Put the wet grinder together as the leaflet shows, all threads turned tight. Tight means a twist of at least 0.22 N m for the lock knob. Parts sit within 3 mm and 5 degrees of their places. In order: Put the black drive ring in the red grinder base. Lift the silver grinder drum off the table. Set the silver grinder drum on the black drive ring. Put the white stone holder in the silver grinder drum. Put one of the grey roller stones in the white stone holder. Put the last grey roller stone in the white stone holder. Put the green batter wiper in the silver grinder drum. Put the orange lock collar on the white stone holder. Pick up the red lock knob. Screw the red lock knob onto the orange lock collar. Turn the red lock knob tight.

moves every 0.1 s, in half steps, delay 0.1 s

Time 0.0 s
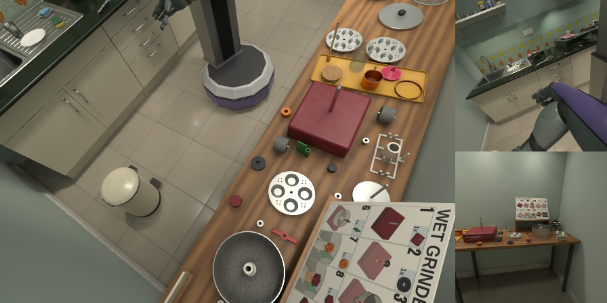C561 R407642479430557456454512588093t515490622i521603619m504605623r487605619l472601598e458615503

hold
R500498500 B501498501
B502494504
R500500500 B505488508
B508481512
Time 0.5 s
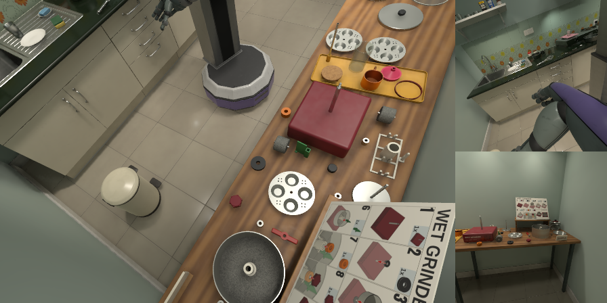C561 R407642477431556455453512588093t515490622i521603619m504605623r487605619l472602598e458615501

B510475516
B512470519
B515465523
B518460526
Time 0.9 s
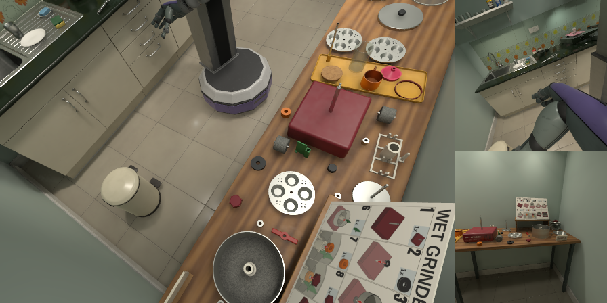C561 R409642464433556452449512585093t515490622i521603619m504605623r487605619l472602598e459615492

B520454530
B521450533
B523447535
B525444537
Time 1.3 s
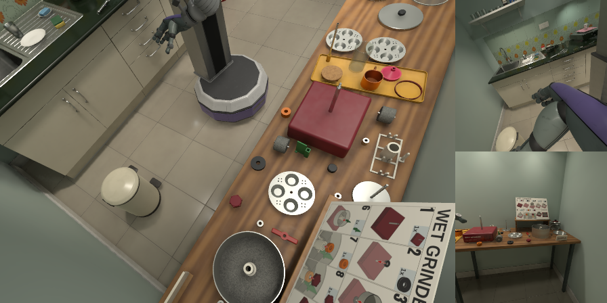C561 R416642439438556446441512580093t515490622i521603619m504605623r487605619l472602598e463615473

B526440539
B527438540
B528437541
B529435543
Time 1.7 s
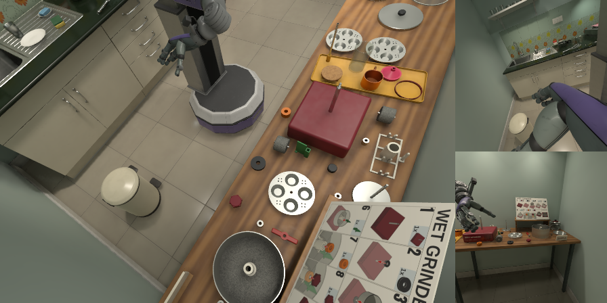C561 R425642413444557439433512573093t515490622i521603619m504605623r487605619l472602598e469615449

B529434544
B529434543
B529435543
B529436542
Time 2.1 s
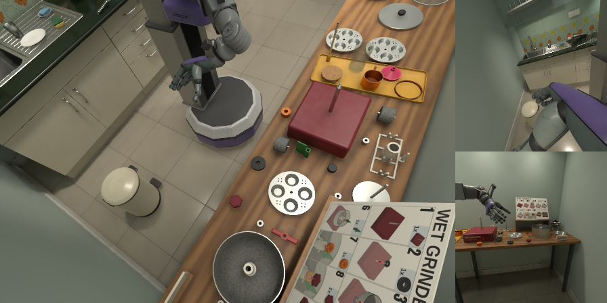C561 R443642378454557432423512562093t515490622i521603619m504605623r487605619l472602598e480615423

B528437541
B527439540
B526442538
B524445536
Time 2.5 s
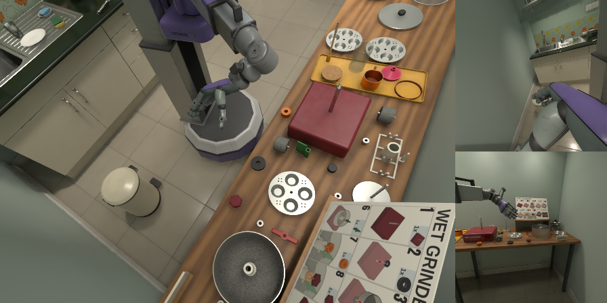C561 R463642351462557427415512552093t515490622i521603619m504605623r487605619l472602598e494615400

B522449534
B520453531
B519456528
B516462525
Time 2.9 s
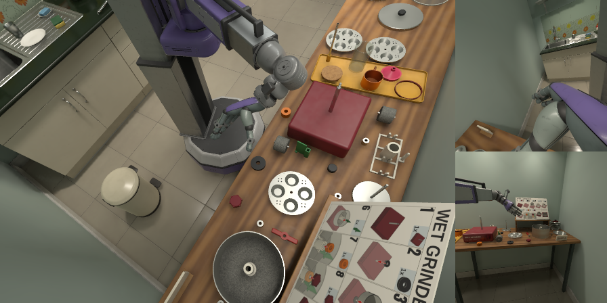C561 R479642333469557423411512544093t515490622i521603619m504605623r487605619l472602598e507615383

B514467522
B512473518
B509479514
B506484510
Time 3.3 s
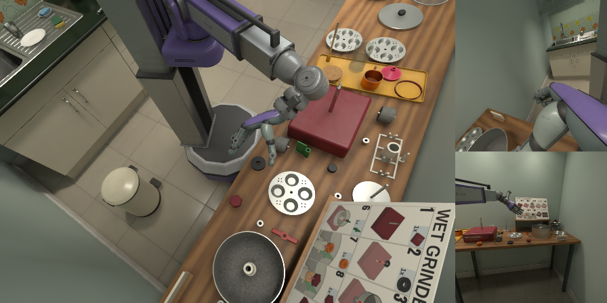C561 R493642320475557421408512538093t515490622i521603619m504605623r487605619l472602598e517615372

B503490506
hold
hold
hold
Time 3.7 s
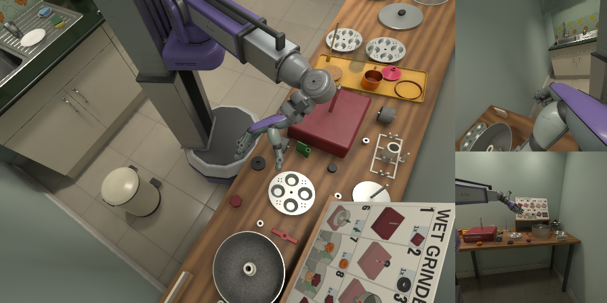C561 R496642317476557421408512536093t515490622i521603619m504605623r487605619l472602598e520615369

hold
hold
Rm500499500
Ri498500500m500485501r500493502l500498501
Ri496500500m500461494r500464501l501481507
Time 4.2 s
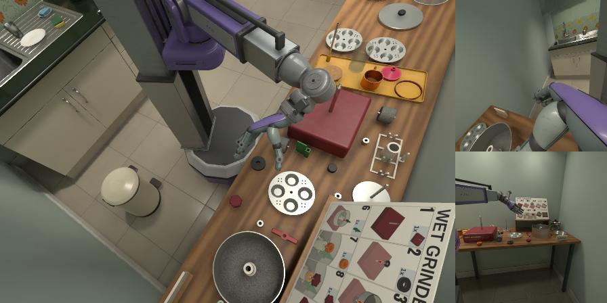C561 R496642317476556421408512536093t515490622i521603619m504604623r487605620l472601598e520615369

Ri495500500m501442477r501442485l504457503
Rm502448466r503439464l509439482
Rm502470470r504461461l509451468
Ri499500500m501489483r503483472
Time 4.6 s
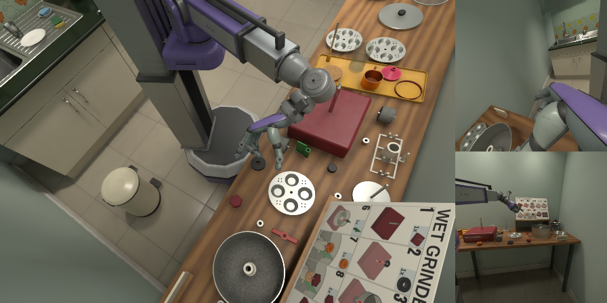C561 R496642317476556421408512536068t515490622i516603619m505542598r490541599l477548596e520615369

Rm501497493l503492483
Rr500498494l502498494
R499504504502498501500t500504500i500497501l501499497
R498510510506496500500t500508500i500494502r500500498
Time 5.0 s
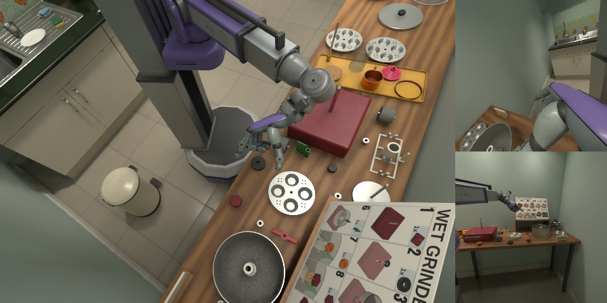C561 R496642317476557421407512536065t515490622i516603619m506537587r491531579l481532572e520615369

R498530523511494500500t500510500i500491503
R498554540515492499500t500504501i500496501
R498570552518490498500t500518501i500484503m500499497r500499497l501500497
R498578559518490496500t500502500i500499500m499500500r500500499l501500500
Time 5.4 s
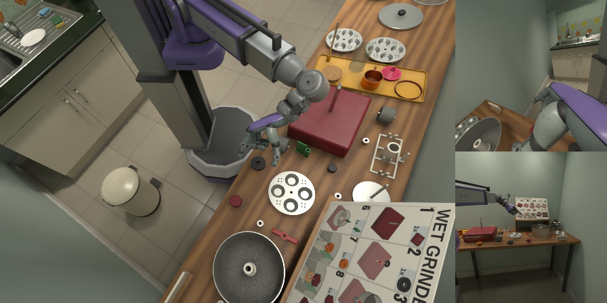C561 R496649322480562424406509533052t515499622i516596621m506537587r491531578l481532571e518619373

R497584561520490497500t500501499i500499500m500500501
R499586559520488497500r500500501
R499586559522488499500
R498584557522490499500
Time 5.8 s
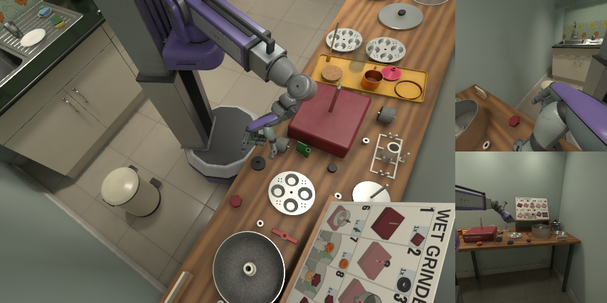C561 R496670337488574433403506525046t515503622i516592622m506536587r491531578l482532570e514630384

R497586554522490499500
R498586552522488499500
R500586547522488499500
R500584536521490501500
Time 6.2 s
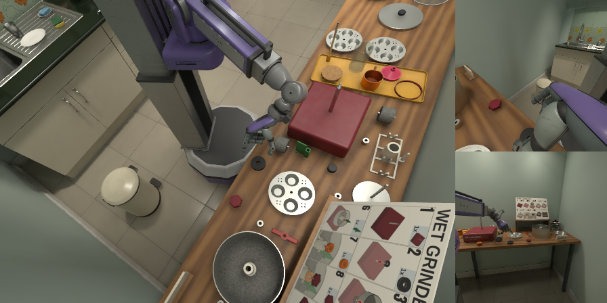C561 R496690349493583445402503517047t515502622i516592621m506536587r491531578l482532571e512642393

R498574523518492502500
R497560508515492501500
R498536499509496499500
hold
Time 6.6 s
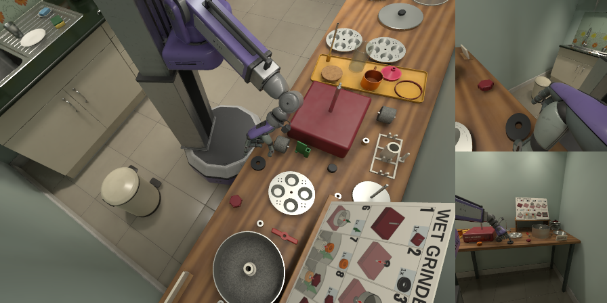C561 R495705353495589454401500511047t515502622i516592621m506536587r491531578l482532571e511654395

hold
hold
hold
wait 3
R499514491
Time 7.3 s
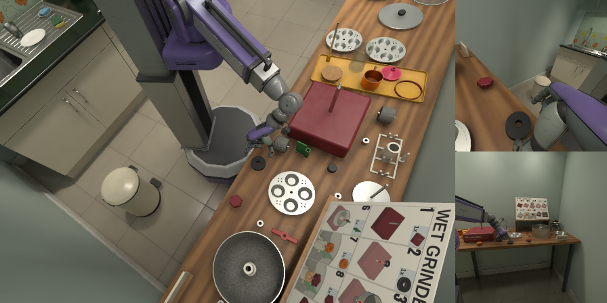C561 R495706353495589455401500511047t515502622i516592621m506536587r491531578l482532571e510655394

R498532482500498500500
R497538480
R497532484
R498516493
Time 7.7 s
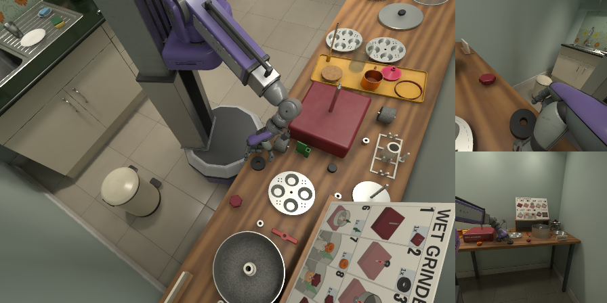C561 R495711350495589455401500510047t515502622i516592621m506536587r491531578l482532571e510659391

hold
hold
R500500500
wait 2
Rt500504500i500502500
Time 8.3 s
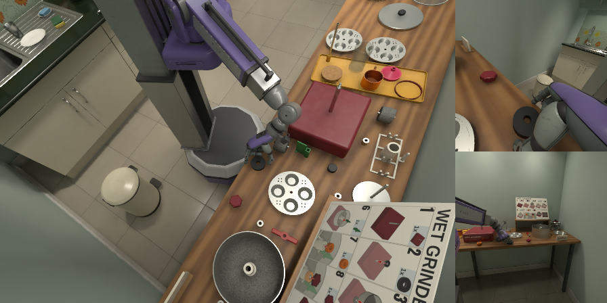C561 R495714349495589455401500510047t515502622i516592621m506536587r491531578l482532571e511661390

Rt500507500i500499500
Rt500510500i499495501
Rt500510500i499491501
Rt500508500
Ri500492501
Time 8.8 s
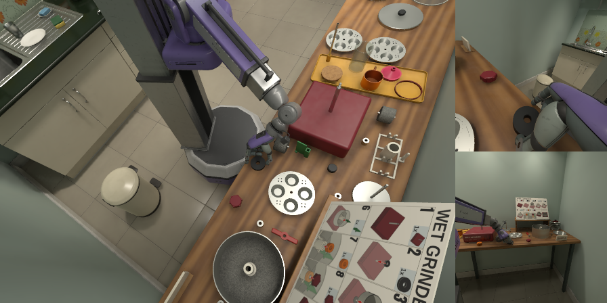C561 R495714349495589455401500510036t515511622i515588622m507536587r491531578l482532571e511661390

Rt500503500i500492501
Rt500495500i501492501m500500499r500500499
Rt500501499i501488500m500499496r500499497l501500498
Rt500508499i501487500m500498496r500499496l502499496
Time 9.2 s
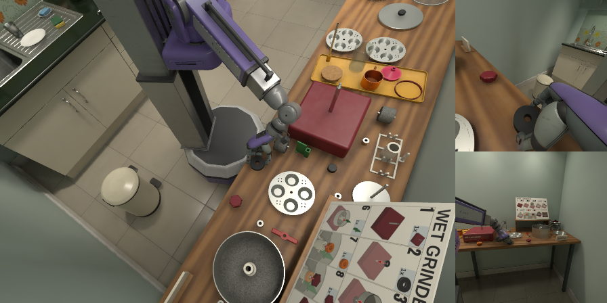C561 R495714349495589455401500510032t515512622i515582623m507536587r491531578l482532571e511661390

Rt500512499i500490500m500498496r500499496
Rt500513498i500489499m500498496r500499496l502500496
Rm500498496r500499496l502499496
Rm500499496r500499496l501499496
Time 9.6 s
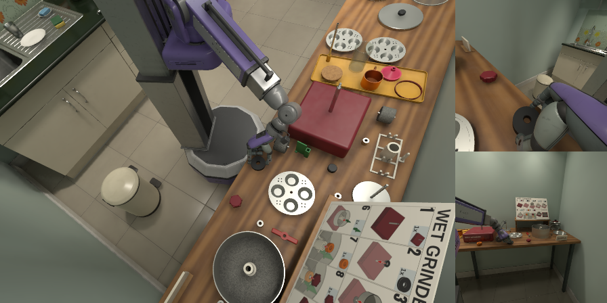C561 R495714349495589455401500510030t515512622i515579623m507534582r492530574l483531566e511661390

Rt500510499m500499496r500499496l501499496
R500488500t500509499m500499496r500499496l501500497
R502470501500498500500t500510499m500499496r500499496l501500497
R512452507500492500500m500499496r500499496
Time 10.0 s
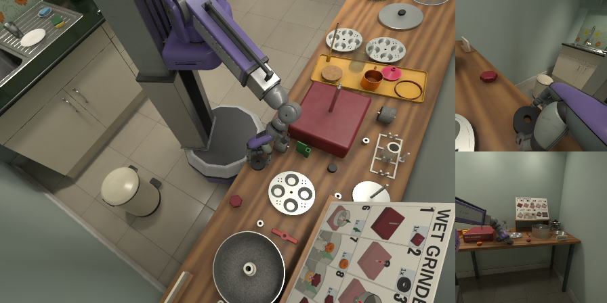C561 R495714349495589455401500510029t515512622i514580623m507533578r492529571l484530561e511661390

R529434515500486500500
R546426521500480500500t501511498m500500497r500500496l500501499
R559426526499478497500
R566426530499478497500
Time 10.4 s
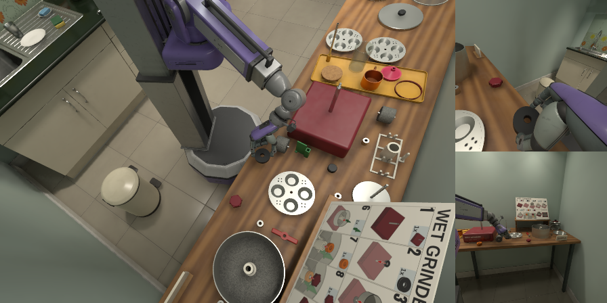C561 R501700352500589455400500501028t515512622i514580623m507532573r492528567l484530558e513650395

R569428532500476500500t500509499i502488500m500501498r500501497l500501499
R571430533500476500500
R570430534498476499500t500510498
R572430535499476497500
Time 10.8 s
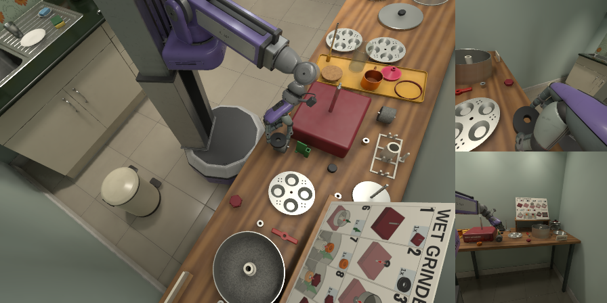C561 R514686358507589455401501486028t516513622i515580623m507532571r492528565l483531557e520637405

R570432534501478498500
R572432535500478500500
R570434534498478499500
R570434536499476497500
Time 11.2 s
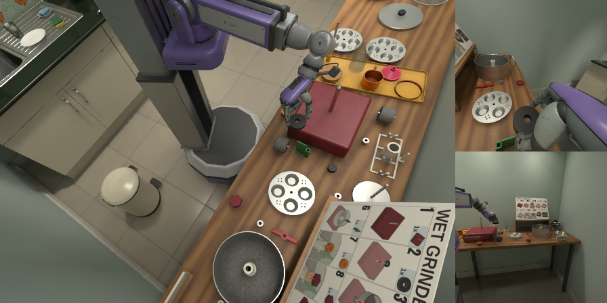C561 R532669366516589458405501467028t515513622i515580623m507533570r492529564l483531556e529625414

R569436538501476498500
R570438541500476500500
R571440545498474499500
R570452547499472497500
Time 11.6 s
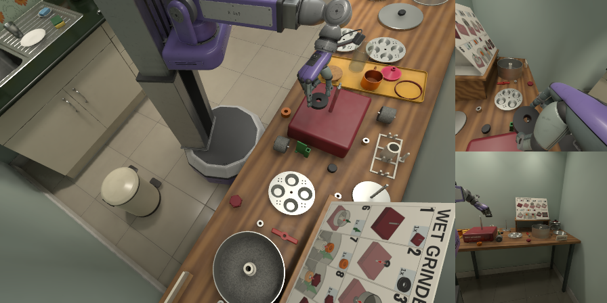C561 R548655375523589461413501451028t515513622i515580623m507533570r492529564l483531556e537613422

R567472550501472498500
R554492543500476500500
R534510530499480502500
R518516515500486500500
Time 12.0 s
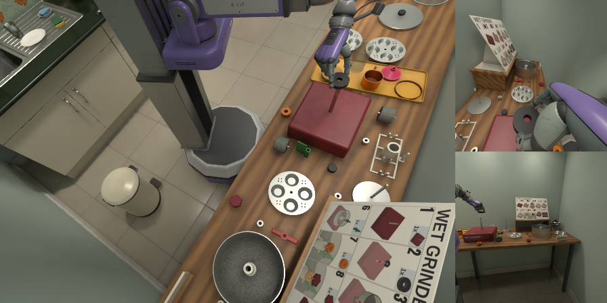C561 R562648386530589466424501435028t515513622i515580623m507533570r492529564l483531556e543608432

hold
hold
hold
hold
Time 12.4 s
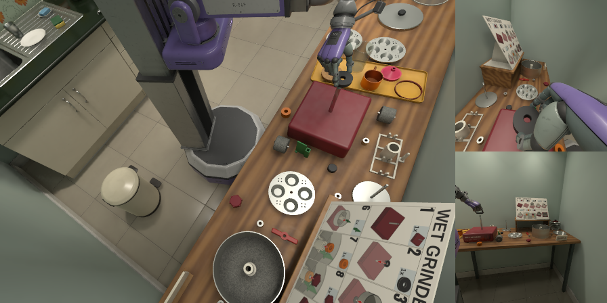C561 R565651388532589468428501431028t515513622i515580623m507533570r492529564l483531556e543610434

hold
R498500499
R496500499
hold
R498498499
hold
R500500500
R499512502499500502500
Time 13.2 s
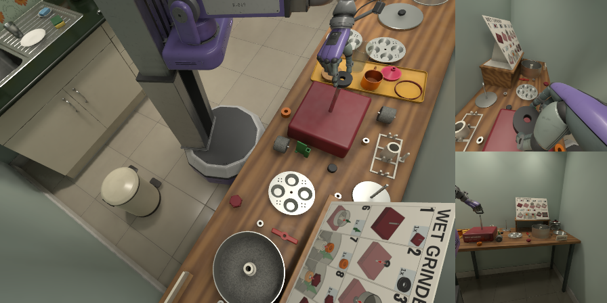C561 R565651388532589468428501431028t515513622i515580623m507533570r492529564l483531556e543610434

R499526502
R498538499
R498548499
R498556499500498500500
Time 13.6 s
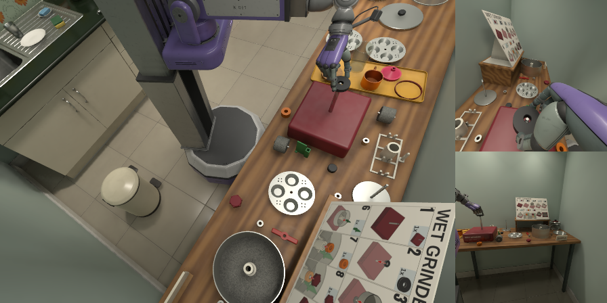C561 R565657388532589467428500431028t515513622i515580623m507533570r492529564l483531556e543614434

R498560499
R497560501500500500500
R499562502
R500562500
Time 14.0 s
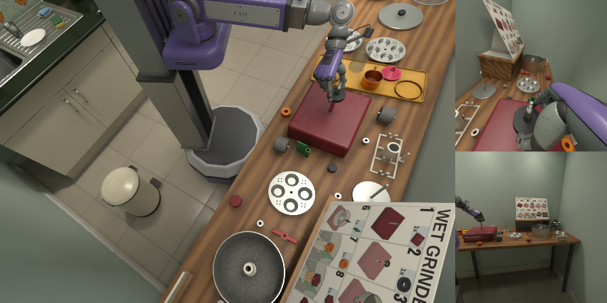C561 R565671388532589467428500430028t515513622i515580623m507533570r492529564l483531556e543625434

R498560499
R498558499
R498556499
R498546499
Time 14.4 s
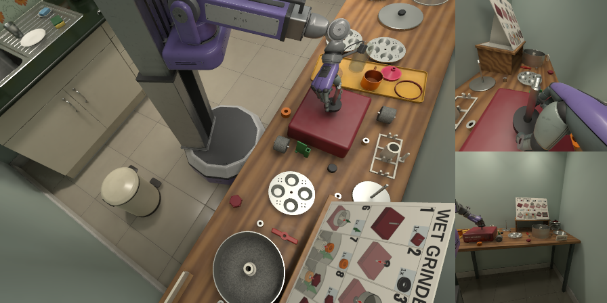C561 R565685388532589467428500430028t515513622i515580623m507533570r492529564l483531556e543636434

R498536499
R497520501
hold
Rt500509499
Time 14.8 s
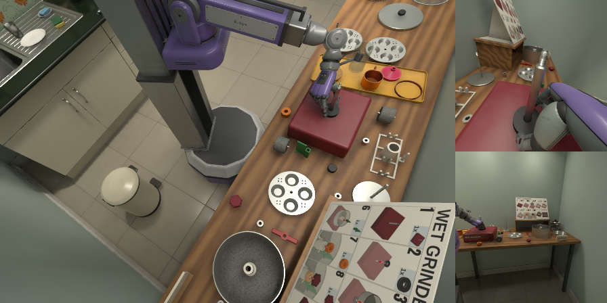C561 R565691388532589467428500430028t516513622i515580623m507533570r492529564l483531556e543643434

hold
Rt500507499i500490499
Rt500503500i500497500
R500500500499500497500t500500499i500501500r500500501
Rt500499500r500500501
Ri500501500r500500499
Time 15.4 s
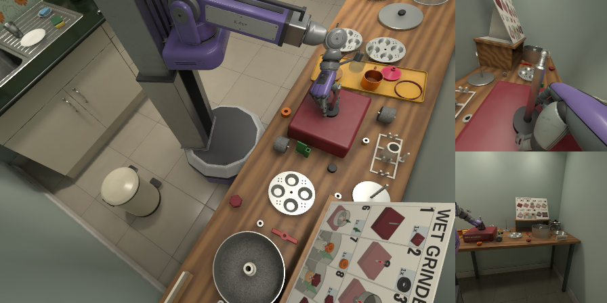C561 R565691388532589467428500430030t515512622i515581623m507533570r492529564l483531556e543643434

Rt500499500r500500499
R498496499t500497500i500503500
R492480505t500493500i500506500m500500505r500500503l500499504
R485462512501500503500t500494500i500506499m500501510r499501507l499500505
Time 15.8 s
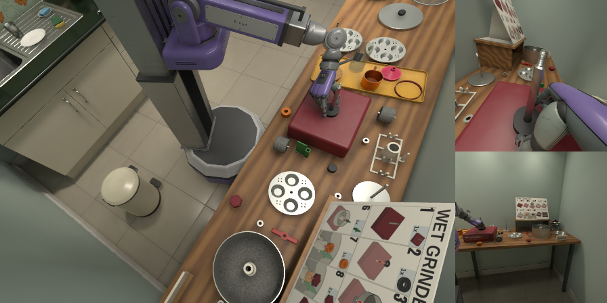C561 R565691388533588467428500430032t516510622i515583623m507533570r492529565l483531556e543643434

R475444516502504505500m500502511r499501505l500500506
R464436512504508506500i500502500m500503510l499502507
R443448487506518507500i500501500m499502507r500502507l500501509
R425466460509528510500i500501500
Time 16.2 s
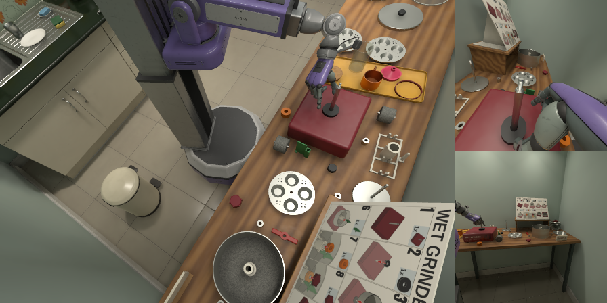C561 R558679391528590467425499434042t516505622i515589622m507535583r492530571l482532564e540634437

R421482437509530505500m500501503r500500505
R424492423506530502500r500500502l500501502
R427496415504528500500l500501502
R432498413503526497500
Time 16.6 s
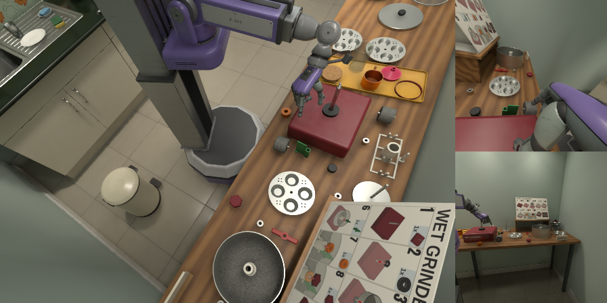C561 R541676377518593468413500451043t516504622i515590622m507536587r492531578l482532570e533628424

R432500411501526496500
R433500409501524496500
R434500407502524494500
R434500407502524494500
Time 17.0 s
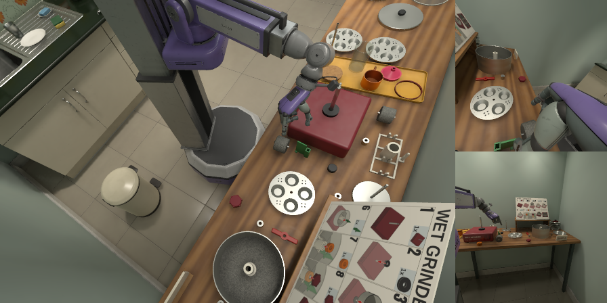C561 R527675358516593468405505468043t516504622i515590622m507536587r492531578l482532571e526627405

R434500407501524496500
R433500409501524496500
R435500410501524496500
R436500408502524494500
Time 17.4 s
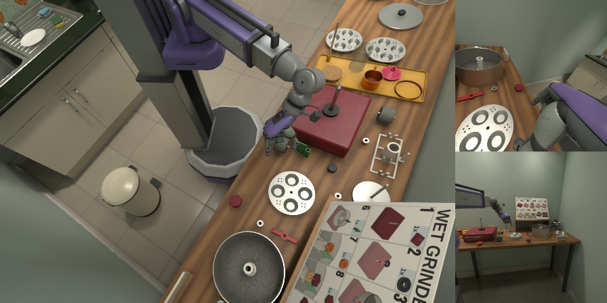C561 R512676338514593467402509485043t516504622i515590622m507536587r492531578l482532571e518626384

R436500408502524494500
R433498409502524494500
R435498410500524496500
R437500411500524496500
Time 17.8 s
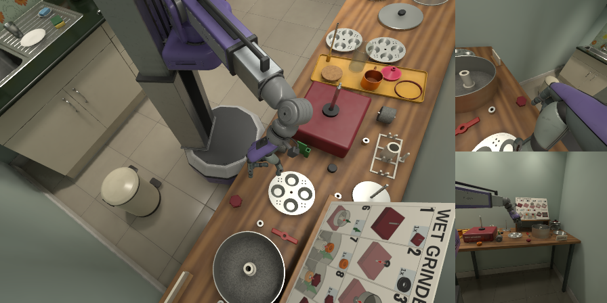C561 R498675318512594467401514503043t516504622i515590622m507536587r492531578l482532571e509625362

R436500413500524494500
R434500412500524494500
R435500410500524494500
R436500413498524493500
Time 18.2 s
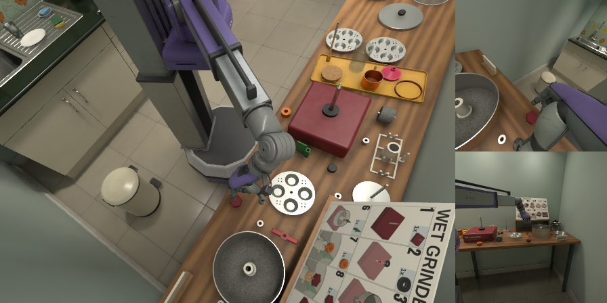C561 R484676299510593466404518521043t516504622i515590622m507536587r492531578l482532571e499624340

R436500415498524493500
R436502415498524493500
R439510418499524491500
R445516424499522491500
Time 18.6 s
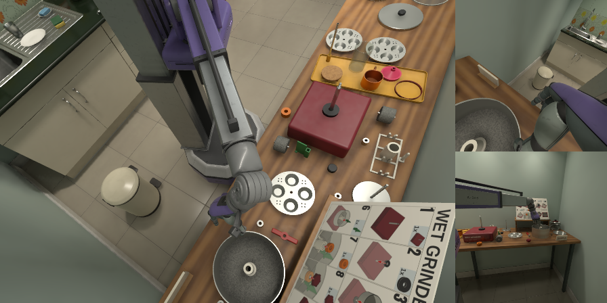C561 R472677282510593464410523536043t516504622i515590622m507536587r492531578l482532571e487624317

R459520444499520491500
R471522464498516493500
R487514484498508495500
hold
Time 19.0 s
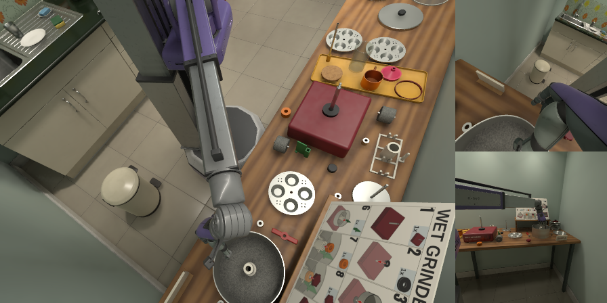C561 R462682268510592463419529550043t516504622i515590622m507536587r492531578l482532571e477627301

R499498502
hold
hold
hold
R502496505
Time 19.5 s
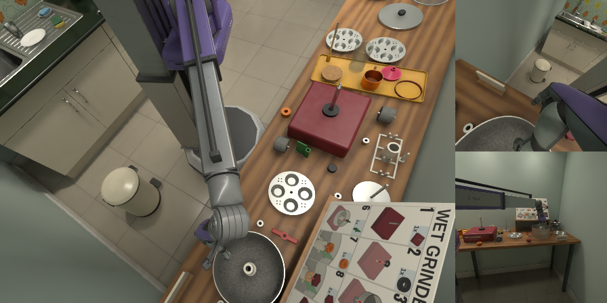C561 R461682268511592462419530550043t516504622i515590622m507536587r492531578l482532571e476627301

R504496506
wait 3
Ri500501500
Rt499498500i501504499m499505508r499501503
Rt499492501i503509499m498522527r498506521l500502511
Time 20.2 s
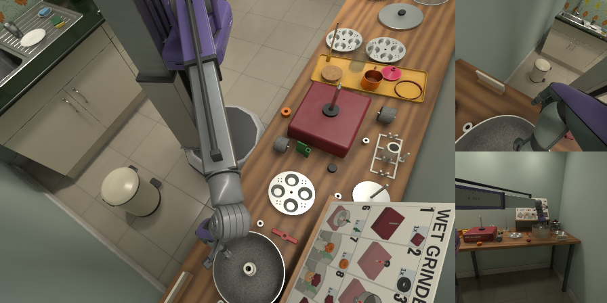C561 R462682268511592462419530550043t516504622i515590622m507536587r492531578l482532571e477627301

Rt500488500i505512497m498542533r495531540l495521530
Rt500488499i505510497m498560526r497566537l491551532
Rt500493499m499549511r498565520l489562517
Rm500526502l494545501
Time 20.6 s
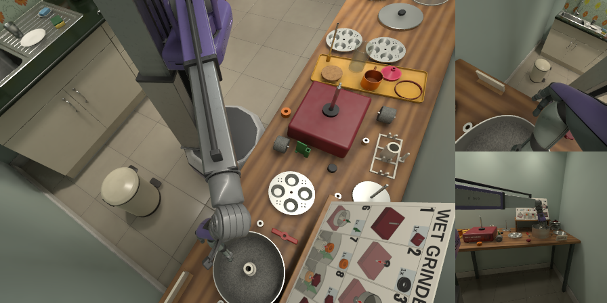C561 R462682268511592462419530550080t515494622i520601620m504576621r488560618l477552600e477627301

Rm500511499r500517497l499521495
Rr500507498l501510495
R499508502t500504500i500497501m500496500r500499499l501499500
R499532502499500502500t500508500i500494502m500491500r500494500l500494503
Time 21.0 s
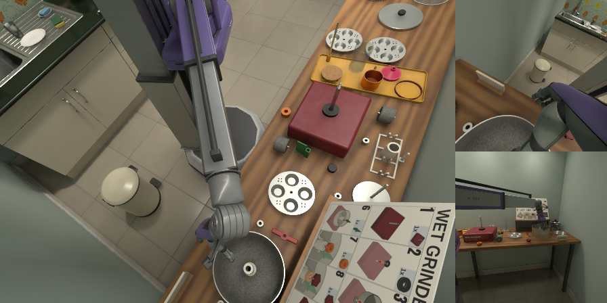C561 R462682268511592462419530550093t515491622i521604619m504604623r487604620l472598600e477627301

R499550502t500511500i500491502m500488500r500490500
R499554502t500511500i500490502m500489500r500489500
R499556504t500511500i500491502m500489500r500489500l501495502
R499556504t500511500i500493501m500489500r500489500l501493502
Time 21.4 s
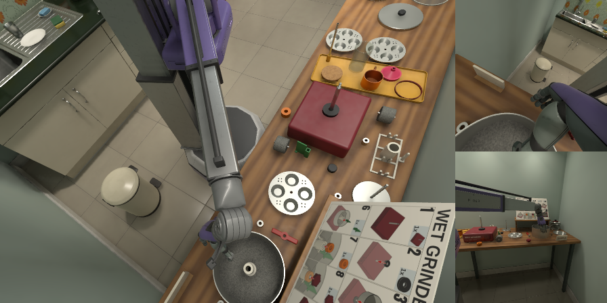C561 R462691268510592462419530550077t515501622i521595621m504592623r488595620l472592603e477635301

R499552502t500510500i500492501m500489500r500489500l501491503
R499546502t500507500i500491500m500489500r500489500l500491503
R501534503t500505500i500492500m500495500r500495500l500493502
R501514503t500505500i500493500m500496500r500495500l500497501
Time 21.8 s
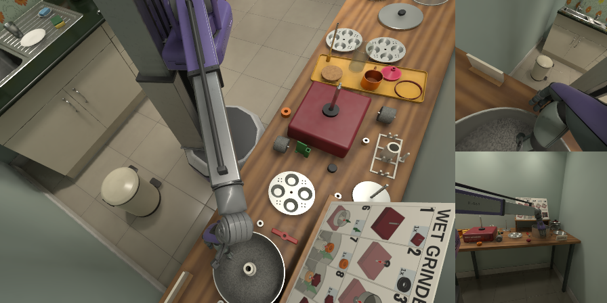C561 R461703268510592462418530550053t515513622i521584623m504579623r488581620l473583606e477646301

Rt500505500i500493500l500497501
R499498502t500502499i500494500m500496499
Rt500496500i500499500m500499500l500499500
Rt500498500i500499500l500499500
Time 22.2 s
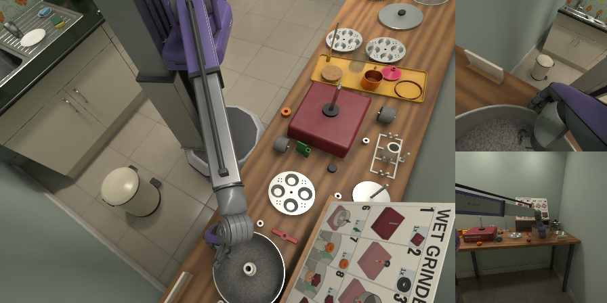C561 R461705268510592462419530550041t515519622i521576623m504575623r488576620l472578607e477648301

Rt500503500i500499500r500498500l500498500
Rt500504500i500497500m500496500r500495500l500495501
Rt500505500i500497500m500495500r500494500l500494501
Rt500504500i500497500m500495500r500494500l500491500
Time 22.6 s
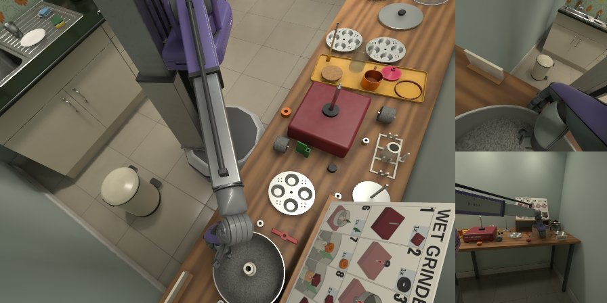C561 R461705268510592462419530550040t515519622i521574623m504574623r488574620l472575607e477648301

Rt500504500i500497500m500495500r500494500l500496500
Rt500504500i500497500m500495500r500494500l500498500
Rt500504500i500497500m500495500r500494500l500497500
Rt500504500i500497500m500495500r500494500l500495500
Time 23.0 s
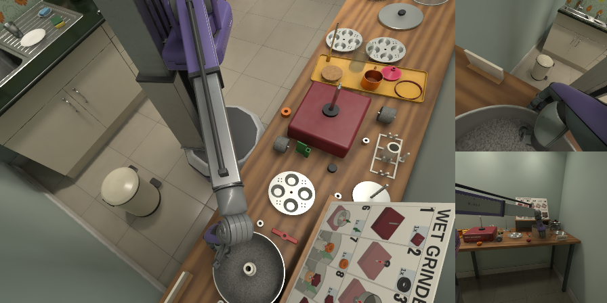C561 R461705268510592462419530550030t515523622i521570623m504567623r488566620l472569608e477648301

Rt500505500i500497500m500495500r500494500
Rt500505500i500497500m500495500r500494500l501494500
Rt500505500i500497500m500495500r500494500l501494500
Rt500505500i500497500m500495500r500494500l500494500
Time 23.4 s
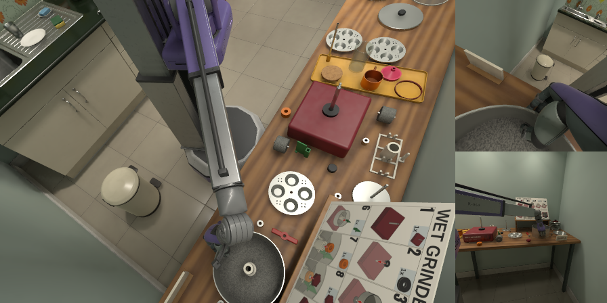C561 R461705268510592462419530550020t515529622i521567623m504561623r488559620l472563608e477648301

Rt500505500i500497500m500495500r500494500l500493499
Rt499505500i500497500m500495500
Rt499505500i500497500m500495500
Rt500505500i500496499m500499500
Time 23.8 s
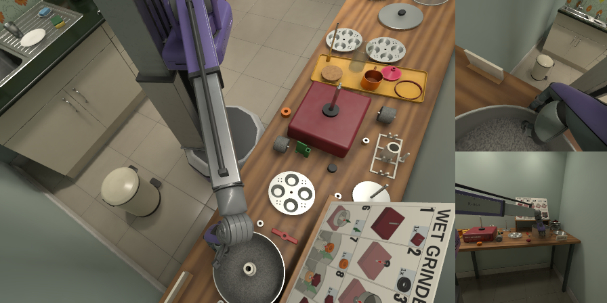C561 R461705268510592462419530550009t515534622i521563623m504555623r487552620l472555607e477648301

Rt500505500i500496499m500500499
Rt500501500
Rt500500499i500501500
hold
hold
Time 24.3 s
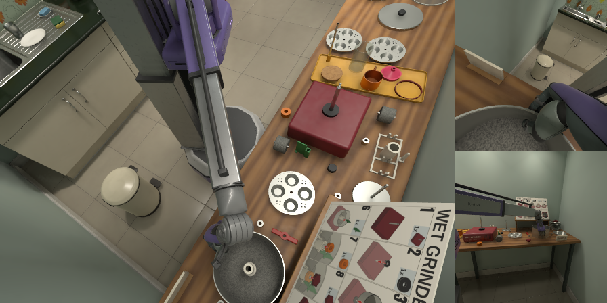C561 R461705268510592462418530550004t515537622i521559622m504555623r487552620l472554607e477648301

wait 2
Rt502513496i500499500m500497499r500503499l500503501
Rt504525488i500491497m501493496
Rt505534481i499485495m501490495r500502499
Rt505531481m501489494r500497499
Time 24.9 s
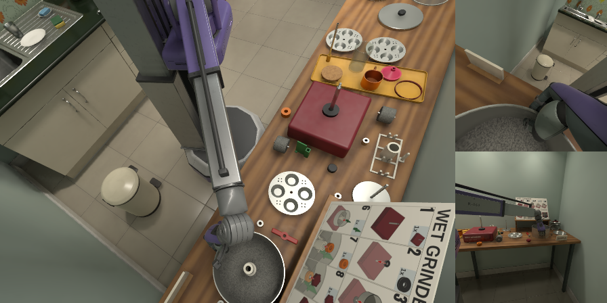C561 R462705268510592462418530550000t515541621i521555621m504555623r487555619l472557607e477648301

Rt505529483m500487494r501496498l500499500
Rt505529482m500486493r501496498
hold
Rt505530482r500498499
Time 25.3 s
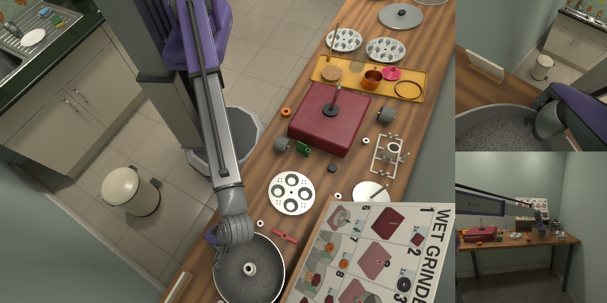C561 R462705268510592462418529550000t514542621i520553620m501554622r488553618l472556607e477648301

hold
R497494503498500495500
R496488500495500490500
R494482498492498486500
R494476498491498484500m504485492
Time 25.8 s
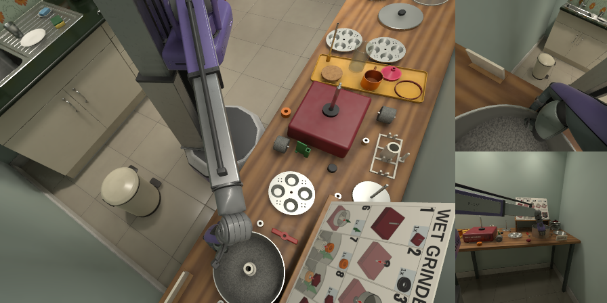C561 R462705268513591461419533549000t514542621i520553620m501555623r487554618l472556607e475647302

R494472498492498482500
R494472498491498484500
R496478499491498490500
Rt506527484i500489496m495481491
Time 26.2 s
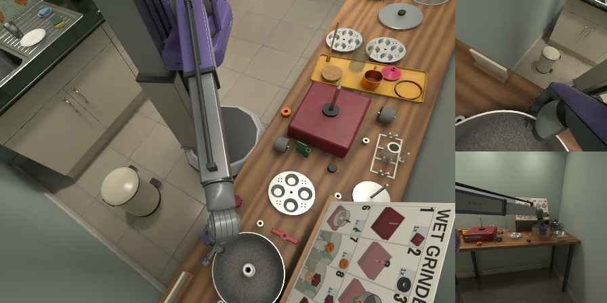C561 R461702267522588457422542546000t514543620i520554621m509558624r487556619l472556607e470643304

Rm495480490r501493498
R499488504
Rm497478489r501493497
hold
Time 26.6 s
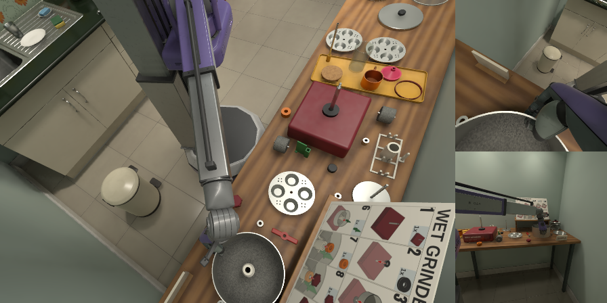C561 R461701266523587456422543544000t514543620i521555621m507559624r487558620l472556607e470643304

R500490506
R500480517496496494500
R503468533498492495500t508526485
R506460543498490493500
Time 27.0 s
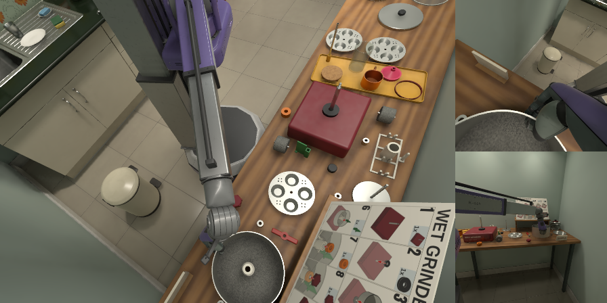C561 R461700268523587457420542543000t513543620i521556621m505560625r487557619l472556607e470642305

R504468529496492492500
R499470515
hold
Rt507529482i499490496m499483492r501494498
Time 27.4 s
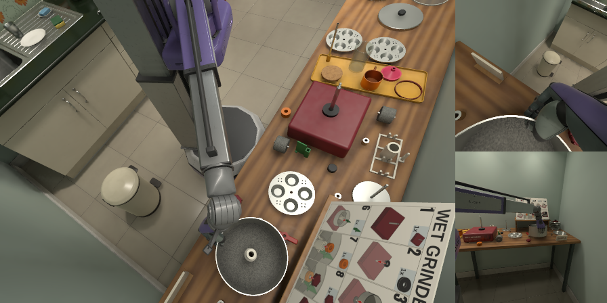C561 R462695273523588459418540540000t513543620i521554621m505560625r487560620l472556607e471638311

hold
R499490504496500488500
R496488494t507528483i499487495m503480491
R494486483i499488495m503481492
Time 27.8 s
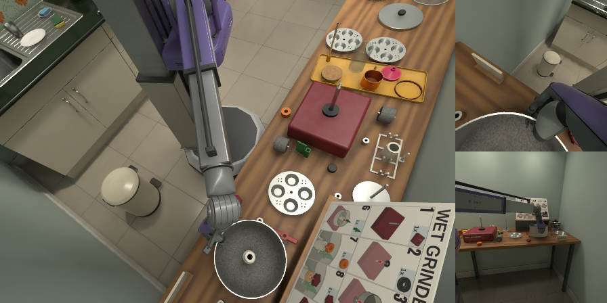C561 R462695273524588459418541540000t512544619i521557621m502563625r487560620l472556607e471638311

R491490473
R490494471
R491498478494502487500
R493502489493502485500
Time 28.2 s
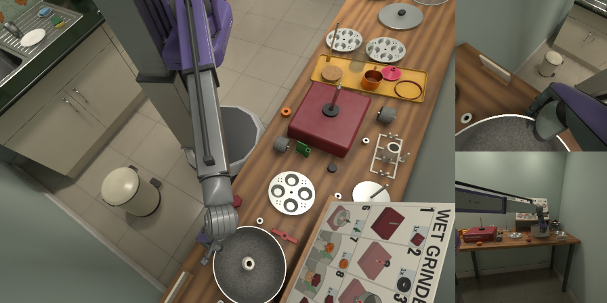C561 R460696267524588459418541540001t512544619i521556621m502563625r487562620l472556607e470638305

R494506498496502488500
R494508504498504493500
R495512507500506496500
R495516507501506498500
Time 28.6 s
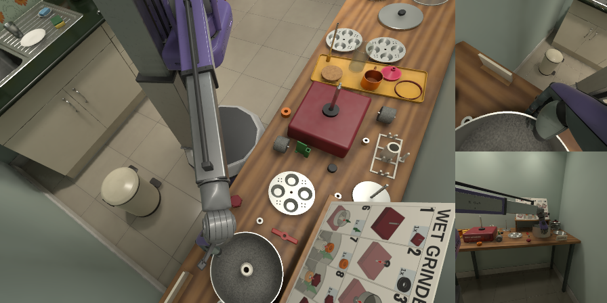C561 R459699265524587458420542542000t512545619i520557621m502562625r487560620l472556607e468641303

R496514505502506501500
R499514504
R501506503500502500500
Rt508528483i500488496l500499500
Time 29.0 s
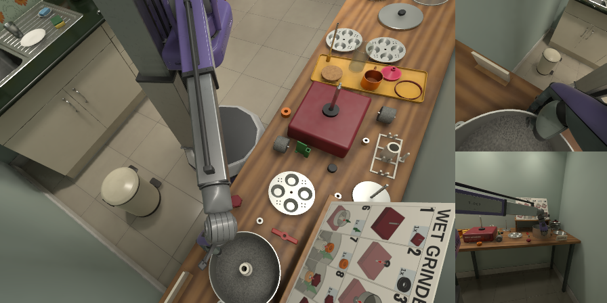C561 R458703266522588458420541545000t512545619i520556621m502561625r487559620l472556607e468644302

hold
hold
R499494502498500495500
Rt508529481m503484493
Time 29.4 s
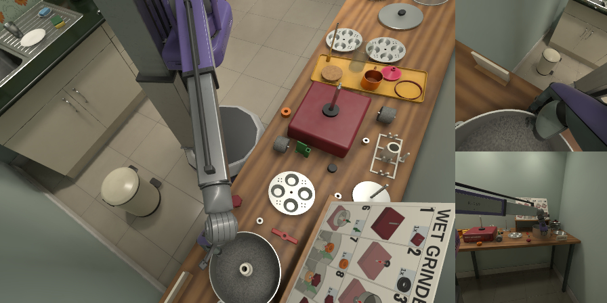C561 R458703266521588458420541545000t512545620i521555621m502560625r487559620l472555607e469645302

hold
hold
R499492504498500495500
hold
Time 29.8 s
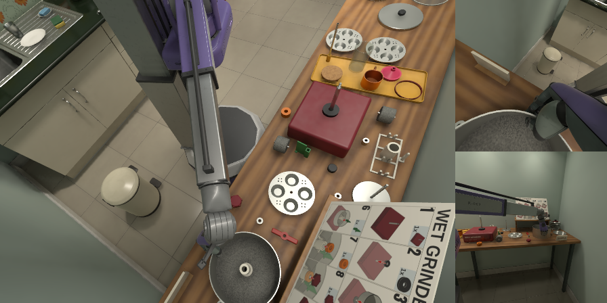C561 R458703266523587457421542544000t513545620i522555621m504561625r487559620l472555607e468644302

hold
hold
hold
R502502501502502507500t504516492i499494498m500491497r500498499
R503506499502504511500t500499500i500499500m500499500r500499500
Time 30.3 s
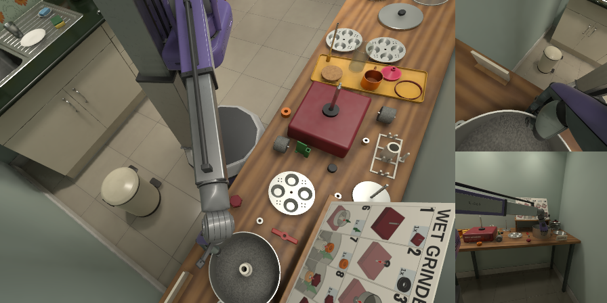C561 R458703266524587457422544544000t513545620i522556621m504561625r487559620l472555607e467644303

Ri500501500m500501500r500501500l500501500
R502506501i500501500m501502500r500502500
R502504501500500500500t500500499i500502500l500502500
Ri500504501m500502500r500502500l500502500
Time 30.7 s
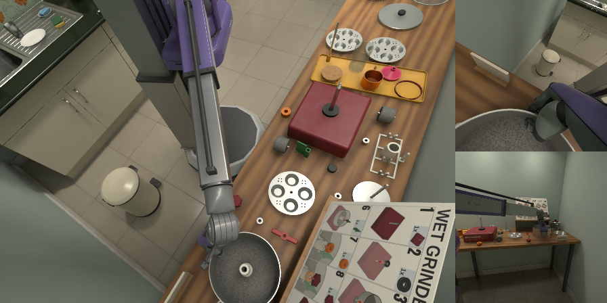C561 R458704265519589457420539546002t512542620i521557622m504562625r487560620l472556607e470645302

Rt500495500i501507500m500505499r500505500l500505500
Rt502486501i500514501m500507498r500507500l498512501
Rt502484502i500514501m500508498r500509500l500511500
R501494503t502484502i499514500m500508499r500510500l501513500
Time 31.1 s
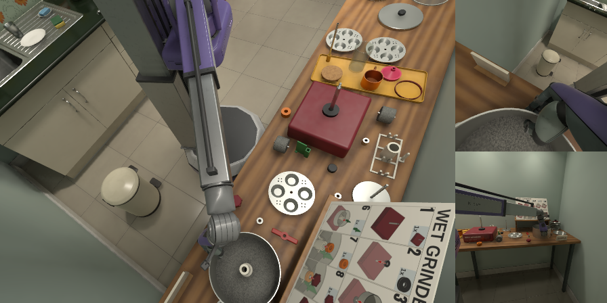C561 R458704265519589458420539546013t513537620i522564623m504567624r487565620l472561608e470646302

R501478503t501489501i499511499m500506499r500508500l501511499
R499456502503500499500l501508499
R499432502i500502499
R499420502502498501500
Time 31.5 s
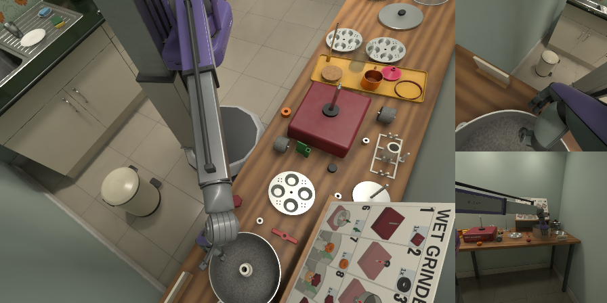C561 R458698265519589459420539546042t515521622i521580623m504575623r487575620l472576607e470642301

R501434503505494508500i500498500
R499456504509492516500i500497500l500499500
R486460510496496516500i500497500
R472452517482500508500i500497500
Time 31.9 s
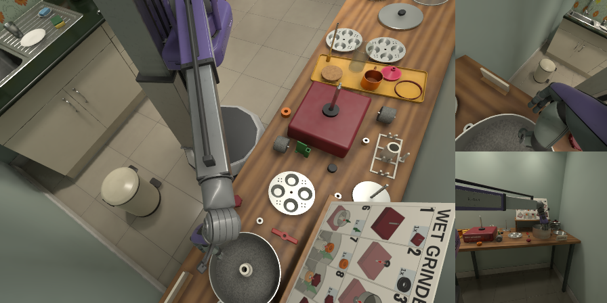C561 R457685266514592463416531544041t515520622i521578623m504575623r487576620l473576607e472631300

R466448524471502504500l500499500
R464448523466504505500
R465454521464504506500i500499500
R467458520464504506500
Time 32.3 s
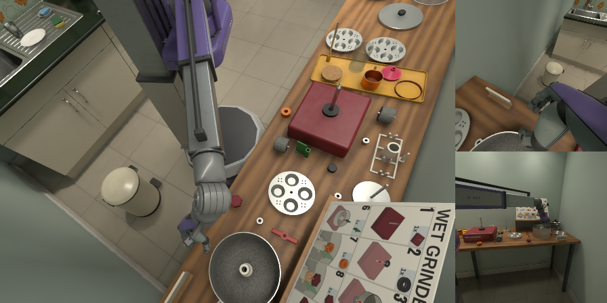C561 R450674270510582443415536538040t515520622i521576623m504575623r487576620l473575607e468624313

R470462517464504504500
R471464515464504504500
R471464515462504505500
R473466516462504505500
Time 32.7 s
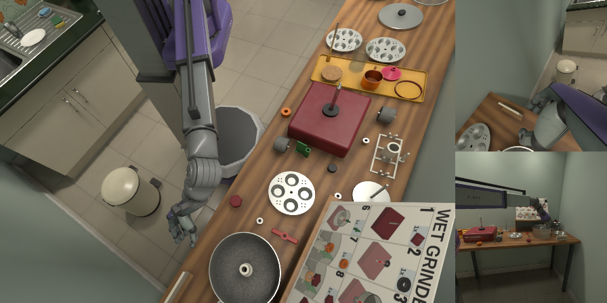C561 R443666272505564423415543530040t515520622i521575623m504575623r487576620l473575607e463623328

R473468516464506504500
R472470513464506504500
R474472512464506504500
R476472513465506502500
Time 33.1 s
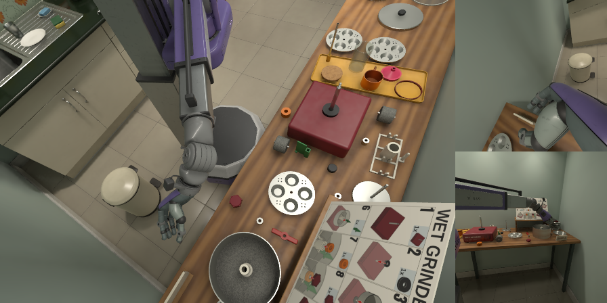C561 R436658274501541409414547521040t515520622i521575623m504575623r487576620l473575607e460626339

R481476510472504500500
R486484508477504500500
R492492505
R497496503
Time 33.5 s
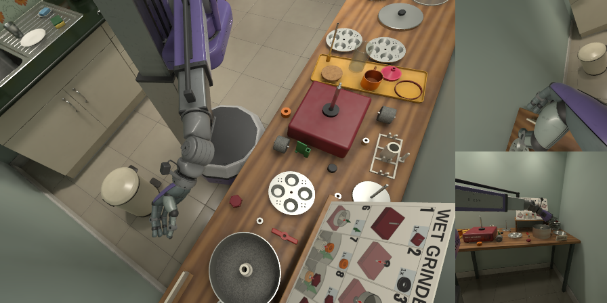C561 R432654276497523403415550514040t515520622i521575623m504575623r487576620l473575607e458629346

hold
hold
R502498501
R501494498496500500500
R502480490489498502500
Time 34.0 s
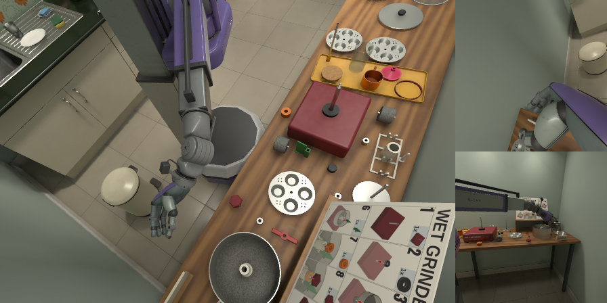C561 R432653276497522402415550514040t515520622i521575623m504575623r487576620l473575607e457629346

R502462482482494504500
R508446471472490507500
R517432466464484506500
R531422462457476506500
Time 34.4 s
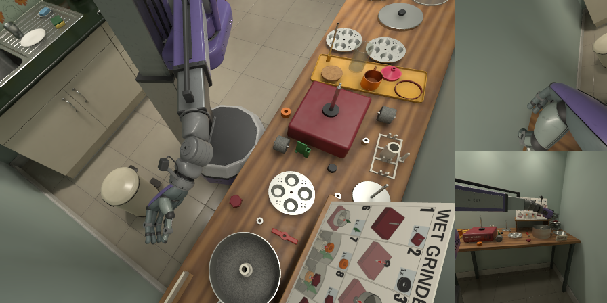C561 R434643270502505400412548501040t515520622i521575623m504575623r487576620l473575607e457629345

R546418462457468506500
R564422464463458503500
R579438470471450502500
R591460478482444502500
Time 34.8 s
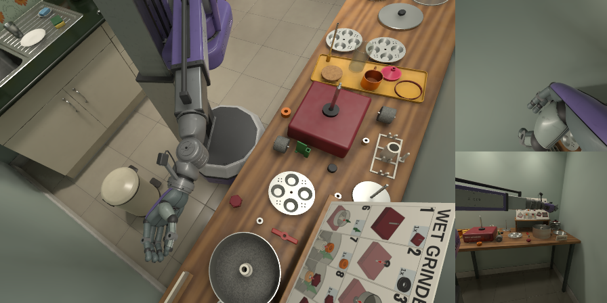C561 R446626262528478407416541465040t515520622i521575623m504575623r487576620l473575607e455627343

R595486486497440501500
R589514495513442500500
R575540504527450501500
R555564512543460505500
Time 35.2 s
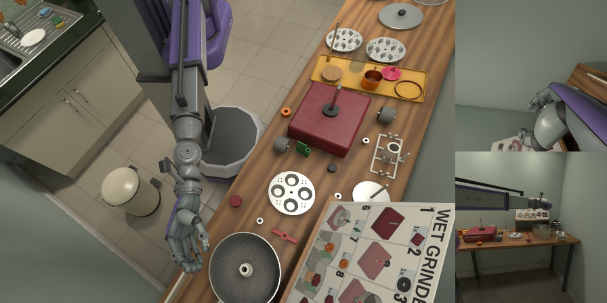C561 R466626259563479426438542434040t515520622i521575623m504575623r487576620l473575607e453626341

R530582517552474509500
R507588522555486512500
R487586525553496511500
R469576525551506512500
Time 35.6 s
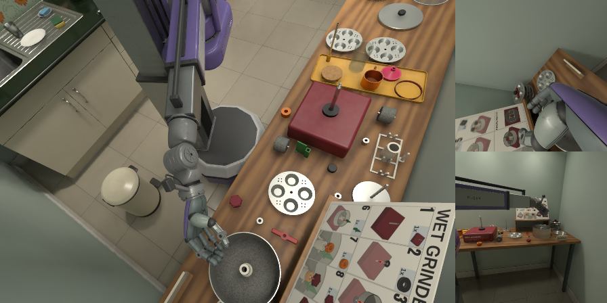C561 R472645263575509435445563445040t515520622i521575623m504575623r487576620l473575607e450625339

R461562524544512514500
R462546522534514512500
R468532518524512511500
R479518511516508508500
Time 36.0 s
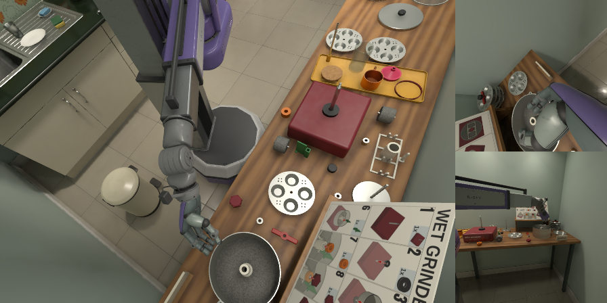C561 R463659268568534435436571470040t515520622i521575623m504575623r487576620l473575607e448623337

R492506505
R499500502
hold
hold
R502502501503504503500
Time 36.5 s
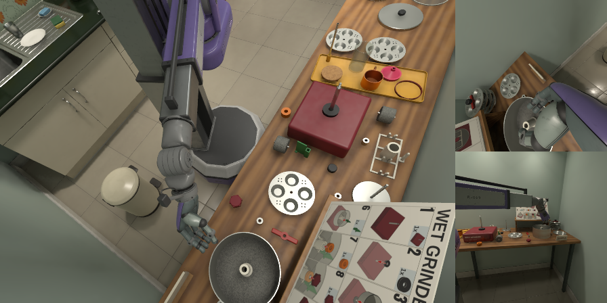C561 R461661269565539435433570476040t515520622i521575623m504575623r487576620l473575607e448623336

R500506500508508507500
R499510497512510513500
R497514497517512517500
R500516496521514518500
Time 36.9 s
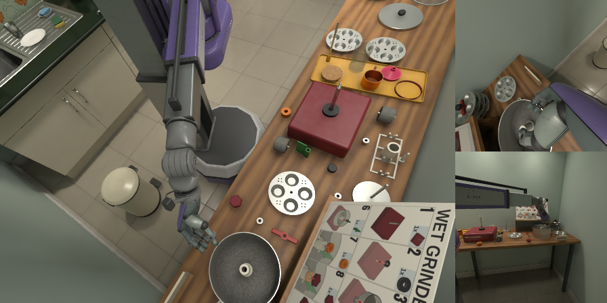C561 R460663269558548435427567485040t515520622i521575623m504575623r487576620l473575607e451622334

R500518496523516519500
R498522495525518520500
R500522496525516518500
R498522495525516518500
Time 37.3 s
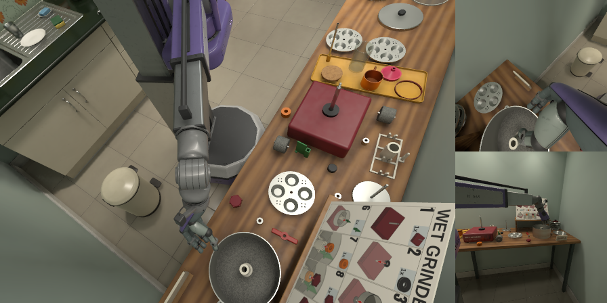C561 R459668268542567439418557505040t515520622i521575623m504575623r487576620l473575607e459621326

R498524495525516518500
R500526494526518516500
R500528494527518514500
R500528496527516514500
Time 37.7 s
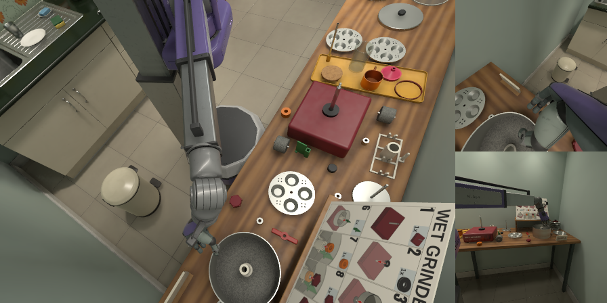C561 R458675266526582449414544526040t515520622i521575623m504575623r487576620l473575607e466622315

R501526496523514513500
R501522498520512509500
R500518500515508506500
R502508501508504503500
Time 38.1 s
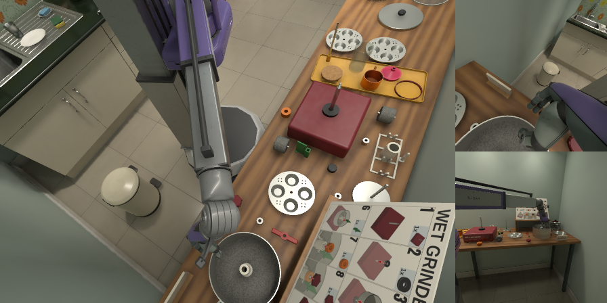C561 R457681266515591461414531540040t515520622i521575623m504575623r487576620l473575607e472626303

hold
R499498502
R499498502
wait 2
R499522502
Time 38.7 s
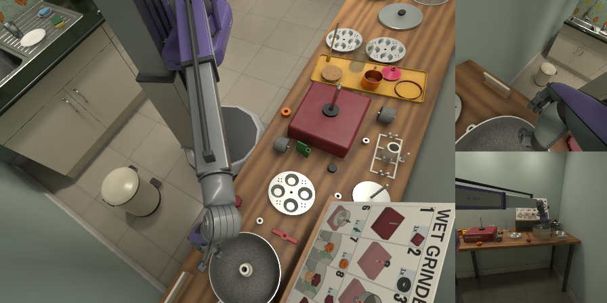C561 R457682266514592463414530542040t515520622i521575623m504575623r487576620l473575607e472627301

R499548502
R500558500
R499556502
R499556502
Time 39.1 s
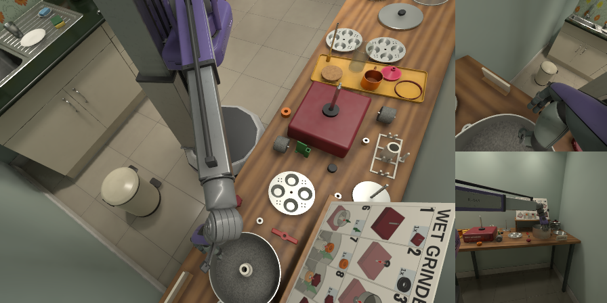C561 R457690266514592463414530542040t515520622i521575623m504575623r487576620l473575607e472634301

R501554503
R502548501
R501542503
R499522502
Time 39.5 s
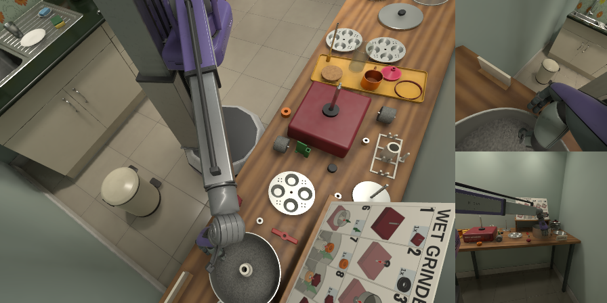C561 R457701266514592463414530542040t515520622i521575623m504575623r487576620l473575607e472645301

hold
hold
hold
Rt500503500i500497500m500497500r500496500l500491501
Rt500504500i500496500m500496500r500494500l500489501
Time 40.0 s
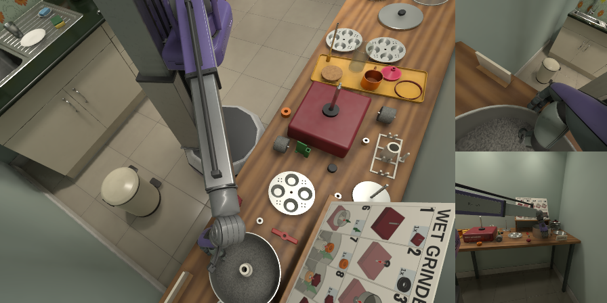C561 R457705266514592463414530542040t515520622i521575623m504575623r487576620l472575607e472648301

Rt500504500i500496500m500496500l500491500
Rt500504500i500496500m500496500r500494500l500499500
Rt500504500i500496500m500496500r500494500l500499500
Rt500504500i500496500m500496500r500494500l500495500
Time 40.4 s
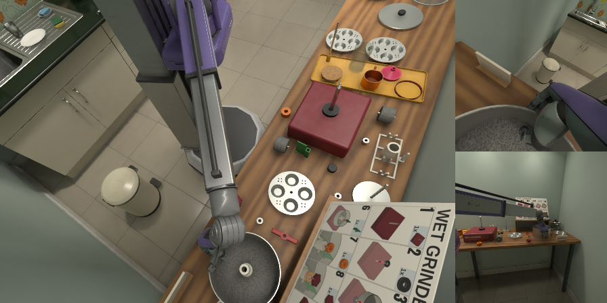C561 R457705266514592463414530542031t515524622i521570623m504571623r487569620l472565608e472648300

Rt500504500i500496500m500496500r500494500
Rt500504500i500496500m500496500r500494500l500493500
Rt500504500i500496500m500496500r500494500l500494499
Rt500504500i500496499m500496500r500494500l500495499
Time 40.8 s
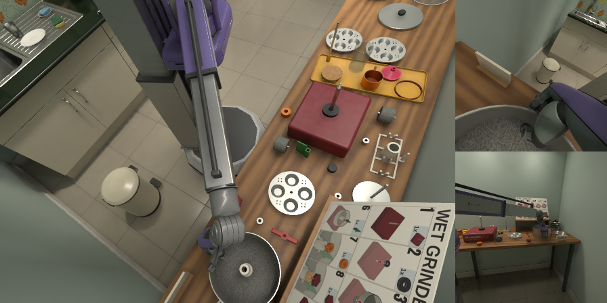C561 R457705266514592463414530542021t515529622i521565623m504565623r487561620l472559608e472648300

Rt500504500i500495499m500496500r500494500l500496499
Rt500505500m500496500r500494500l500499500
Rt500505500i500499500m500496500l500501500
Rt500505500m500496500l501501500
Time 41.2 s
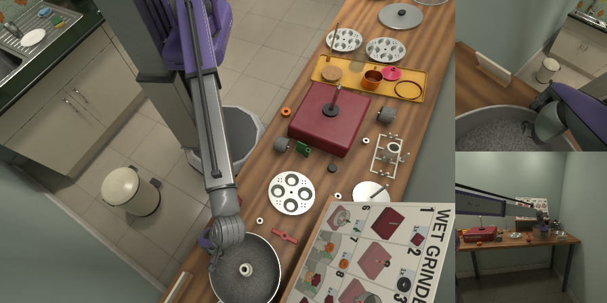C561 R457705266514592463414530542011t515534622i521560622m504560623r487553620l472555607e472648300

Rt500505500m500496500
Rt500505500i500499500m500496500
Rt499500500m500496500l500501501
Rt500499500m500496501
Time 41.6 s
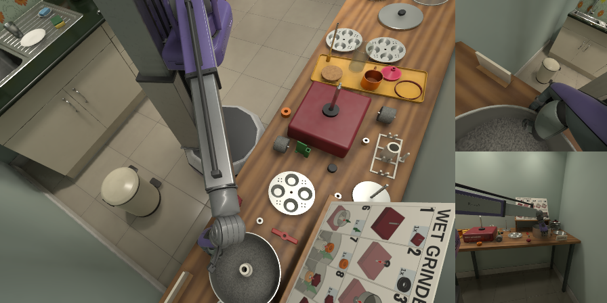C561 R457705266514592463414530542004t515538623i521560622m504555623r487553620l473556607e472648301

Ri500498499m500501500l500499500
R501498503501500498500i500496499l500497500
Ri500498499m500501499
Ri500502501
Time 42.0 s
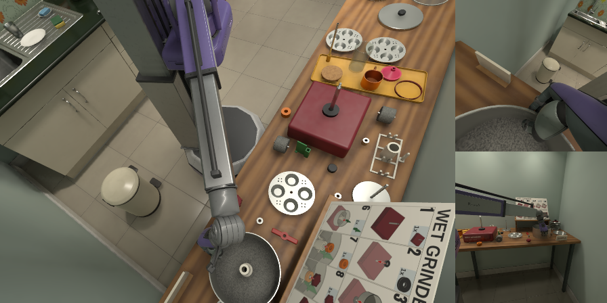C561 R457705266514592463414530542004t515537623i521557621m504556623r487553620l472554607e472648300

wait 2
Ri500499500
Ri500496499
Ri500496499
Ri500496499
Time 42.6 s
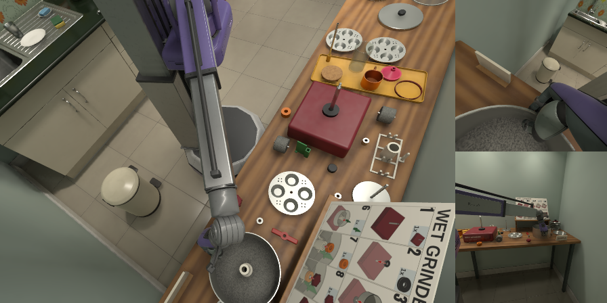C561 R457705266514592463414530542004t515537622i521557622m504556623r487553620l472554607e472648300

hold
Ri500498499
Rt501508498m500498500r500498499
Rt502521491i500492498m500494498r501496498
Rt505532482i499486494m501491495r501494498l500499500
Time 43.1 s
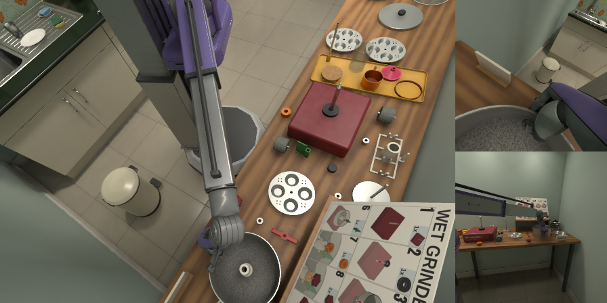C561 R457705266514592463414530542000t515539622i521553620m504555623r487552620l472554607e472648300

Rt505534479i499484493m501490494r501494497
Rt506534480i499484493m501489495l500499500
Rr501493497l500498500
Rr501494498
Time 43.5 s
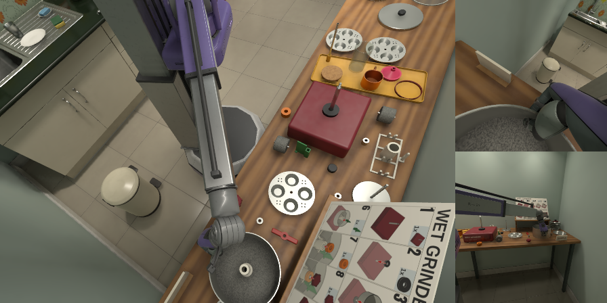C561 R457705266514592463414530542000t515541622i519551620m505554622r487552619l472553607e472648300

R499498502500500500500t506534479r501495498
hold
R499496502499500497500
R500490500496500492500
R499484497494498487500
R498478495493496485500
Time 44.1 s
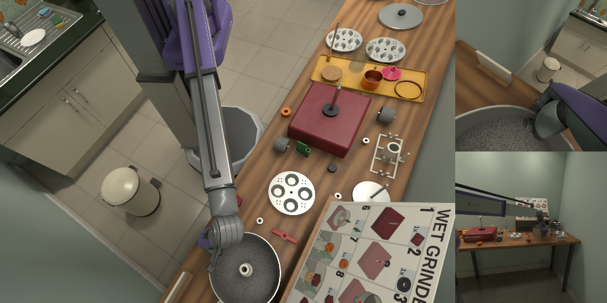C561 R457705266516591463415532541000t514541622i519551620m505554623r487552620l472551606e471647301

R497472497492496482500
R497470497491496479500t507533480m500487493r502492497
R495468496489496477500
R494462500490496475500t507530482i500480491m500482490r502487495
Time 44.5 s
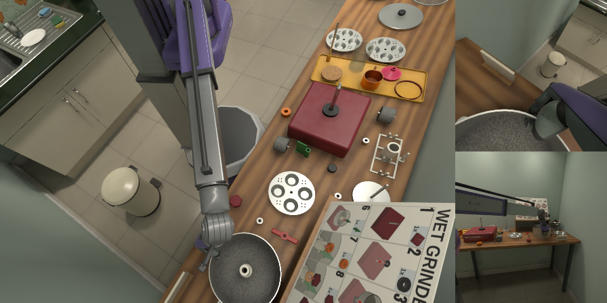C561 R457703264526588460417542537000t514543620i519554621m505559625r487556621l472551606e466644302

R494464500490498475500t507531481i500480491m501483492r501488495
R496470500489498477500
R496478500490498481500
hold
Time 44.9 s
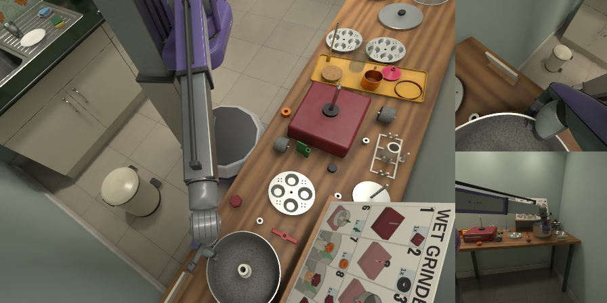C561 R457698263536583457421552534000t514543620i522555621m508561625r486559622l472551606e460639304

R499488504493500485500
R499490504494500483500
R499488504494500483500
hold
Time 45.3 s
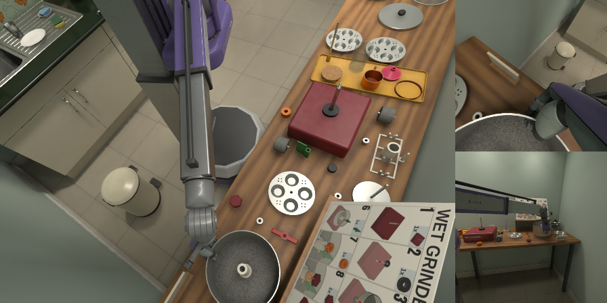C561 R457697262539581455423555532000t514543620i522555621m507561625r486560622l472551606e459639305

R498488506495500485500
Rr503488496
hold
R504484512496496488500
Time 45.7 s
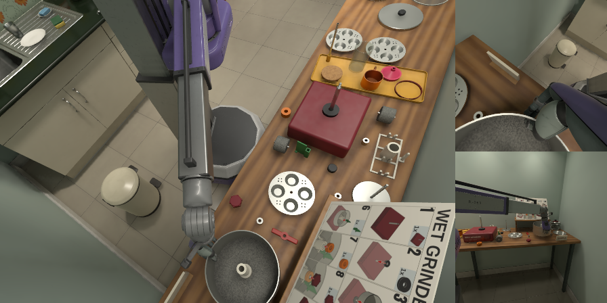C561 R457697263541579455424557532000t514544620i522555621m507561625r486560622l472551606e458639305

R512474526496492488500
R518462543496488488500
R526450556499482487500
R532444565498480489500
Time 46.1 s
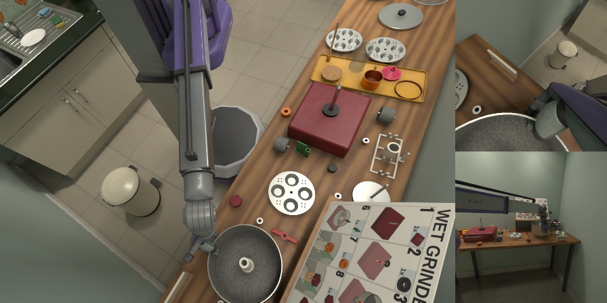C561 R459693267543579457423557528000t514544620i522556621m507561625r487560622l472551606e459636310

R535442568496478488500
R535444568498478489500
R537444567498478489500
R538444565498478489500
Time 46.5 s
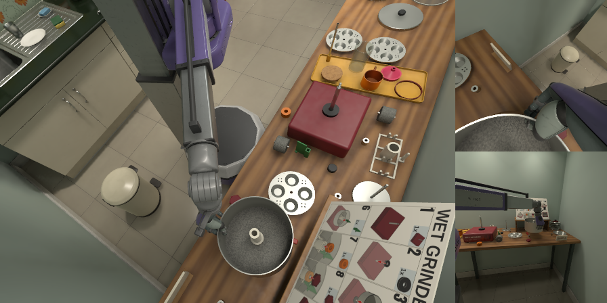C561 R466685279549580464420557517000t514544620i522555621m507561625r487561622l472551606e464627323

R539446568500478487500
R541446568500480487500
R542448566500480489500
R544448565500478489500
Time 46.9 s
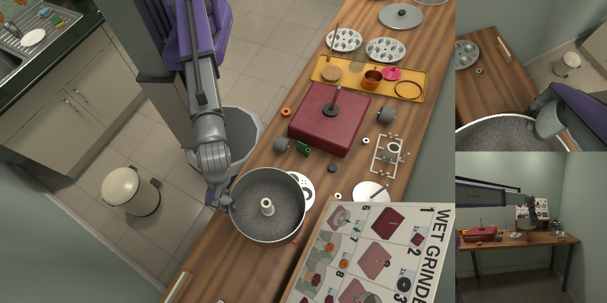C561 R477673295554580473417556503000t514544620i522555621m507562625r487561622l472551606e469618337

R543450563500478487500
R546450562500478487500
R547450564502480488500
R549452565502480488500
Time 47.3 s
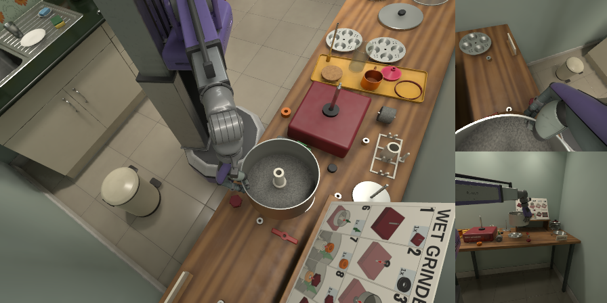C561 R487664309556580481417555489000t514544620i522555621m507561625r487561622l472551606e476611350

R549452563502478488500
R552452562504478489500
R553454560504480489500
R553456558504480489500
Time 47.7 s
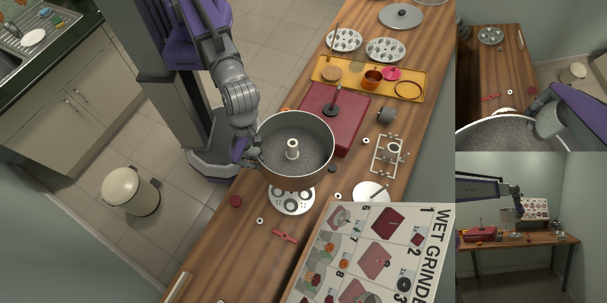C561 R499656323558581490420554476000t514544620i522555621m507561625r487561622l472551606e483604362

R555456559504478489500i497481492r501486495
R556456557504478489500
R558456557504480489500
R560458558506480489500
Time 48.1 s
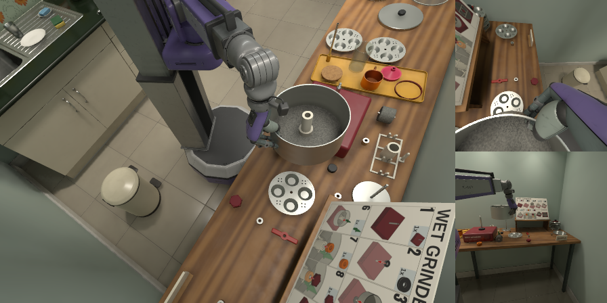C561 R512648335558582499424553463000t514544620i523555621m507561625r486561622l472551606e492598372

R560460556506478489500
R561462554506478489500
R563464555506478489500
R564468553505480491500
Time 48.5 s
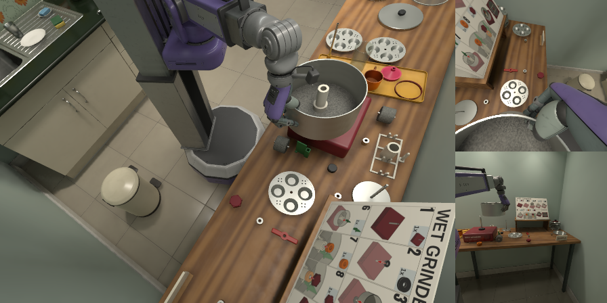C561 R526642347557582508430553451000t513544620i524554621m507561625r486561622l472551606e502593381

R565472554505480491500
R566478552507478492500
R567484550507476494500
R557494542507478494500
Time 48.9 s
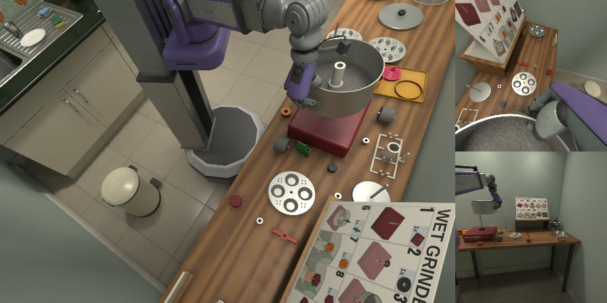C561 R541638359554583515438551440000t513544620i524554621m507561625r486561622l472551606e513590390

R541504532507480494500
R525506520507486494500
hold
hold
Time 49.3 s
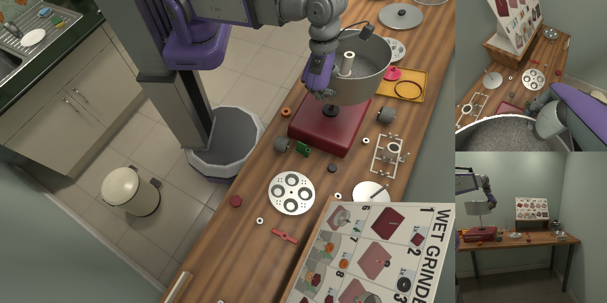C561 R552640367549585521447548430000t513544620i524554621m507561625r486561622l472551606e521591395

hold
R496490500515500495500
R496490500518500496500
hold
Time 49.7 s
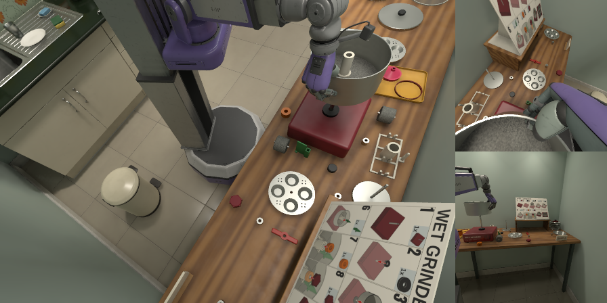C561 R552640367549584522447549431000t513544620i524554621m507561625r486561622l472551606e522591395

hold
R496490500511500493500
R497490501513500494500
hold
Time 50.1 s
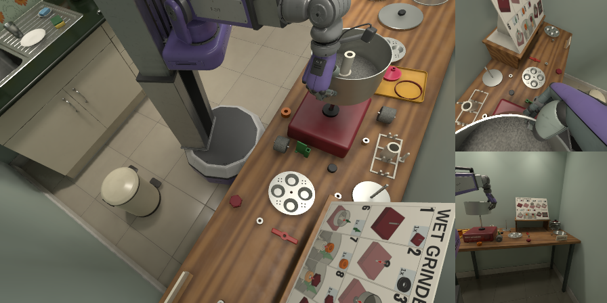C561 R552640367548584524447550432000t513544620i524554621m507561625r486561622l472551606e522591393

R496490500513500494500
hold
hold
R494500498512502496500
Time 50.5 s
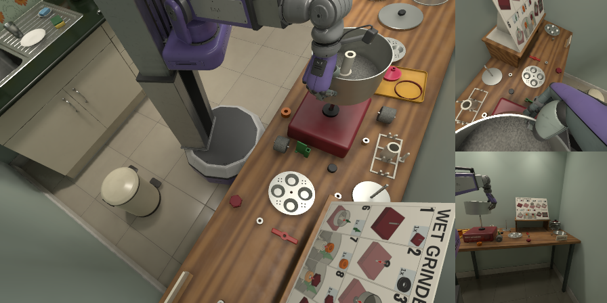C561 R552640367548584526446551433000t513544620i524554621m507561625r486561622l472551606e522591393

R494512498
R494524498
R496528500
R496530500
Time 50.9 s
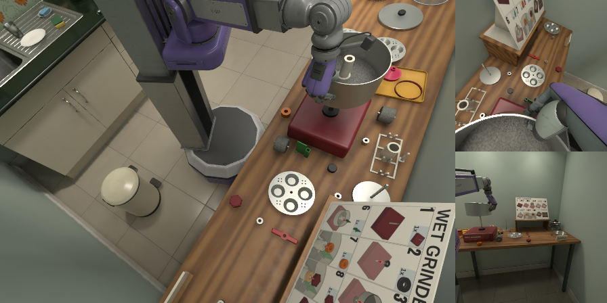C561 R551645366547584526445551434000t513544620i524554621m507561625r486561622l472551606e523594392

R496532500
R496532500
R497534501
R496530500
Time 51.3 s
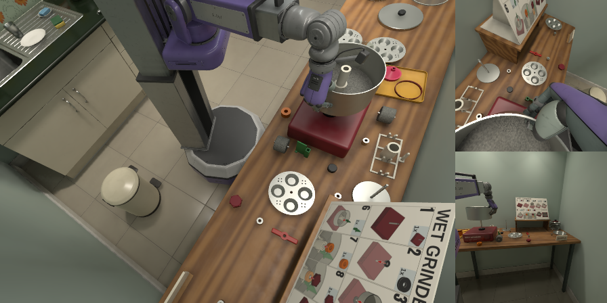C561 R551654366547584526445552434000t514544620i524554621m507561625r486560622l472551606e523602392

R496530500
R496530500
R496530500
R496530500
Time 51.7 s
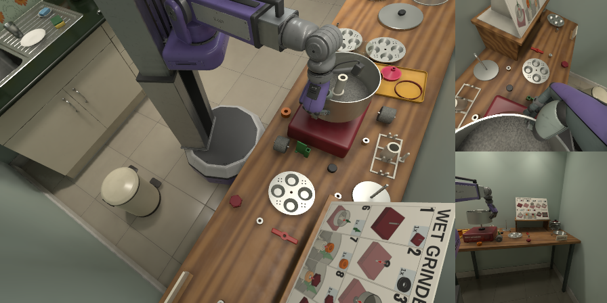C561 R552662366547584526445551434000t513544620i524554621m507561625r486561622l472551606e523609392

R496530500
R496530500
R496528500
R496526500
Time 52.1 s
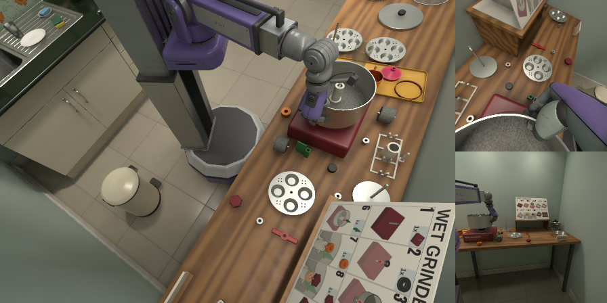C561 R552671366547584526445551434000t513544620i524554621m507561625r486561622l472551606e522617392

R496520500
R495508502505500498500
R495496502500500500500
hold
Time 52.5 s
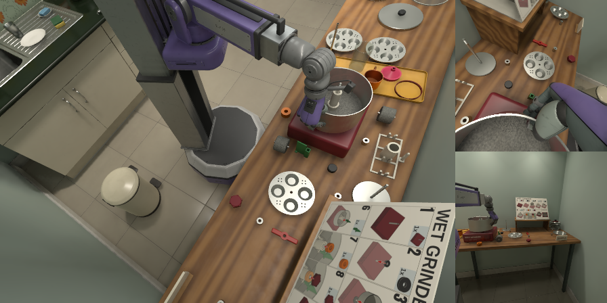C561 R552678366546585525445550433000t513544620i524554621m507561625r486560622l472551606e523622393

hold
hold
R499500502495502502500t503517492i497491497m499491497r501494498
Rt501500500i500501500m500499500r500499500
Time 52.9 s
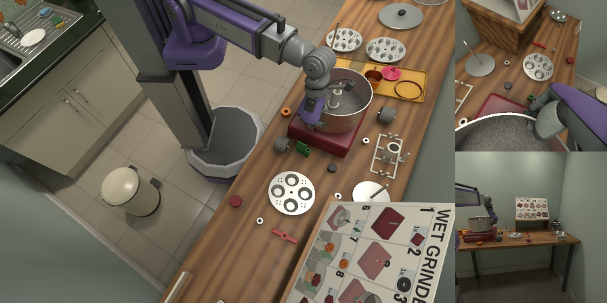C561 R551678366546586524444549432000t513543620i524554621m507561625r486559622l472551606e523622394

Rt500499500m500501500r500501500l500501500
Rm500502500r500502500
R500500500503500497500t500500499i500501500r500502500l500502500
Rt500500499i500501500m500502499r500502500l500502500
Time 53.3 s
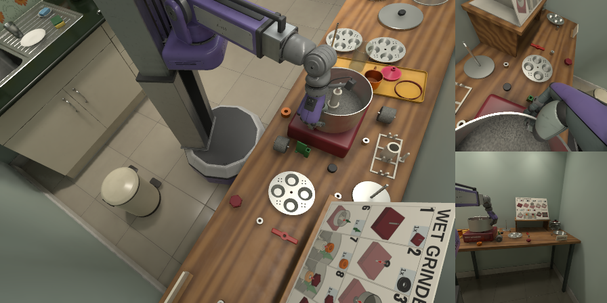C561 R551678366545587521443546431002t513541621i524555621m507562625r486560622l472552607e524622395

Rt501496499i500505501m501505499r500505499l500505501
Rt501490501i499509502m499507499r501507499l500511501
Rt502486502i498513502m498507499r501507499l500513501
R497496501t501486502i498511501m498507499r501506499l500513500
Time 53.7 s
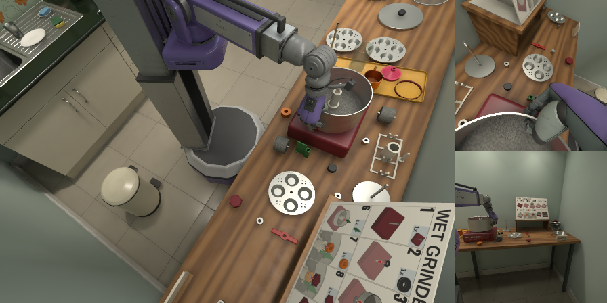C561 R551679366546586522444547432011t514537620i523560622m507567624r486565621l472557608e524622395

R497480501t501488501i499510500m498507499r501506499l499512500
R500458500501500503500t500493500m499504499l501508500
R500434500t500497500i499502499m499501500l501506500
R500420500499498502500m500499500
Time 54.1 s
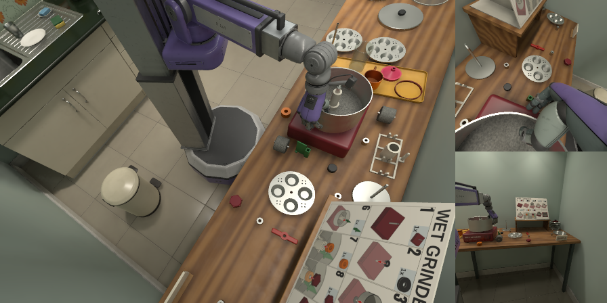C561 R551674367545587522443547432036t515522622i522573623m504575623r487573620l472573608e524619394

R500430500495496507500
R503448497491494514500m500499500
R516456480489492517500
R532462465490490516500
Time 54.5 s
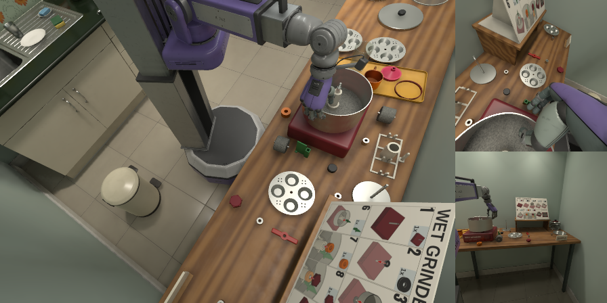C561 R551660366539590520443541429037t515522622i521573623m504574623r487574620l473575608e526607395

R561482461493490514500
R588504464493492514500
R600522471492492516500
R598534476491490514500
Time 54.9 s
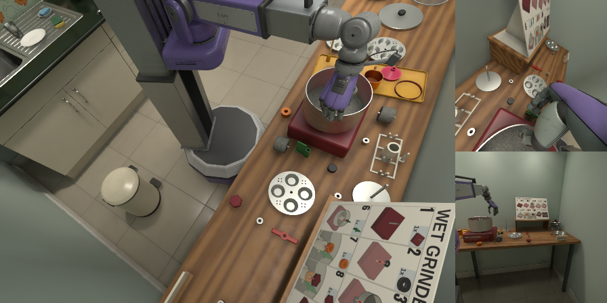C561 R564656358527595517443530423036t515522622i521573623m504573623r487574620l473575608e544604389

R595542479491490512500
R592546481491492512500
R589552484489492513500
R585558484489492513500
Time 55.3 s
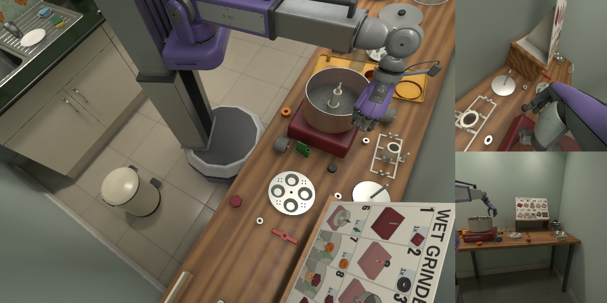C561 R585665353515598512446519418036t515522622i521573623m504573623r487574620l473575608e568612386

R582564485490490511500
R578568486490490511500
R564572489490490511500
R552570491490492509500
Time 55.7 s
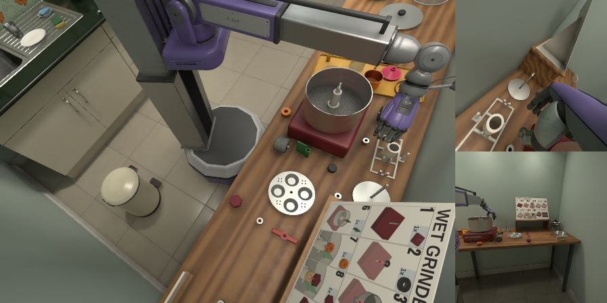C561 R603680349504600505451507413036t515522622i521573623m504573623r487574620l473575608e589626385

R536560494492494505500
R520544499493494502500
R506524500
hold
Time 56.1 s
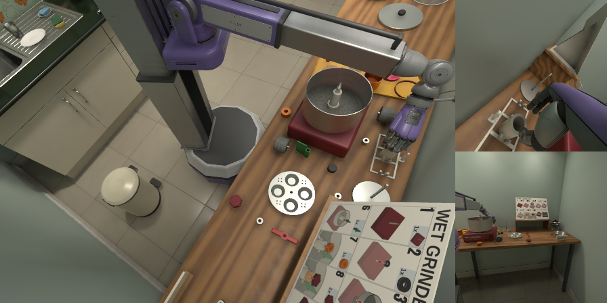C561 R611693347499600499456499410036t515522622i521573623m504573623r487574620l473575608e599640386

hold
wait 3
R496498499
hold
hold
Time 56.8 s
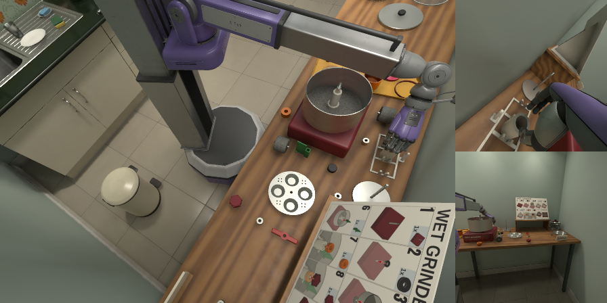C561 R611694347499600499456498410036t515522622i521573623m504573623r487574620l473575608e598641386

hold
Ri500502500
Rt500493502i501509501m500505501r500495498l500499500
Rt500482502i502520499m501515502r501482491l502488500
Rt500475501i503526497m502525501r502466476l506469490
Rt500476499i502521496m502526499r503466466l508463475
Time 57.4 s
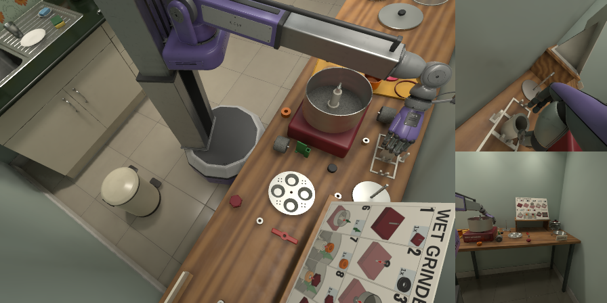C561 R611694347499600499456498410044t515518623i521579624m504576623r488571619l473575608e598641386

Rt500484498r503477472l506472469
Rr501491485
Rr501498496l502496487
Rr500499497l502498495
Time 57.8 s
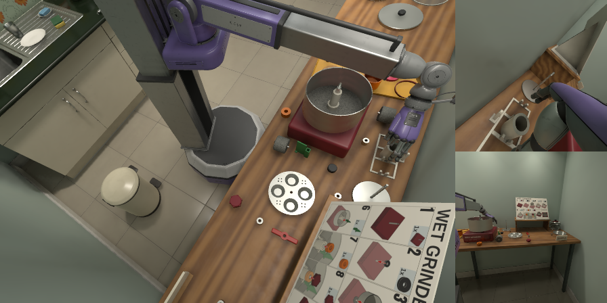C561 R611694347499600499456498410093t515491622i524603619m506604623r491533584l480534579e598641386

R497508501t500503500i500497501m500497500r500499494l502499494
R497528501501500498500t500507500i500494502m500493500r500499495
R499540502503498497500t500510500i500491503m500490500
R499540502t500511500i500490503m500489500
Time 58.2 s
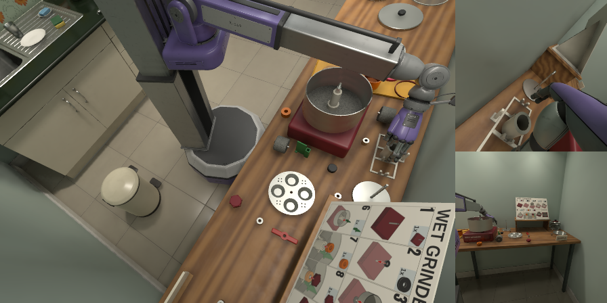C561 R611697347500600499456499410093t515493622i524600620m506602623r491532579l481533571e598644386

R498526499500500500500t500511500i500489502m500489500
R498512499t500507500i500496501m500499500
Rt501510500i500496501m500496500r500499498l501499499
Rt500498500m500499500r500500499l501500500
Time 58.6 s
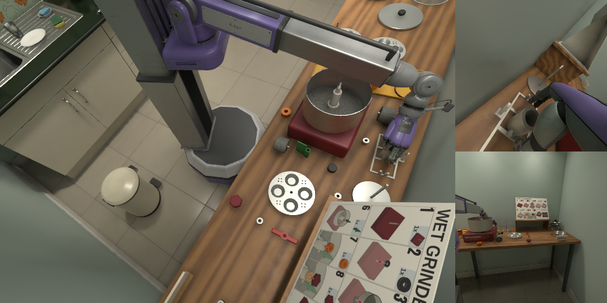C561 R611704347500600500457500410068t515506622i524589623m506590623r491532579l482533570e598649386

R497496501t500499500i500496500m500495500
Rt499500500i500498500m500496500
Rt500502500i501500500m500499500l500500501
Rt501513499i500496500m500494499r500499496l501499498
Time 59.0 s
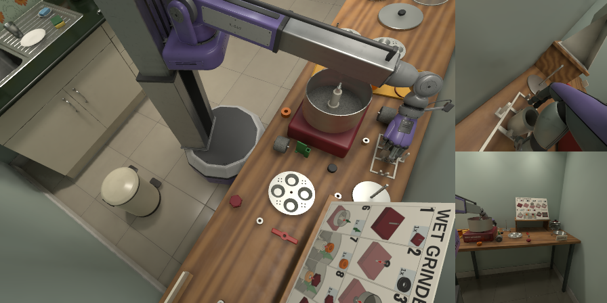C561 R611704348500600500457500410065t515507622i523586623m506587623r491531578l482532570e598649386

Rt500500499i500500499m500499500r500499500l500500501
Rt500501500i500497500m500496500r500500501
Rt500501500i500495500m500495500r500500501
Rt500507500i500491500m500491500
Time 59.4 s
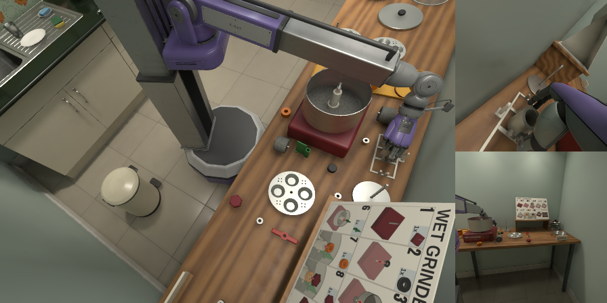C561 R611704348500600500457500410056t515513622i524584623m506584623r491531577l482532570e598649386

Rt500510500i500489500m500489500
Rt500509500i500489500m500489500
Rt500507500i500489500m500489500
Rt500495500i500499500m500499500
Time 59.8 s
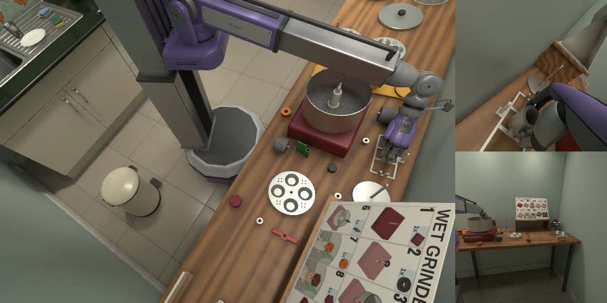C561 R611704348500600500457500410038t515519622i524573623m506572623r491531578l481532571e598649386

Rt500503498i499498499m500498498r500500498l501500499
Rt501513497i499496499m500496498r500499496l502499496
Rt501518496i499493499m500493498
Rt501515497i499493499m500493498r500499496l502499496
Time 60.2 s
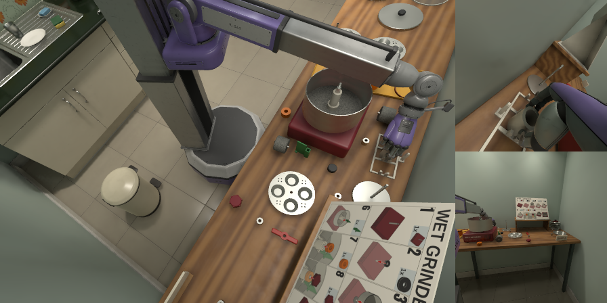C561 R611704348500600500457500410037t515518622i524570623m506571623r491531577l482532569e598649386

Rt501518496i499488498m500488497r500499496l502500496
Rr500499496l501500496
Rr500499496l501499496
Ri499490498r500499496l501499496
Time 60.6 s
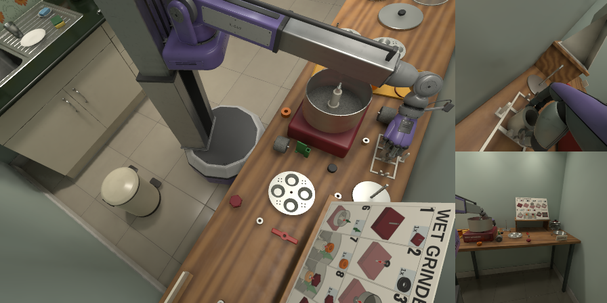C561 R611704347500600500457500410035t515519622i524569623m506569623r492530573l483531564e598649386

R497496501r500499496l501500496
R497480501r500499496
R495458502501500498500r500499496
R491432507r500500496l500501499
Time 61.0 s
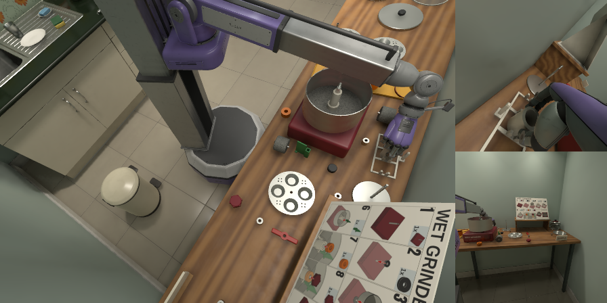C561 R611702348500600500457500410035t515519622i524569623m506569623r492528569l484530559e598648386

R487412512501502498500
R483400517
R479394522500502500500r500500497
R476394525500504500500
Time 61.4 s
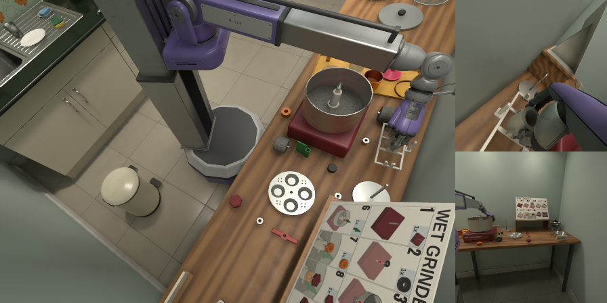C561 R609685350501600500456501410035t515519622i524569623m506569623r492528566l483531557e595632388

R473394528500504500500
R468396529502504501500
R465400532502506501500
R456406539500506500500
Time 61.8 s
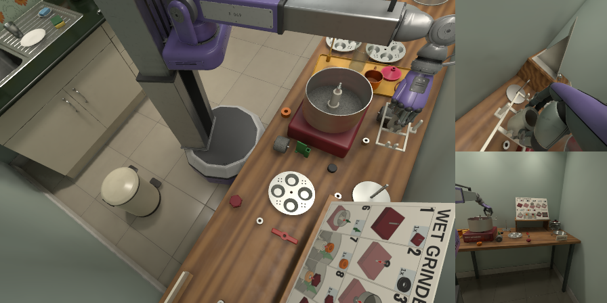C561 R604665355501600500454501411035t515519622i524569623m506569623r492528565l483531557e590613394

R445416546500504500500t503519496r500501498
R431432554500504500500
R422448561500504500500
R417462563500504500500
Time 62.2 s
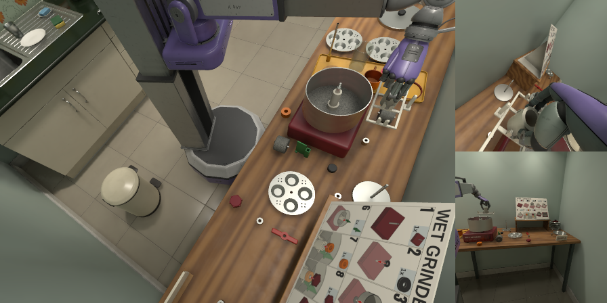C561 R592644366502600500450501413035t516519622i524569623m506569623r492529565l483531557e579597403

R415472564499504502500
R415486563501504503500
R422496556t501520495m499491497
R439510544499500502500
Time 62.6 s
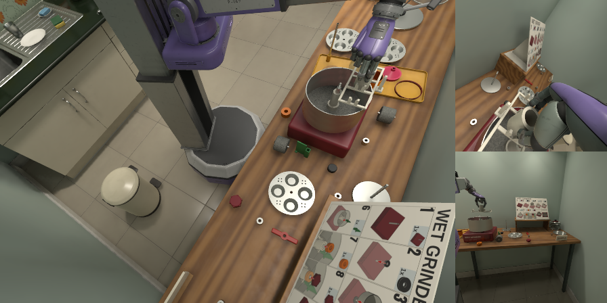C561 R576638378502600500448501415035t516519622i524569623m506569623r492529564l483531557e562593416

R459520530
R480516514
hold
hold
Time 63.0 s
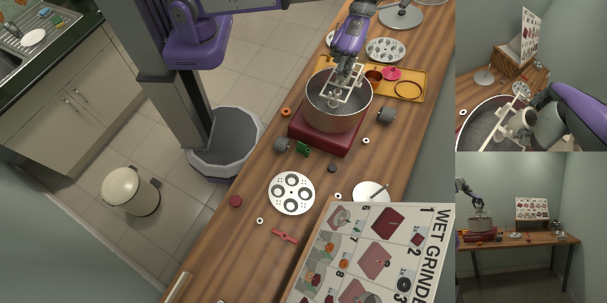C561 R565641387501600499448500415035t516519622i524569623m505569623r492529564l483531557e553596422

hold
hold
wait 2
R498500499
hold
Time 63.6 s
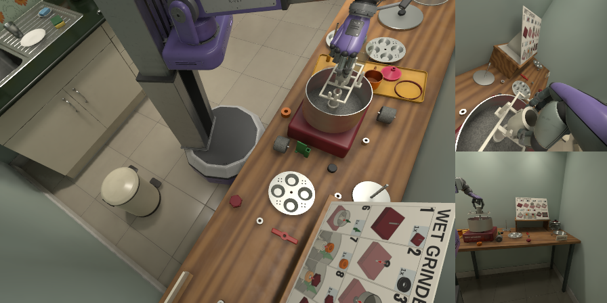C561 R565641387501600500448500415035t516519622i524569623m505569623r492529564l483531557e553596422

hold
hold
R498510499502498501500
R498522499501496503500t500520495
R498534499
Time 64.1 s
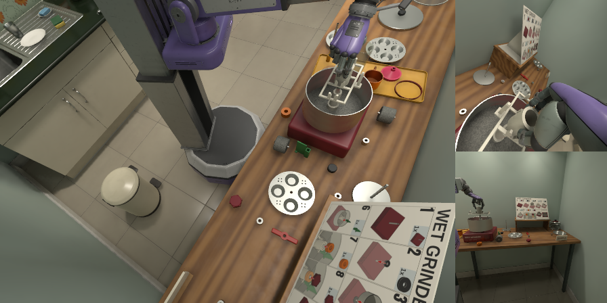C561 R565642387501600500448500414035t516519622i524569623m505569623r492529564l483531557e553597422

R500542500
R500548500
R498550499
R498550499
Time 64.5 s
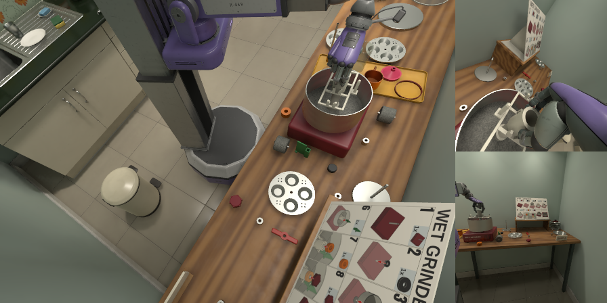C561 R565651387500600500449500414035t515519622i524569623m505569623r492529564l483531557e553605422

R498548499t502518496m501490497
R498548499
R498546499t502519495
R497540501
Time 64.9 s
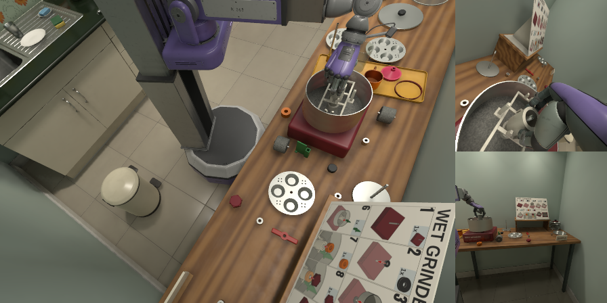C561 R565663387500600500449500414035t515519622i524569623m507569623r492529564l483531557e553614422

R497530501
R498516499
hold
hold
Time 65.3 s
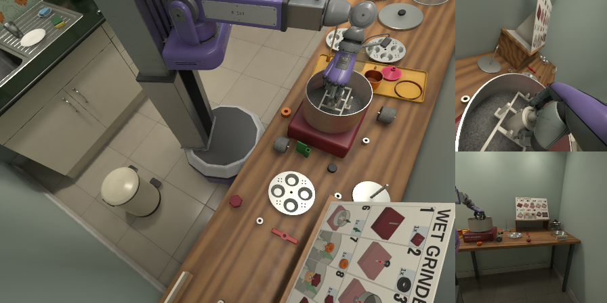C561 R565670387500600500449500414035t515519622i524569623m507569623r492529564l483531557e553619422

R498500499501500498500t501510498i499496499m499495498r500500499l500499500
Rt500501500i499500500m500501500r500500499l501500500
Rt500499500i500501500r499500500l500501500
Rr500500501l500501500
Rt500499500i500501500m500501500r500500501
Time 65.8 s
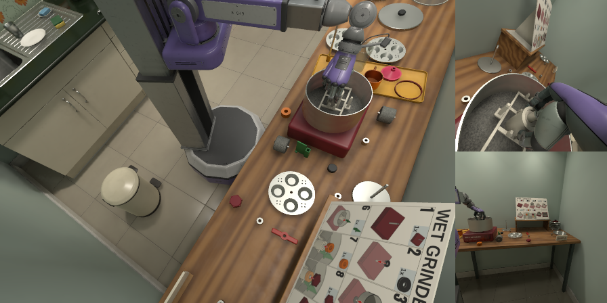C561 R565670387500600500449501414038t515517622i524570623m507570623r492529564l483532556e553619422

R498496499i500501500r501500500
R498480499t500496500i500505500m500505500r500500501l500500501
R500460500t500493500i500510500m500511500r499501506l500500504
R502440501499498502500t500491500i500513500m500513500r499501509l500500509
R509430499t500491500i500513500m500513500r499502509l499500508
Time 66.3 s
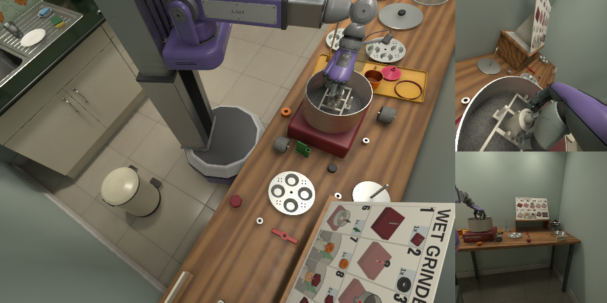C561 R565667387500600500449501414044t515514622i524573623m507574623r493529566l483532557e553616422

R541440494499498502500t500490500i499511500m499511500r499502507l499501509
R576460490497496501500i499509499m499509500
R596484488497496501500m500505499l500501505
R600502490497496501500t500500499r500500501l500500502
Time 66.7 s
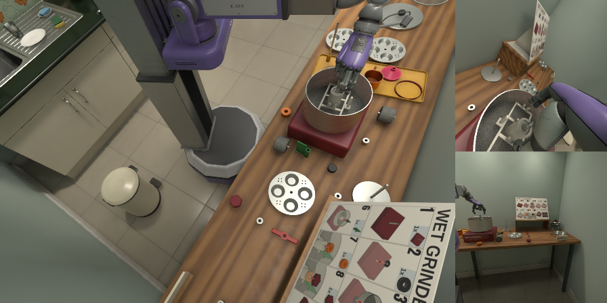C561 R574653386499600499451499413074t515502622i524590623m506591624r491531577l482532568e562606421

R599518492t500501500
R595528492500498500500l500500501
R587542496500498500500
R577556499499498497500
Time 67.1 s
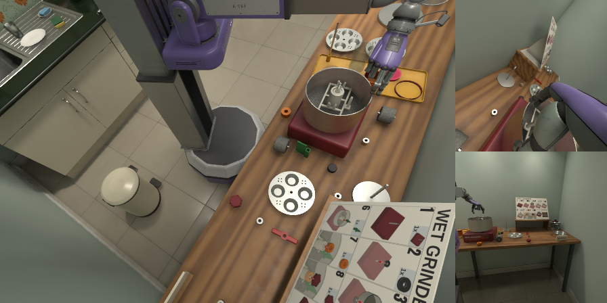C561 R596657383497600499453497412076t515501622i523593622m507593623r491531578l482532570e583609419

R565570503
R555578507501498498500
R548584509
R543586510501500496500
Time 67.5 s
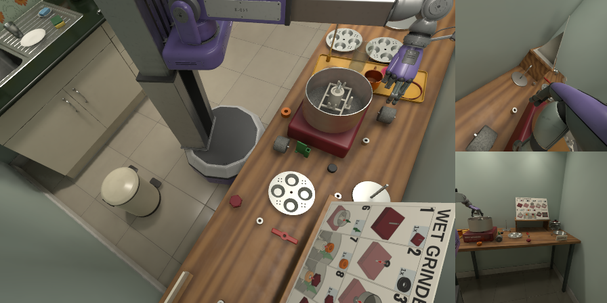C561 R611672384498600498454497411076t515501622i523593622m507593623r491531578l482532570e598622419

R535584509503500497500
R527576508503500497500
R518562504
R510546502501500496500
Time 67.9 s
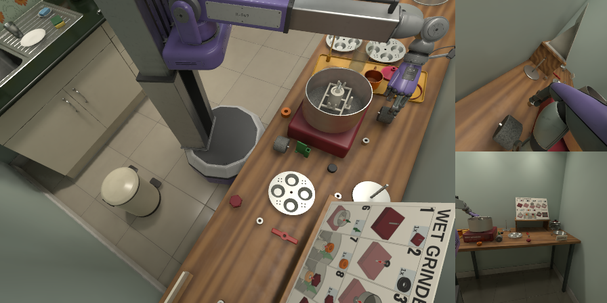C561 R620690386499600500454499411076t515501622i523593622m507593623r491531578l482532570e605637420

R502522501
hold
R498498499
hold
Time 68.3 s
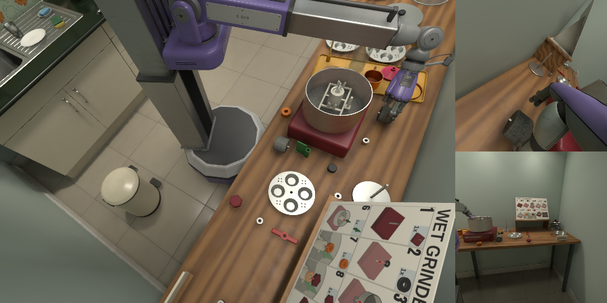C561 R621697386500600500454500411076t515501622i523593622m507593623r491531578l482532570e606643420

R498500499
R498512499500502500500
R498526499499502502500
R498534499
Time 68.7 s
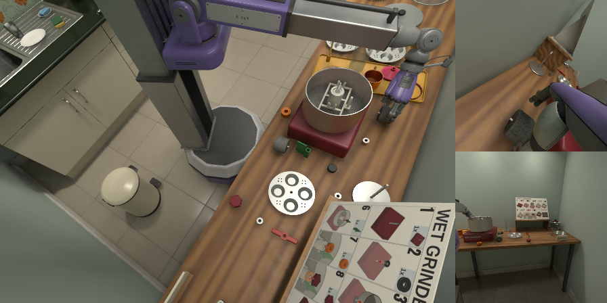C561 R621698386500600500453500412076t515501622i523593622m507593623r491531578l482532570e607644420

R498536499
R498532499
R498524499
R497512501
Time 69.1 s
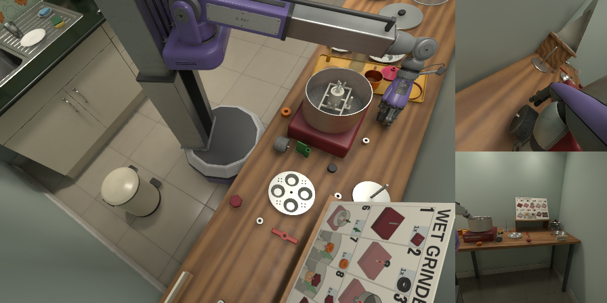C561 R621707386499600500453500412076t515501622i523593622m507593623r491531578l482532570e607651420

hold
R498498499
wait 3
Rt500503500i500497501m500496501
Rt500507500i500493501m500492501
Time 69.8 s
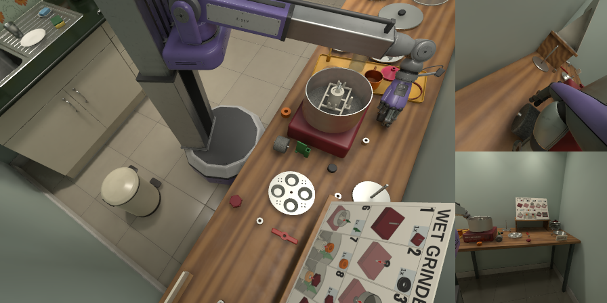C561 R621708386500600500453500412076t515501622i523593622m507593623r491531578l482532570e607653420

Rt500510500i500490501m500490500
Rt500511500i500489501m500489500
Rt500508500i500489500m500489500
Rt500495500m500495500
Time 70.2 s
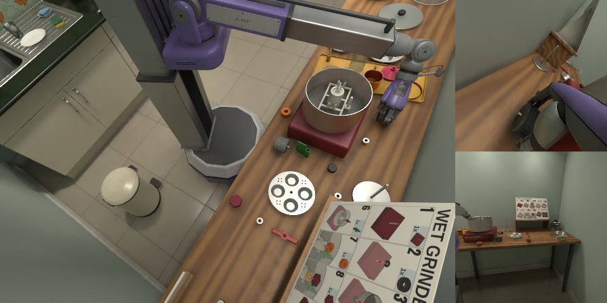C561 R621708386500600500453500412056t515510622i523582623m507582623r491531578l482532570e607653420

Rt501509499i500499500m499494498r500499498l501500499
Rt502526495i499494500m499489497r500499496l501499496
Rt503540490i499489499m499485495l502499496
Rt502536491i499486499m500483495r500499496l502499496
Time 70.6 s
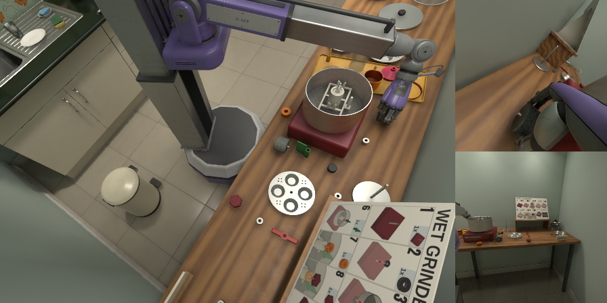C561 R621708386500600500453500412054t516511622i523581623m506580623r491531576l482532567e607653420

Rt502537489i499480497m500477493r500499496l502500496
Rt502536489i499479497r500499496l501499496
Rr500499496l501499496
Ri498481498m499477494r500499496l500499496
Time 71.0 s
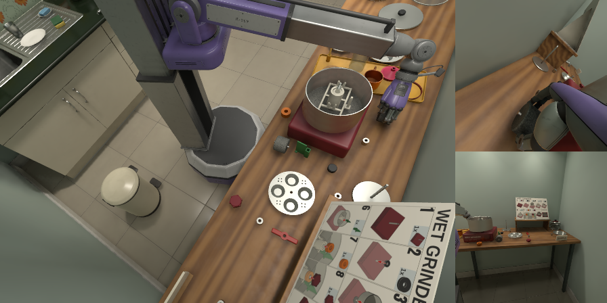C561 R621708386500600500453500412053t516512623i524580623m507580623r491530572l484531562e607653420

Rr500499496
R498488499r500499496
R498472499r500500496l500501499
R496448500r500500496l500501499
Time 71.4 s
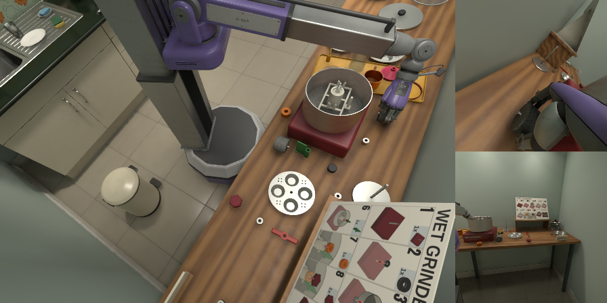C561 R621707386499600500453500412053t516512623i523581623m507580623r492528568l483530559e607652419

R497424501
R498408499r500500496l500500499
R498400499
R498398499
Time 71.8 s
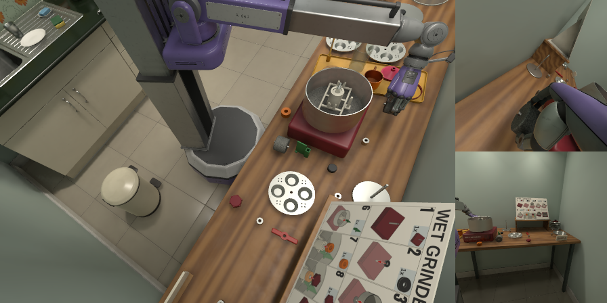C561 R621691386500600500453500412053t516512623i523581623m507580623r492528565l483531556e607640420

R498396499
R498398499
R498398499
R498400499
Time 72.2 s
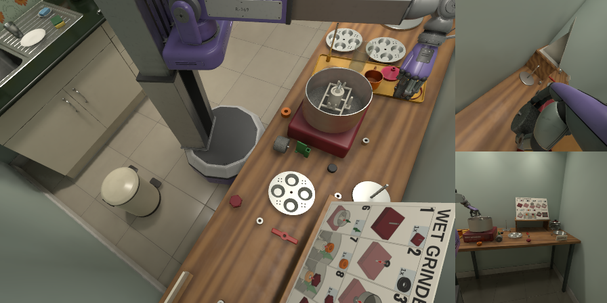C561 R621669386500600500453500412053t516512623i523581623m507580623r492528564l483531556e607621420

R498400499
R498410499
R498426499
R498450499
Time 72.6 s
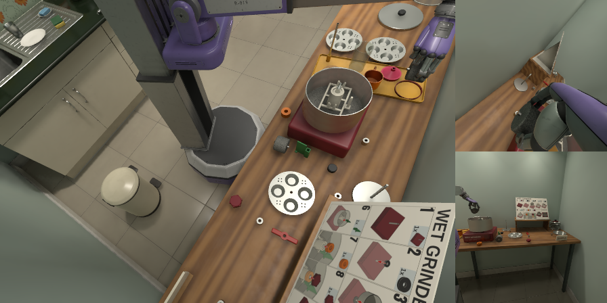C561 R621649386500600500453500412053t516512623i523581623m507580623r492528564l483531556e607603420

R498476499
hold
Rt501537488
hold
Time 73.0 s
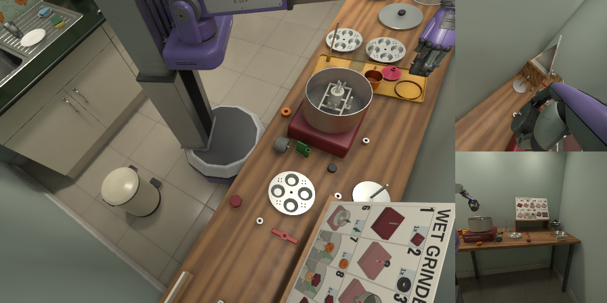C561 R621645386500600500453500412053t516512623i523581623m507580623r492528564l483531556e607598420

B496501496
B484504484
B469508469
B458511457
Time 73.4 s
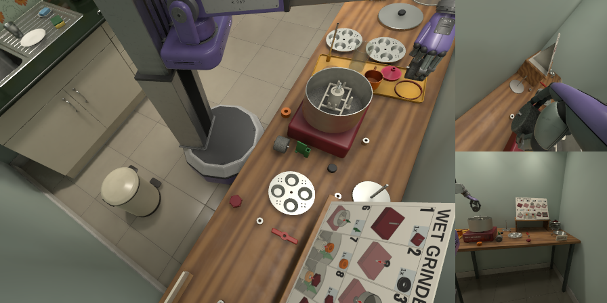C561 R615646382499600500450500413053t515513623i523581623m507580623r492528564l483531556e603598417

B453513451
B455513454
B463510462
B478506476
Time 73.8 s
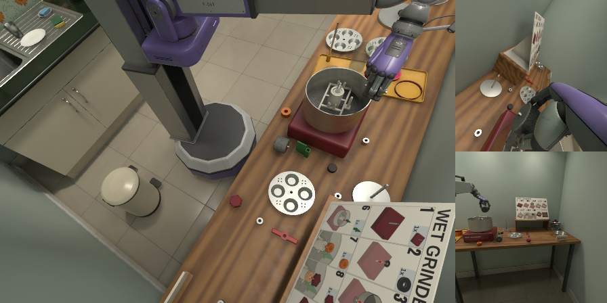C561 R581645367500600500438500421053t515513623i523581623m507580623r492528564l483531556e576598404

hold
hold
hold
hold
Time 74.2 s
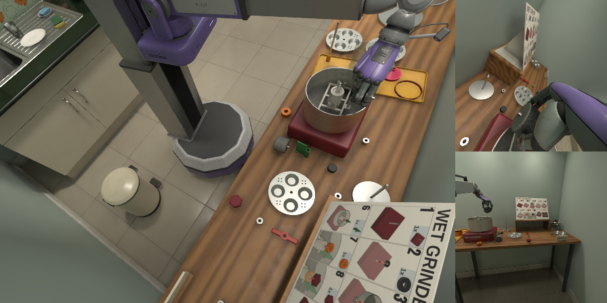C561 R576645365500600500436500423053t514513623i523581623m507580623r492528564l483531556e568598400

hold
R495496502500494500500
R492498504500486500500
R489500507500478500500
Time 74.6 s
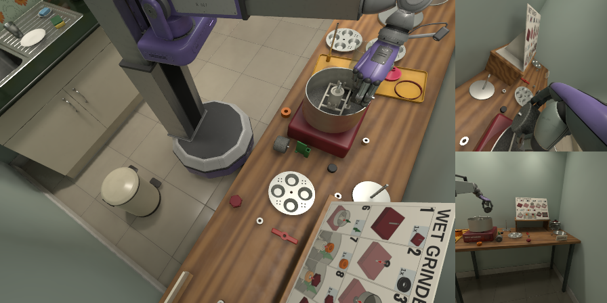C561 R575645365500600500439500421053t514513623i523581623m507580623r492528564l483531556e568598401

R486500508499472502500
R486502510499468502500
R486504510500466500500
R483502511500464500500
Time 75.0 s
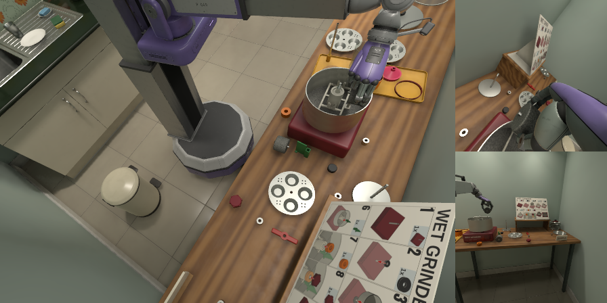C561 R573646367499600500457499409053t514513623i523581623m507580623r492528564l483531556e561599405

R483500511500464500500
R483502511501464503500
R484506509501464503500
R486500508500464500500
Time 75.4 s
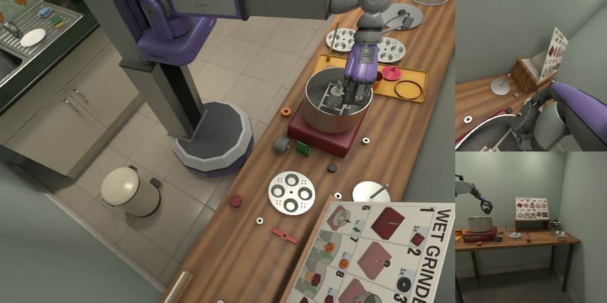C561 R570648369497600500484499401053t514513623i523581623m507580623r492528564l483531556e551601409

R488494509500464500500t504537488
R483502511500464500500
R481510512500466500500
R481508510500464500500
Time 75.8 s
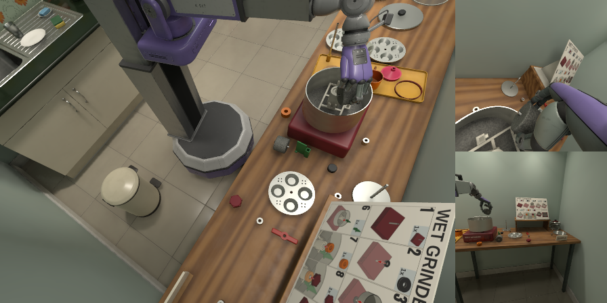C561 R567649371497600499511499401053t516513623i523581623m507580623r492528564l483531556e541602411

R486500510499464502500
R486500510499464502500
R483502511500464500500
R481504510500464500500
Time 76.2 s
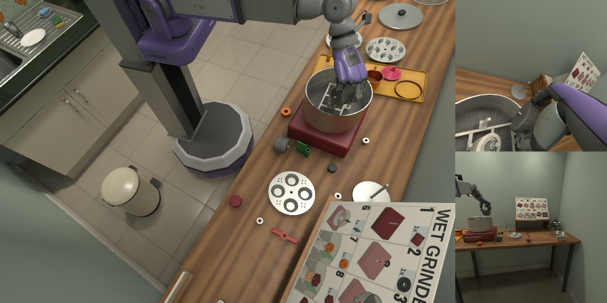C561 R564651373496600498538499407053t516513623i523581623m507580623r492528564l483531556e532603412

R483506511499466502500
R486506510499466502500
R486506510500464500500
R486510508500464500500t501537488m499477493
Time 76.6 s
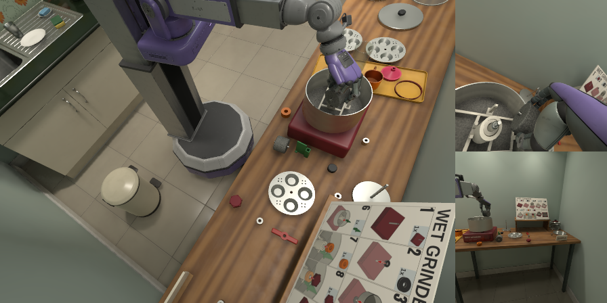C561 R561653375496600496561499421053t516513623i523581623m507580623r492528564l483531556e524605411

R488516509499464502500
R489522507502466501500
R493526506502470501500
R496526505503476499500
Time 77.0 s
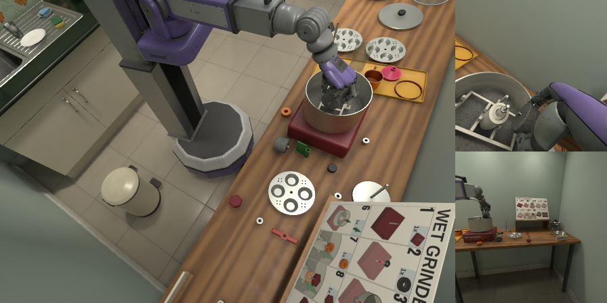C561 R559658377496600496580500440053t515513623i523581623m506580623r492528564l483531556e517609408

R497522501501484498500
R497512501501492498500
hold
hold
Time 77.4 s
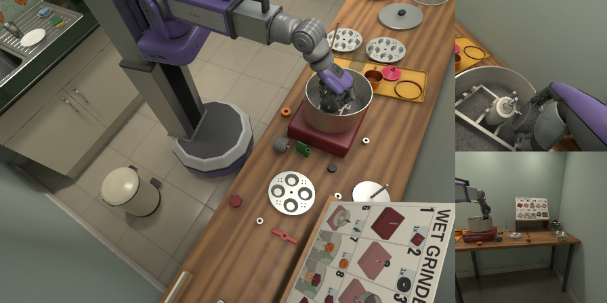C561 R559662377498600496586500448053t515513623i523581623m506580623r492528564l483531556e515613406

hold
R500504500500496500500
R503514499498492499500
R504522500498494499500
R501524503
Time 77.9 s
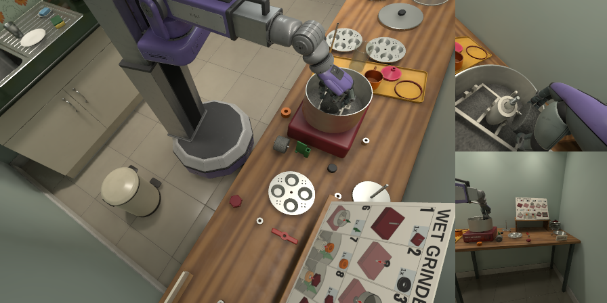C561 R560664377498600496587500451053t515513623i523581623m506580623r492528564l483531556e515615405

R499526504
R497528501
R498528499
R497526501
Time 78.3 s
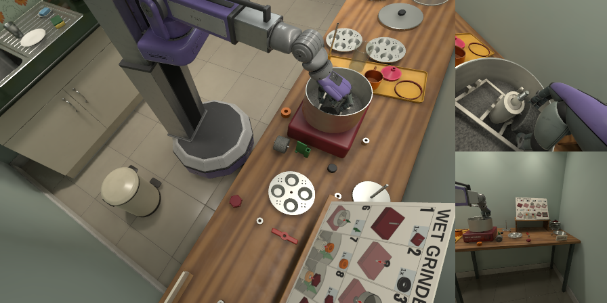C561 R560671377498600495588499452053t515513623i523581623m506580623r492528564l483531556e515621405

R496522500500504500500
R495518502500506500500
R497512501500504500500
R497504501
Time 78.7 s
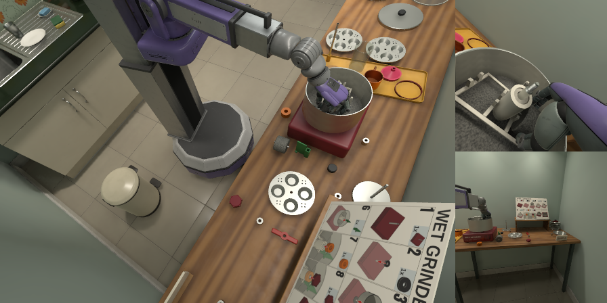C561 R560677377498600496586500450053t515513623i523581623m506580623r492528564l483531556e515626406

hold
hold
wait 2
R500498500t501529493i499485498m499482495
R500498500503500499500t500510499i500495500m500494499r500500499
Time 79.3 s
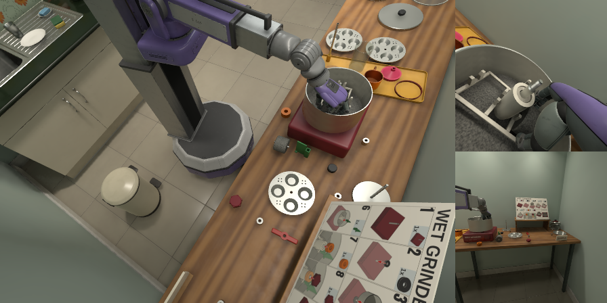C561 R560678377498600496586500449053t515513623i523581623m506580623r492528564l483531556e515626406

Rt500499500i500501500m500501500r500500499
Rr499500500
Ri500501500m500501500r499500500
Rt500500499i500501500m500501500r500500499
Rt500498500i500503500m500503500r500500499
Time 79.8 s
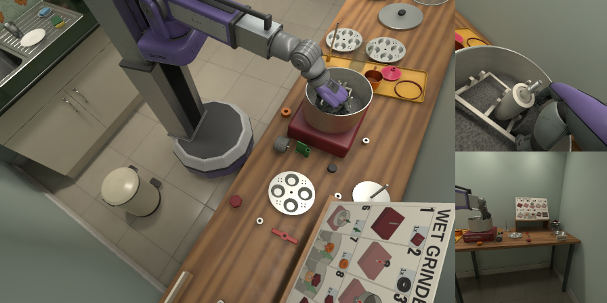C561 R560678377498600497586500449057t515510623i523583623m506582623r491528565l483531556e515626406

R497496501t500494500i500507500m500507500r500500503l500500504
R497478501t500492499i500510499m500509499r500501506l500500508
R498458499497500501500t500493499i500509498m500508499l500500507
R494442498496492500500t500497499i500505499r500503506l500501509
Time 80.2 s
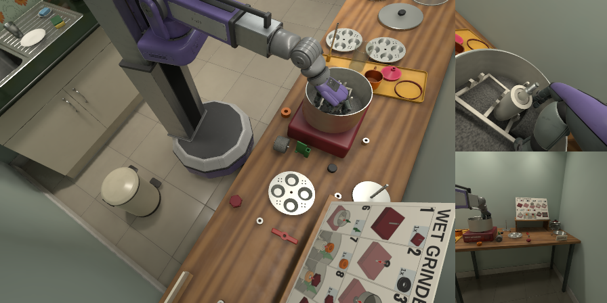C561 R560675377498600496586500449072t515503622i524591623m506590623r492529570l482530561e515625406

R488432498494482498500i500501500m500502500r500502505
R481434495493472495500r500502504l500501505
R472444490494468493500r500501503l500502504
R462460486493466491500i500499500r500500502l500501502
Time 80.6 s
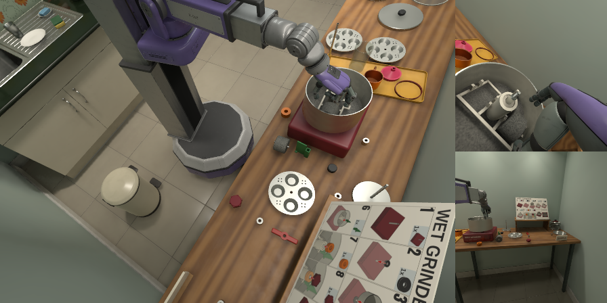C561 R558663377500600492592497460077t515502621i524594622m507593623r492531576l482531567e512615404

R457474484493466489500l500501502
R453486483494468487500
R448494479494468487500
R444500477494466487500l500500501
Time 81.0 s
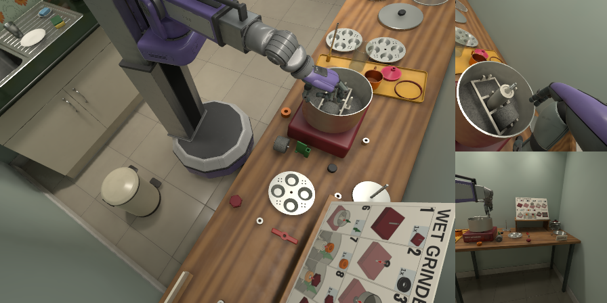C561 R548657373512599488598486488076t515502621i523593622m507593623r492531578l482532570e499612398

R442506477494466487500
R442512477494468487500
R446514478497468486500
R447520481497468486500
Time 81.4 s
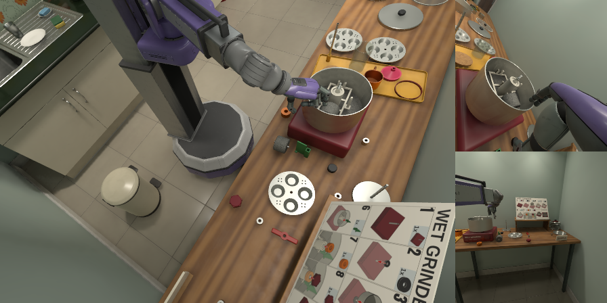C561 R537658368525596488596476513076t515502621i524593622m507593623r492531578l482532570e485616389

R447528481497468486500
R451538482499466487500
R454548481498466489500
R457552484498466489500
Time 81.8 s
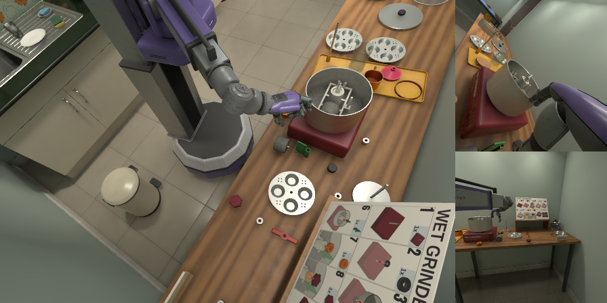C561 R526665364538592494587467537076t515502621i524593622m507593623r492531578l482532570e474625377

R461554486500466487500
R462558486502466488500
R464562487502468490500
R468564488502468490500
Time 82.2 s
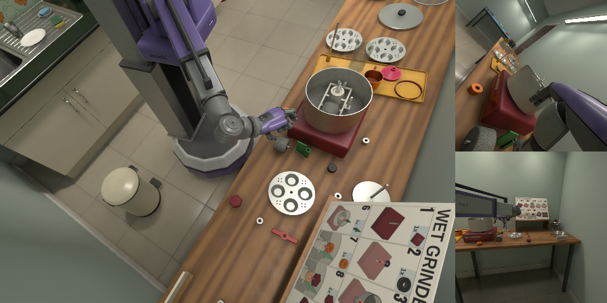C561 R518678361547588505571459557076t515502621i524593622m507593623r492531578l482532570e468638365

R472566490502466488500
R479564492503466491500
R487560495503470492500
R496548499502476494500
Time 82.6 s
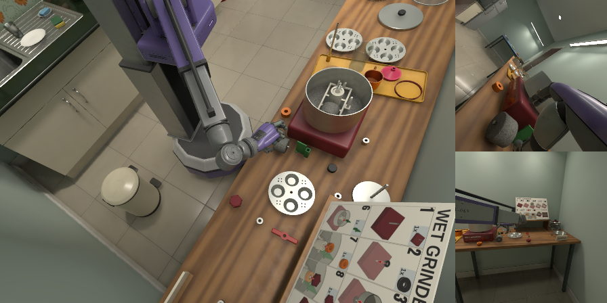C561 R513692360552583519551452572076t515502621i524593622m507593623r492531578l482532570e467654352

R501534503502484494500
R503516503501490498500
hold
hold
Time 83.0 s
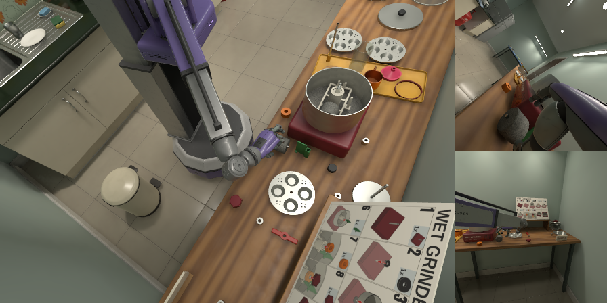C561 R513698360553581525541450576076t515502621i524593622m507593623r492531578l482532570e469663347

hold
R507512505
R514524509500502500500
R519530511
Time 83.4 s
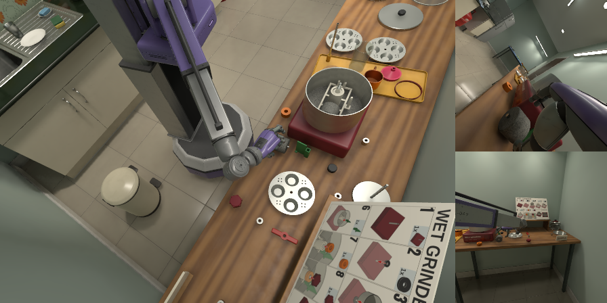C561 R514699360552581525541450576076t515502621i524593622m507593623r492531578l482532570e470663347

R521530512
R517528511
R512520509
R507510505
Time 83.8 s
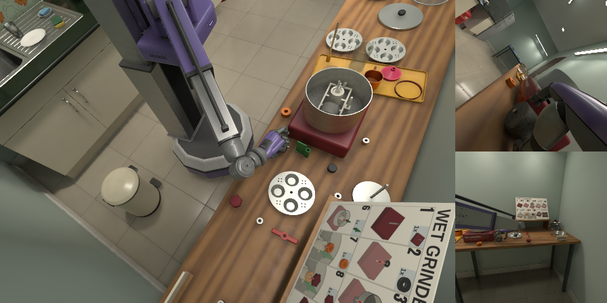C561 R518706363552581525542450576076t515502621i524593622m507593623r492531578l482532570e474669349

hold
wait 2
Rt500502500i500491501m500496500
Rt500506500i500487501m500493500
Rt500509501i500485501m500490500
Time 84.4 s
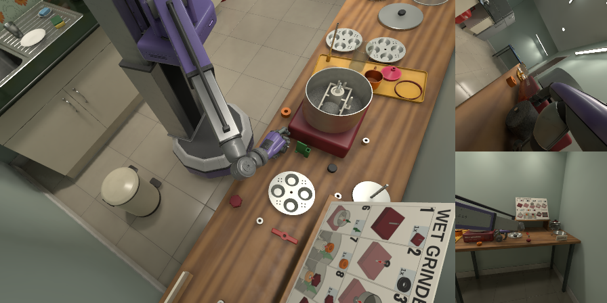C561 R519707363553581525542450576075t515502621i524591622m507592623r492531578l482532570e475671349

Rt500510500i500489500m500489500
Rt500509500i500501500m500489500
Rt500504500i500499500m500498500
Rt501515498i499490499m500494498r500499497l501500498
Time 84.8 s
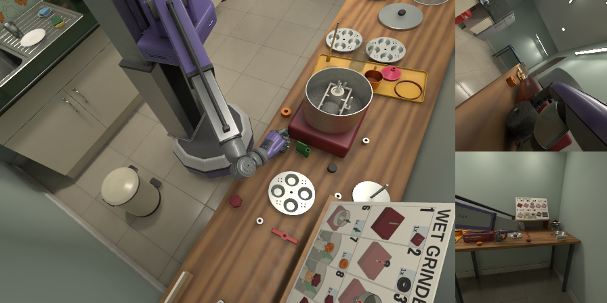C561 R519707363553581525542450576055t515510622i524580623m506580623r492531578l482532570e475671349

Rt502529494i498481498m499487496r500499496l502499496
Rt503533492i498479497m499484495r500499496
Rt503534491i498476496m499481495r500499496l502499496
Rt504537489i498474496m500480495r500499496l502499496
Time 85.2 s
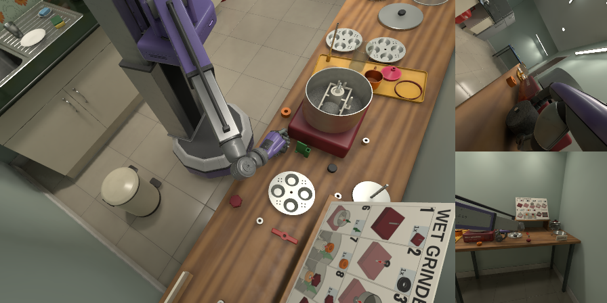C561 R519707363553581525542450576052t515512622i523579623m506579622r492531575l482531567e475671349

Rr500499496
Rr500499496l501499496
R500490500
R500472500500504500500t504537488i498475495r500499496l500500497
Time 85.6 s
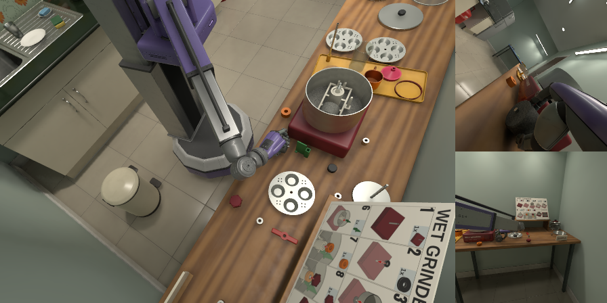C561 R519707363552581525542450576051t515512623i523578623m507578623r492529571l484530562e475670349

R501448503497512501500t503538487r500499496
R500424504495520502500t503537488i498477496m499483495r500499496l500501498
R505410508494528504500
R512404515492532505500r500500497l500501499
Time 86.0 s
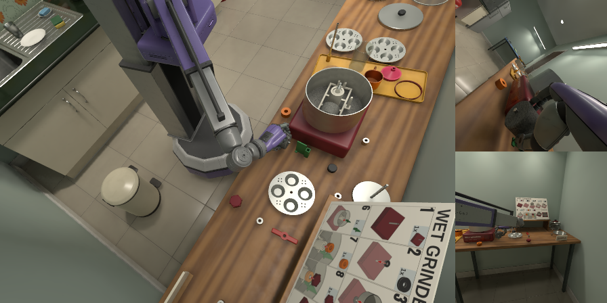C561 R519695363553583517551453572051t515512623i524578623m507577623r492528567l483530558e472661353

R518402521491534507500t503536489i498478496l500501499
R522402527493536508500t502534490m499484496r500500497
R525406531493536508500t502533490i498479496m499485496r499501498
R526410533493534508500r499501498l501500500
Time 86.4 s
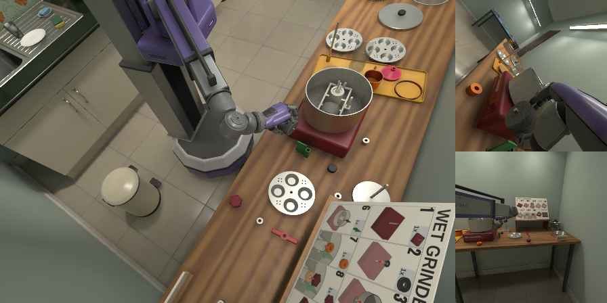C561 R524675367549587498571461558051t516512623i524578623m506577623r492528565l483531557e470640369

R532412535495534507500t502534490
R536418537495534507500
R541426539495534509500t502535489i498478496m500483495
R548436543495534509500
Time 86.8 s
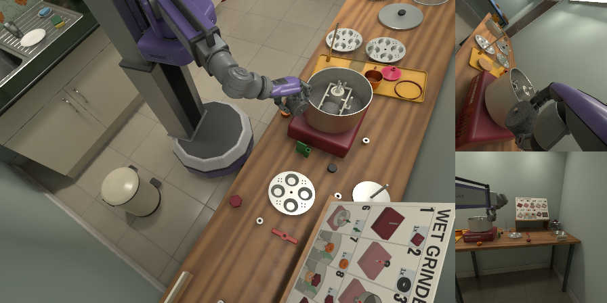C561 R530659373542589485585467542051t516512623i524578623m506577623r492529564l483531556e474621388

R556448546497534509500
R562458551497534509500
R566466552498534510500
R568474553498534510500
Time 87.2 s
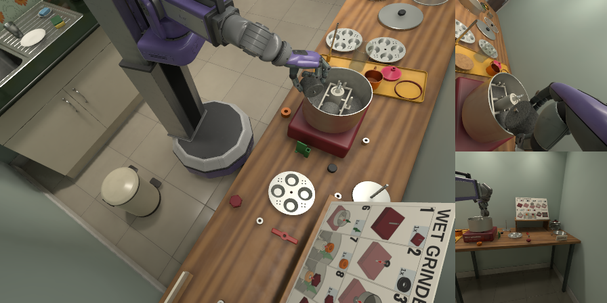C561 R543647384527592471596477516051t515512623i524578623m507577623r492529564l483531556e484610406

R566482552498534510500
R564486551500534511500
R561496548501534509500
R559508541501534509500
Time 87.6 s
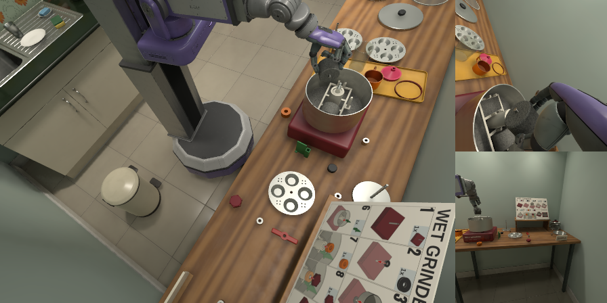C561 R557644394510594466599486491051t515512623i524578623m507577623r492529564l483531556e501604422

R555524531501534509500
R551538519503534510500
R542546507503534510500
R532552499503532510500m499484495
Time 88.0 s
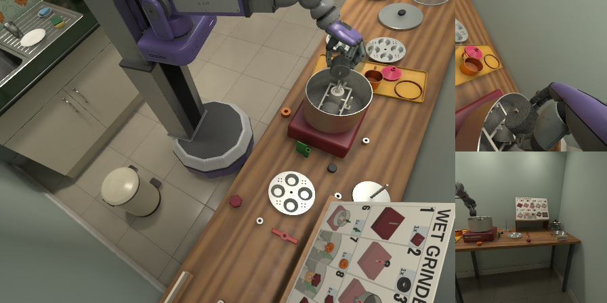C561 R569651400495594467594493465051t515512623i524578623m507577623r492529564l483531556e519606433

R521550495501526509500
R513540494499518508500
R504522495500510504500
R501506498499504502500
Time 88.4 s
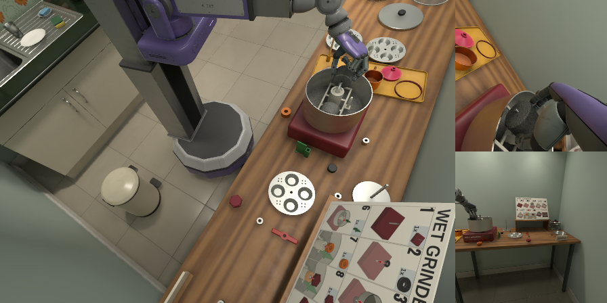C561 R573662399483594469586499450051t515512623i524578623m507577623r492529564l483531556e532614435

R497498501
hold
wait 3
R496494499
hold
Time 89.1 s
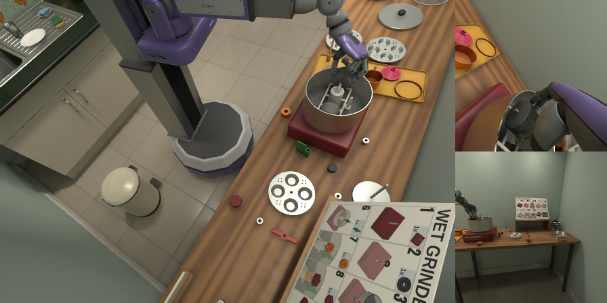C561 R573662399482593469586500449051t515512623i524578623m507577623r492529564l483531556e533615435

hold
hold
R498504499500502500500
R497514497
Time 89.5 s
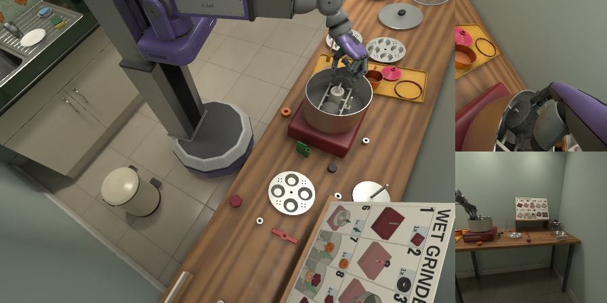C561 R573662399482593469586500449051t515512623i524578623m507577623r492529564l483531556e533615435

R497522497
R496524499
R498526499
R498526499
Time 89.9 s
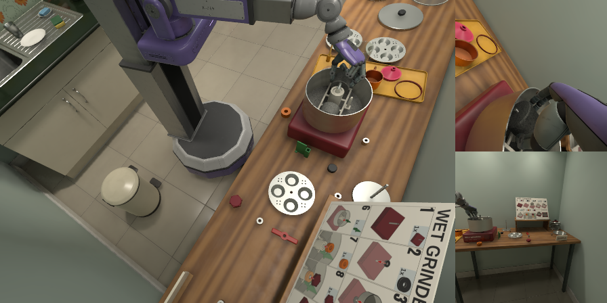C561 R573668398482593469586500448051t515512623i524578623m507577623r492529564l483531556e533619435

R498526499
R498526499
R498522499500502500500
R498518499500504500500
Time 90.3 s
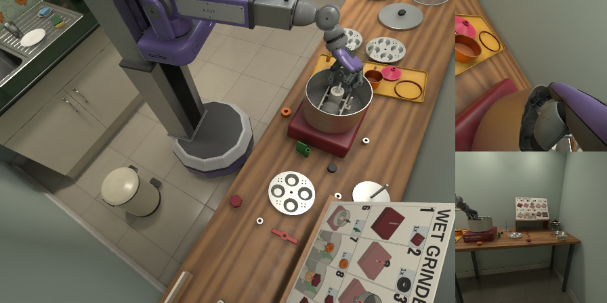C561 R573674398482593469586500448051t515512623i524578623m507577623r492529564l483531556e533625435

R498510499
R498502499
R498498499
hold
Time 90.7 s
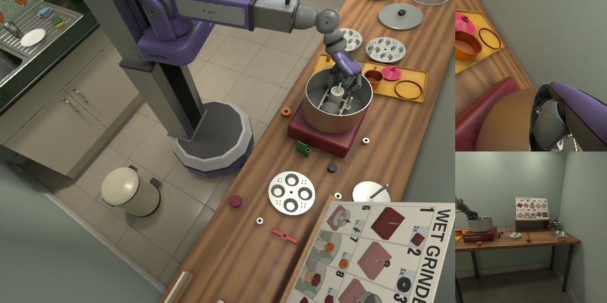C561 R573677398481593469585500447051t515512623i524578623m507577623r492529564l483531556e533627435

hold
R497498501t501528494i499483498m499488498r500500499
R497498501503500499500t500510499i500494500m500496500l500500501
Rt500499500i500501500m500501500r499500500l499500500
Rr499500500l501500500
Ri499501500r500501500l501500500
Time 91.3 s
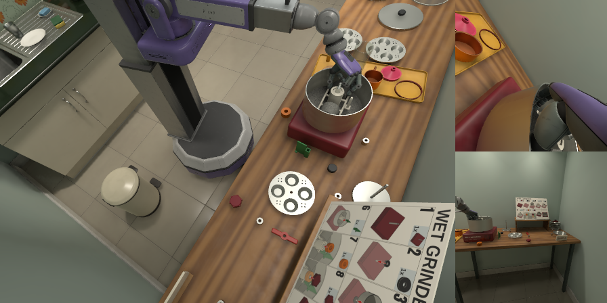C561 R573677398482594470585500447053t515510623i524579623m507579623r492529564l482531556e533627434

Rt500500499m500501500r501500500l501500500
Rt500498500i500503500m500503500
R498494499t500495500i500506500m500507500r500500503l500500502
R498478499t500494500i500509500m500509500r499499505l500500508
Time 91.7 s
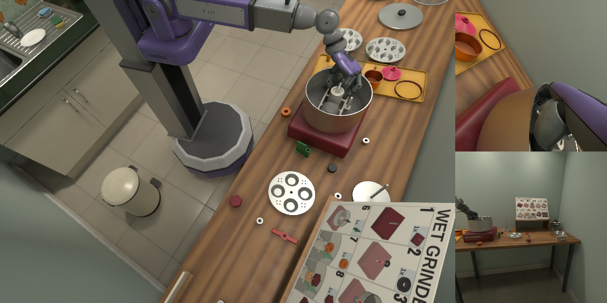C561 R573677398481594470585500447056t516509623i524581623m507580623r492529565l483531556e533627434

R498464499500502500500t500496499m500508500r499501509l500500510
R497460497503506497500t500499499
R497466497507508494500r500502505l500501506
R498470499501500498500t500501500r500501503l500501505
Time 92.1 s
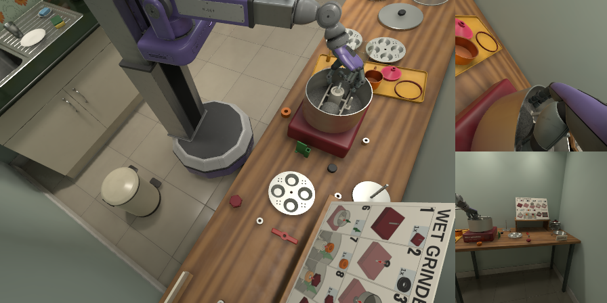C561 R573671398482594472583500445071t515504622i524590623m507590623r492529573l483531565e533622434

R497474501493494506500r500501503
R499482502t500501500
R500492500497498501500r500501501l500501502
hold
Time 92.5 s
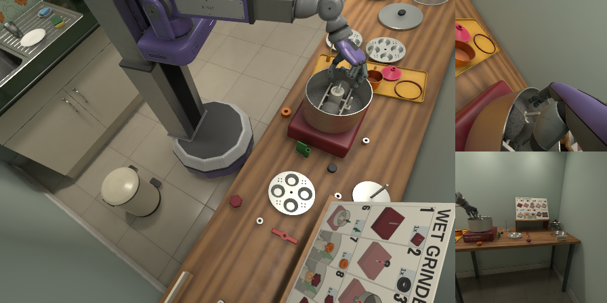C561 R573666398481594470584500446071t515504622i524590623m507590623r492531577l482532569e534618435

hold
R494478493t500502500i500499500m499498500
R488460487499498497500t500505500i500495500m499495500
R481448482502488494500t500508500i500492500m500492500
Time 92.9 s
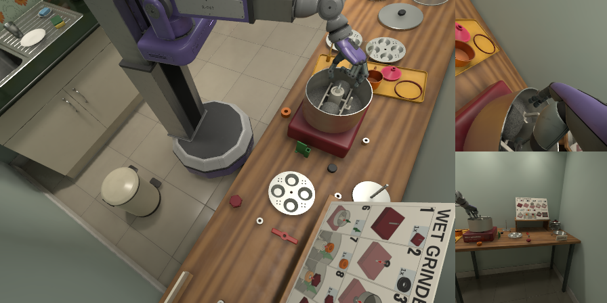C561 R573666398481593469584500446070t515505622i524590623m507590623r492532579l482532570e533617434

R476444478503478492500t500510500i500490500m500490500
R470446472505470493500t500509500i500490500m500489500
R464454465505466493500i500489500m500488500
R458466457507464494500t499505500i500489500m500489500
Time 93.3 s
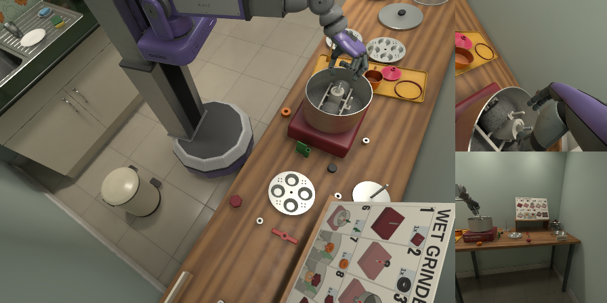C561 R568653393490595469591497459049t516515622i524579623m506579623r492532579l482532570e524608428

R453478453507462494500t499505500i500496500m500495500
R451490448508462495500t500506500i500496500m500496500
R447500446508464496500t500507500
R446510444507464498500t500501499i500496500m500496499
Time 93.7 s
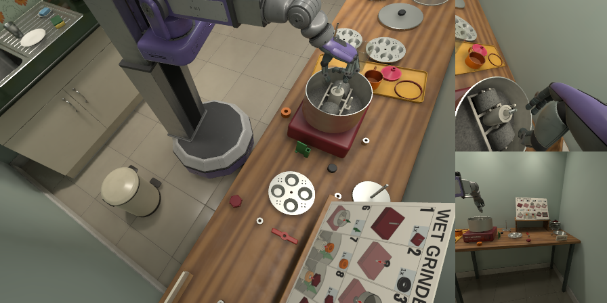C561 R559648383502596473599494486033t515521622i524571623m506570623r492532579l482532570e510604412

R446516444507464498500t501512496i499491498m500492497r500499496l501499498
R446520444507462498500t500502500i500499500m500501500r500500499l500500501
R448524445509462499500t500507499i500498500m500499500r500499499l501500500
R451532448508464501500t501512496i499496499m500496498r500499496l501500498
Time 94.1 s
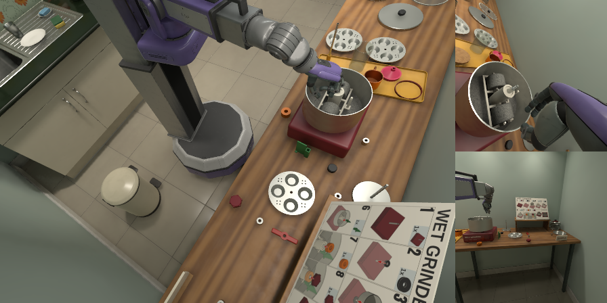C561 R548652372510597480599492513018t516530620i523564622m506564621r492531577l482532569e499607393

R456538452506464502500t500498501i500503501m500502501r500500501l500501501
R464546459508464503500m500504501r500500501
R472554466508464503500t499491503i501505501
R478564473507462505500
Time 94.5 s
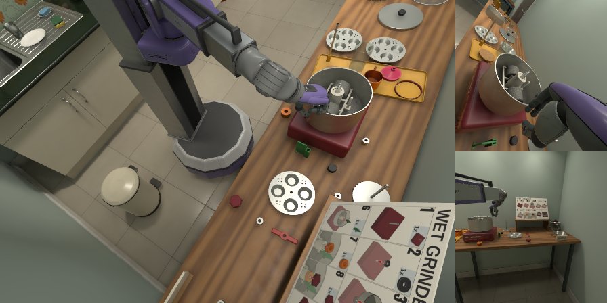C561 R539660362514598489592491539020t516531621i523566623m506566622r492531578l482532569e494614374

R486568480507464505500l500500501
R491570484507464505500
R493572489506464507500
R496572492505466508500
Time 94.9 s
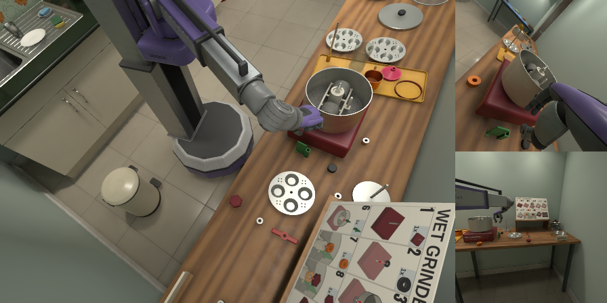C561 R536675357514599498577490563025t515527622i524568623m506568623r492531578l482532570e496626359

R498566495505468508500
R499550497507476509500
R500530500507486509500
R500512500
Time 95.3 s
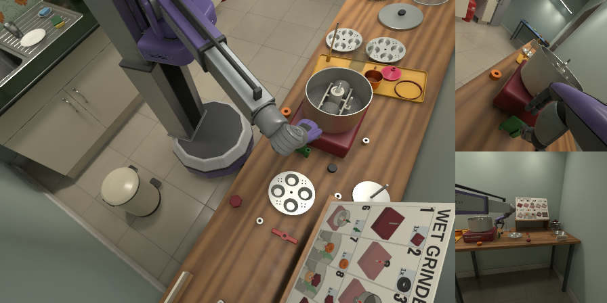C561 R535689356508600505562491578025t515527622i524568623m506568623r492531578l482532571e503639350

hold
R499498502500500500500
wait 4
R499500502
hold
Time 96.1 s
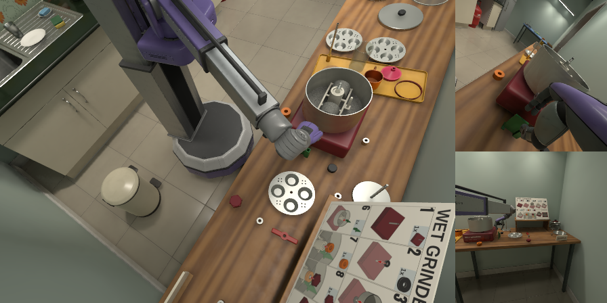C561 R535691356505600507560491580025t515527622i524568623m506568623r492531578l482532571e505640349

hold
hold
R499516504
R500534506500498500500
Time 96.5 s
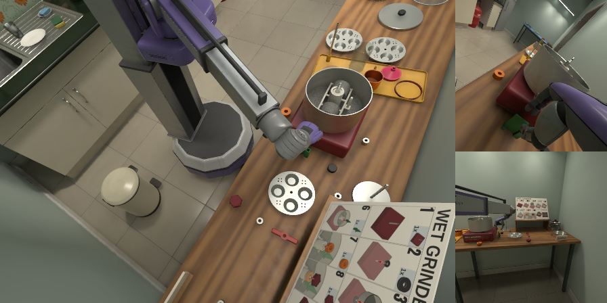C561 R535692356505600507560491580025t515527622i524568623m506568623r492531578l482532571e505640349

R500538504
R501532503
R499518502
R499504502
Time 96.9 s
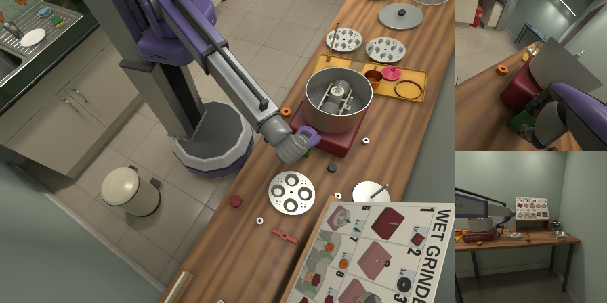C561 R535699357505600507559491580025t515527622i524568623m506568623r492531578l482532571e506647349

hold
hold
Rt502516499i498494499m498493500
Rt503522496
Ri498494499m498493500
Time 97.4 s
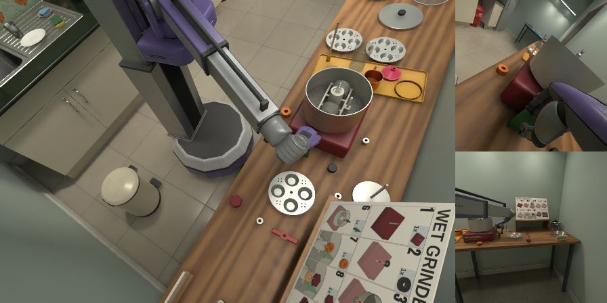C561 R535700357505600507559491580015t516534622i523565623m505565623r492531578l482532571e506648349

Ri499494499
Rt501506498i499494499
Rt501508497m500498500
Rt501511495i500494499m500497500
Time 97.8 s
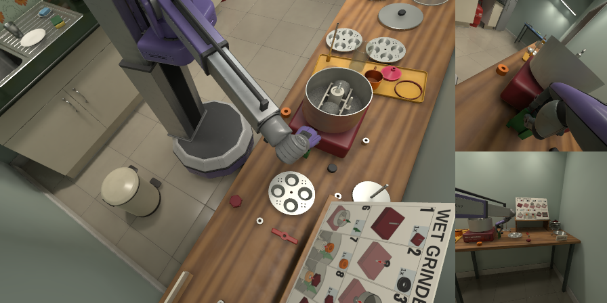C561 R535700357505600507559491580000t518546619i521561622m504561623r492531578l482532571e506648349

Rt501513493m500497499
Rt501515492i500492498m500496498
Rt501516490i500489497
Rt502517489m501495497
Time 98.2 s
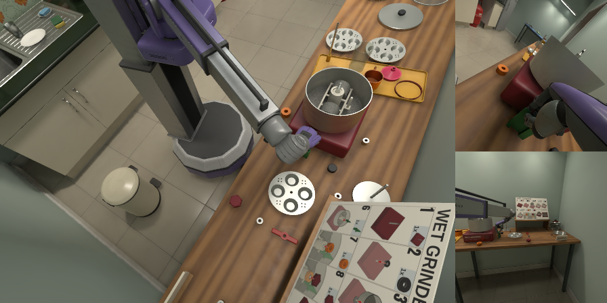C561 R535700357505600507559491580000t518548619i522562623m504561623r492531578l482532571e506648349

hold
R497496501
R499484502498504499500
R500470500498508499500
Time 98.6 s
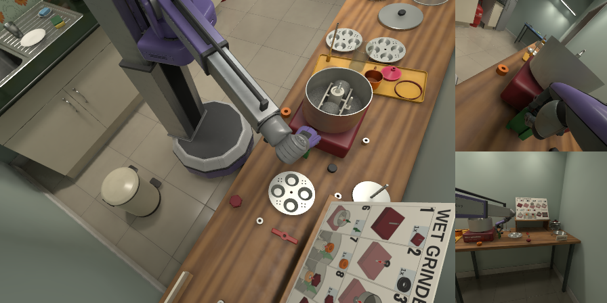C561 R535699357505600507559491580000t518548618i523562623m505561623r492531578l482532571e506648349

R502462501496516499500
R504462500497526497500
R506460500497532497500
R509458499497536497500
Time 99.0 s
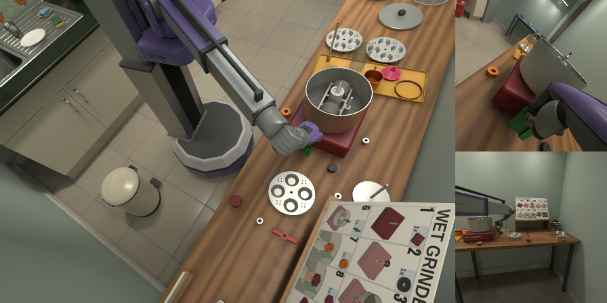C561 R536692356507600504571492570000t518548618i523562623m505561623r492531578l482532571e503641352

R511456500497538497500
R511454498499536497500
R511456498499536497500
R514456497499536497500
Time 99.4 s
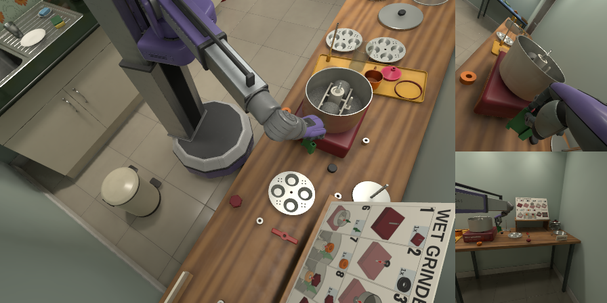C561 R539682356509600500587492549000t518548618i523562623m505561623r492531578l482532571e499633359

R516454497499536497500
R516456497500538496500
R515456499500538496500
R515456499499536497500
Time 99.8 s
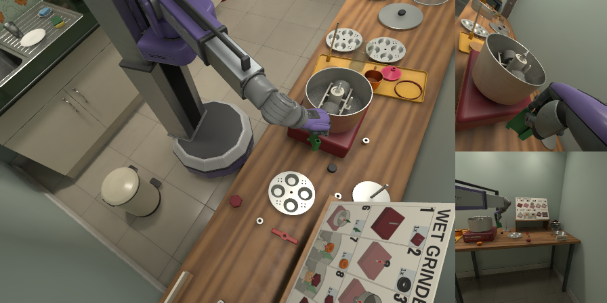C561 R543673355511599497597490522000t518548618i523562623m505561623r492531578l482532571e497626366

R516458497499536497500
R518458498499536497500
R517458500499536497500
R519458501500536496500
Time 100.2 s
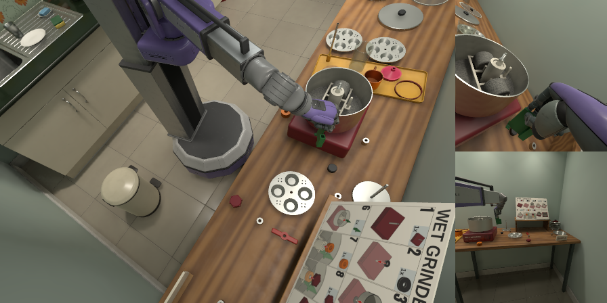C561 R547664354511599494599489495000t518548618i523562623m505561623r492531578l482532571e498619374

R519460501500536496500
R519460501499536497500
R519460501499536497500
R520462503499536497500
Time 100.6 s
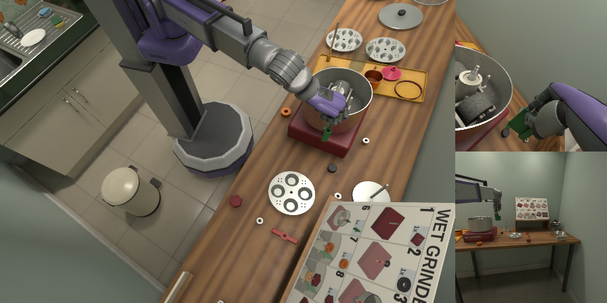C561 R551655354511599491594486468000t518548618i523562623m505561623r492531578l482532571e501612382

R520464503497536497500
R521466506497538497500
R521468508499536497500
R522470510499536497500
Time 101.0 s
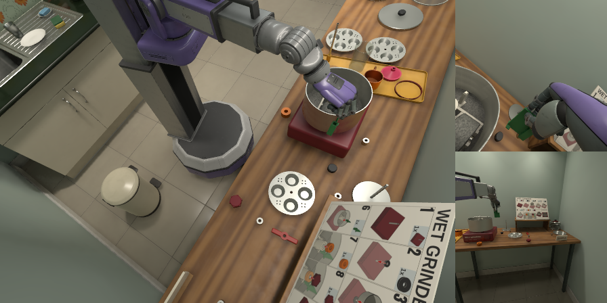C561 R556648354510599486581484444000t518548618i523562623m505561623r492531578l482532571e507606390

R523474513499536497500
R524478517500538496500
R525482520500538496500
R526484522501536498500
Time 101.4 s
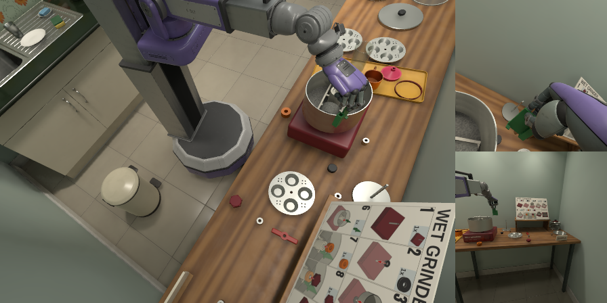C561 R561643357508598484562482424000t518548618i523562623m505561623r492531578l482532571e516602399

R527488525501536498500
R526492527501536498500
R528494529501536498500
R528494529501536498500
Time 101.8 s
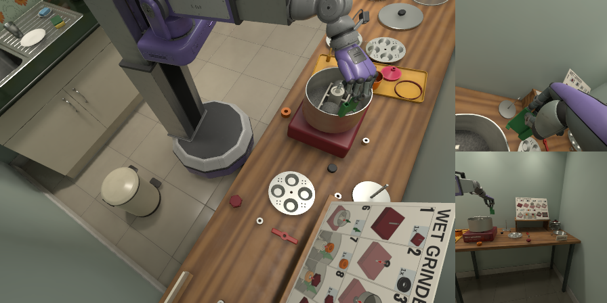C561 R567641362505598482539482410000t518548618i523562623m505561623r492531578l482532571e528600408

R526496529501536498500
R526496529499538497500
R526498529501538498500
R526502529501536498500
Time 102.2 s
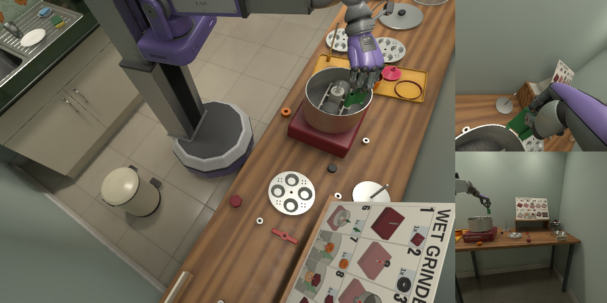C561 R573640369502598481512481403000t518548618i523562623m505561623r492531578l482532571e541600415

R524504528501536498500
R524504528503536499500
R523506525502536501500
R520510522502536501500
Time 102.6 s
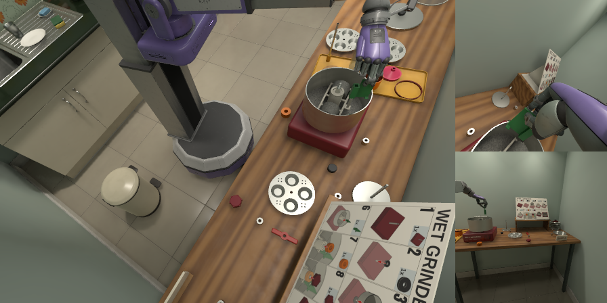C561 R578641374499598482488482402000t518548618i523562623m505561623r492531578l482532571e555600421

R517514519503534499500
R513514516504530500500
R509512510504524501500
R504510506504518501500
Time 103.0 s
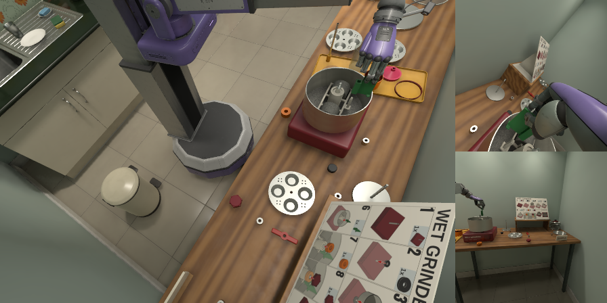C561 R583645379494599485462484409000t518548618i523562623m505561623r492531578l482532571e568602422

hold
hold
R496498499500500500500
hold
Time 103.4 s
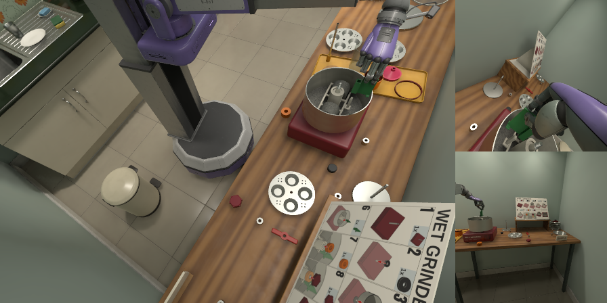C561 R583646380493599486456485411000t518548618i523562623m505561623r492531578l482532571e572603422

hold
R498506499494504500500
R498516499490506498500
R498524499494504500500
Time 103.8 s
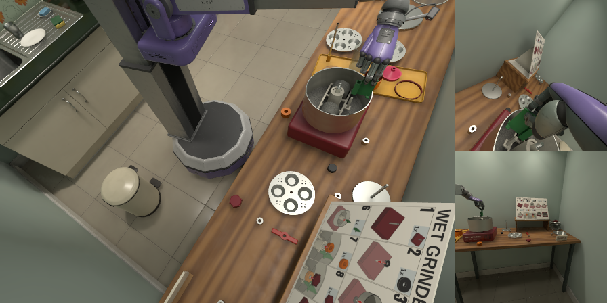C561 R583647379492599485455483412000t518548618i523562623m505561623r492531578l482532571e572604422

R496528499
R498528499
R498528499
R497530501
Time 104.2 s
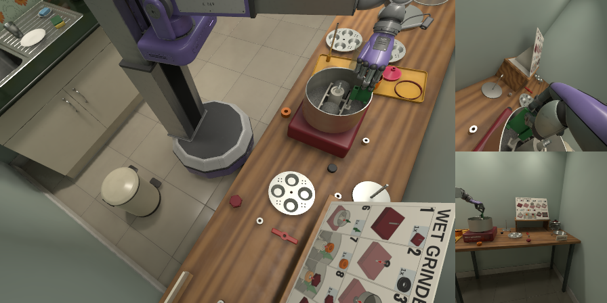C561 R583654379492598482454480414000t518548618i523562623m505561623r492531578l482532571e573610423

R496530500
R496528499
R498528499
R498526499
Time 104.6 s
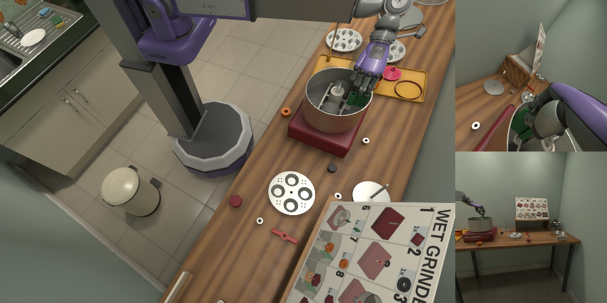C561 R583661379492598482454480414000t518548618i523562623m505561623r492531578l482532571e573616423

R497520501
R496510500
hold
hold
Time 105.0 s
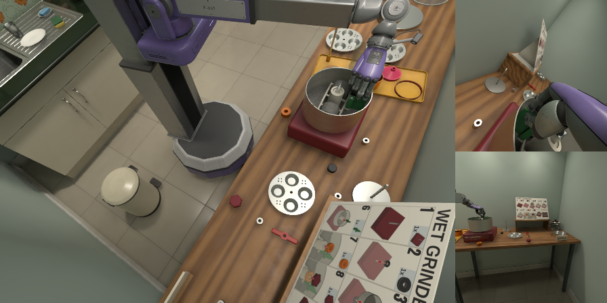C561 R583665379492598482454480414000t518548618i523562623m505561623r492531578l482532571e573621423

R498498499
hold
hold
R496498499
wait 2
Rt498501500m499498500
Rt498502500m499497500
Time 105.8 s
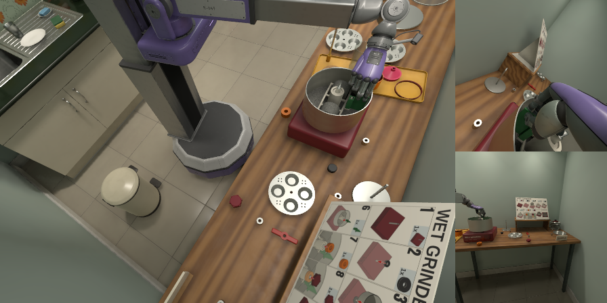C561 R583665379492598482454480414000t518548618i523562623m505561623r492531578l482532571e573621423

Rt498504499m499496500
Rt498508498m499495500
Rt497503500i500506501m499507500
Rt497501500m501507499
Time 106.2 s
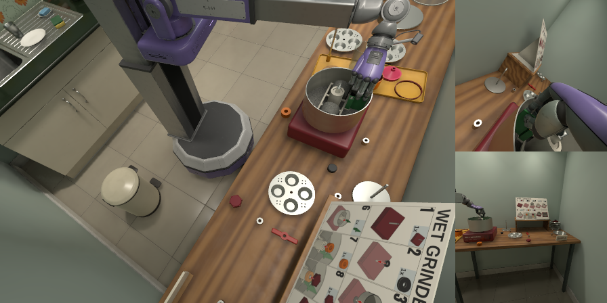C561 R583665379492598482454480414000t517545620i523560622m503560624r492531578l482532571e573621423

Rt497499500i499507500m502507499
Rt499496500i499507500m501507499
Rt500496500i500506500m500505500
Rt501497501
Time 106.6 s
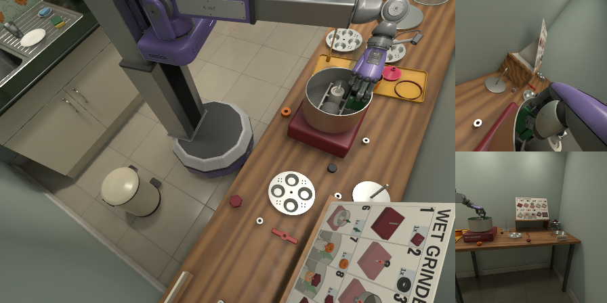C561 R583665379492598482454480414010t514544620i522569623m504570623r492531578l482532571e573621423

Ri500501500
Ri499500500
hold
Ri499500500
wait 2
R496498499499500497500t500487501i502495500m503495500
R496494499
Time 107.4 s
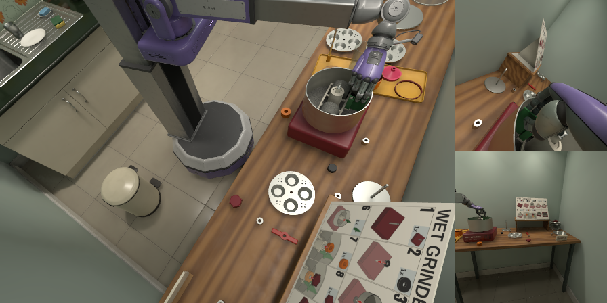C561 R583665379492598482454480414014t515542621i521571623m504572623r492531578l482532571e573621423

R498478499i502496500
R495460502502500501500m500498500
R476446514
R452442525503500497500
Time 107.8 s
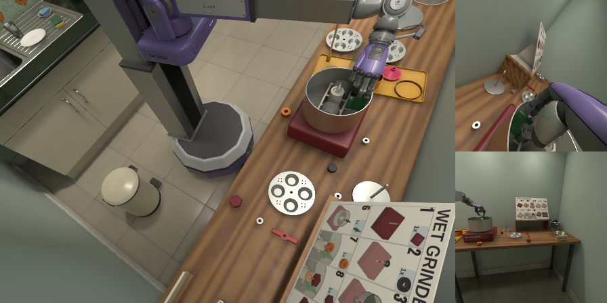C561 R583661379493598482454481414022t514529622i523566623m507567623r492531578l482532571e572617423

R431452536505498498500
R416466544505498498500
R407482545505498498500
R403496539505498498500
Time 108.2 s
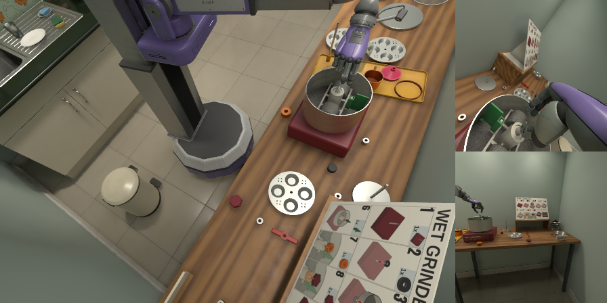C561 R567650388495599485454485412022t514529622i524566623m506566623r492531578l482532571e558608429

R402510534504498500500
R404520531504498500500
R405530527504498500500
R409540526504498500500
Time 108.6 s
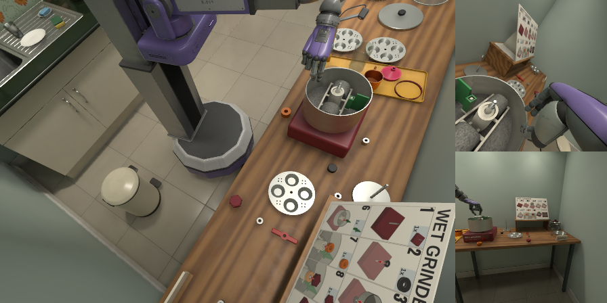C561 R546653396497599488456488411022t514529622i524566623m506566623r492531578l482532571e536608436

R425560524507496498500
R442576519507496498500
R460590515506496500500
R474598512507496498500
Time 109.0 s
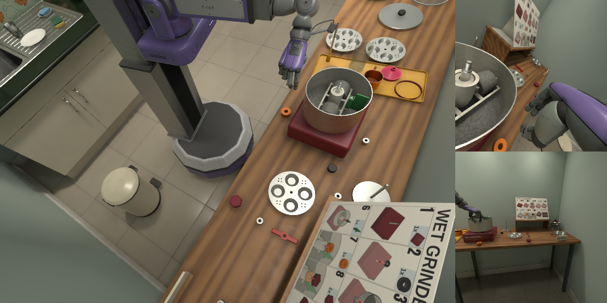C561 R531668401499600492458492409022t514529622i524566623m506566623r492531578l482532571e518618441

R484600509507496498500
R487598506505496498500
R490594505505496498500
R492584504504496500500
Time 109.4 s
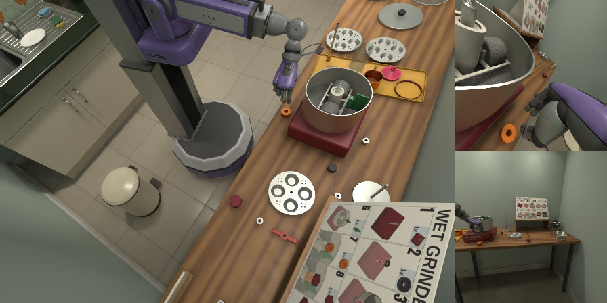C561 R528690403500600496461497408022t514529622i524566623m506566623r492531578l482532571e513635441

R495568502504496500500
R497548501504498500500
R498526499
R498506499502500501500
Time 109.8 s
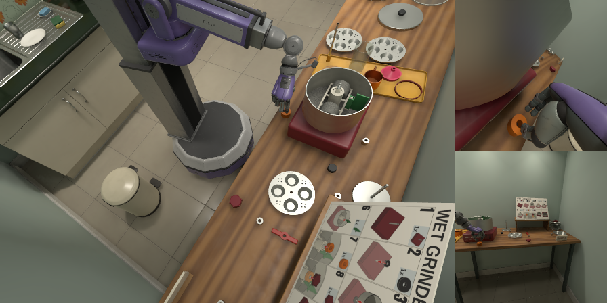C561 R527704404500600499463500407022t514529622i524566623m506566623r492531578l482532571e512647441

hold
hold
Rt501499500i500501500m500501500
Rt501495500i500504500m500505500
Rt500492500i500508500m500508500
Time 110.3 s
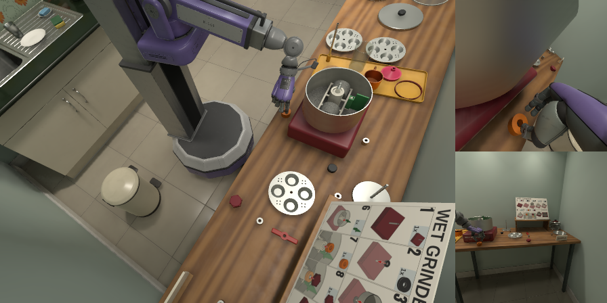C561 R527704404500600500463500407023t515529622i524567623m506567623r492531578l482532571e512647440

Rt500489500i500510500m500510500
Rt500489500i500511500m500511500
Rt500489500i500510500m500510500
Ri500507500
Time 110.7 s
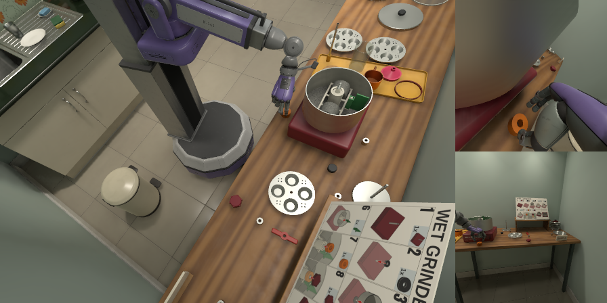C561 R527704404500600500463500407047t515517622i524579623m506579623r492531578l482532571e512647440

hold
hold
Rm500501500
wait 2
R500520500
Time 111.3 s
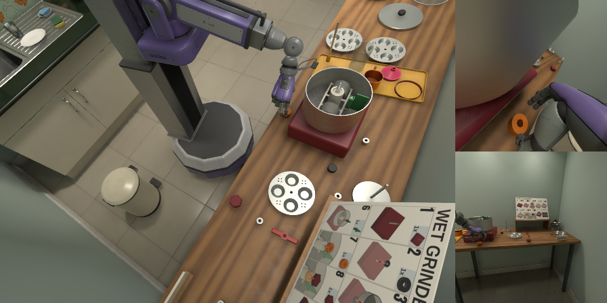C561 R527704404500600500463500407058t515511622i524584623m506584623r492531578l482532571e512647440

R502538501
R502542501501498498500
R500534500
R498520499500500500500
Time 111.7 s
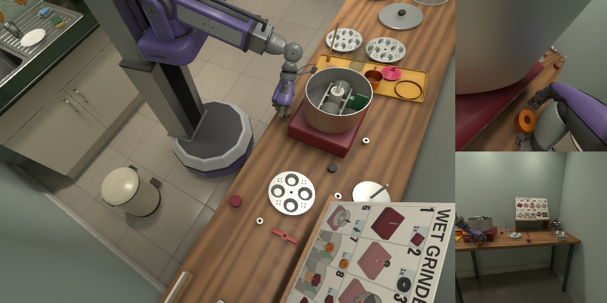C561 R528712404501600500464500407058t515511622i524584623m506584623r492531578l482532571e512653440

hold
hold
hold
Rt500504500i500498500m500496500
Rt500508500i500495500m500493500
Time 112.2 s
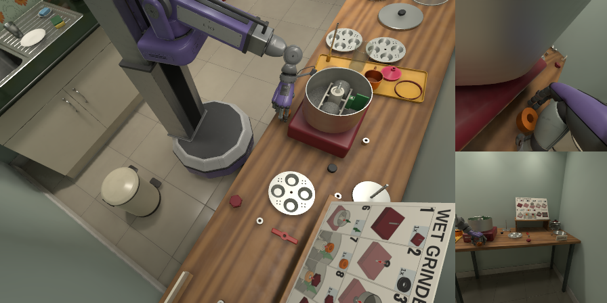C561 R528713404500600500464500407058t515511622i524584623m506584623r492531578l482532571e512655440

Rt500511500i500491500m500490500
Rt500509500i500490500m500489500
Rt500506500i500490500m500489500
Rt500504500i500490500m500492500
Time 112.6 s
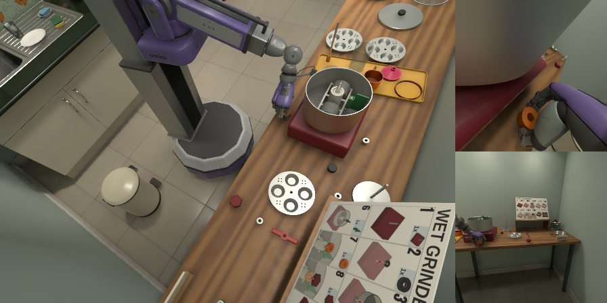C561 R528713404500600500464500407039t515521622i524576623m506574623r492531578l482532571e512655440

Rt500492500m500500499
Rt500499499m500495499
Rt501506498i499496499m500494498r500500498l501500499
Rt501510498i499495499m500492499r500499496l502499496
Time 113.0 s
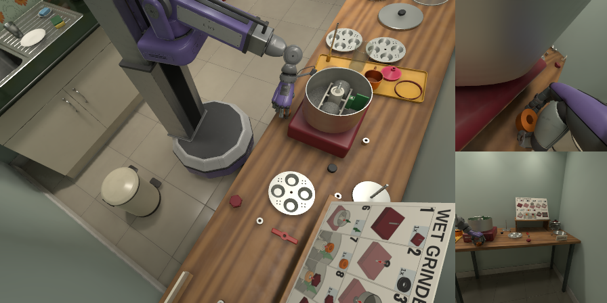C561 R528713404500600500464500407036t515517622i524567623m506568623r492531578l482532571e512655440

Rt501508499m500495499
Rt500508499r500499496l502499496
Rr500499496l501499496
Rt500509498r500499496l501499496
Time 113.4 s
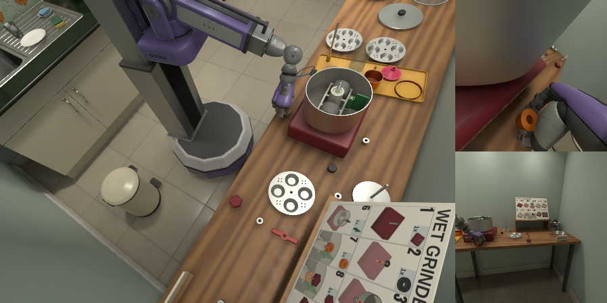C561 R528713404500600500464500407034t515518622i523566623m506567623r492530574l483531566e512655440

Rr500499496l501499496
R498488499r500499496l501500497
R498472499498498499500m500495498r500499496l501500497
R497450501r500499496
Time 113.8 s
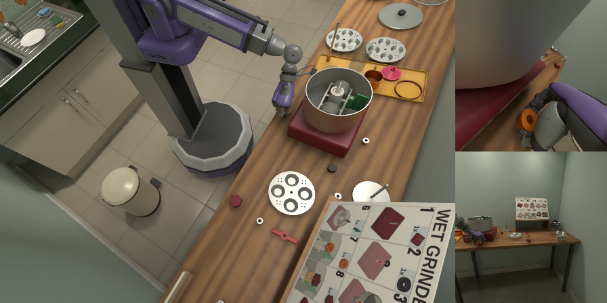C561 R528712404500600500464500407034t515518622i523566623m506567623r492529571l484530561e512654440

R499430502498498499500
R499414502498498499500r500500496l500501499
R500404500t501511498i500495499m500494498l500501499
R501396498t501512498i500494499l500501499
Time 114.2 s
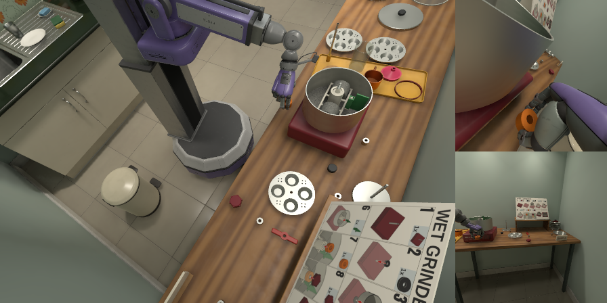C561 R528696404501600498465499406033t515518622i523566623m506567623r492528567l484531558e511643442

R501396496m499493498r500500497l500500499
R505398493500498500500
R510398491500496500500
R520400486500496500500
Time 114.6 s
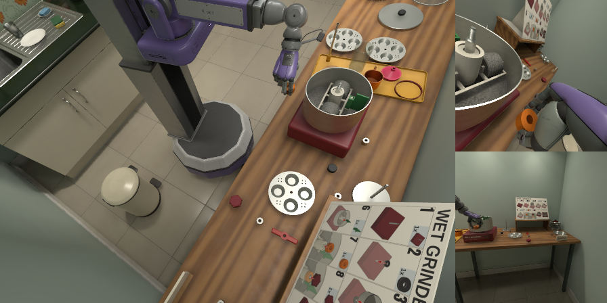C561 R529673403501600498466499406033t515518622i524566623m506566623r492528565l483531557e511625441

R534408483500496500500
R552420474500496500500
R568436465
R581452459500496500500
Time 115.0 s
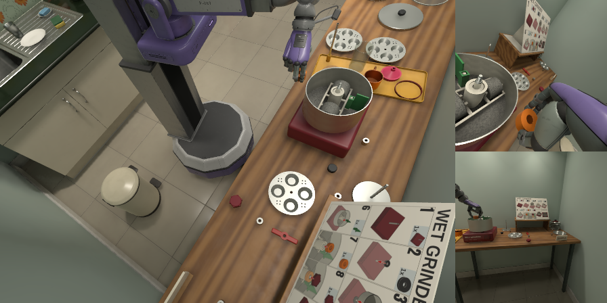C561 R538655399501600499469499405033t515518622i524566623m506566623r492528565l483531556e517609438

R587466460
R587478462501496498500
R580488463
R565502468500498500500
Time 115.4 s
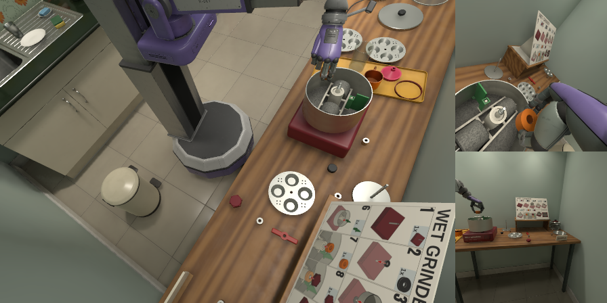C561 R556648390500600500471500404033t515518622i524566623m506566623r492528565l483531556e536602429

R544514478500498500500
R526514488
R508506495
R498500499
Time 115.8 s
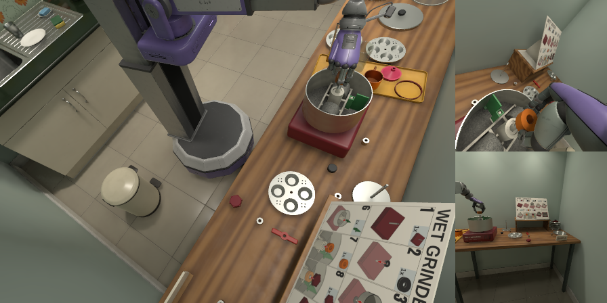C561 R566651386500600500472500404033t515518622i524566623m506566623r492528565l483531556e546603424

hold
hold
R498508499
R497518501
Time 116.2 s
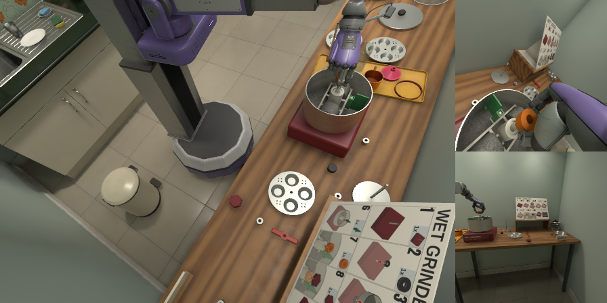C561 R565651386500600500472500404033t515518622i524566623m506566623r492528565l483531556e546603424

R497526501
R498528499
R496530499
R496530499
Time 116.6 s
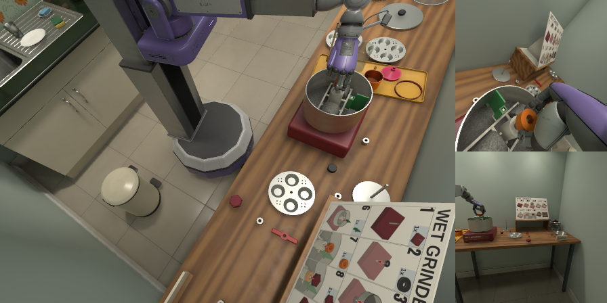C561 R565657386500600500472500404033t515518622i524566623m506566623r492528565l483531556e546608424

R498526499
R497522501
R497512501
hold
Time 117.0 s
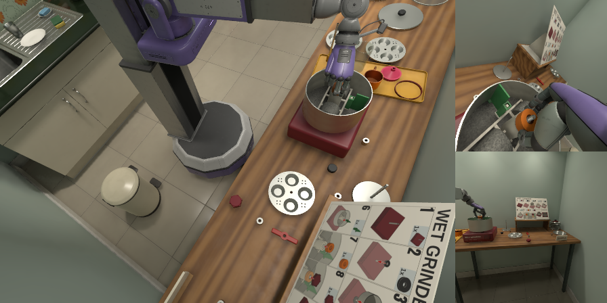C561 R565663386500600500472500404033t515518622i524566623m506566623r492528565l483531556e546613424

hold
Rt500506499i499497499m500497499
R498498499499500497500t499500500i499500500m500501500r500500499
Rt500499500i500501500r501500500
Rm500501500r499500500
Rt500499500i500501500m500501500r499500500
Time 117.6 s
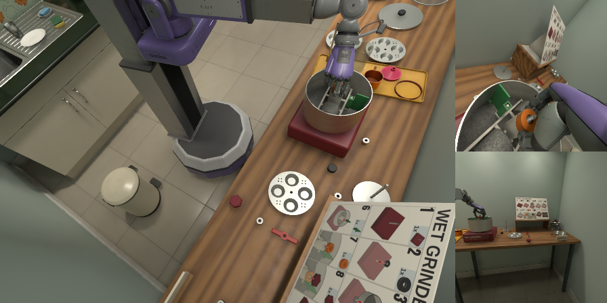C561 R565663386501600499472499404035t514517622i524567623m506567623r493528565l483531556e546614425

R498496499i500501500m500501500
R498478499t500495500i500505500m500505500l500500501
R494460498501498503500t501493500i500511500m500512500r500501506l500500502
R475456482501488503500t501492500i500514500m500513500l500500508
R452464463500476500500t500496500l500500508
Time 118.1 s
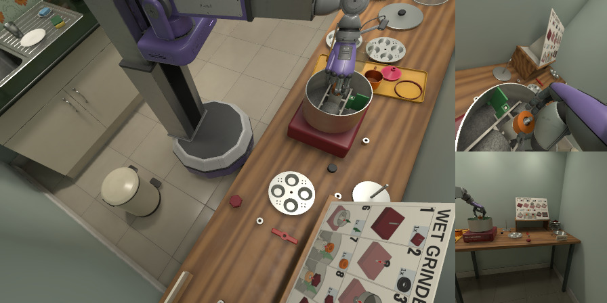C561 R565659386501600499473500404045t515512622i524572623m506573623r492528566l483531557e546610424

R431484445500470500500t500500499m501504500r499502508l499501510
R419502436500468500500t500502500r500500504
R415514430500468500500t500503500r500501503
R415522430500470500500t500503501r500501502l500501502
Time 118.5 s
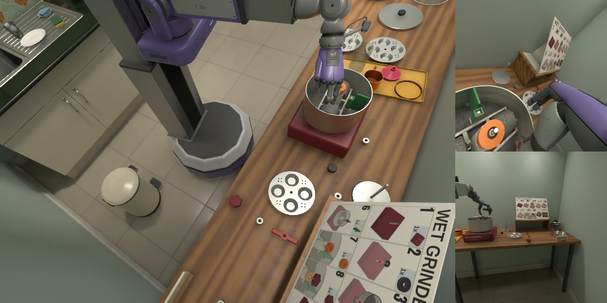C561 R554655377500600500490500400058t515509622i524582623m506582623r492530575l482531566e528607416

R418530434500472500500t500502500l500501502
R418536434498472499500
R420538434498472499500
R421538437500472500500
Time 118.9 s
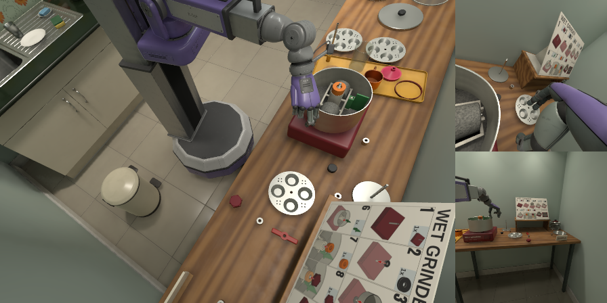C561 R534662361500600500516500401055t515512622i524583623m507582623r492531578l482532570e507613404

R421540437500472500500
R422542435498474499500
R422544435498472499500
R421544437498472499500
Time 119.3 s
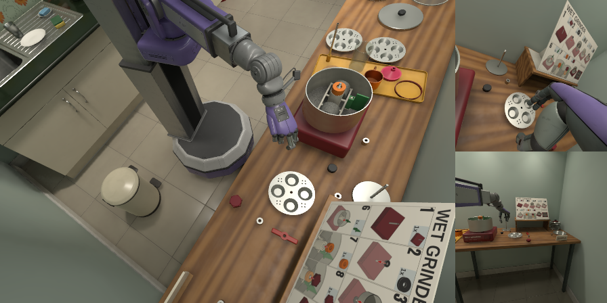C561 R517671347501600501536500407055t515512622i524583623m507582623r492531578l482532570e488620391

R421544437497472501500
R423544438499472502500
R423544438500472500500
R423546438500472500500
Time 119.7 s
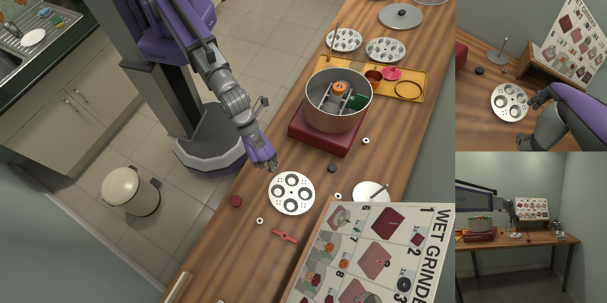C561 R500681333500600500555500417055t515512622i524583623m507582623r492531578l482532570e471629376

R425548436499472502500
R428552440499472502500
R433554445498472499500
R439554452498472499500
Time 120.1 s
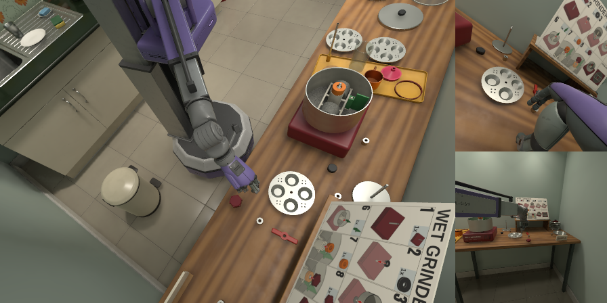C561 R484692319500600501572500430055t515512622i524583623m507582623r492531578l482532570e455638359

R456548464499476502500
R472540477499482502500
R486522491
hold
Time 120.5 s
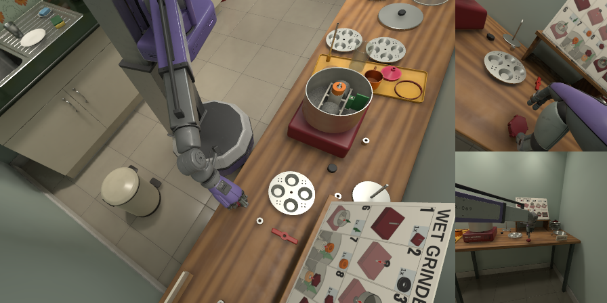C561 R474703310501600500583500444055t515512622i524583623m507582623r492531578l482532570e444647347

R499498502
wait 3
R501498503
R503498503
hold
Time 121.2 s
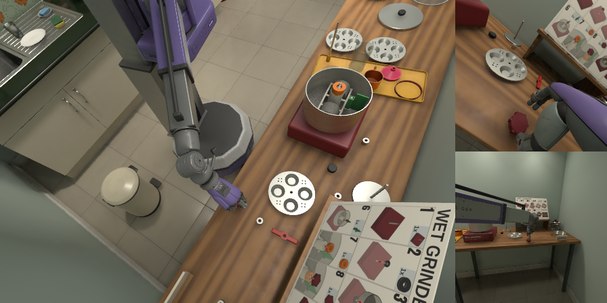C561 R473704310500600500583500445055t515512622i524583623m507582623r492531578l482532570e444648347

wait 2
Rt500499500i499501500
Rt500495501i498506499m499490497
Rt500487501i495514498m498475490
Rt500481500i495518496m499462476
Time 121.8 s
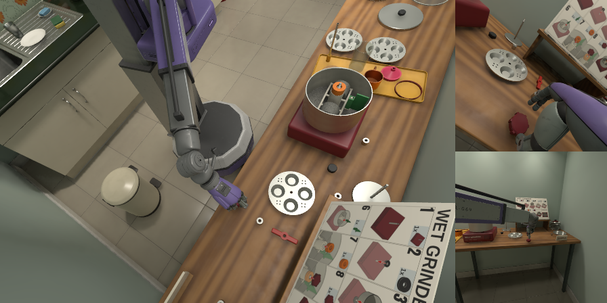C561 R474704310500600500583500445056t515511622i523584623m506580623r492531578l482532570e444648347

Rt500483499i494515496m501466469
Rt500489499m501479475
hold
Rm500497494
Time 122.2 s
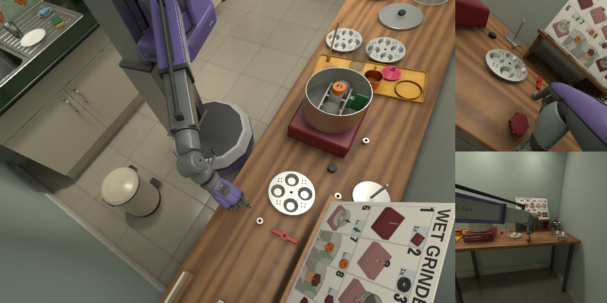C561 R474704310500600500583500445065t515491622i516603619m506538591r492531578l482532570e444648347

hold
R500508500t500504500i499497501
R499526502500498500500t500507500i499494502
R499538502t500510500i499491503
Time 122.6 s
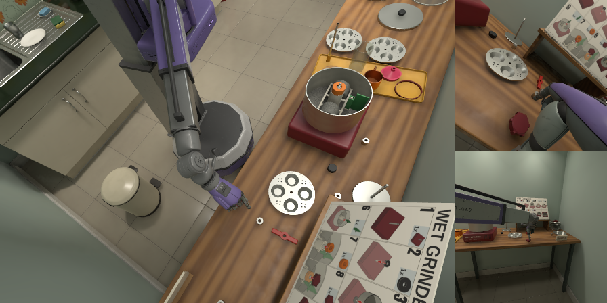C561 R474705310500600500583500445062t515492622i515602619m506536587r492531578l482532570e444649347

R499538502t500511500i500490503
R500526500t500511500i500490502
R500512500t500504500i500495501
Rt501515500i501484502m501499497r500499497l501500498
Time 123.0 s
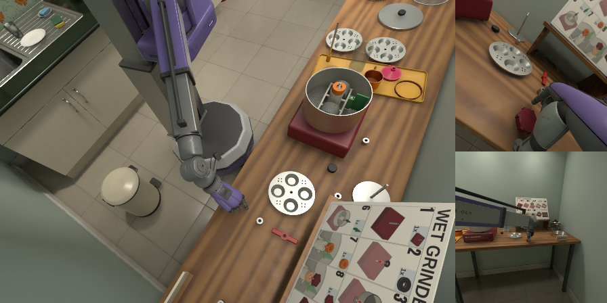C561 R474712310500600500584500445043t515505622i515590622m506536587r492531578l482532570e444655346

Rt500499500i500499500m501500500r499500500l501500501
Rt500501500i499500500m500500501
Rt499500500i499501500r500501501
Rt500506499i500494500
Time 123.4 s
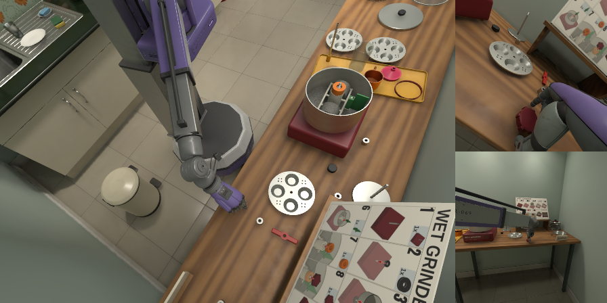C561 R474712310500600500584500445038t515508622i515586623m506536587r491531578l482532570e444656346

Rt500509499i500491500
Rt500511500i500490500
Rt500508500i500490500
Ri500489500
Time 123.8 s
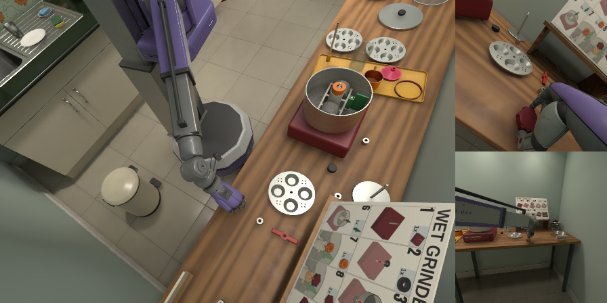C561 R474712310500600500584500445023t515518622i515576623m506536587r492532578l482532571e444656346

Rt500501500i500499500
Rt500499499i500496499m500500499r500499498l500500499
Rt501505498i501493499m500498496r500499496l501500497
Rt501507498i501489499l502499496
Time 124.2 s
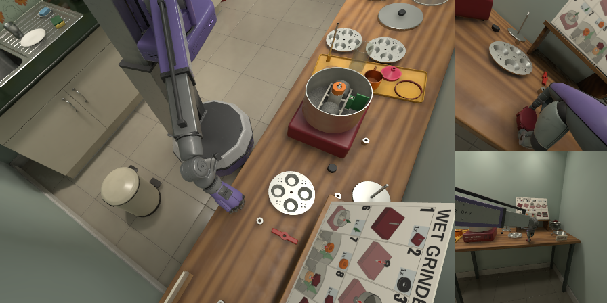C561 R474712310500600500584500445021t515518622i515572623m506536587r492531578l482532570e444656346

Rt501509498i501492499m500498496r500499496l502499496
Rt500513498i501488499m500498496r500499496l502499496
Ri502487498m500498496r500499496l501499496
Rt501513498m500499496r500499496l501499496
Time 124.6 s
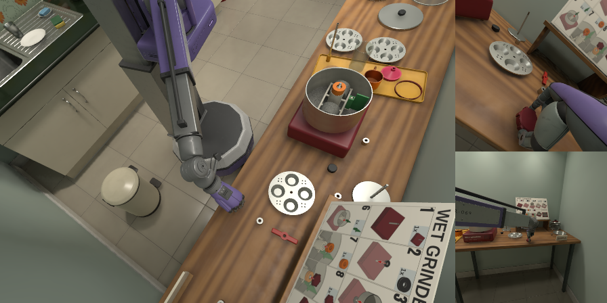C561 R474712310500600500584500445018t515519622i515570623m506533581r492530573l483531564e444656346

Rm501499496r500499496l501499496
R503488503i501488498m501499496r500499496l501500497
R506468507500498500500m500499496r500499496
R517450517500492500500m500499496r500499496l500501499
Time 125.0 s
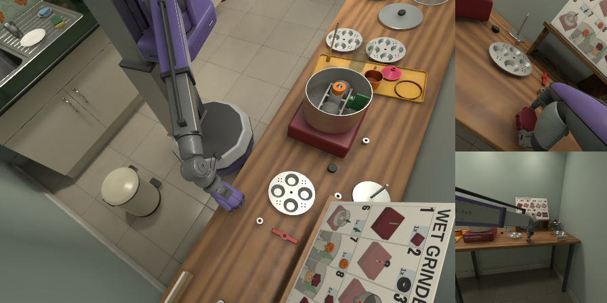C561 R474711311500600500584500446017t515518622i516570623m507532577r492529569l484530560e444655347

R534436530500486500500
R552432545500484500500m500500497r500500496l500501499
R564432553500482500500
R572436560501480498500
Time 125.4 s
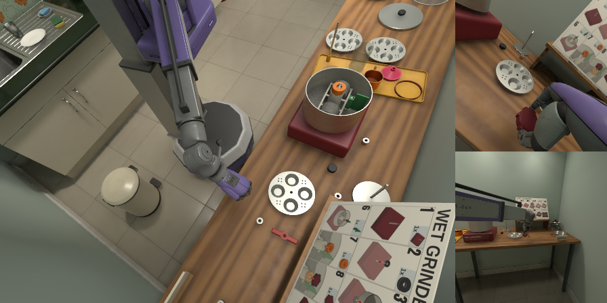C561 R483697318500600500589500454017t515518622i515570623m507531573r492528566l483531558e449644350

R573442563501482498500m500501498r500500497l500500499
R573444563501482498500
R573444563501482498500
R575446564503480499500
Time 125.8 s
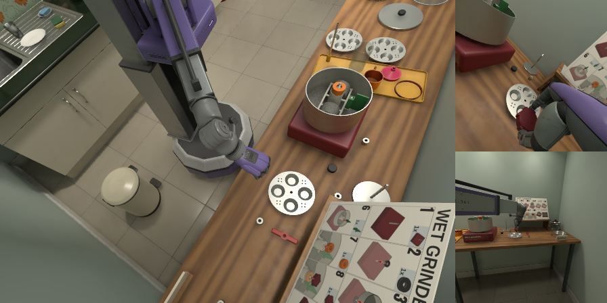C561 R496686329500600500594500465018t515518622i515570623m507532571r492528564l483531556e461633359

R576448564502480501500
R575448562500482500500
R575448564501484498500
R576448564501482498500
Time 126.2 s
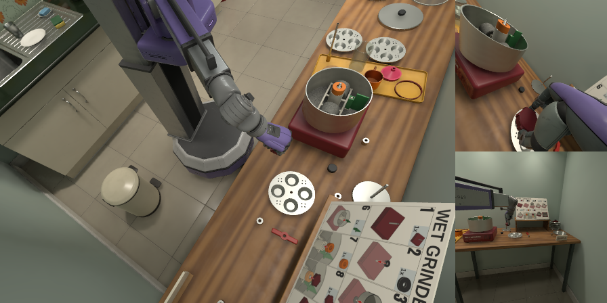C561 R515673345500600500598500481018t515518622i515570623m507533571r492528564l483531556e474624368

R576448564501482498500
R576450564503482499500
R574452566503482499500
R575452564501482498500
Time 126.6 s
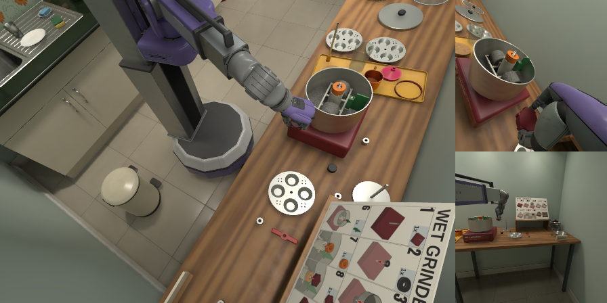C561 R532662359500600500600500494018t515518622i515570623m507533571r492528564l483531556e488615376

R576454564501482498500
R578456567501482498500
R578460567503482499500
R576464564501482498500
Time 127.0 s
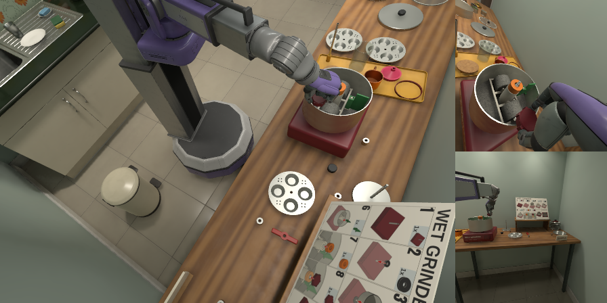C561 R549653373500600500600500508018t515518622i515570623m507533571r492528564l483531556e503606385

R573474563500480500500
R563488555500482500500
R547500541501486498500
R526506522503490499500
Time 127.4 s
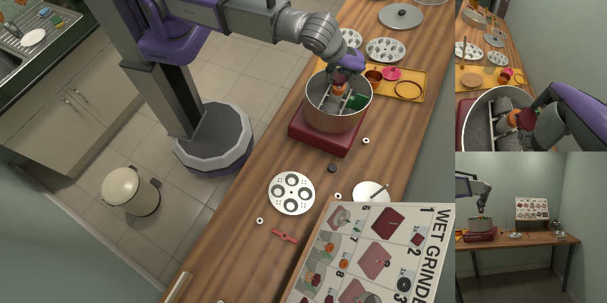C561 R563649385500600500598500520018t515518622i515570623m507533571r492528564l483531556e518602392

R509504510
hold
hold
hold
R498498499
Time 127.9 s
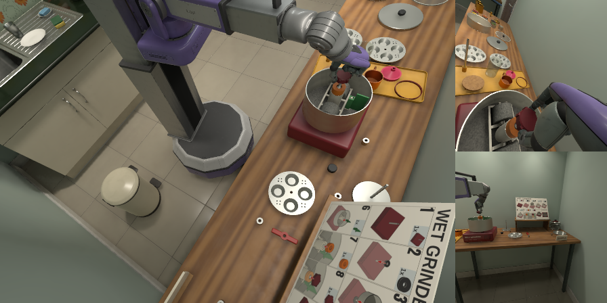C561 R567650388500600501597500524018t515518622i515570623m507533571r492528564l483531556e522603393

hold
R496498499
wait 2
R498498499
hold
R498500499
R498508499
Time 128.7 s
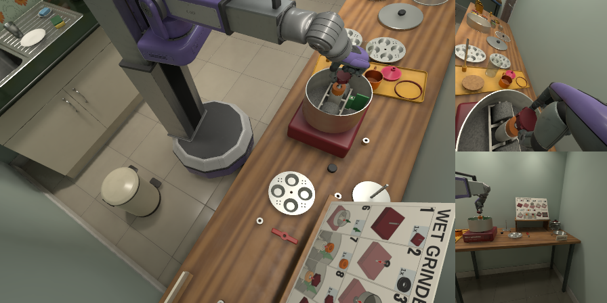C561 R566650387500600501597500524018t515518622i515570623m507533571r492528564l483531556e521603393

R500518500499500502500t502512498m500500499
R500522500
R500520500500502500500
R498510499500514500500t502513497
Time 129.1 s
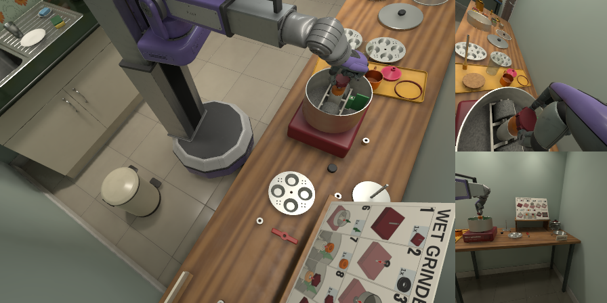C561 R567654387499600501597501524018t516518622i515569623m507533570r492528564l483531556e522606393

R497502501500532500500
R498498499500558500500
R496498499500582500500t501512498
R496498499498594499500
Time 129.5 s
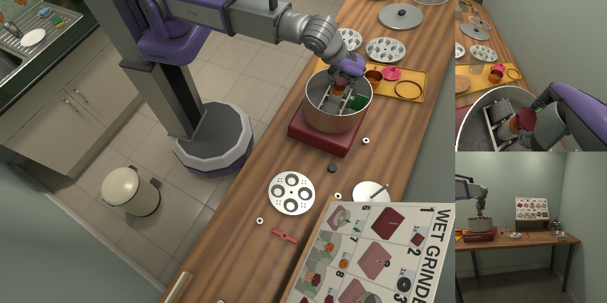C561 R567655387499600502600501492018t516518622i515569623m507533570r492528564l483531556e520607398

R496498499498594499500t502514497
R496498499498594499500t502513498
R496498500498596499500
R496498500499594502500
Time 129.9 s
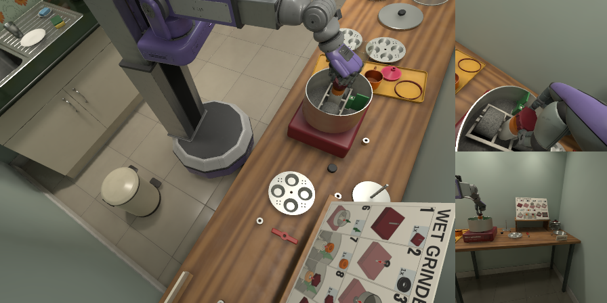C561 R566655387500600502577501436018t515519622i515570623m507533570r492528564l483531556e521607414

R496498500499596502500
R496498499497596501500
R497498501497596501500
R497498501499596502500
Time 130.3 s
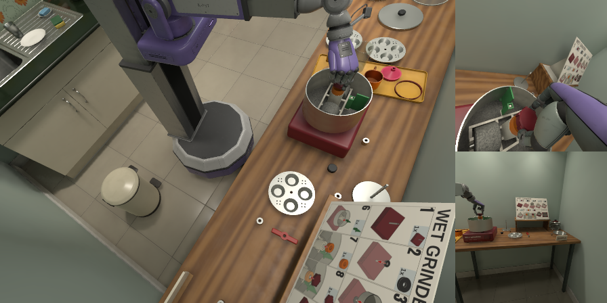C561 R565655386502600501508501400017t515519622i515570623m507533570r492528564l483531556e534607424

R497500501499596502500
R497500501499596502500
R497498503502592501500
R497498501502570501500
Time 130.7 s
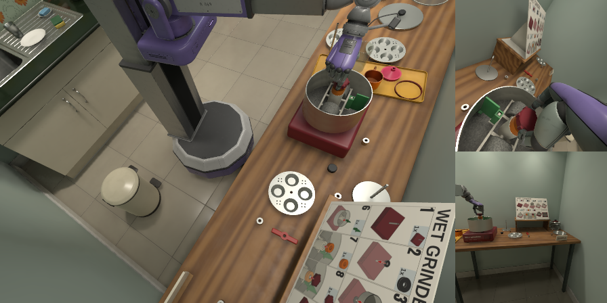C561 R565655387502600499441501419017t515519622i515570623m507533570r492528564l483531556e552607423

R497498501501546503500
R497498501501522503500
hold
hold
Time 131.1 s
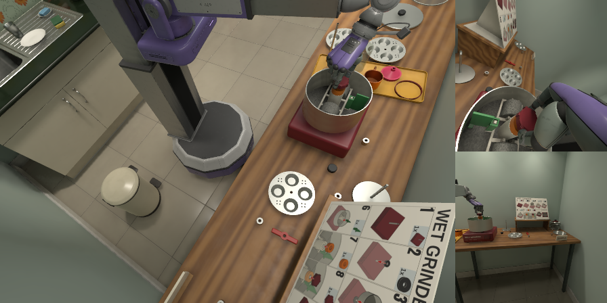C561 R565655387501600499421501439017t515519622i515570623m507533570r492528564l483531556e561607418

R498498499500502500500t502509498i501490498
R498498499498502499500t500503500i500497500r500500499
Rt500499500i500501500r500499500
R501498503r499500500
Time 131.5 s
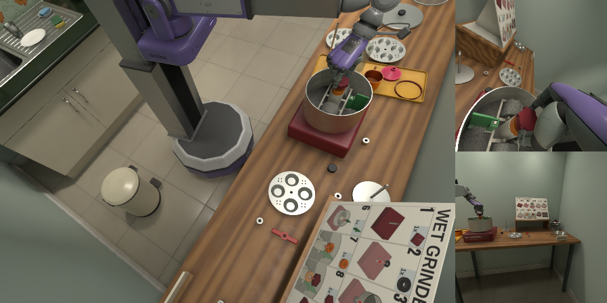C561 R565655387502600499420500440018t515518622i515571623m507533570r492528564l483531556e561607417

R513500511502500501500t500499500i500501500r500501500
R522500521503498503500r500501500
R512500532503490503500t500497500i500499500
R497500544502482501500t500494500i501499500m500501505r500500503l500500504
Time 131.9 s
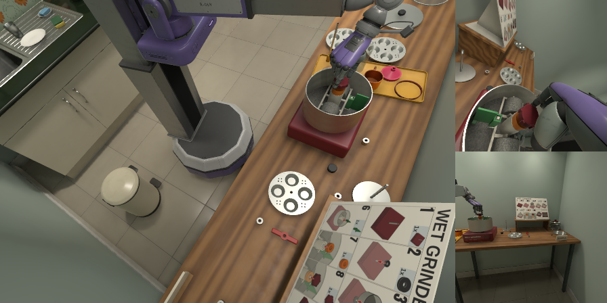C561 R567655389500600499421500439026t515517622i515583623m507533570r492529564l483531556e564607419

R497500548500480500500t500492500i501498500m500501510r499501506l500500505
R508500543500478500500t500490500i501501500m499501511l500501510
R518500532500476500500i502501500m499502511l500500506
R524500522500476500500t500496500m499503507r500502505
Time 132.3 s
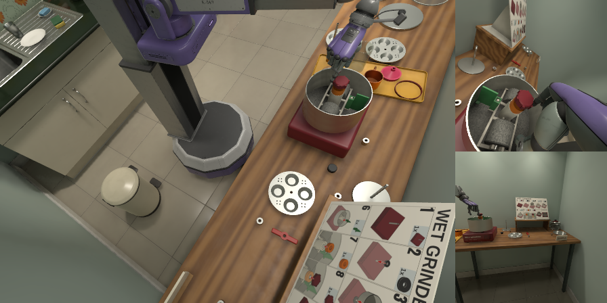C561 R567655398500600500431499428038t515508622i514588622m507533580r492529571l483531563e561607428

R531500509501478498500t500500499r500502504l500500505
R536498494501476498500t500501500i505495502m500501503r500501503
R539500476500472500500i505495502m500501502r500501503
R526504463500472500500i504504500l500501502
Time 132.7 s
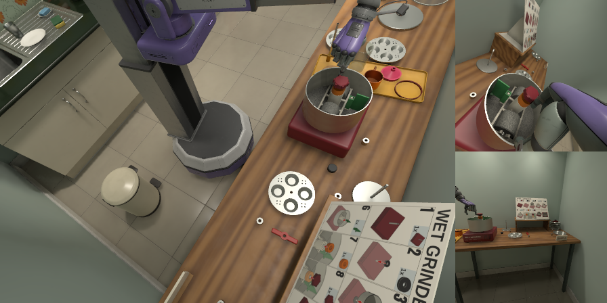C561 R573655401500600500442500418036t515507622i515580623m506536586r492531576l482531568e562607433

R507500464501474498500i502508499r500500502
R493496468500476500500i500508499l500501502
R479496471500478500500i499509499
R468498476500478500500i499508499l500501501
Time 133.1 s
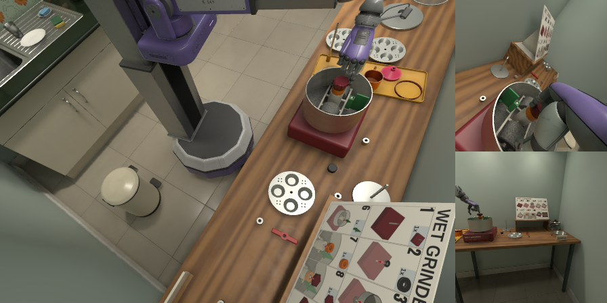C561 R575656394499600500458500409038t515507622i517584623m506536587r492532578l482532570e561607429

R459498485498478499500i499508499
R451498495498478499500
R450498507500478500500i498503499
R455498518500478500500i498500500
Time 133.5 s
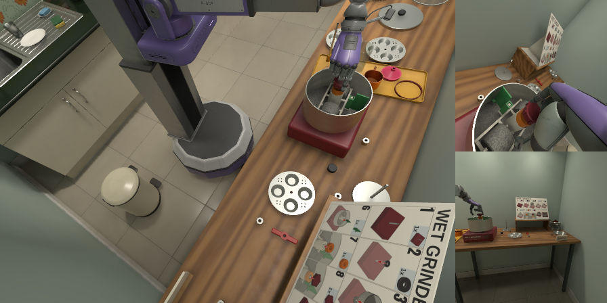C561 R567656391499600500474500403043t515507622i517592622m506536587r492531578l482532570e549608428

R464500527500480500500i497498500
R475500533501480498500i497496501
R489498534501478498500i498494501
R501498532500478500500i500493502
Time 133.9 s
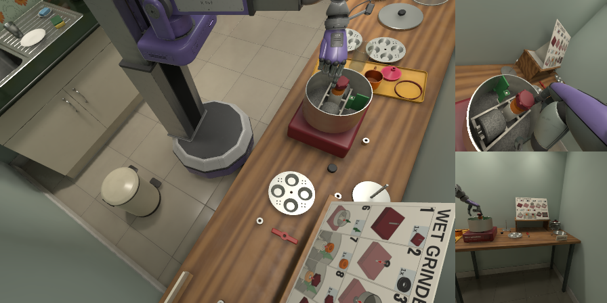C561 R561656397500600500490500401044t515507622i513594621m506536587r492531578l482532570e537608433

R516498527500478500500i501492502
R527500519500478500500i503492502
R537500505500476500500
R537502492500476500500i503502500
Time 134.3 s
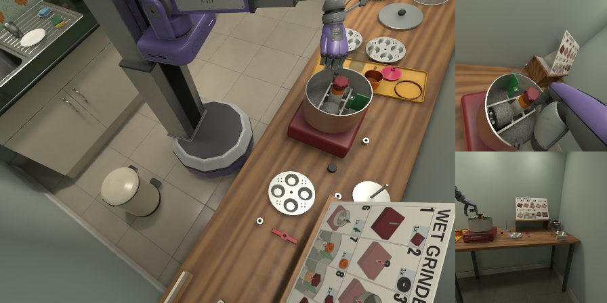C561 R564656403499600500505500400037t515507622i514582623m506536587r492531578l482532570e535608438

R528500481501476498500i502505500
R517498472501478498500i501508500
R504498465501478498500i500509499
R493498461500478500500i499509499
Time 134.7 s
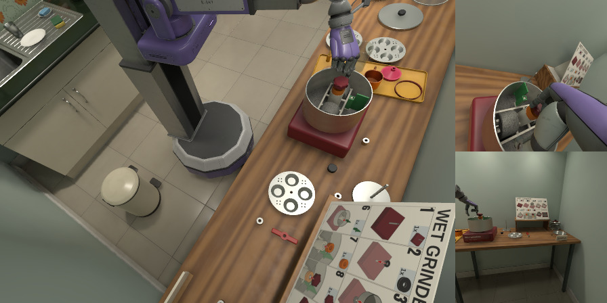C561 R569656399500600500522500403037t515507622i517582623m506536587r492531578l482532570e536608435

R478498462500478500500i499509499
R466498466500478500500i498507499
R456498475500480500500
R455498483501482498500i498500500
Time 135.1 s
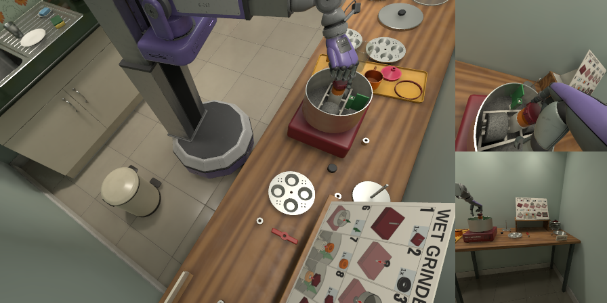C561 R565656392499600500539500408043t515507622i517593622m506536587r492531578l482532570e530608427

R469498491499488497500i498498500
R486498497498496499500i498496501
Ri498496501
Ri499495501
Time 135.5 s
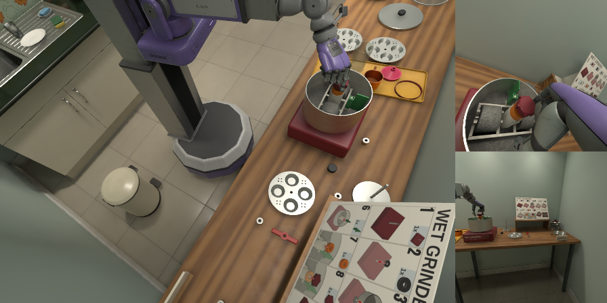C561 R560656390500600500545500411043t515507622i515592622m506536587r492531578l482532570e522608425

Ri500495501
R488498504502494501500i500495501
R472498511502486501500i500495501
R468498518501480498500i501494501
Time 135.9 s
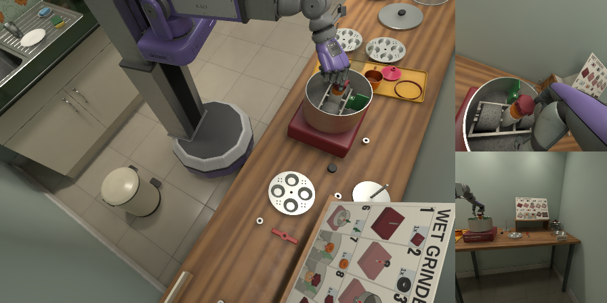C561 R559656390500600500547500412042t515507622i514591622m506536587r492531578l482532570e521608425

R475498527501478498500i501493501
R488498532500478500500
R502500535500476500500i503494501
R517500530500476500500
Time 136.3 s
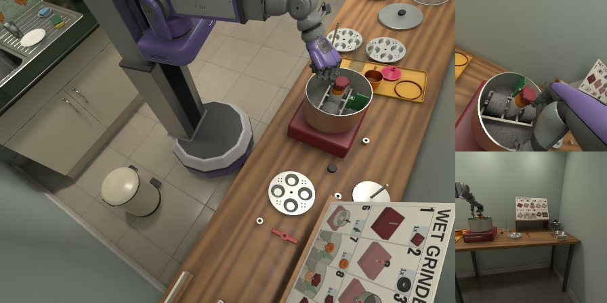C561 R554656395500600500559500419039t515507622i513586622m506536587r492531578l482532570e513608427

R528500523500476500500
R531500509502476501500i502505500
R531500497502478501500i501507500
R528498483501478498500i501508500
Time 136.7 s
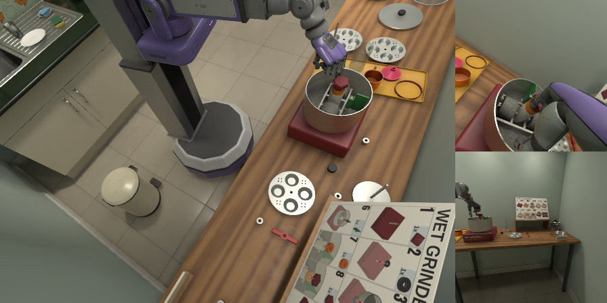C561 R559656400499600500574501432036t515507622i516580623m506536587r492531578l482532570e514608428

R521498472501478498500i500509499
R509498463501478498500i499508499
R499498457500478500500i498508499
R487500455500478500500
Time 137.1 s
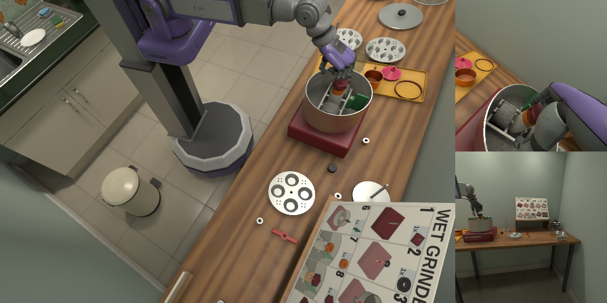C561 R563656395500600501583501444040t515507622i517587623m506536587r492531578l482532570e517608420

R475500457498478499500i498502499
R467498467501480498500i498499500
R461498477500480500500
R461498490500480500500i498496501
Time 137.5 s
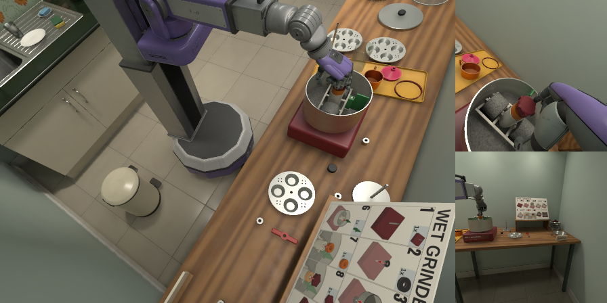C561 R558656386500600500592500460043t515507622i515594621m506536587r492531578l482532570e513608409

R464498506500478500500i499495501
R470500517500478500500i500493501
R480500527500478500500i502492502
R493500536502478501500i503493502
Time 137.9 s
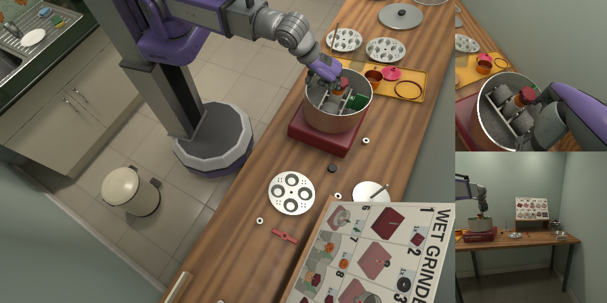C561 R551656386500600500597500474041t515507622i512590622m506536587r492531578l482532570e505608406

R506500541502476501500i503497501
R520500533500476500500i503504500
R527500520500476500500i502506500
R531500507502478501500i501509499
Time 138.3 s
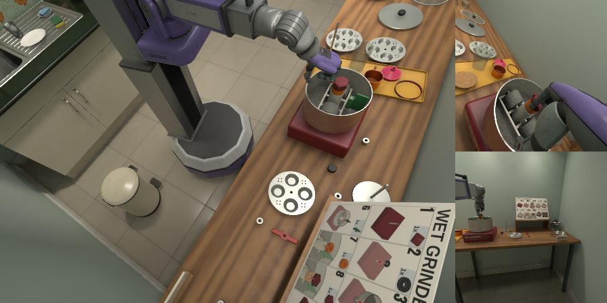C561 R553656393500600500600500491036t515507622i516580623m506536587r492531578l482532570e505609408

R534500493502478501500i500509499
R533498480500478500500i499509499
R529498468500478500500i498508498
R519500460500480500500
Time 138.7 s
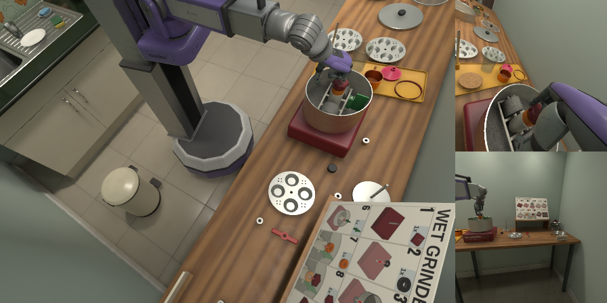C561 R560656391500600500600500508040t515507622i517589623m506536587r492531578l482532570e513608402

R508500454500480500500i498503499
R495500456500478500500i498500500
R485500458500478500500
R487498465500486500500i498496500
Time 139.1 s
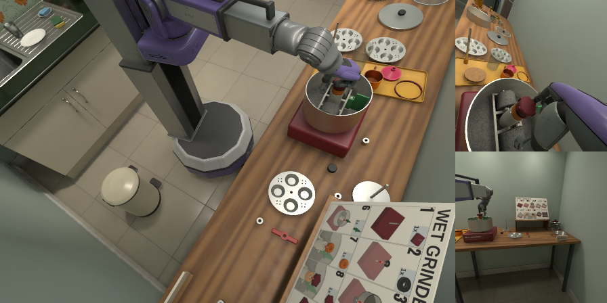C561 R561656382500600500597500525044t515507622i516594621m506536587r492531578l482532570e517608390

R498498471500494500500i498494501
R512500491i499492501
R525500520
R522498527i501498501
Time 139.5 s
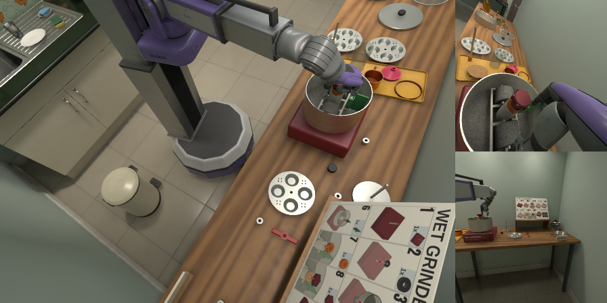C561 R562656378500600500596500530041t515507622i514589622m506536587r492531578l482532570e518608384

hold
hold
hold
R499498504t500498500
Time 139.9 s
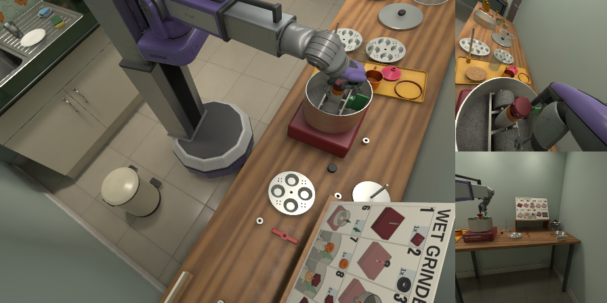C561 R564656381500600500596500529040t515507622i515588622m506536587r492531578l482532570e521608386

R503498520t500501500i500496501
R507498534501500498500t500505500i500493501
R507498532t500509500i500490501
R505498521t500510500i500489500
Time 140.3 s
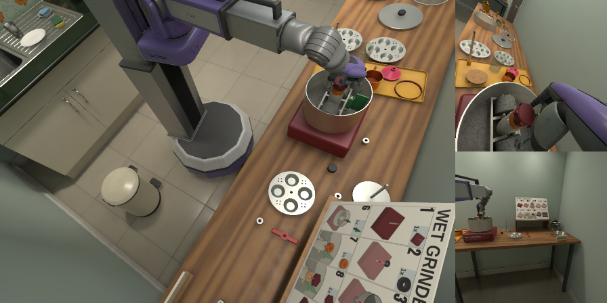C561 R566656386500600500596500529035t515509622i515583623m506536587r492531578l482532570e521608390

R502498511
Rt500503500i500494500
Rt501496500i500496500
Rt502510498i502482498m500499498r500499497l501500499
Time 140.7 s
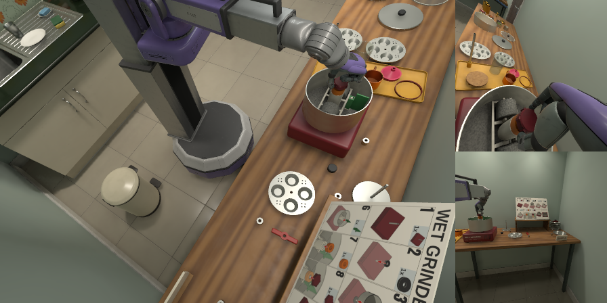C561 R566656388500600500596500529027t514514623i515575623m506536587r492531578l482532570e522608392

Rt503525493i504469492m500498496r500499496l501499496
Rt503535489i506461486m500498496r500499496l502499496
Rm500498496r500499496l502499496
Rt503538487i506462486m501498496r500499496l502500496
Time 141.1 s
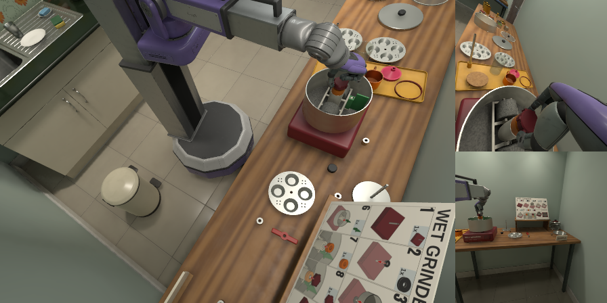C561 R566656388500600500596500529021t516515622i516568623m506535583r492530575l483531566e522608393

R499498497500506500500m501499496r500499496l501499496
R500498496500530500500m500499496r500499496l501499496
R500498494500554500500i507462485m500499496r500499496l500499496
R500498494498566499500m500499496r500499496
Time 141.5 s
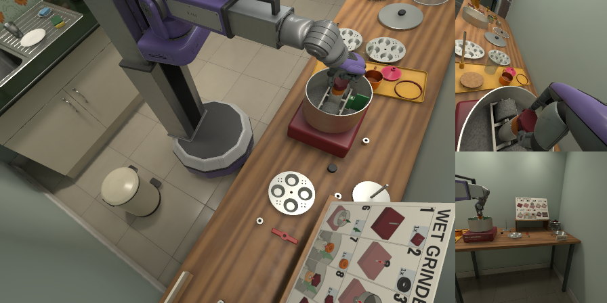C561 R567656388500600501599500515020t515515622i515568623m507533578r492529571l484530561e521608395

R500498494499566497500m500499496r500499496l500500498
R498498493499552497500t504537487m500499496r500499496l500501498
R498498495498534499500
R498498495498518499500t507537487m500500497r500500497
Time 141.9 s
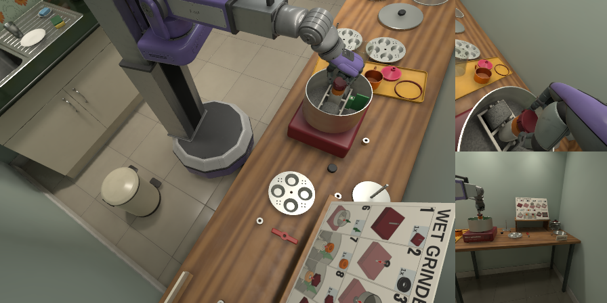C561 R567656388500600500597500475019t512515622i516567623m507532574r492528566l483530558e519609405

hold
hold
R496498492500516500500t509537487m500500498r500501498l501500500
R496498492500530500500
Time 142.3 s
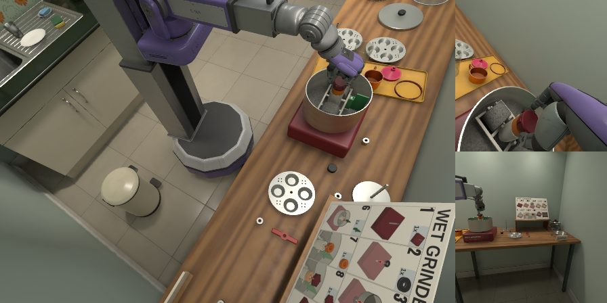C561 R567656388501600500596499471019t511515622i517567623m507532571r492528565l483531557e519609407

R498498493500532500500
R496498492498528499500
R496498492498518499500t510538487i505463486r499500498
hold
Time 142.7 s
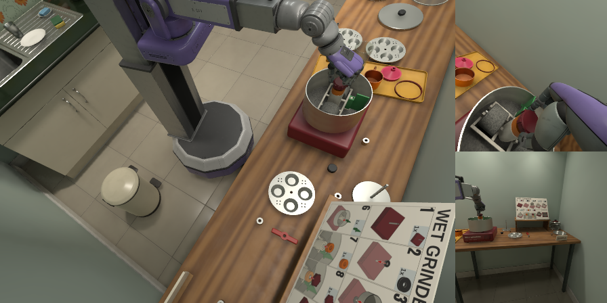C561 R567656388501600500587500451019t511515622i517567623m507532570r493529564l483531557e520609411

hold
hold
R499498497500500500500t511538486
hold
R497498497
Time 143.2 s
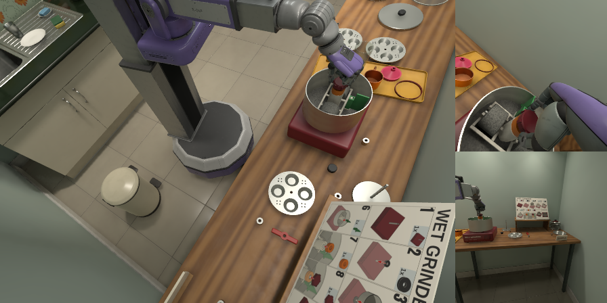C561 R567656388500600500587500451019t512515622i517567623m507532570r492529564l483531556e520608412

hold
R498498499500500500500t512538486l500500501
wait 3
Rt512537487i505464486
R498498495501504498500t506518496i501483496r500500499
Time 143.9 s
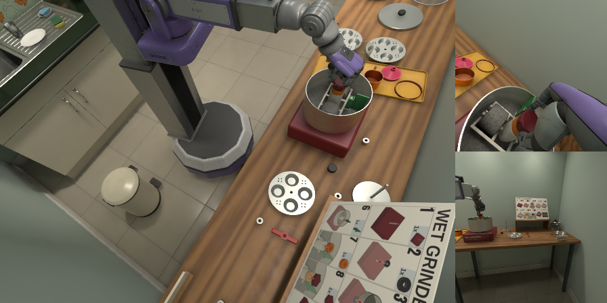C561 R567656388500600500588500452019t513515622i517567623m507532570r492529564l483531557e520608412

R496498492501506498500t499500500i501500500r500500501l501500500
R494498493501506498500t493496500i501502500r499500500l501500500
Rt494496500i500502500r500500499l499500500
Ri499502500r500500499l499500500
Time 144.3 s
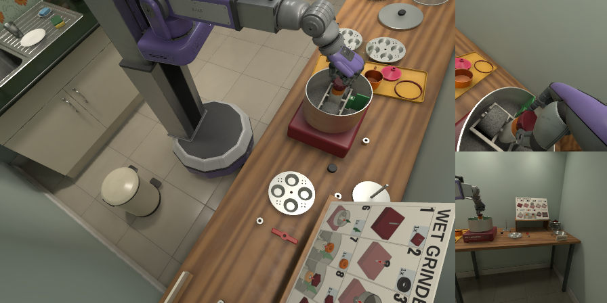C561 R568656388501600501587499450018t518516622i518567623m507532570r492528565l483531556e520609412

Rt495496500i499503500l500500501
Rt495493499i499508500m500500502r500500501l501500502
R496494494i498514500m500502508r500501505l501500508
R496480494497500501500t499495499i497518499m500501511r500501505l500500506
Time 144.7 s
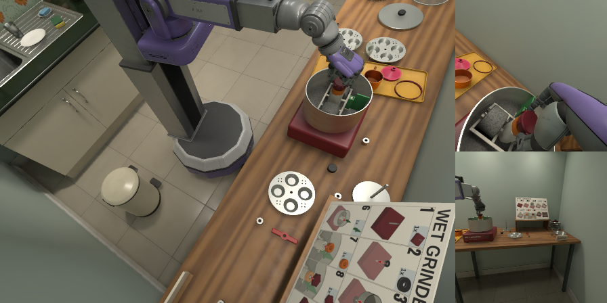C561 R567656388501600501586499450023t515512622i518568623m507532570r492528564l482531557e520609412

R496462500t501496500i498514499m499502511r499502510l500501509
R491442507t502497501i499507500m499503508l500501505
R483430511t502500501i500501500m500503506r499502506l500501505
R468430518t501502500m500502504r500501503
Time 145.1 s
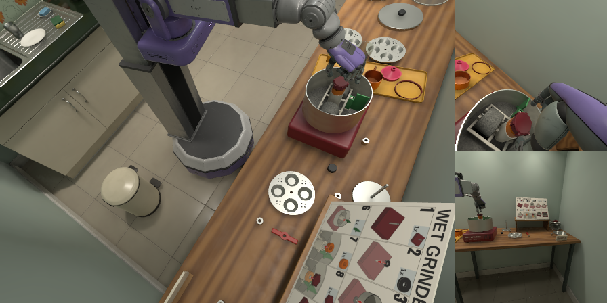C561 R566649387501600500586499450040t514506622i515588622m506534583r491530574l482531566e519602412

R456438526l500501502
R456452526t500502500r500500501l500501502
R467468520l500501503
R481484510l500501502
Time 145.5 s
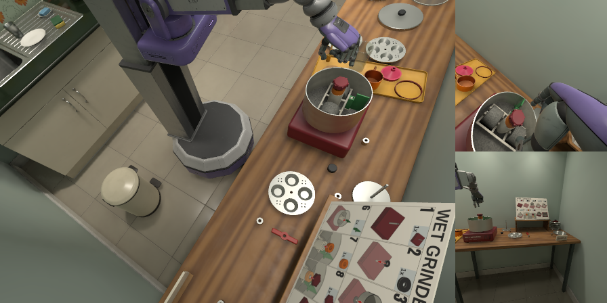C561 R559636392501600500586499450039t515507622i515587622m506536586r491531577l482532568e512592417

hold
hold
hold
hold
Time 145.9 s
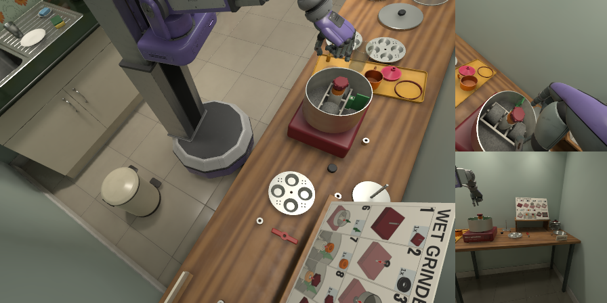C561 R556634394501600500586499450038t515508622i515587622m506536586r491531578l482533570e510590418

hold
hold
hold
hold
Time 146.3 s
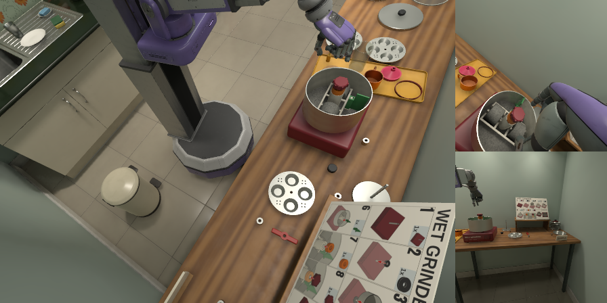C561 R556634394501600500586499450038t515508622i515587622m506536586r491531578l482533570e510590418

hold
hold
hold
hold
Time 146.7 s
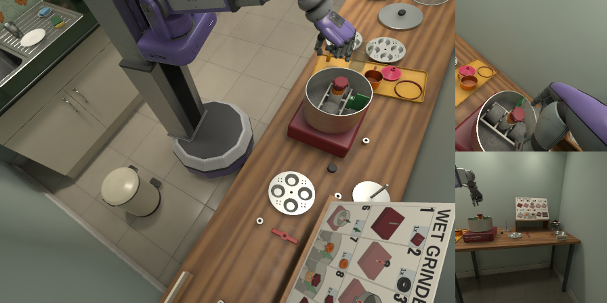C561 R556634394501600500586499450038t515508622i515587622m506536586r491531578l482533570e510590418

done
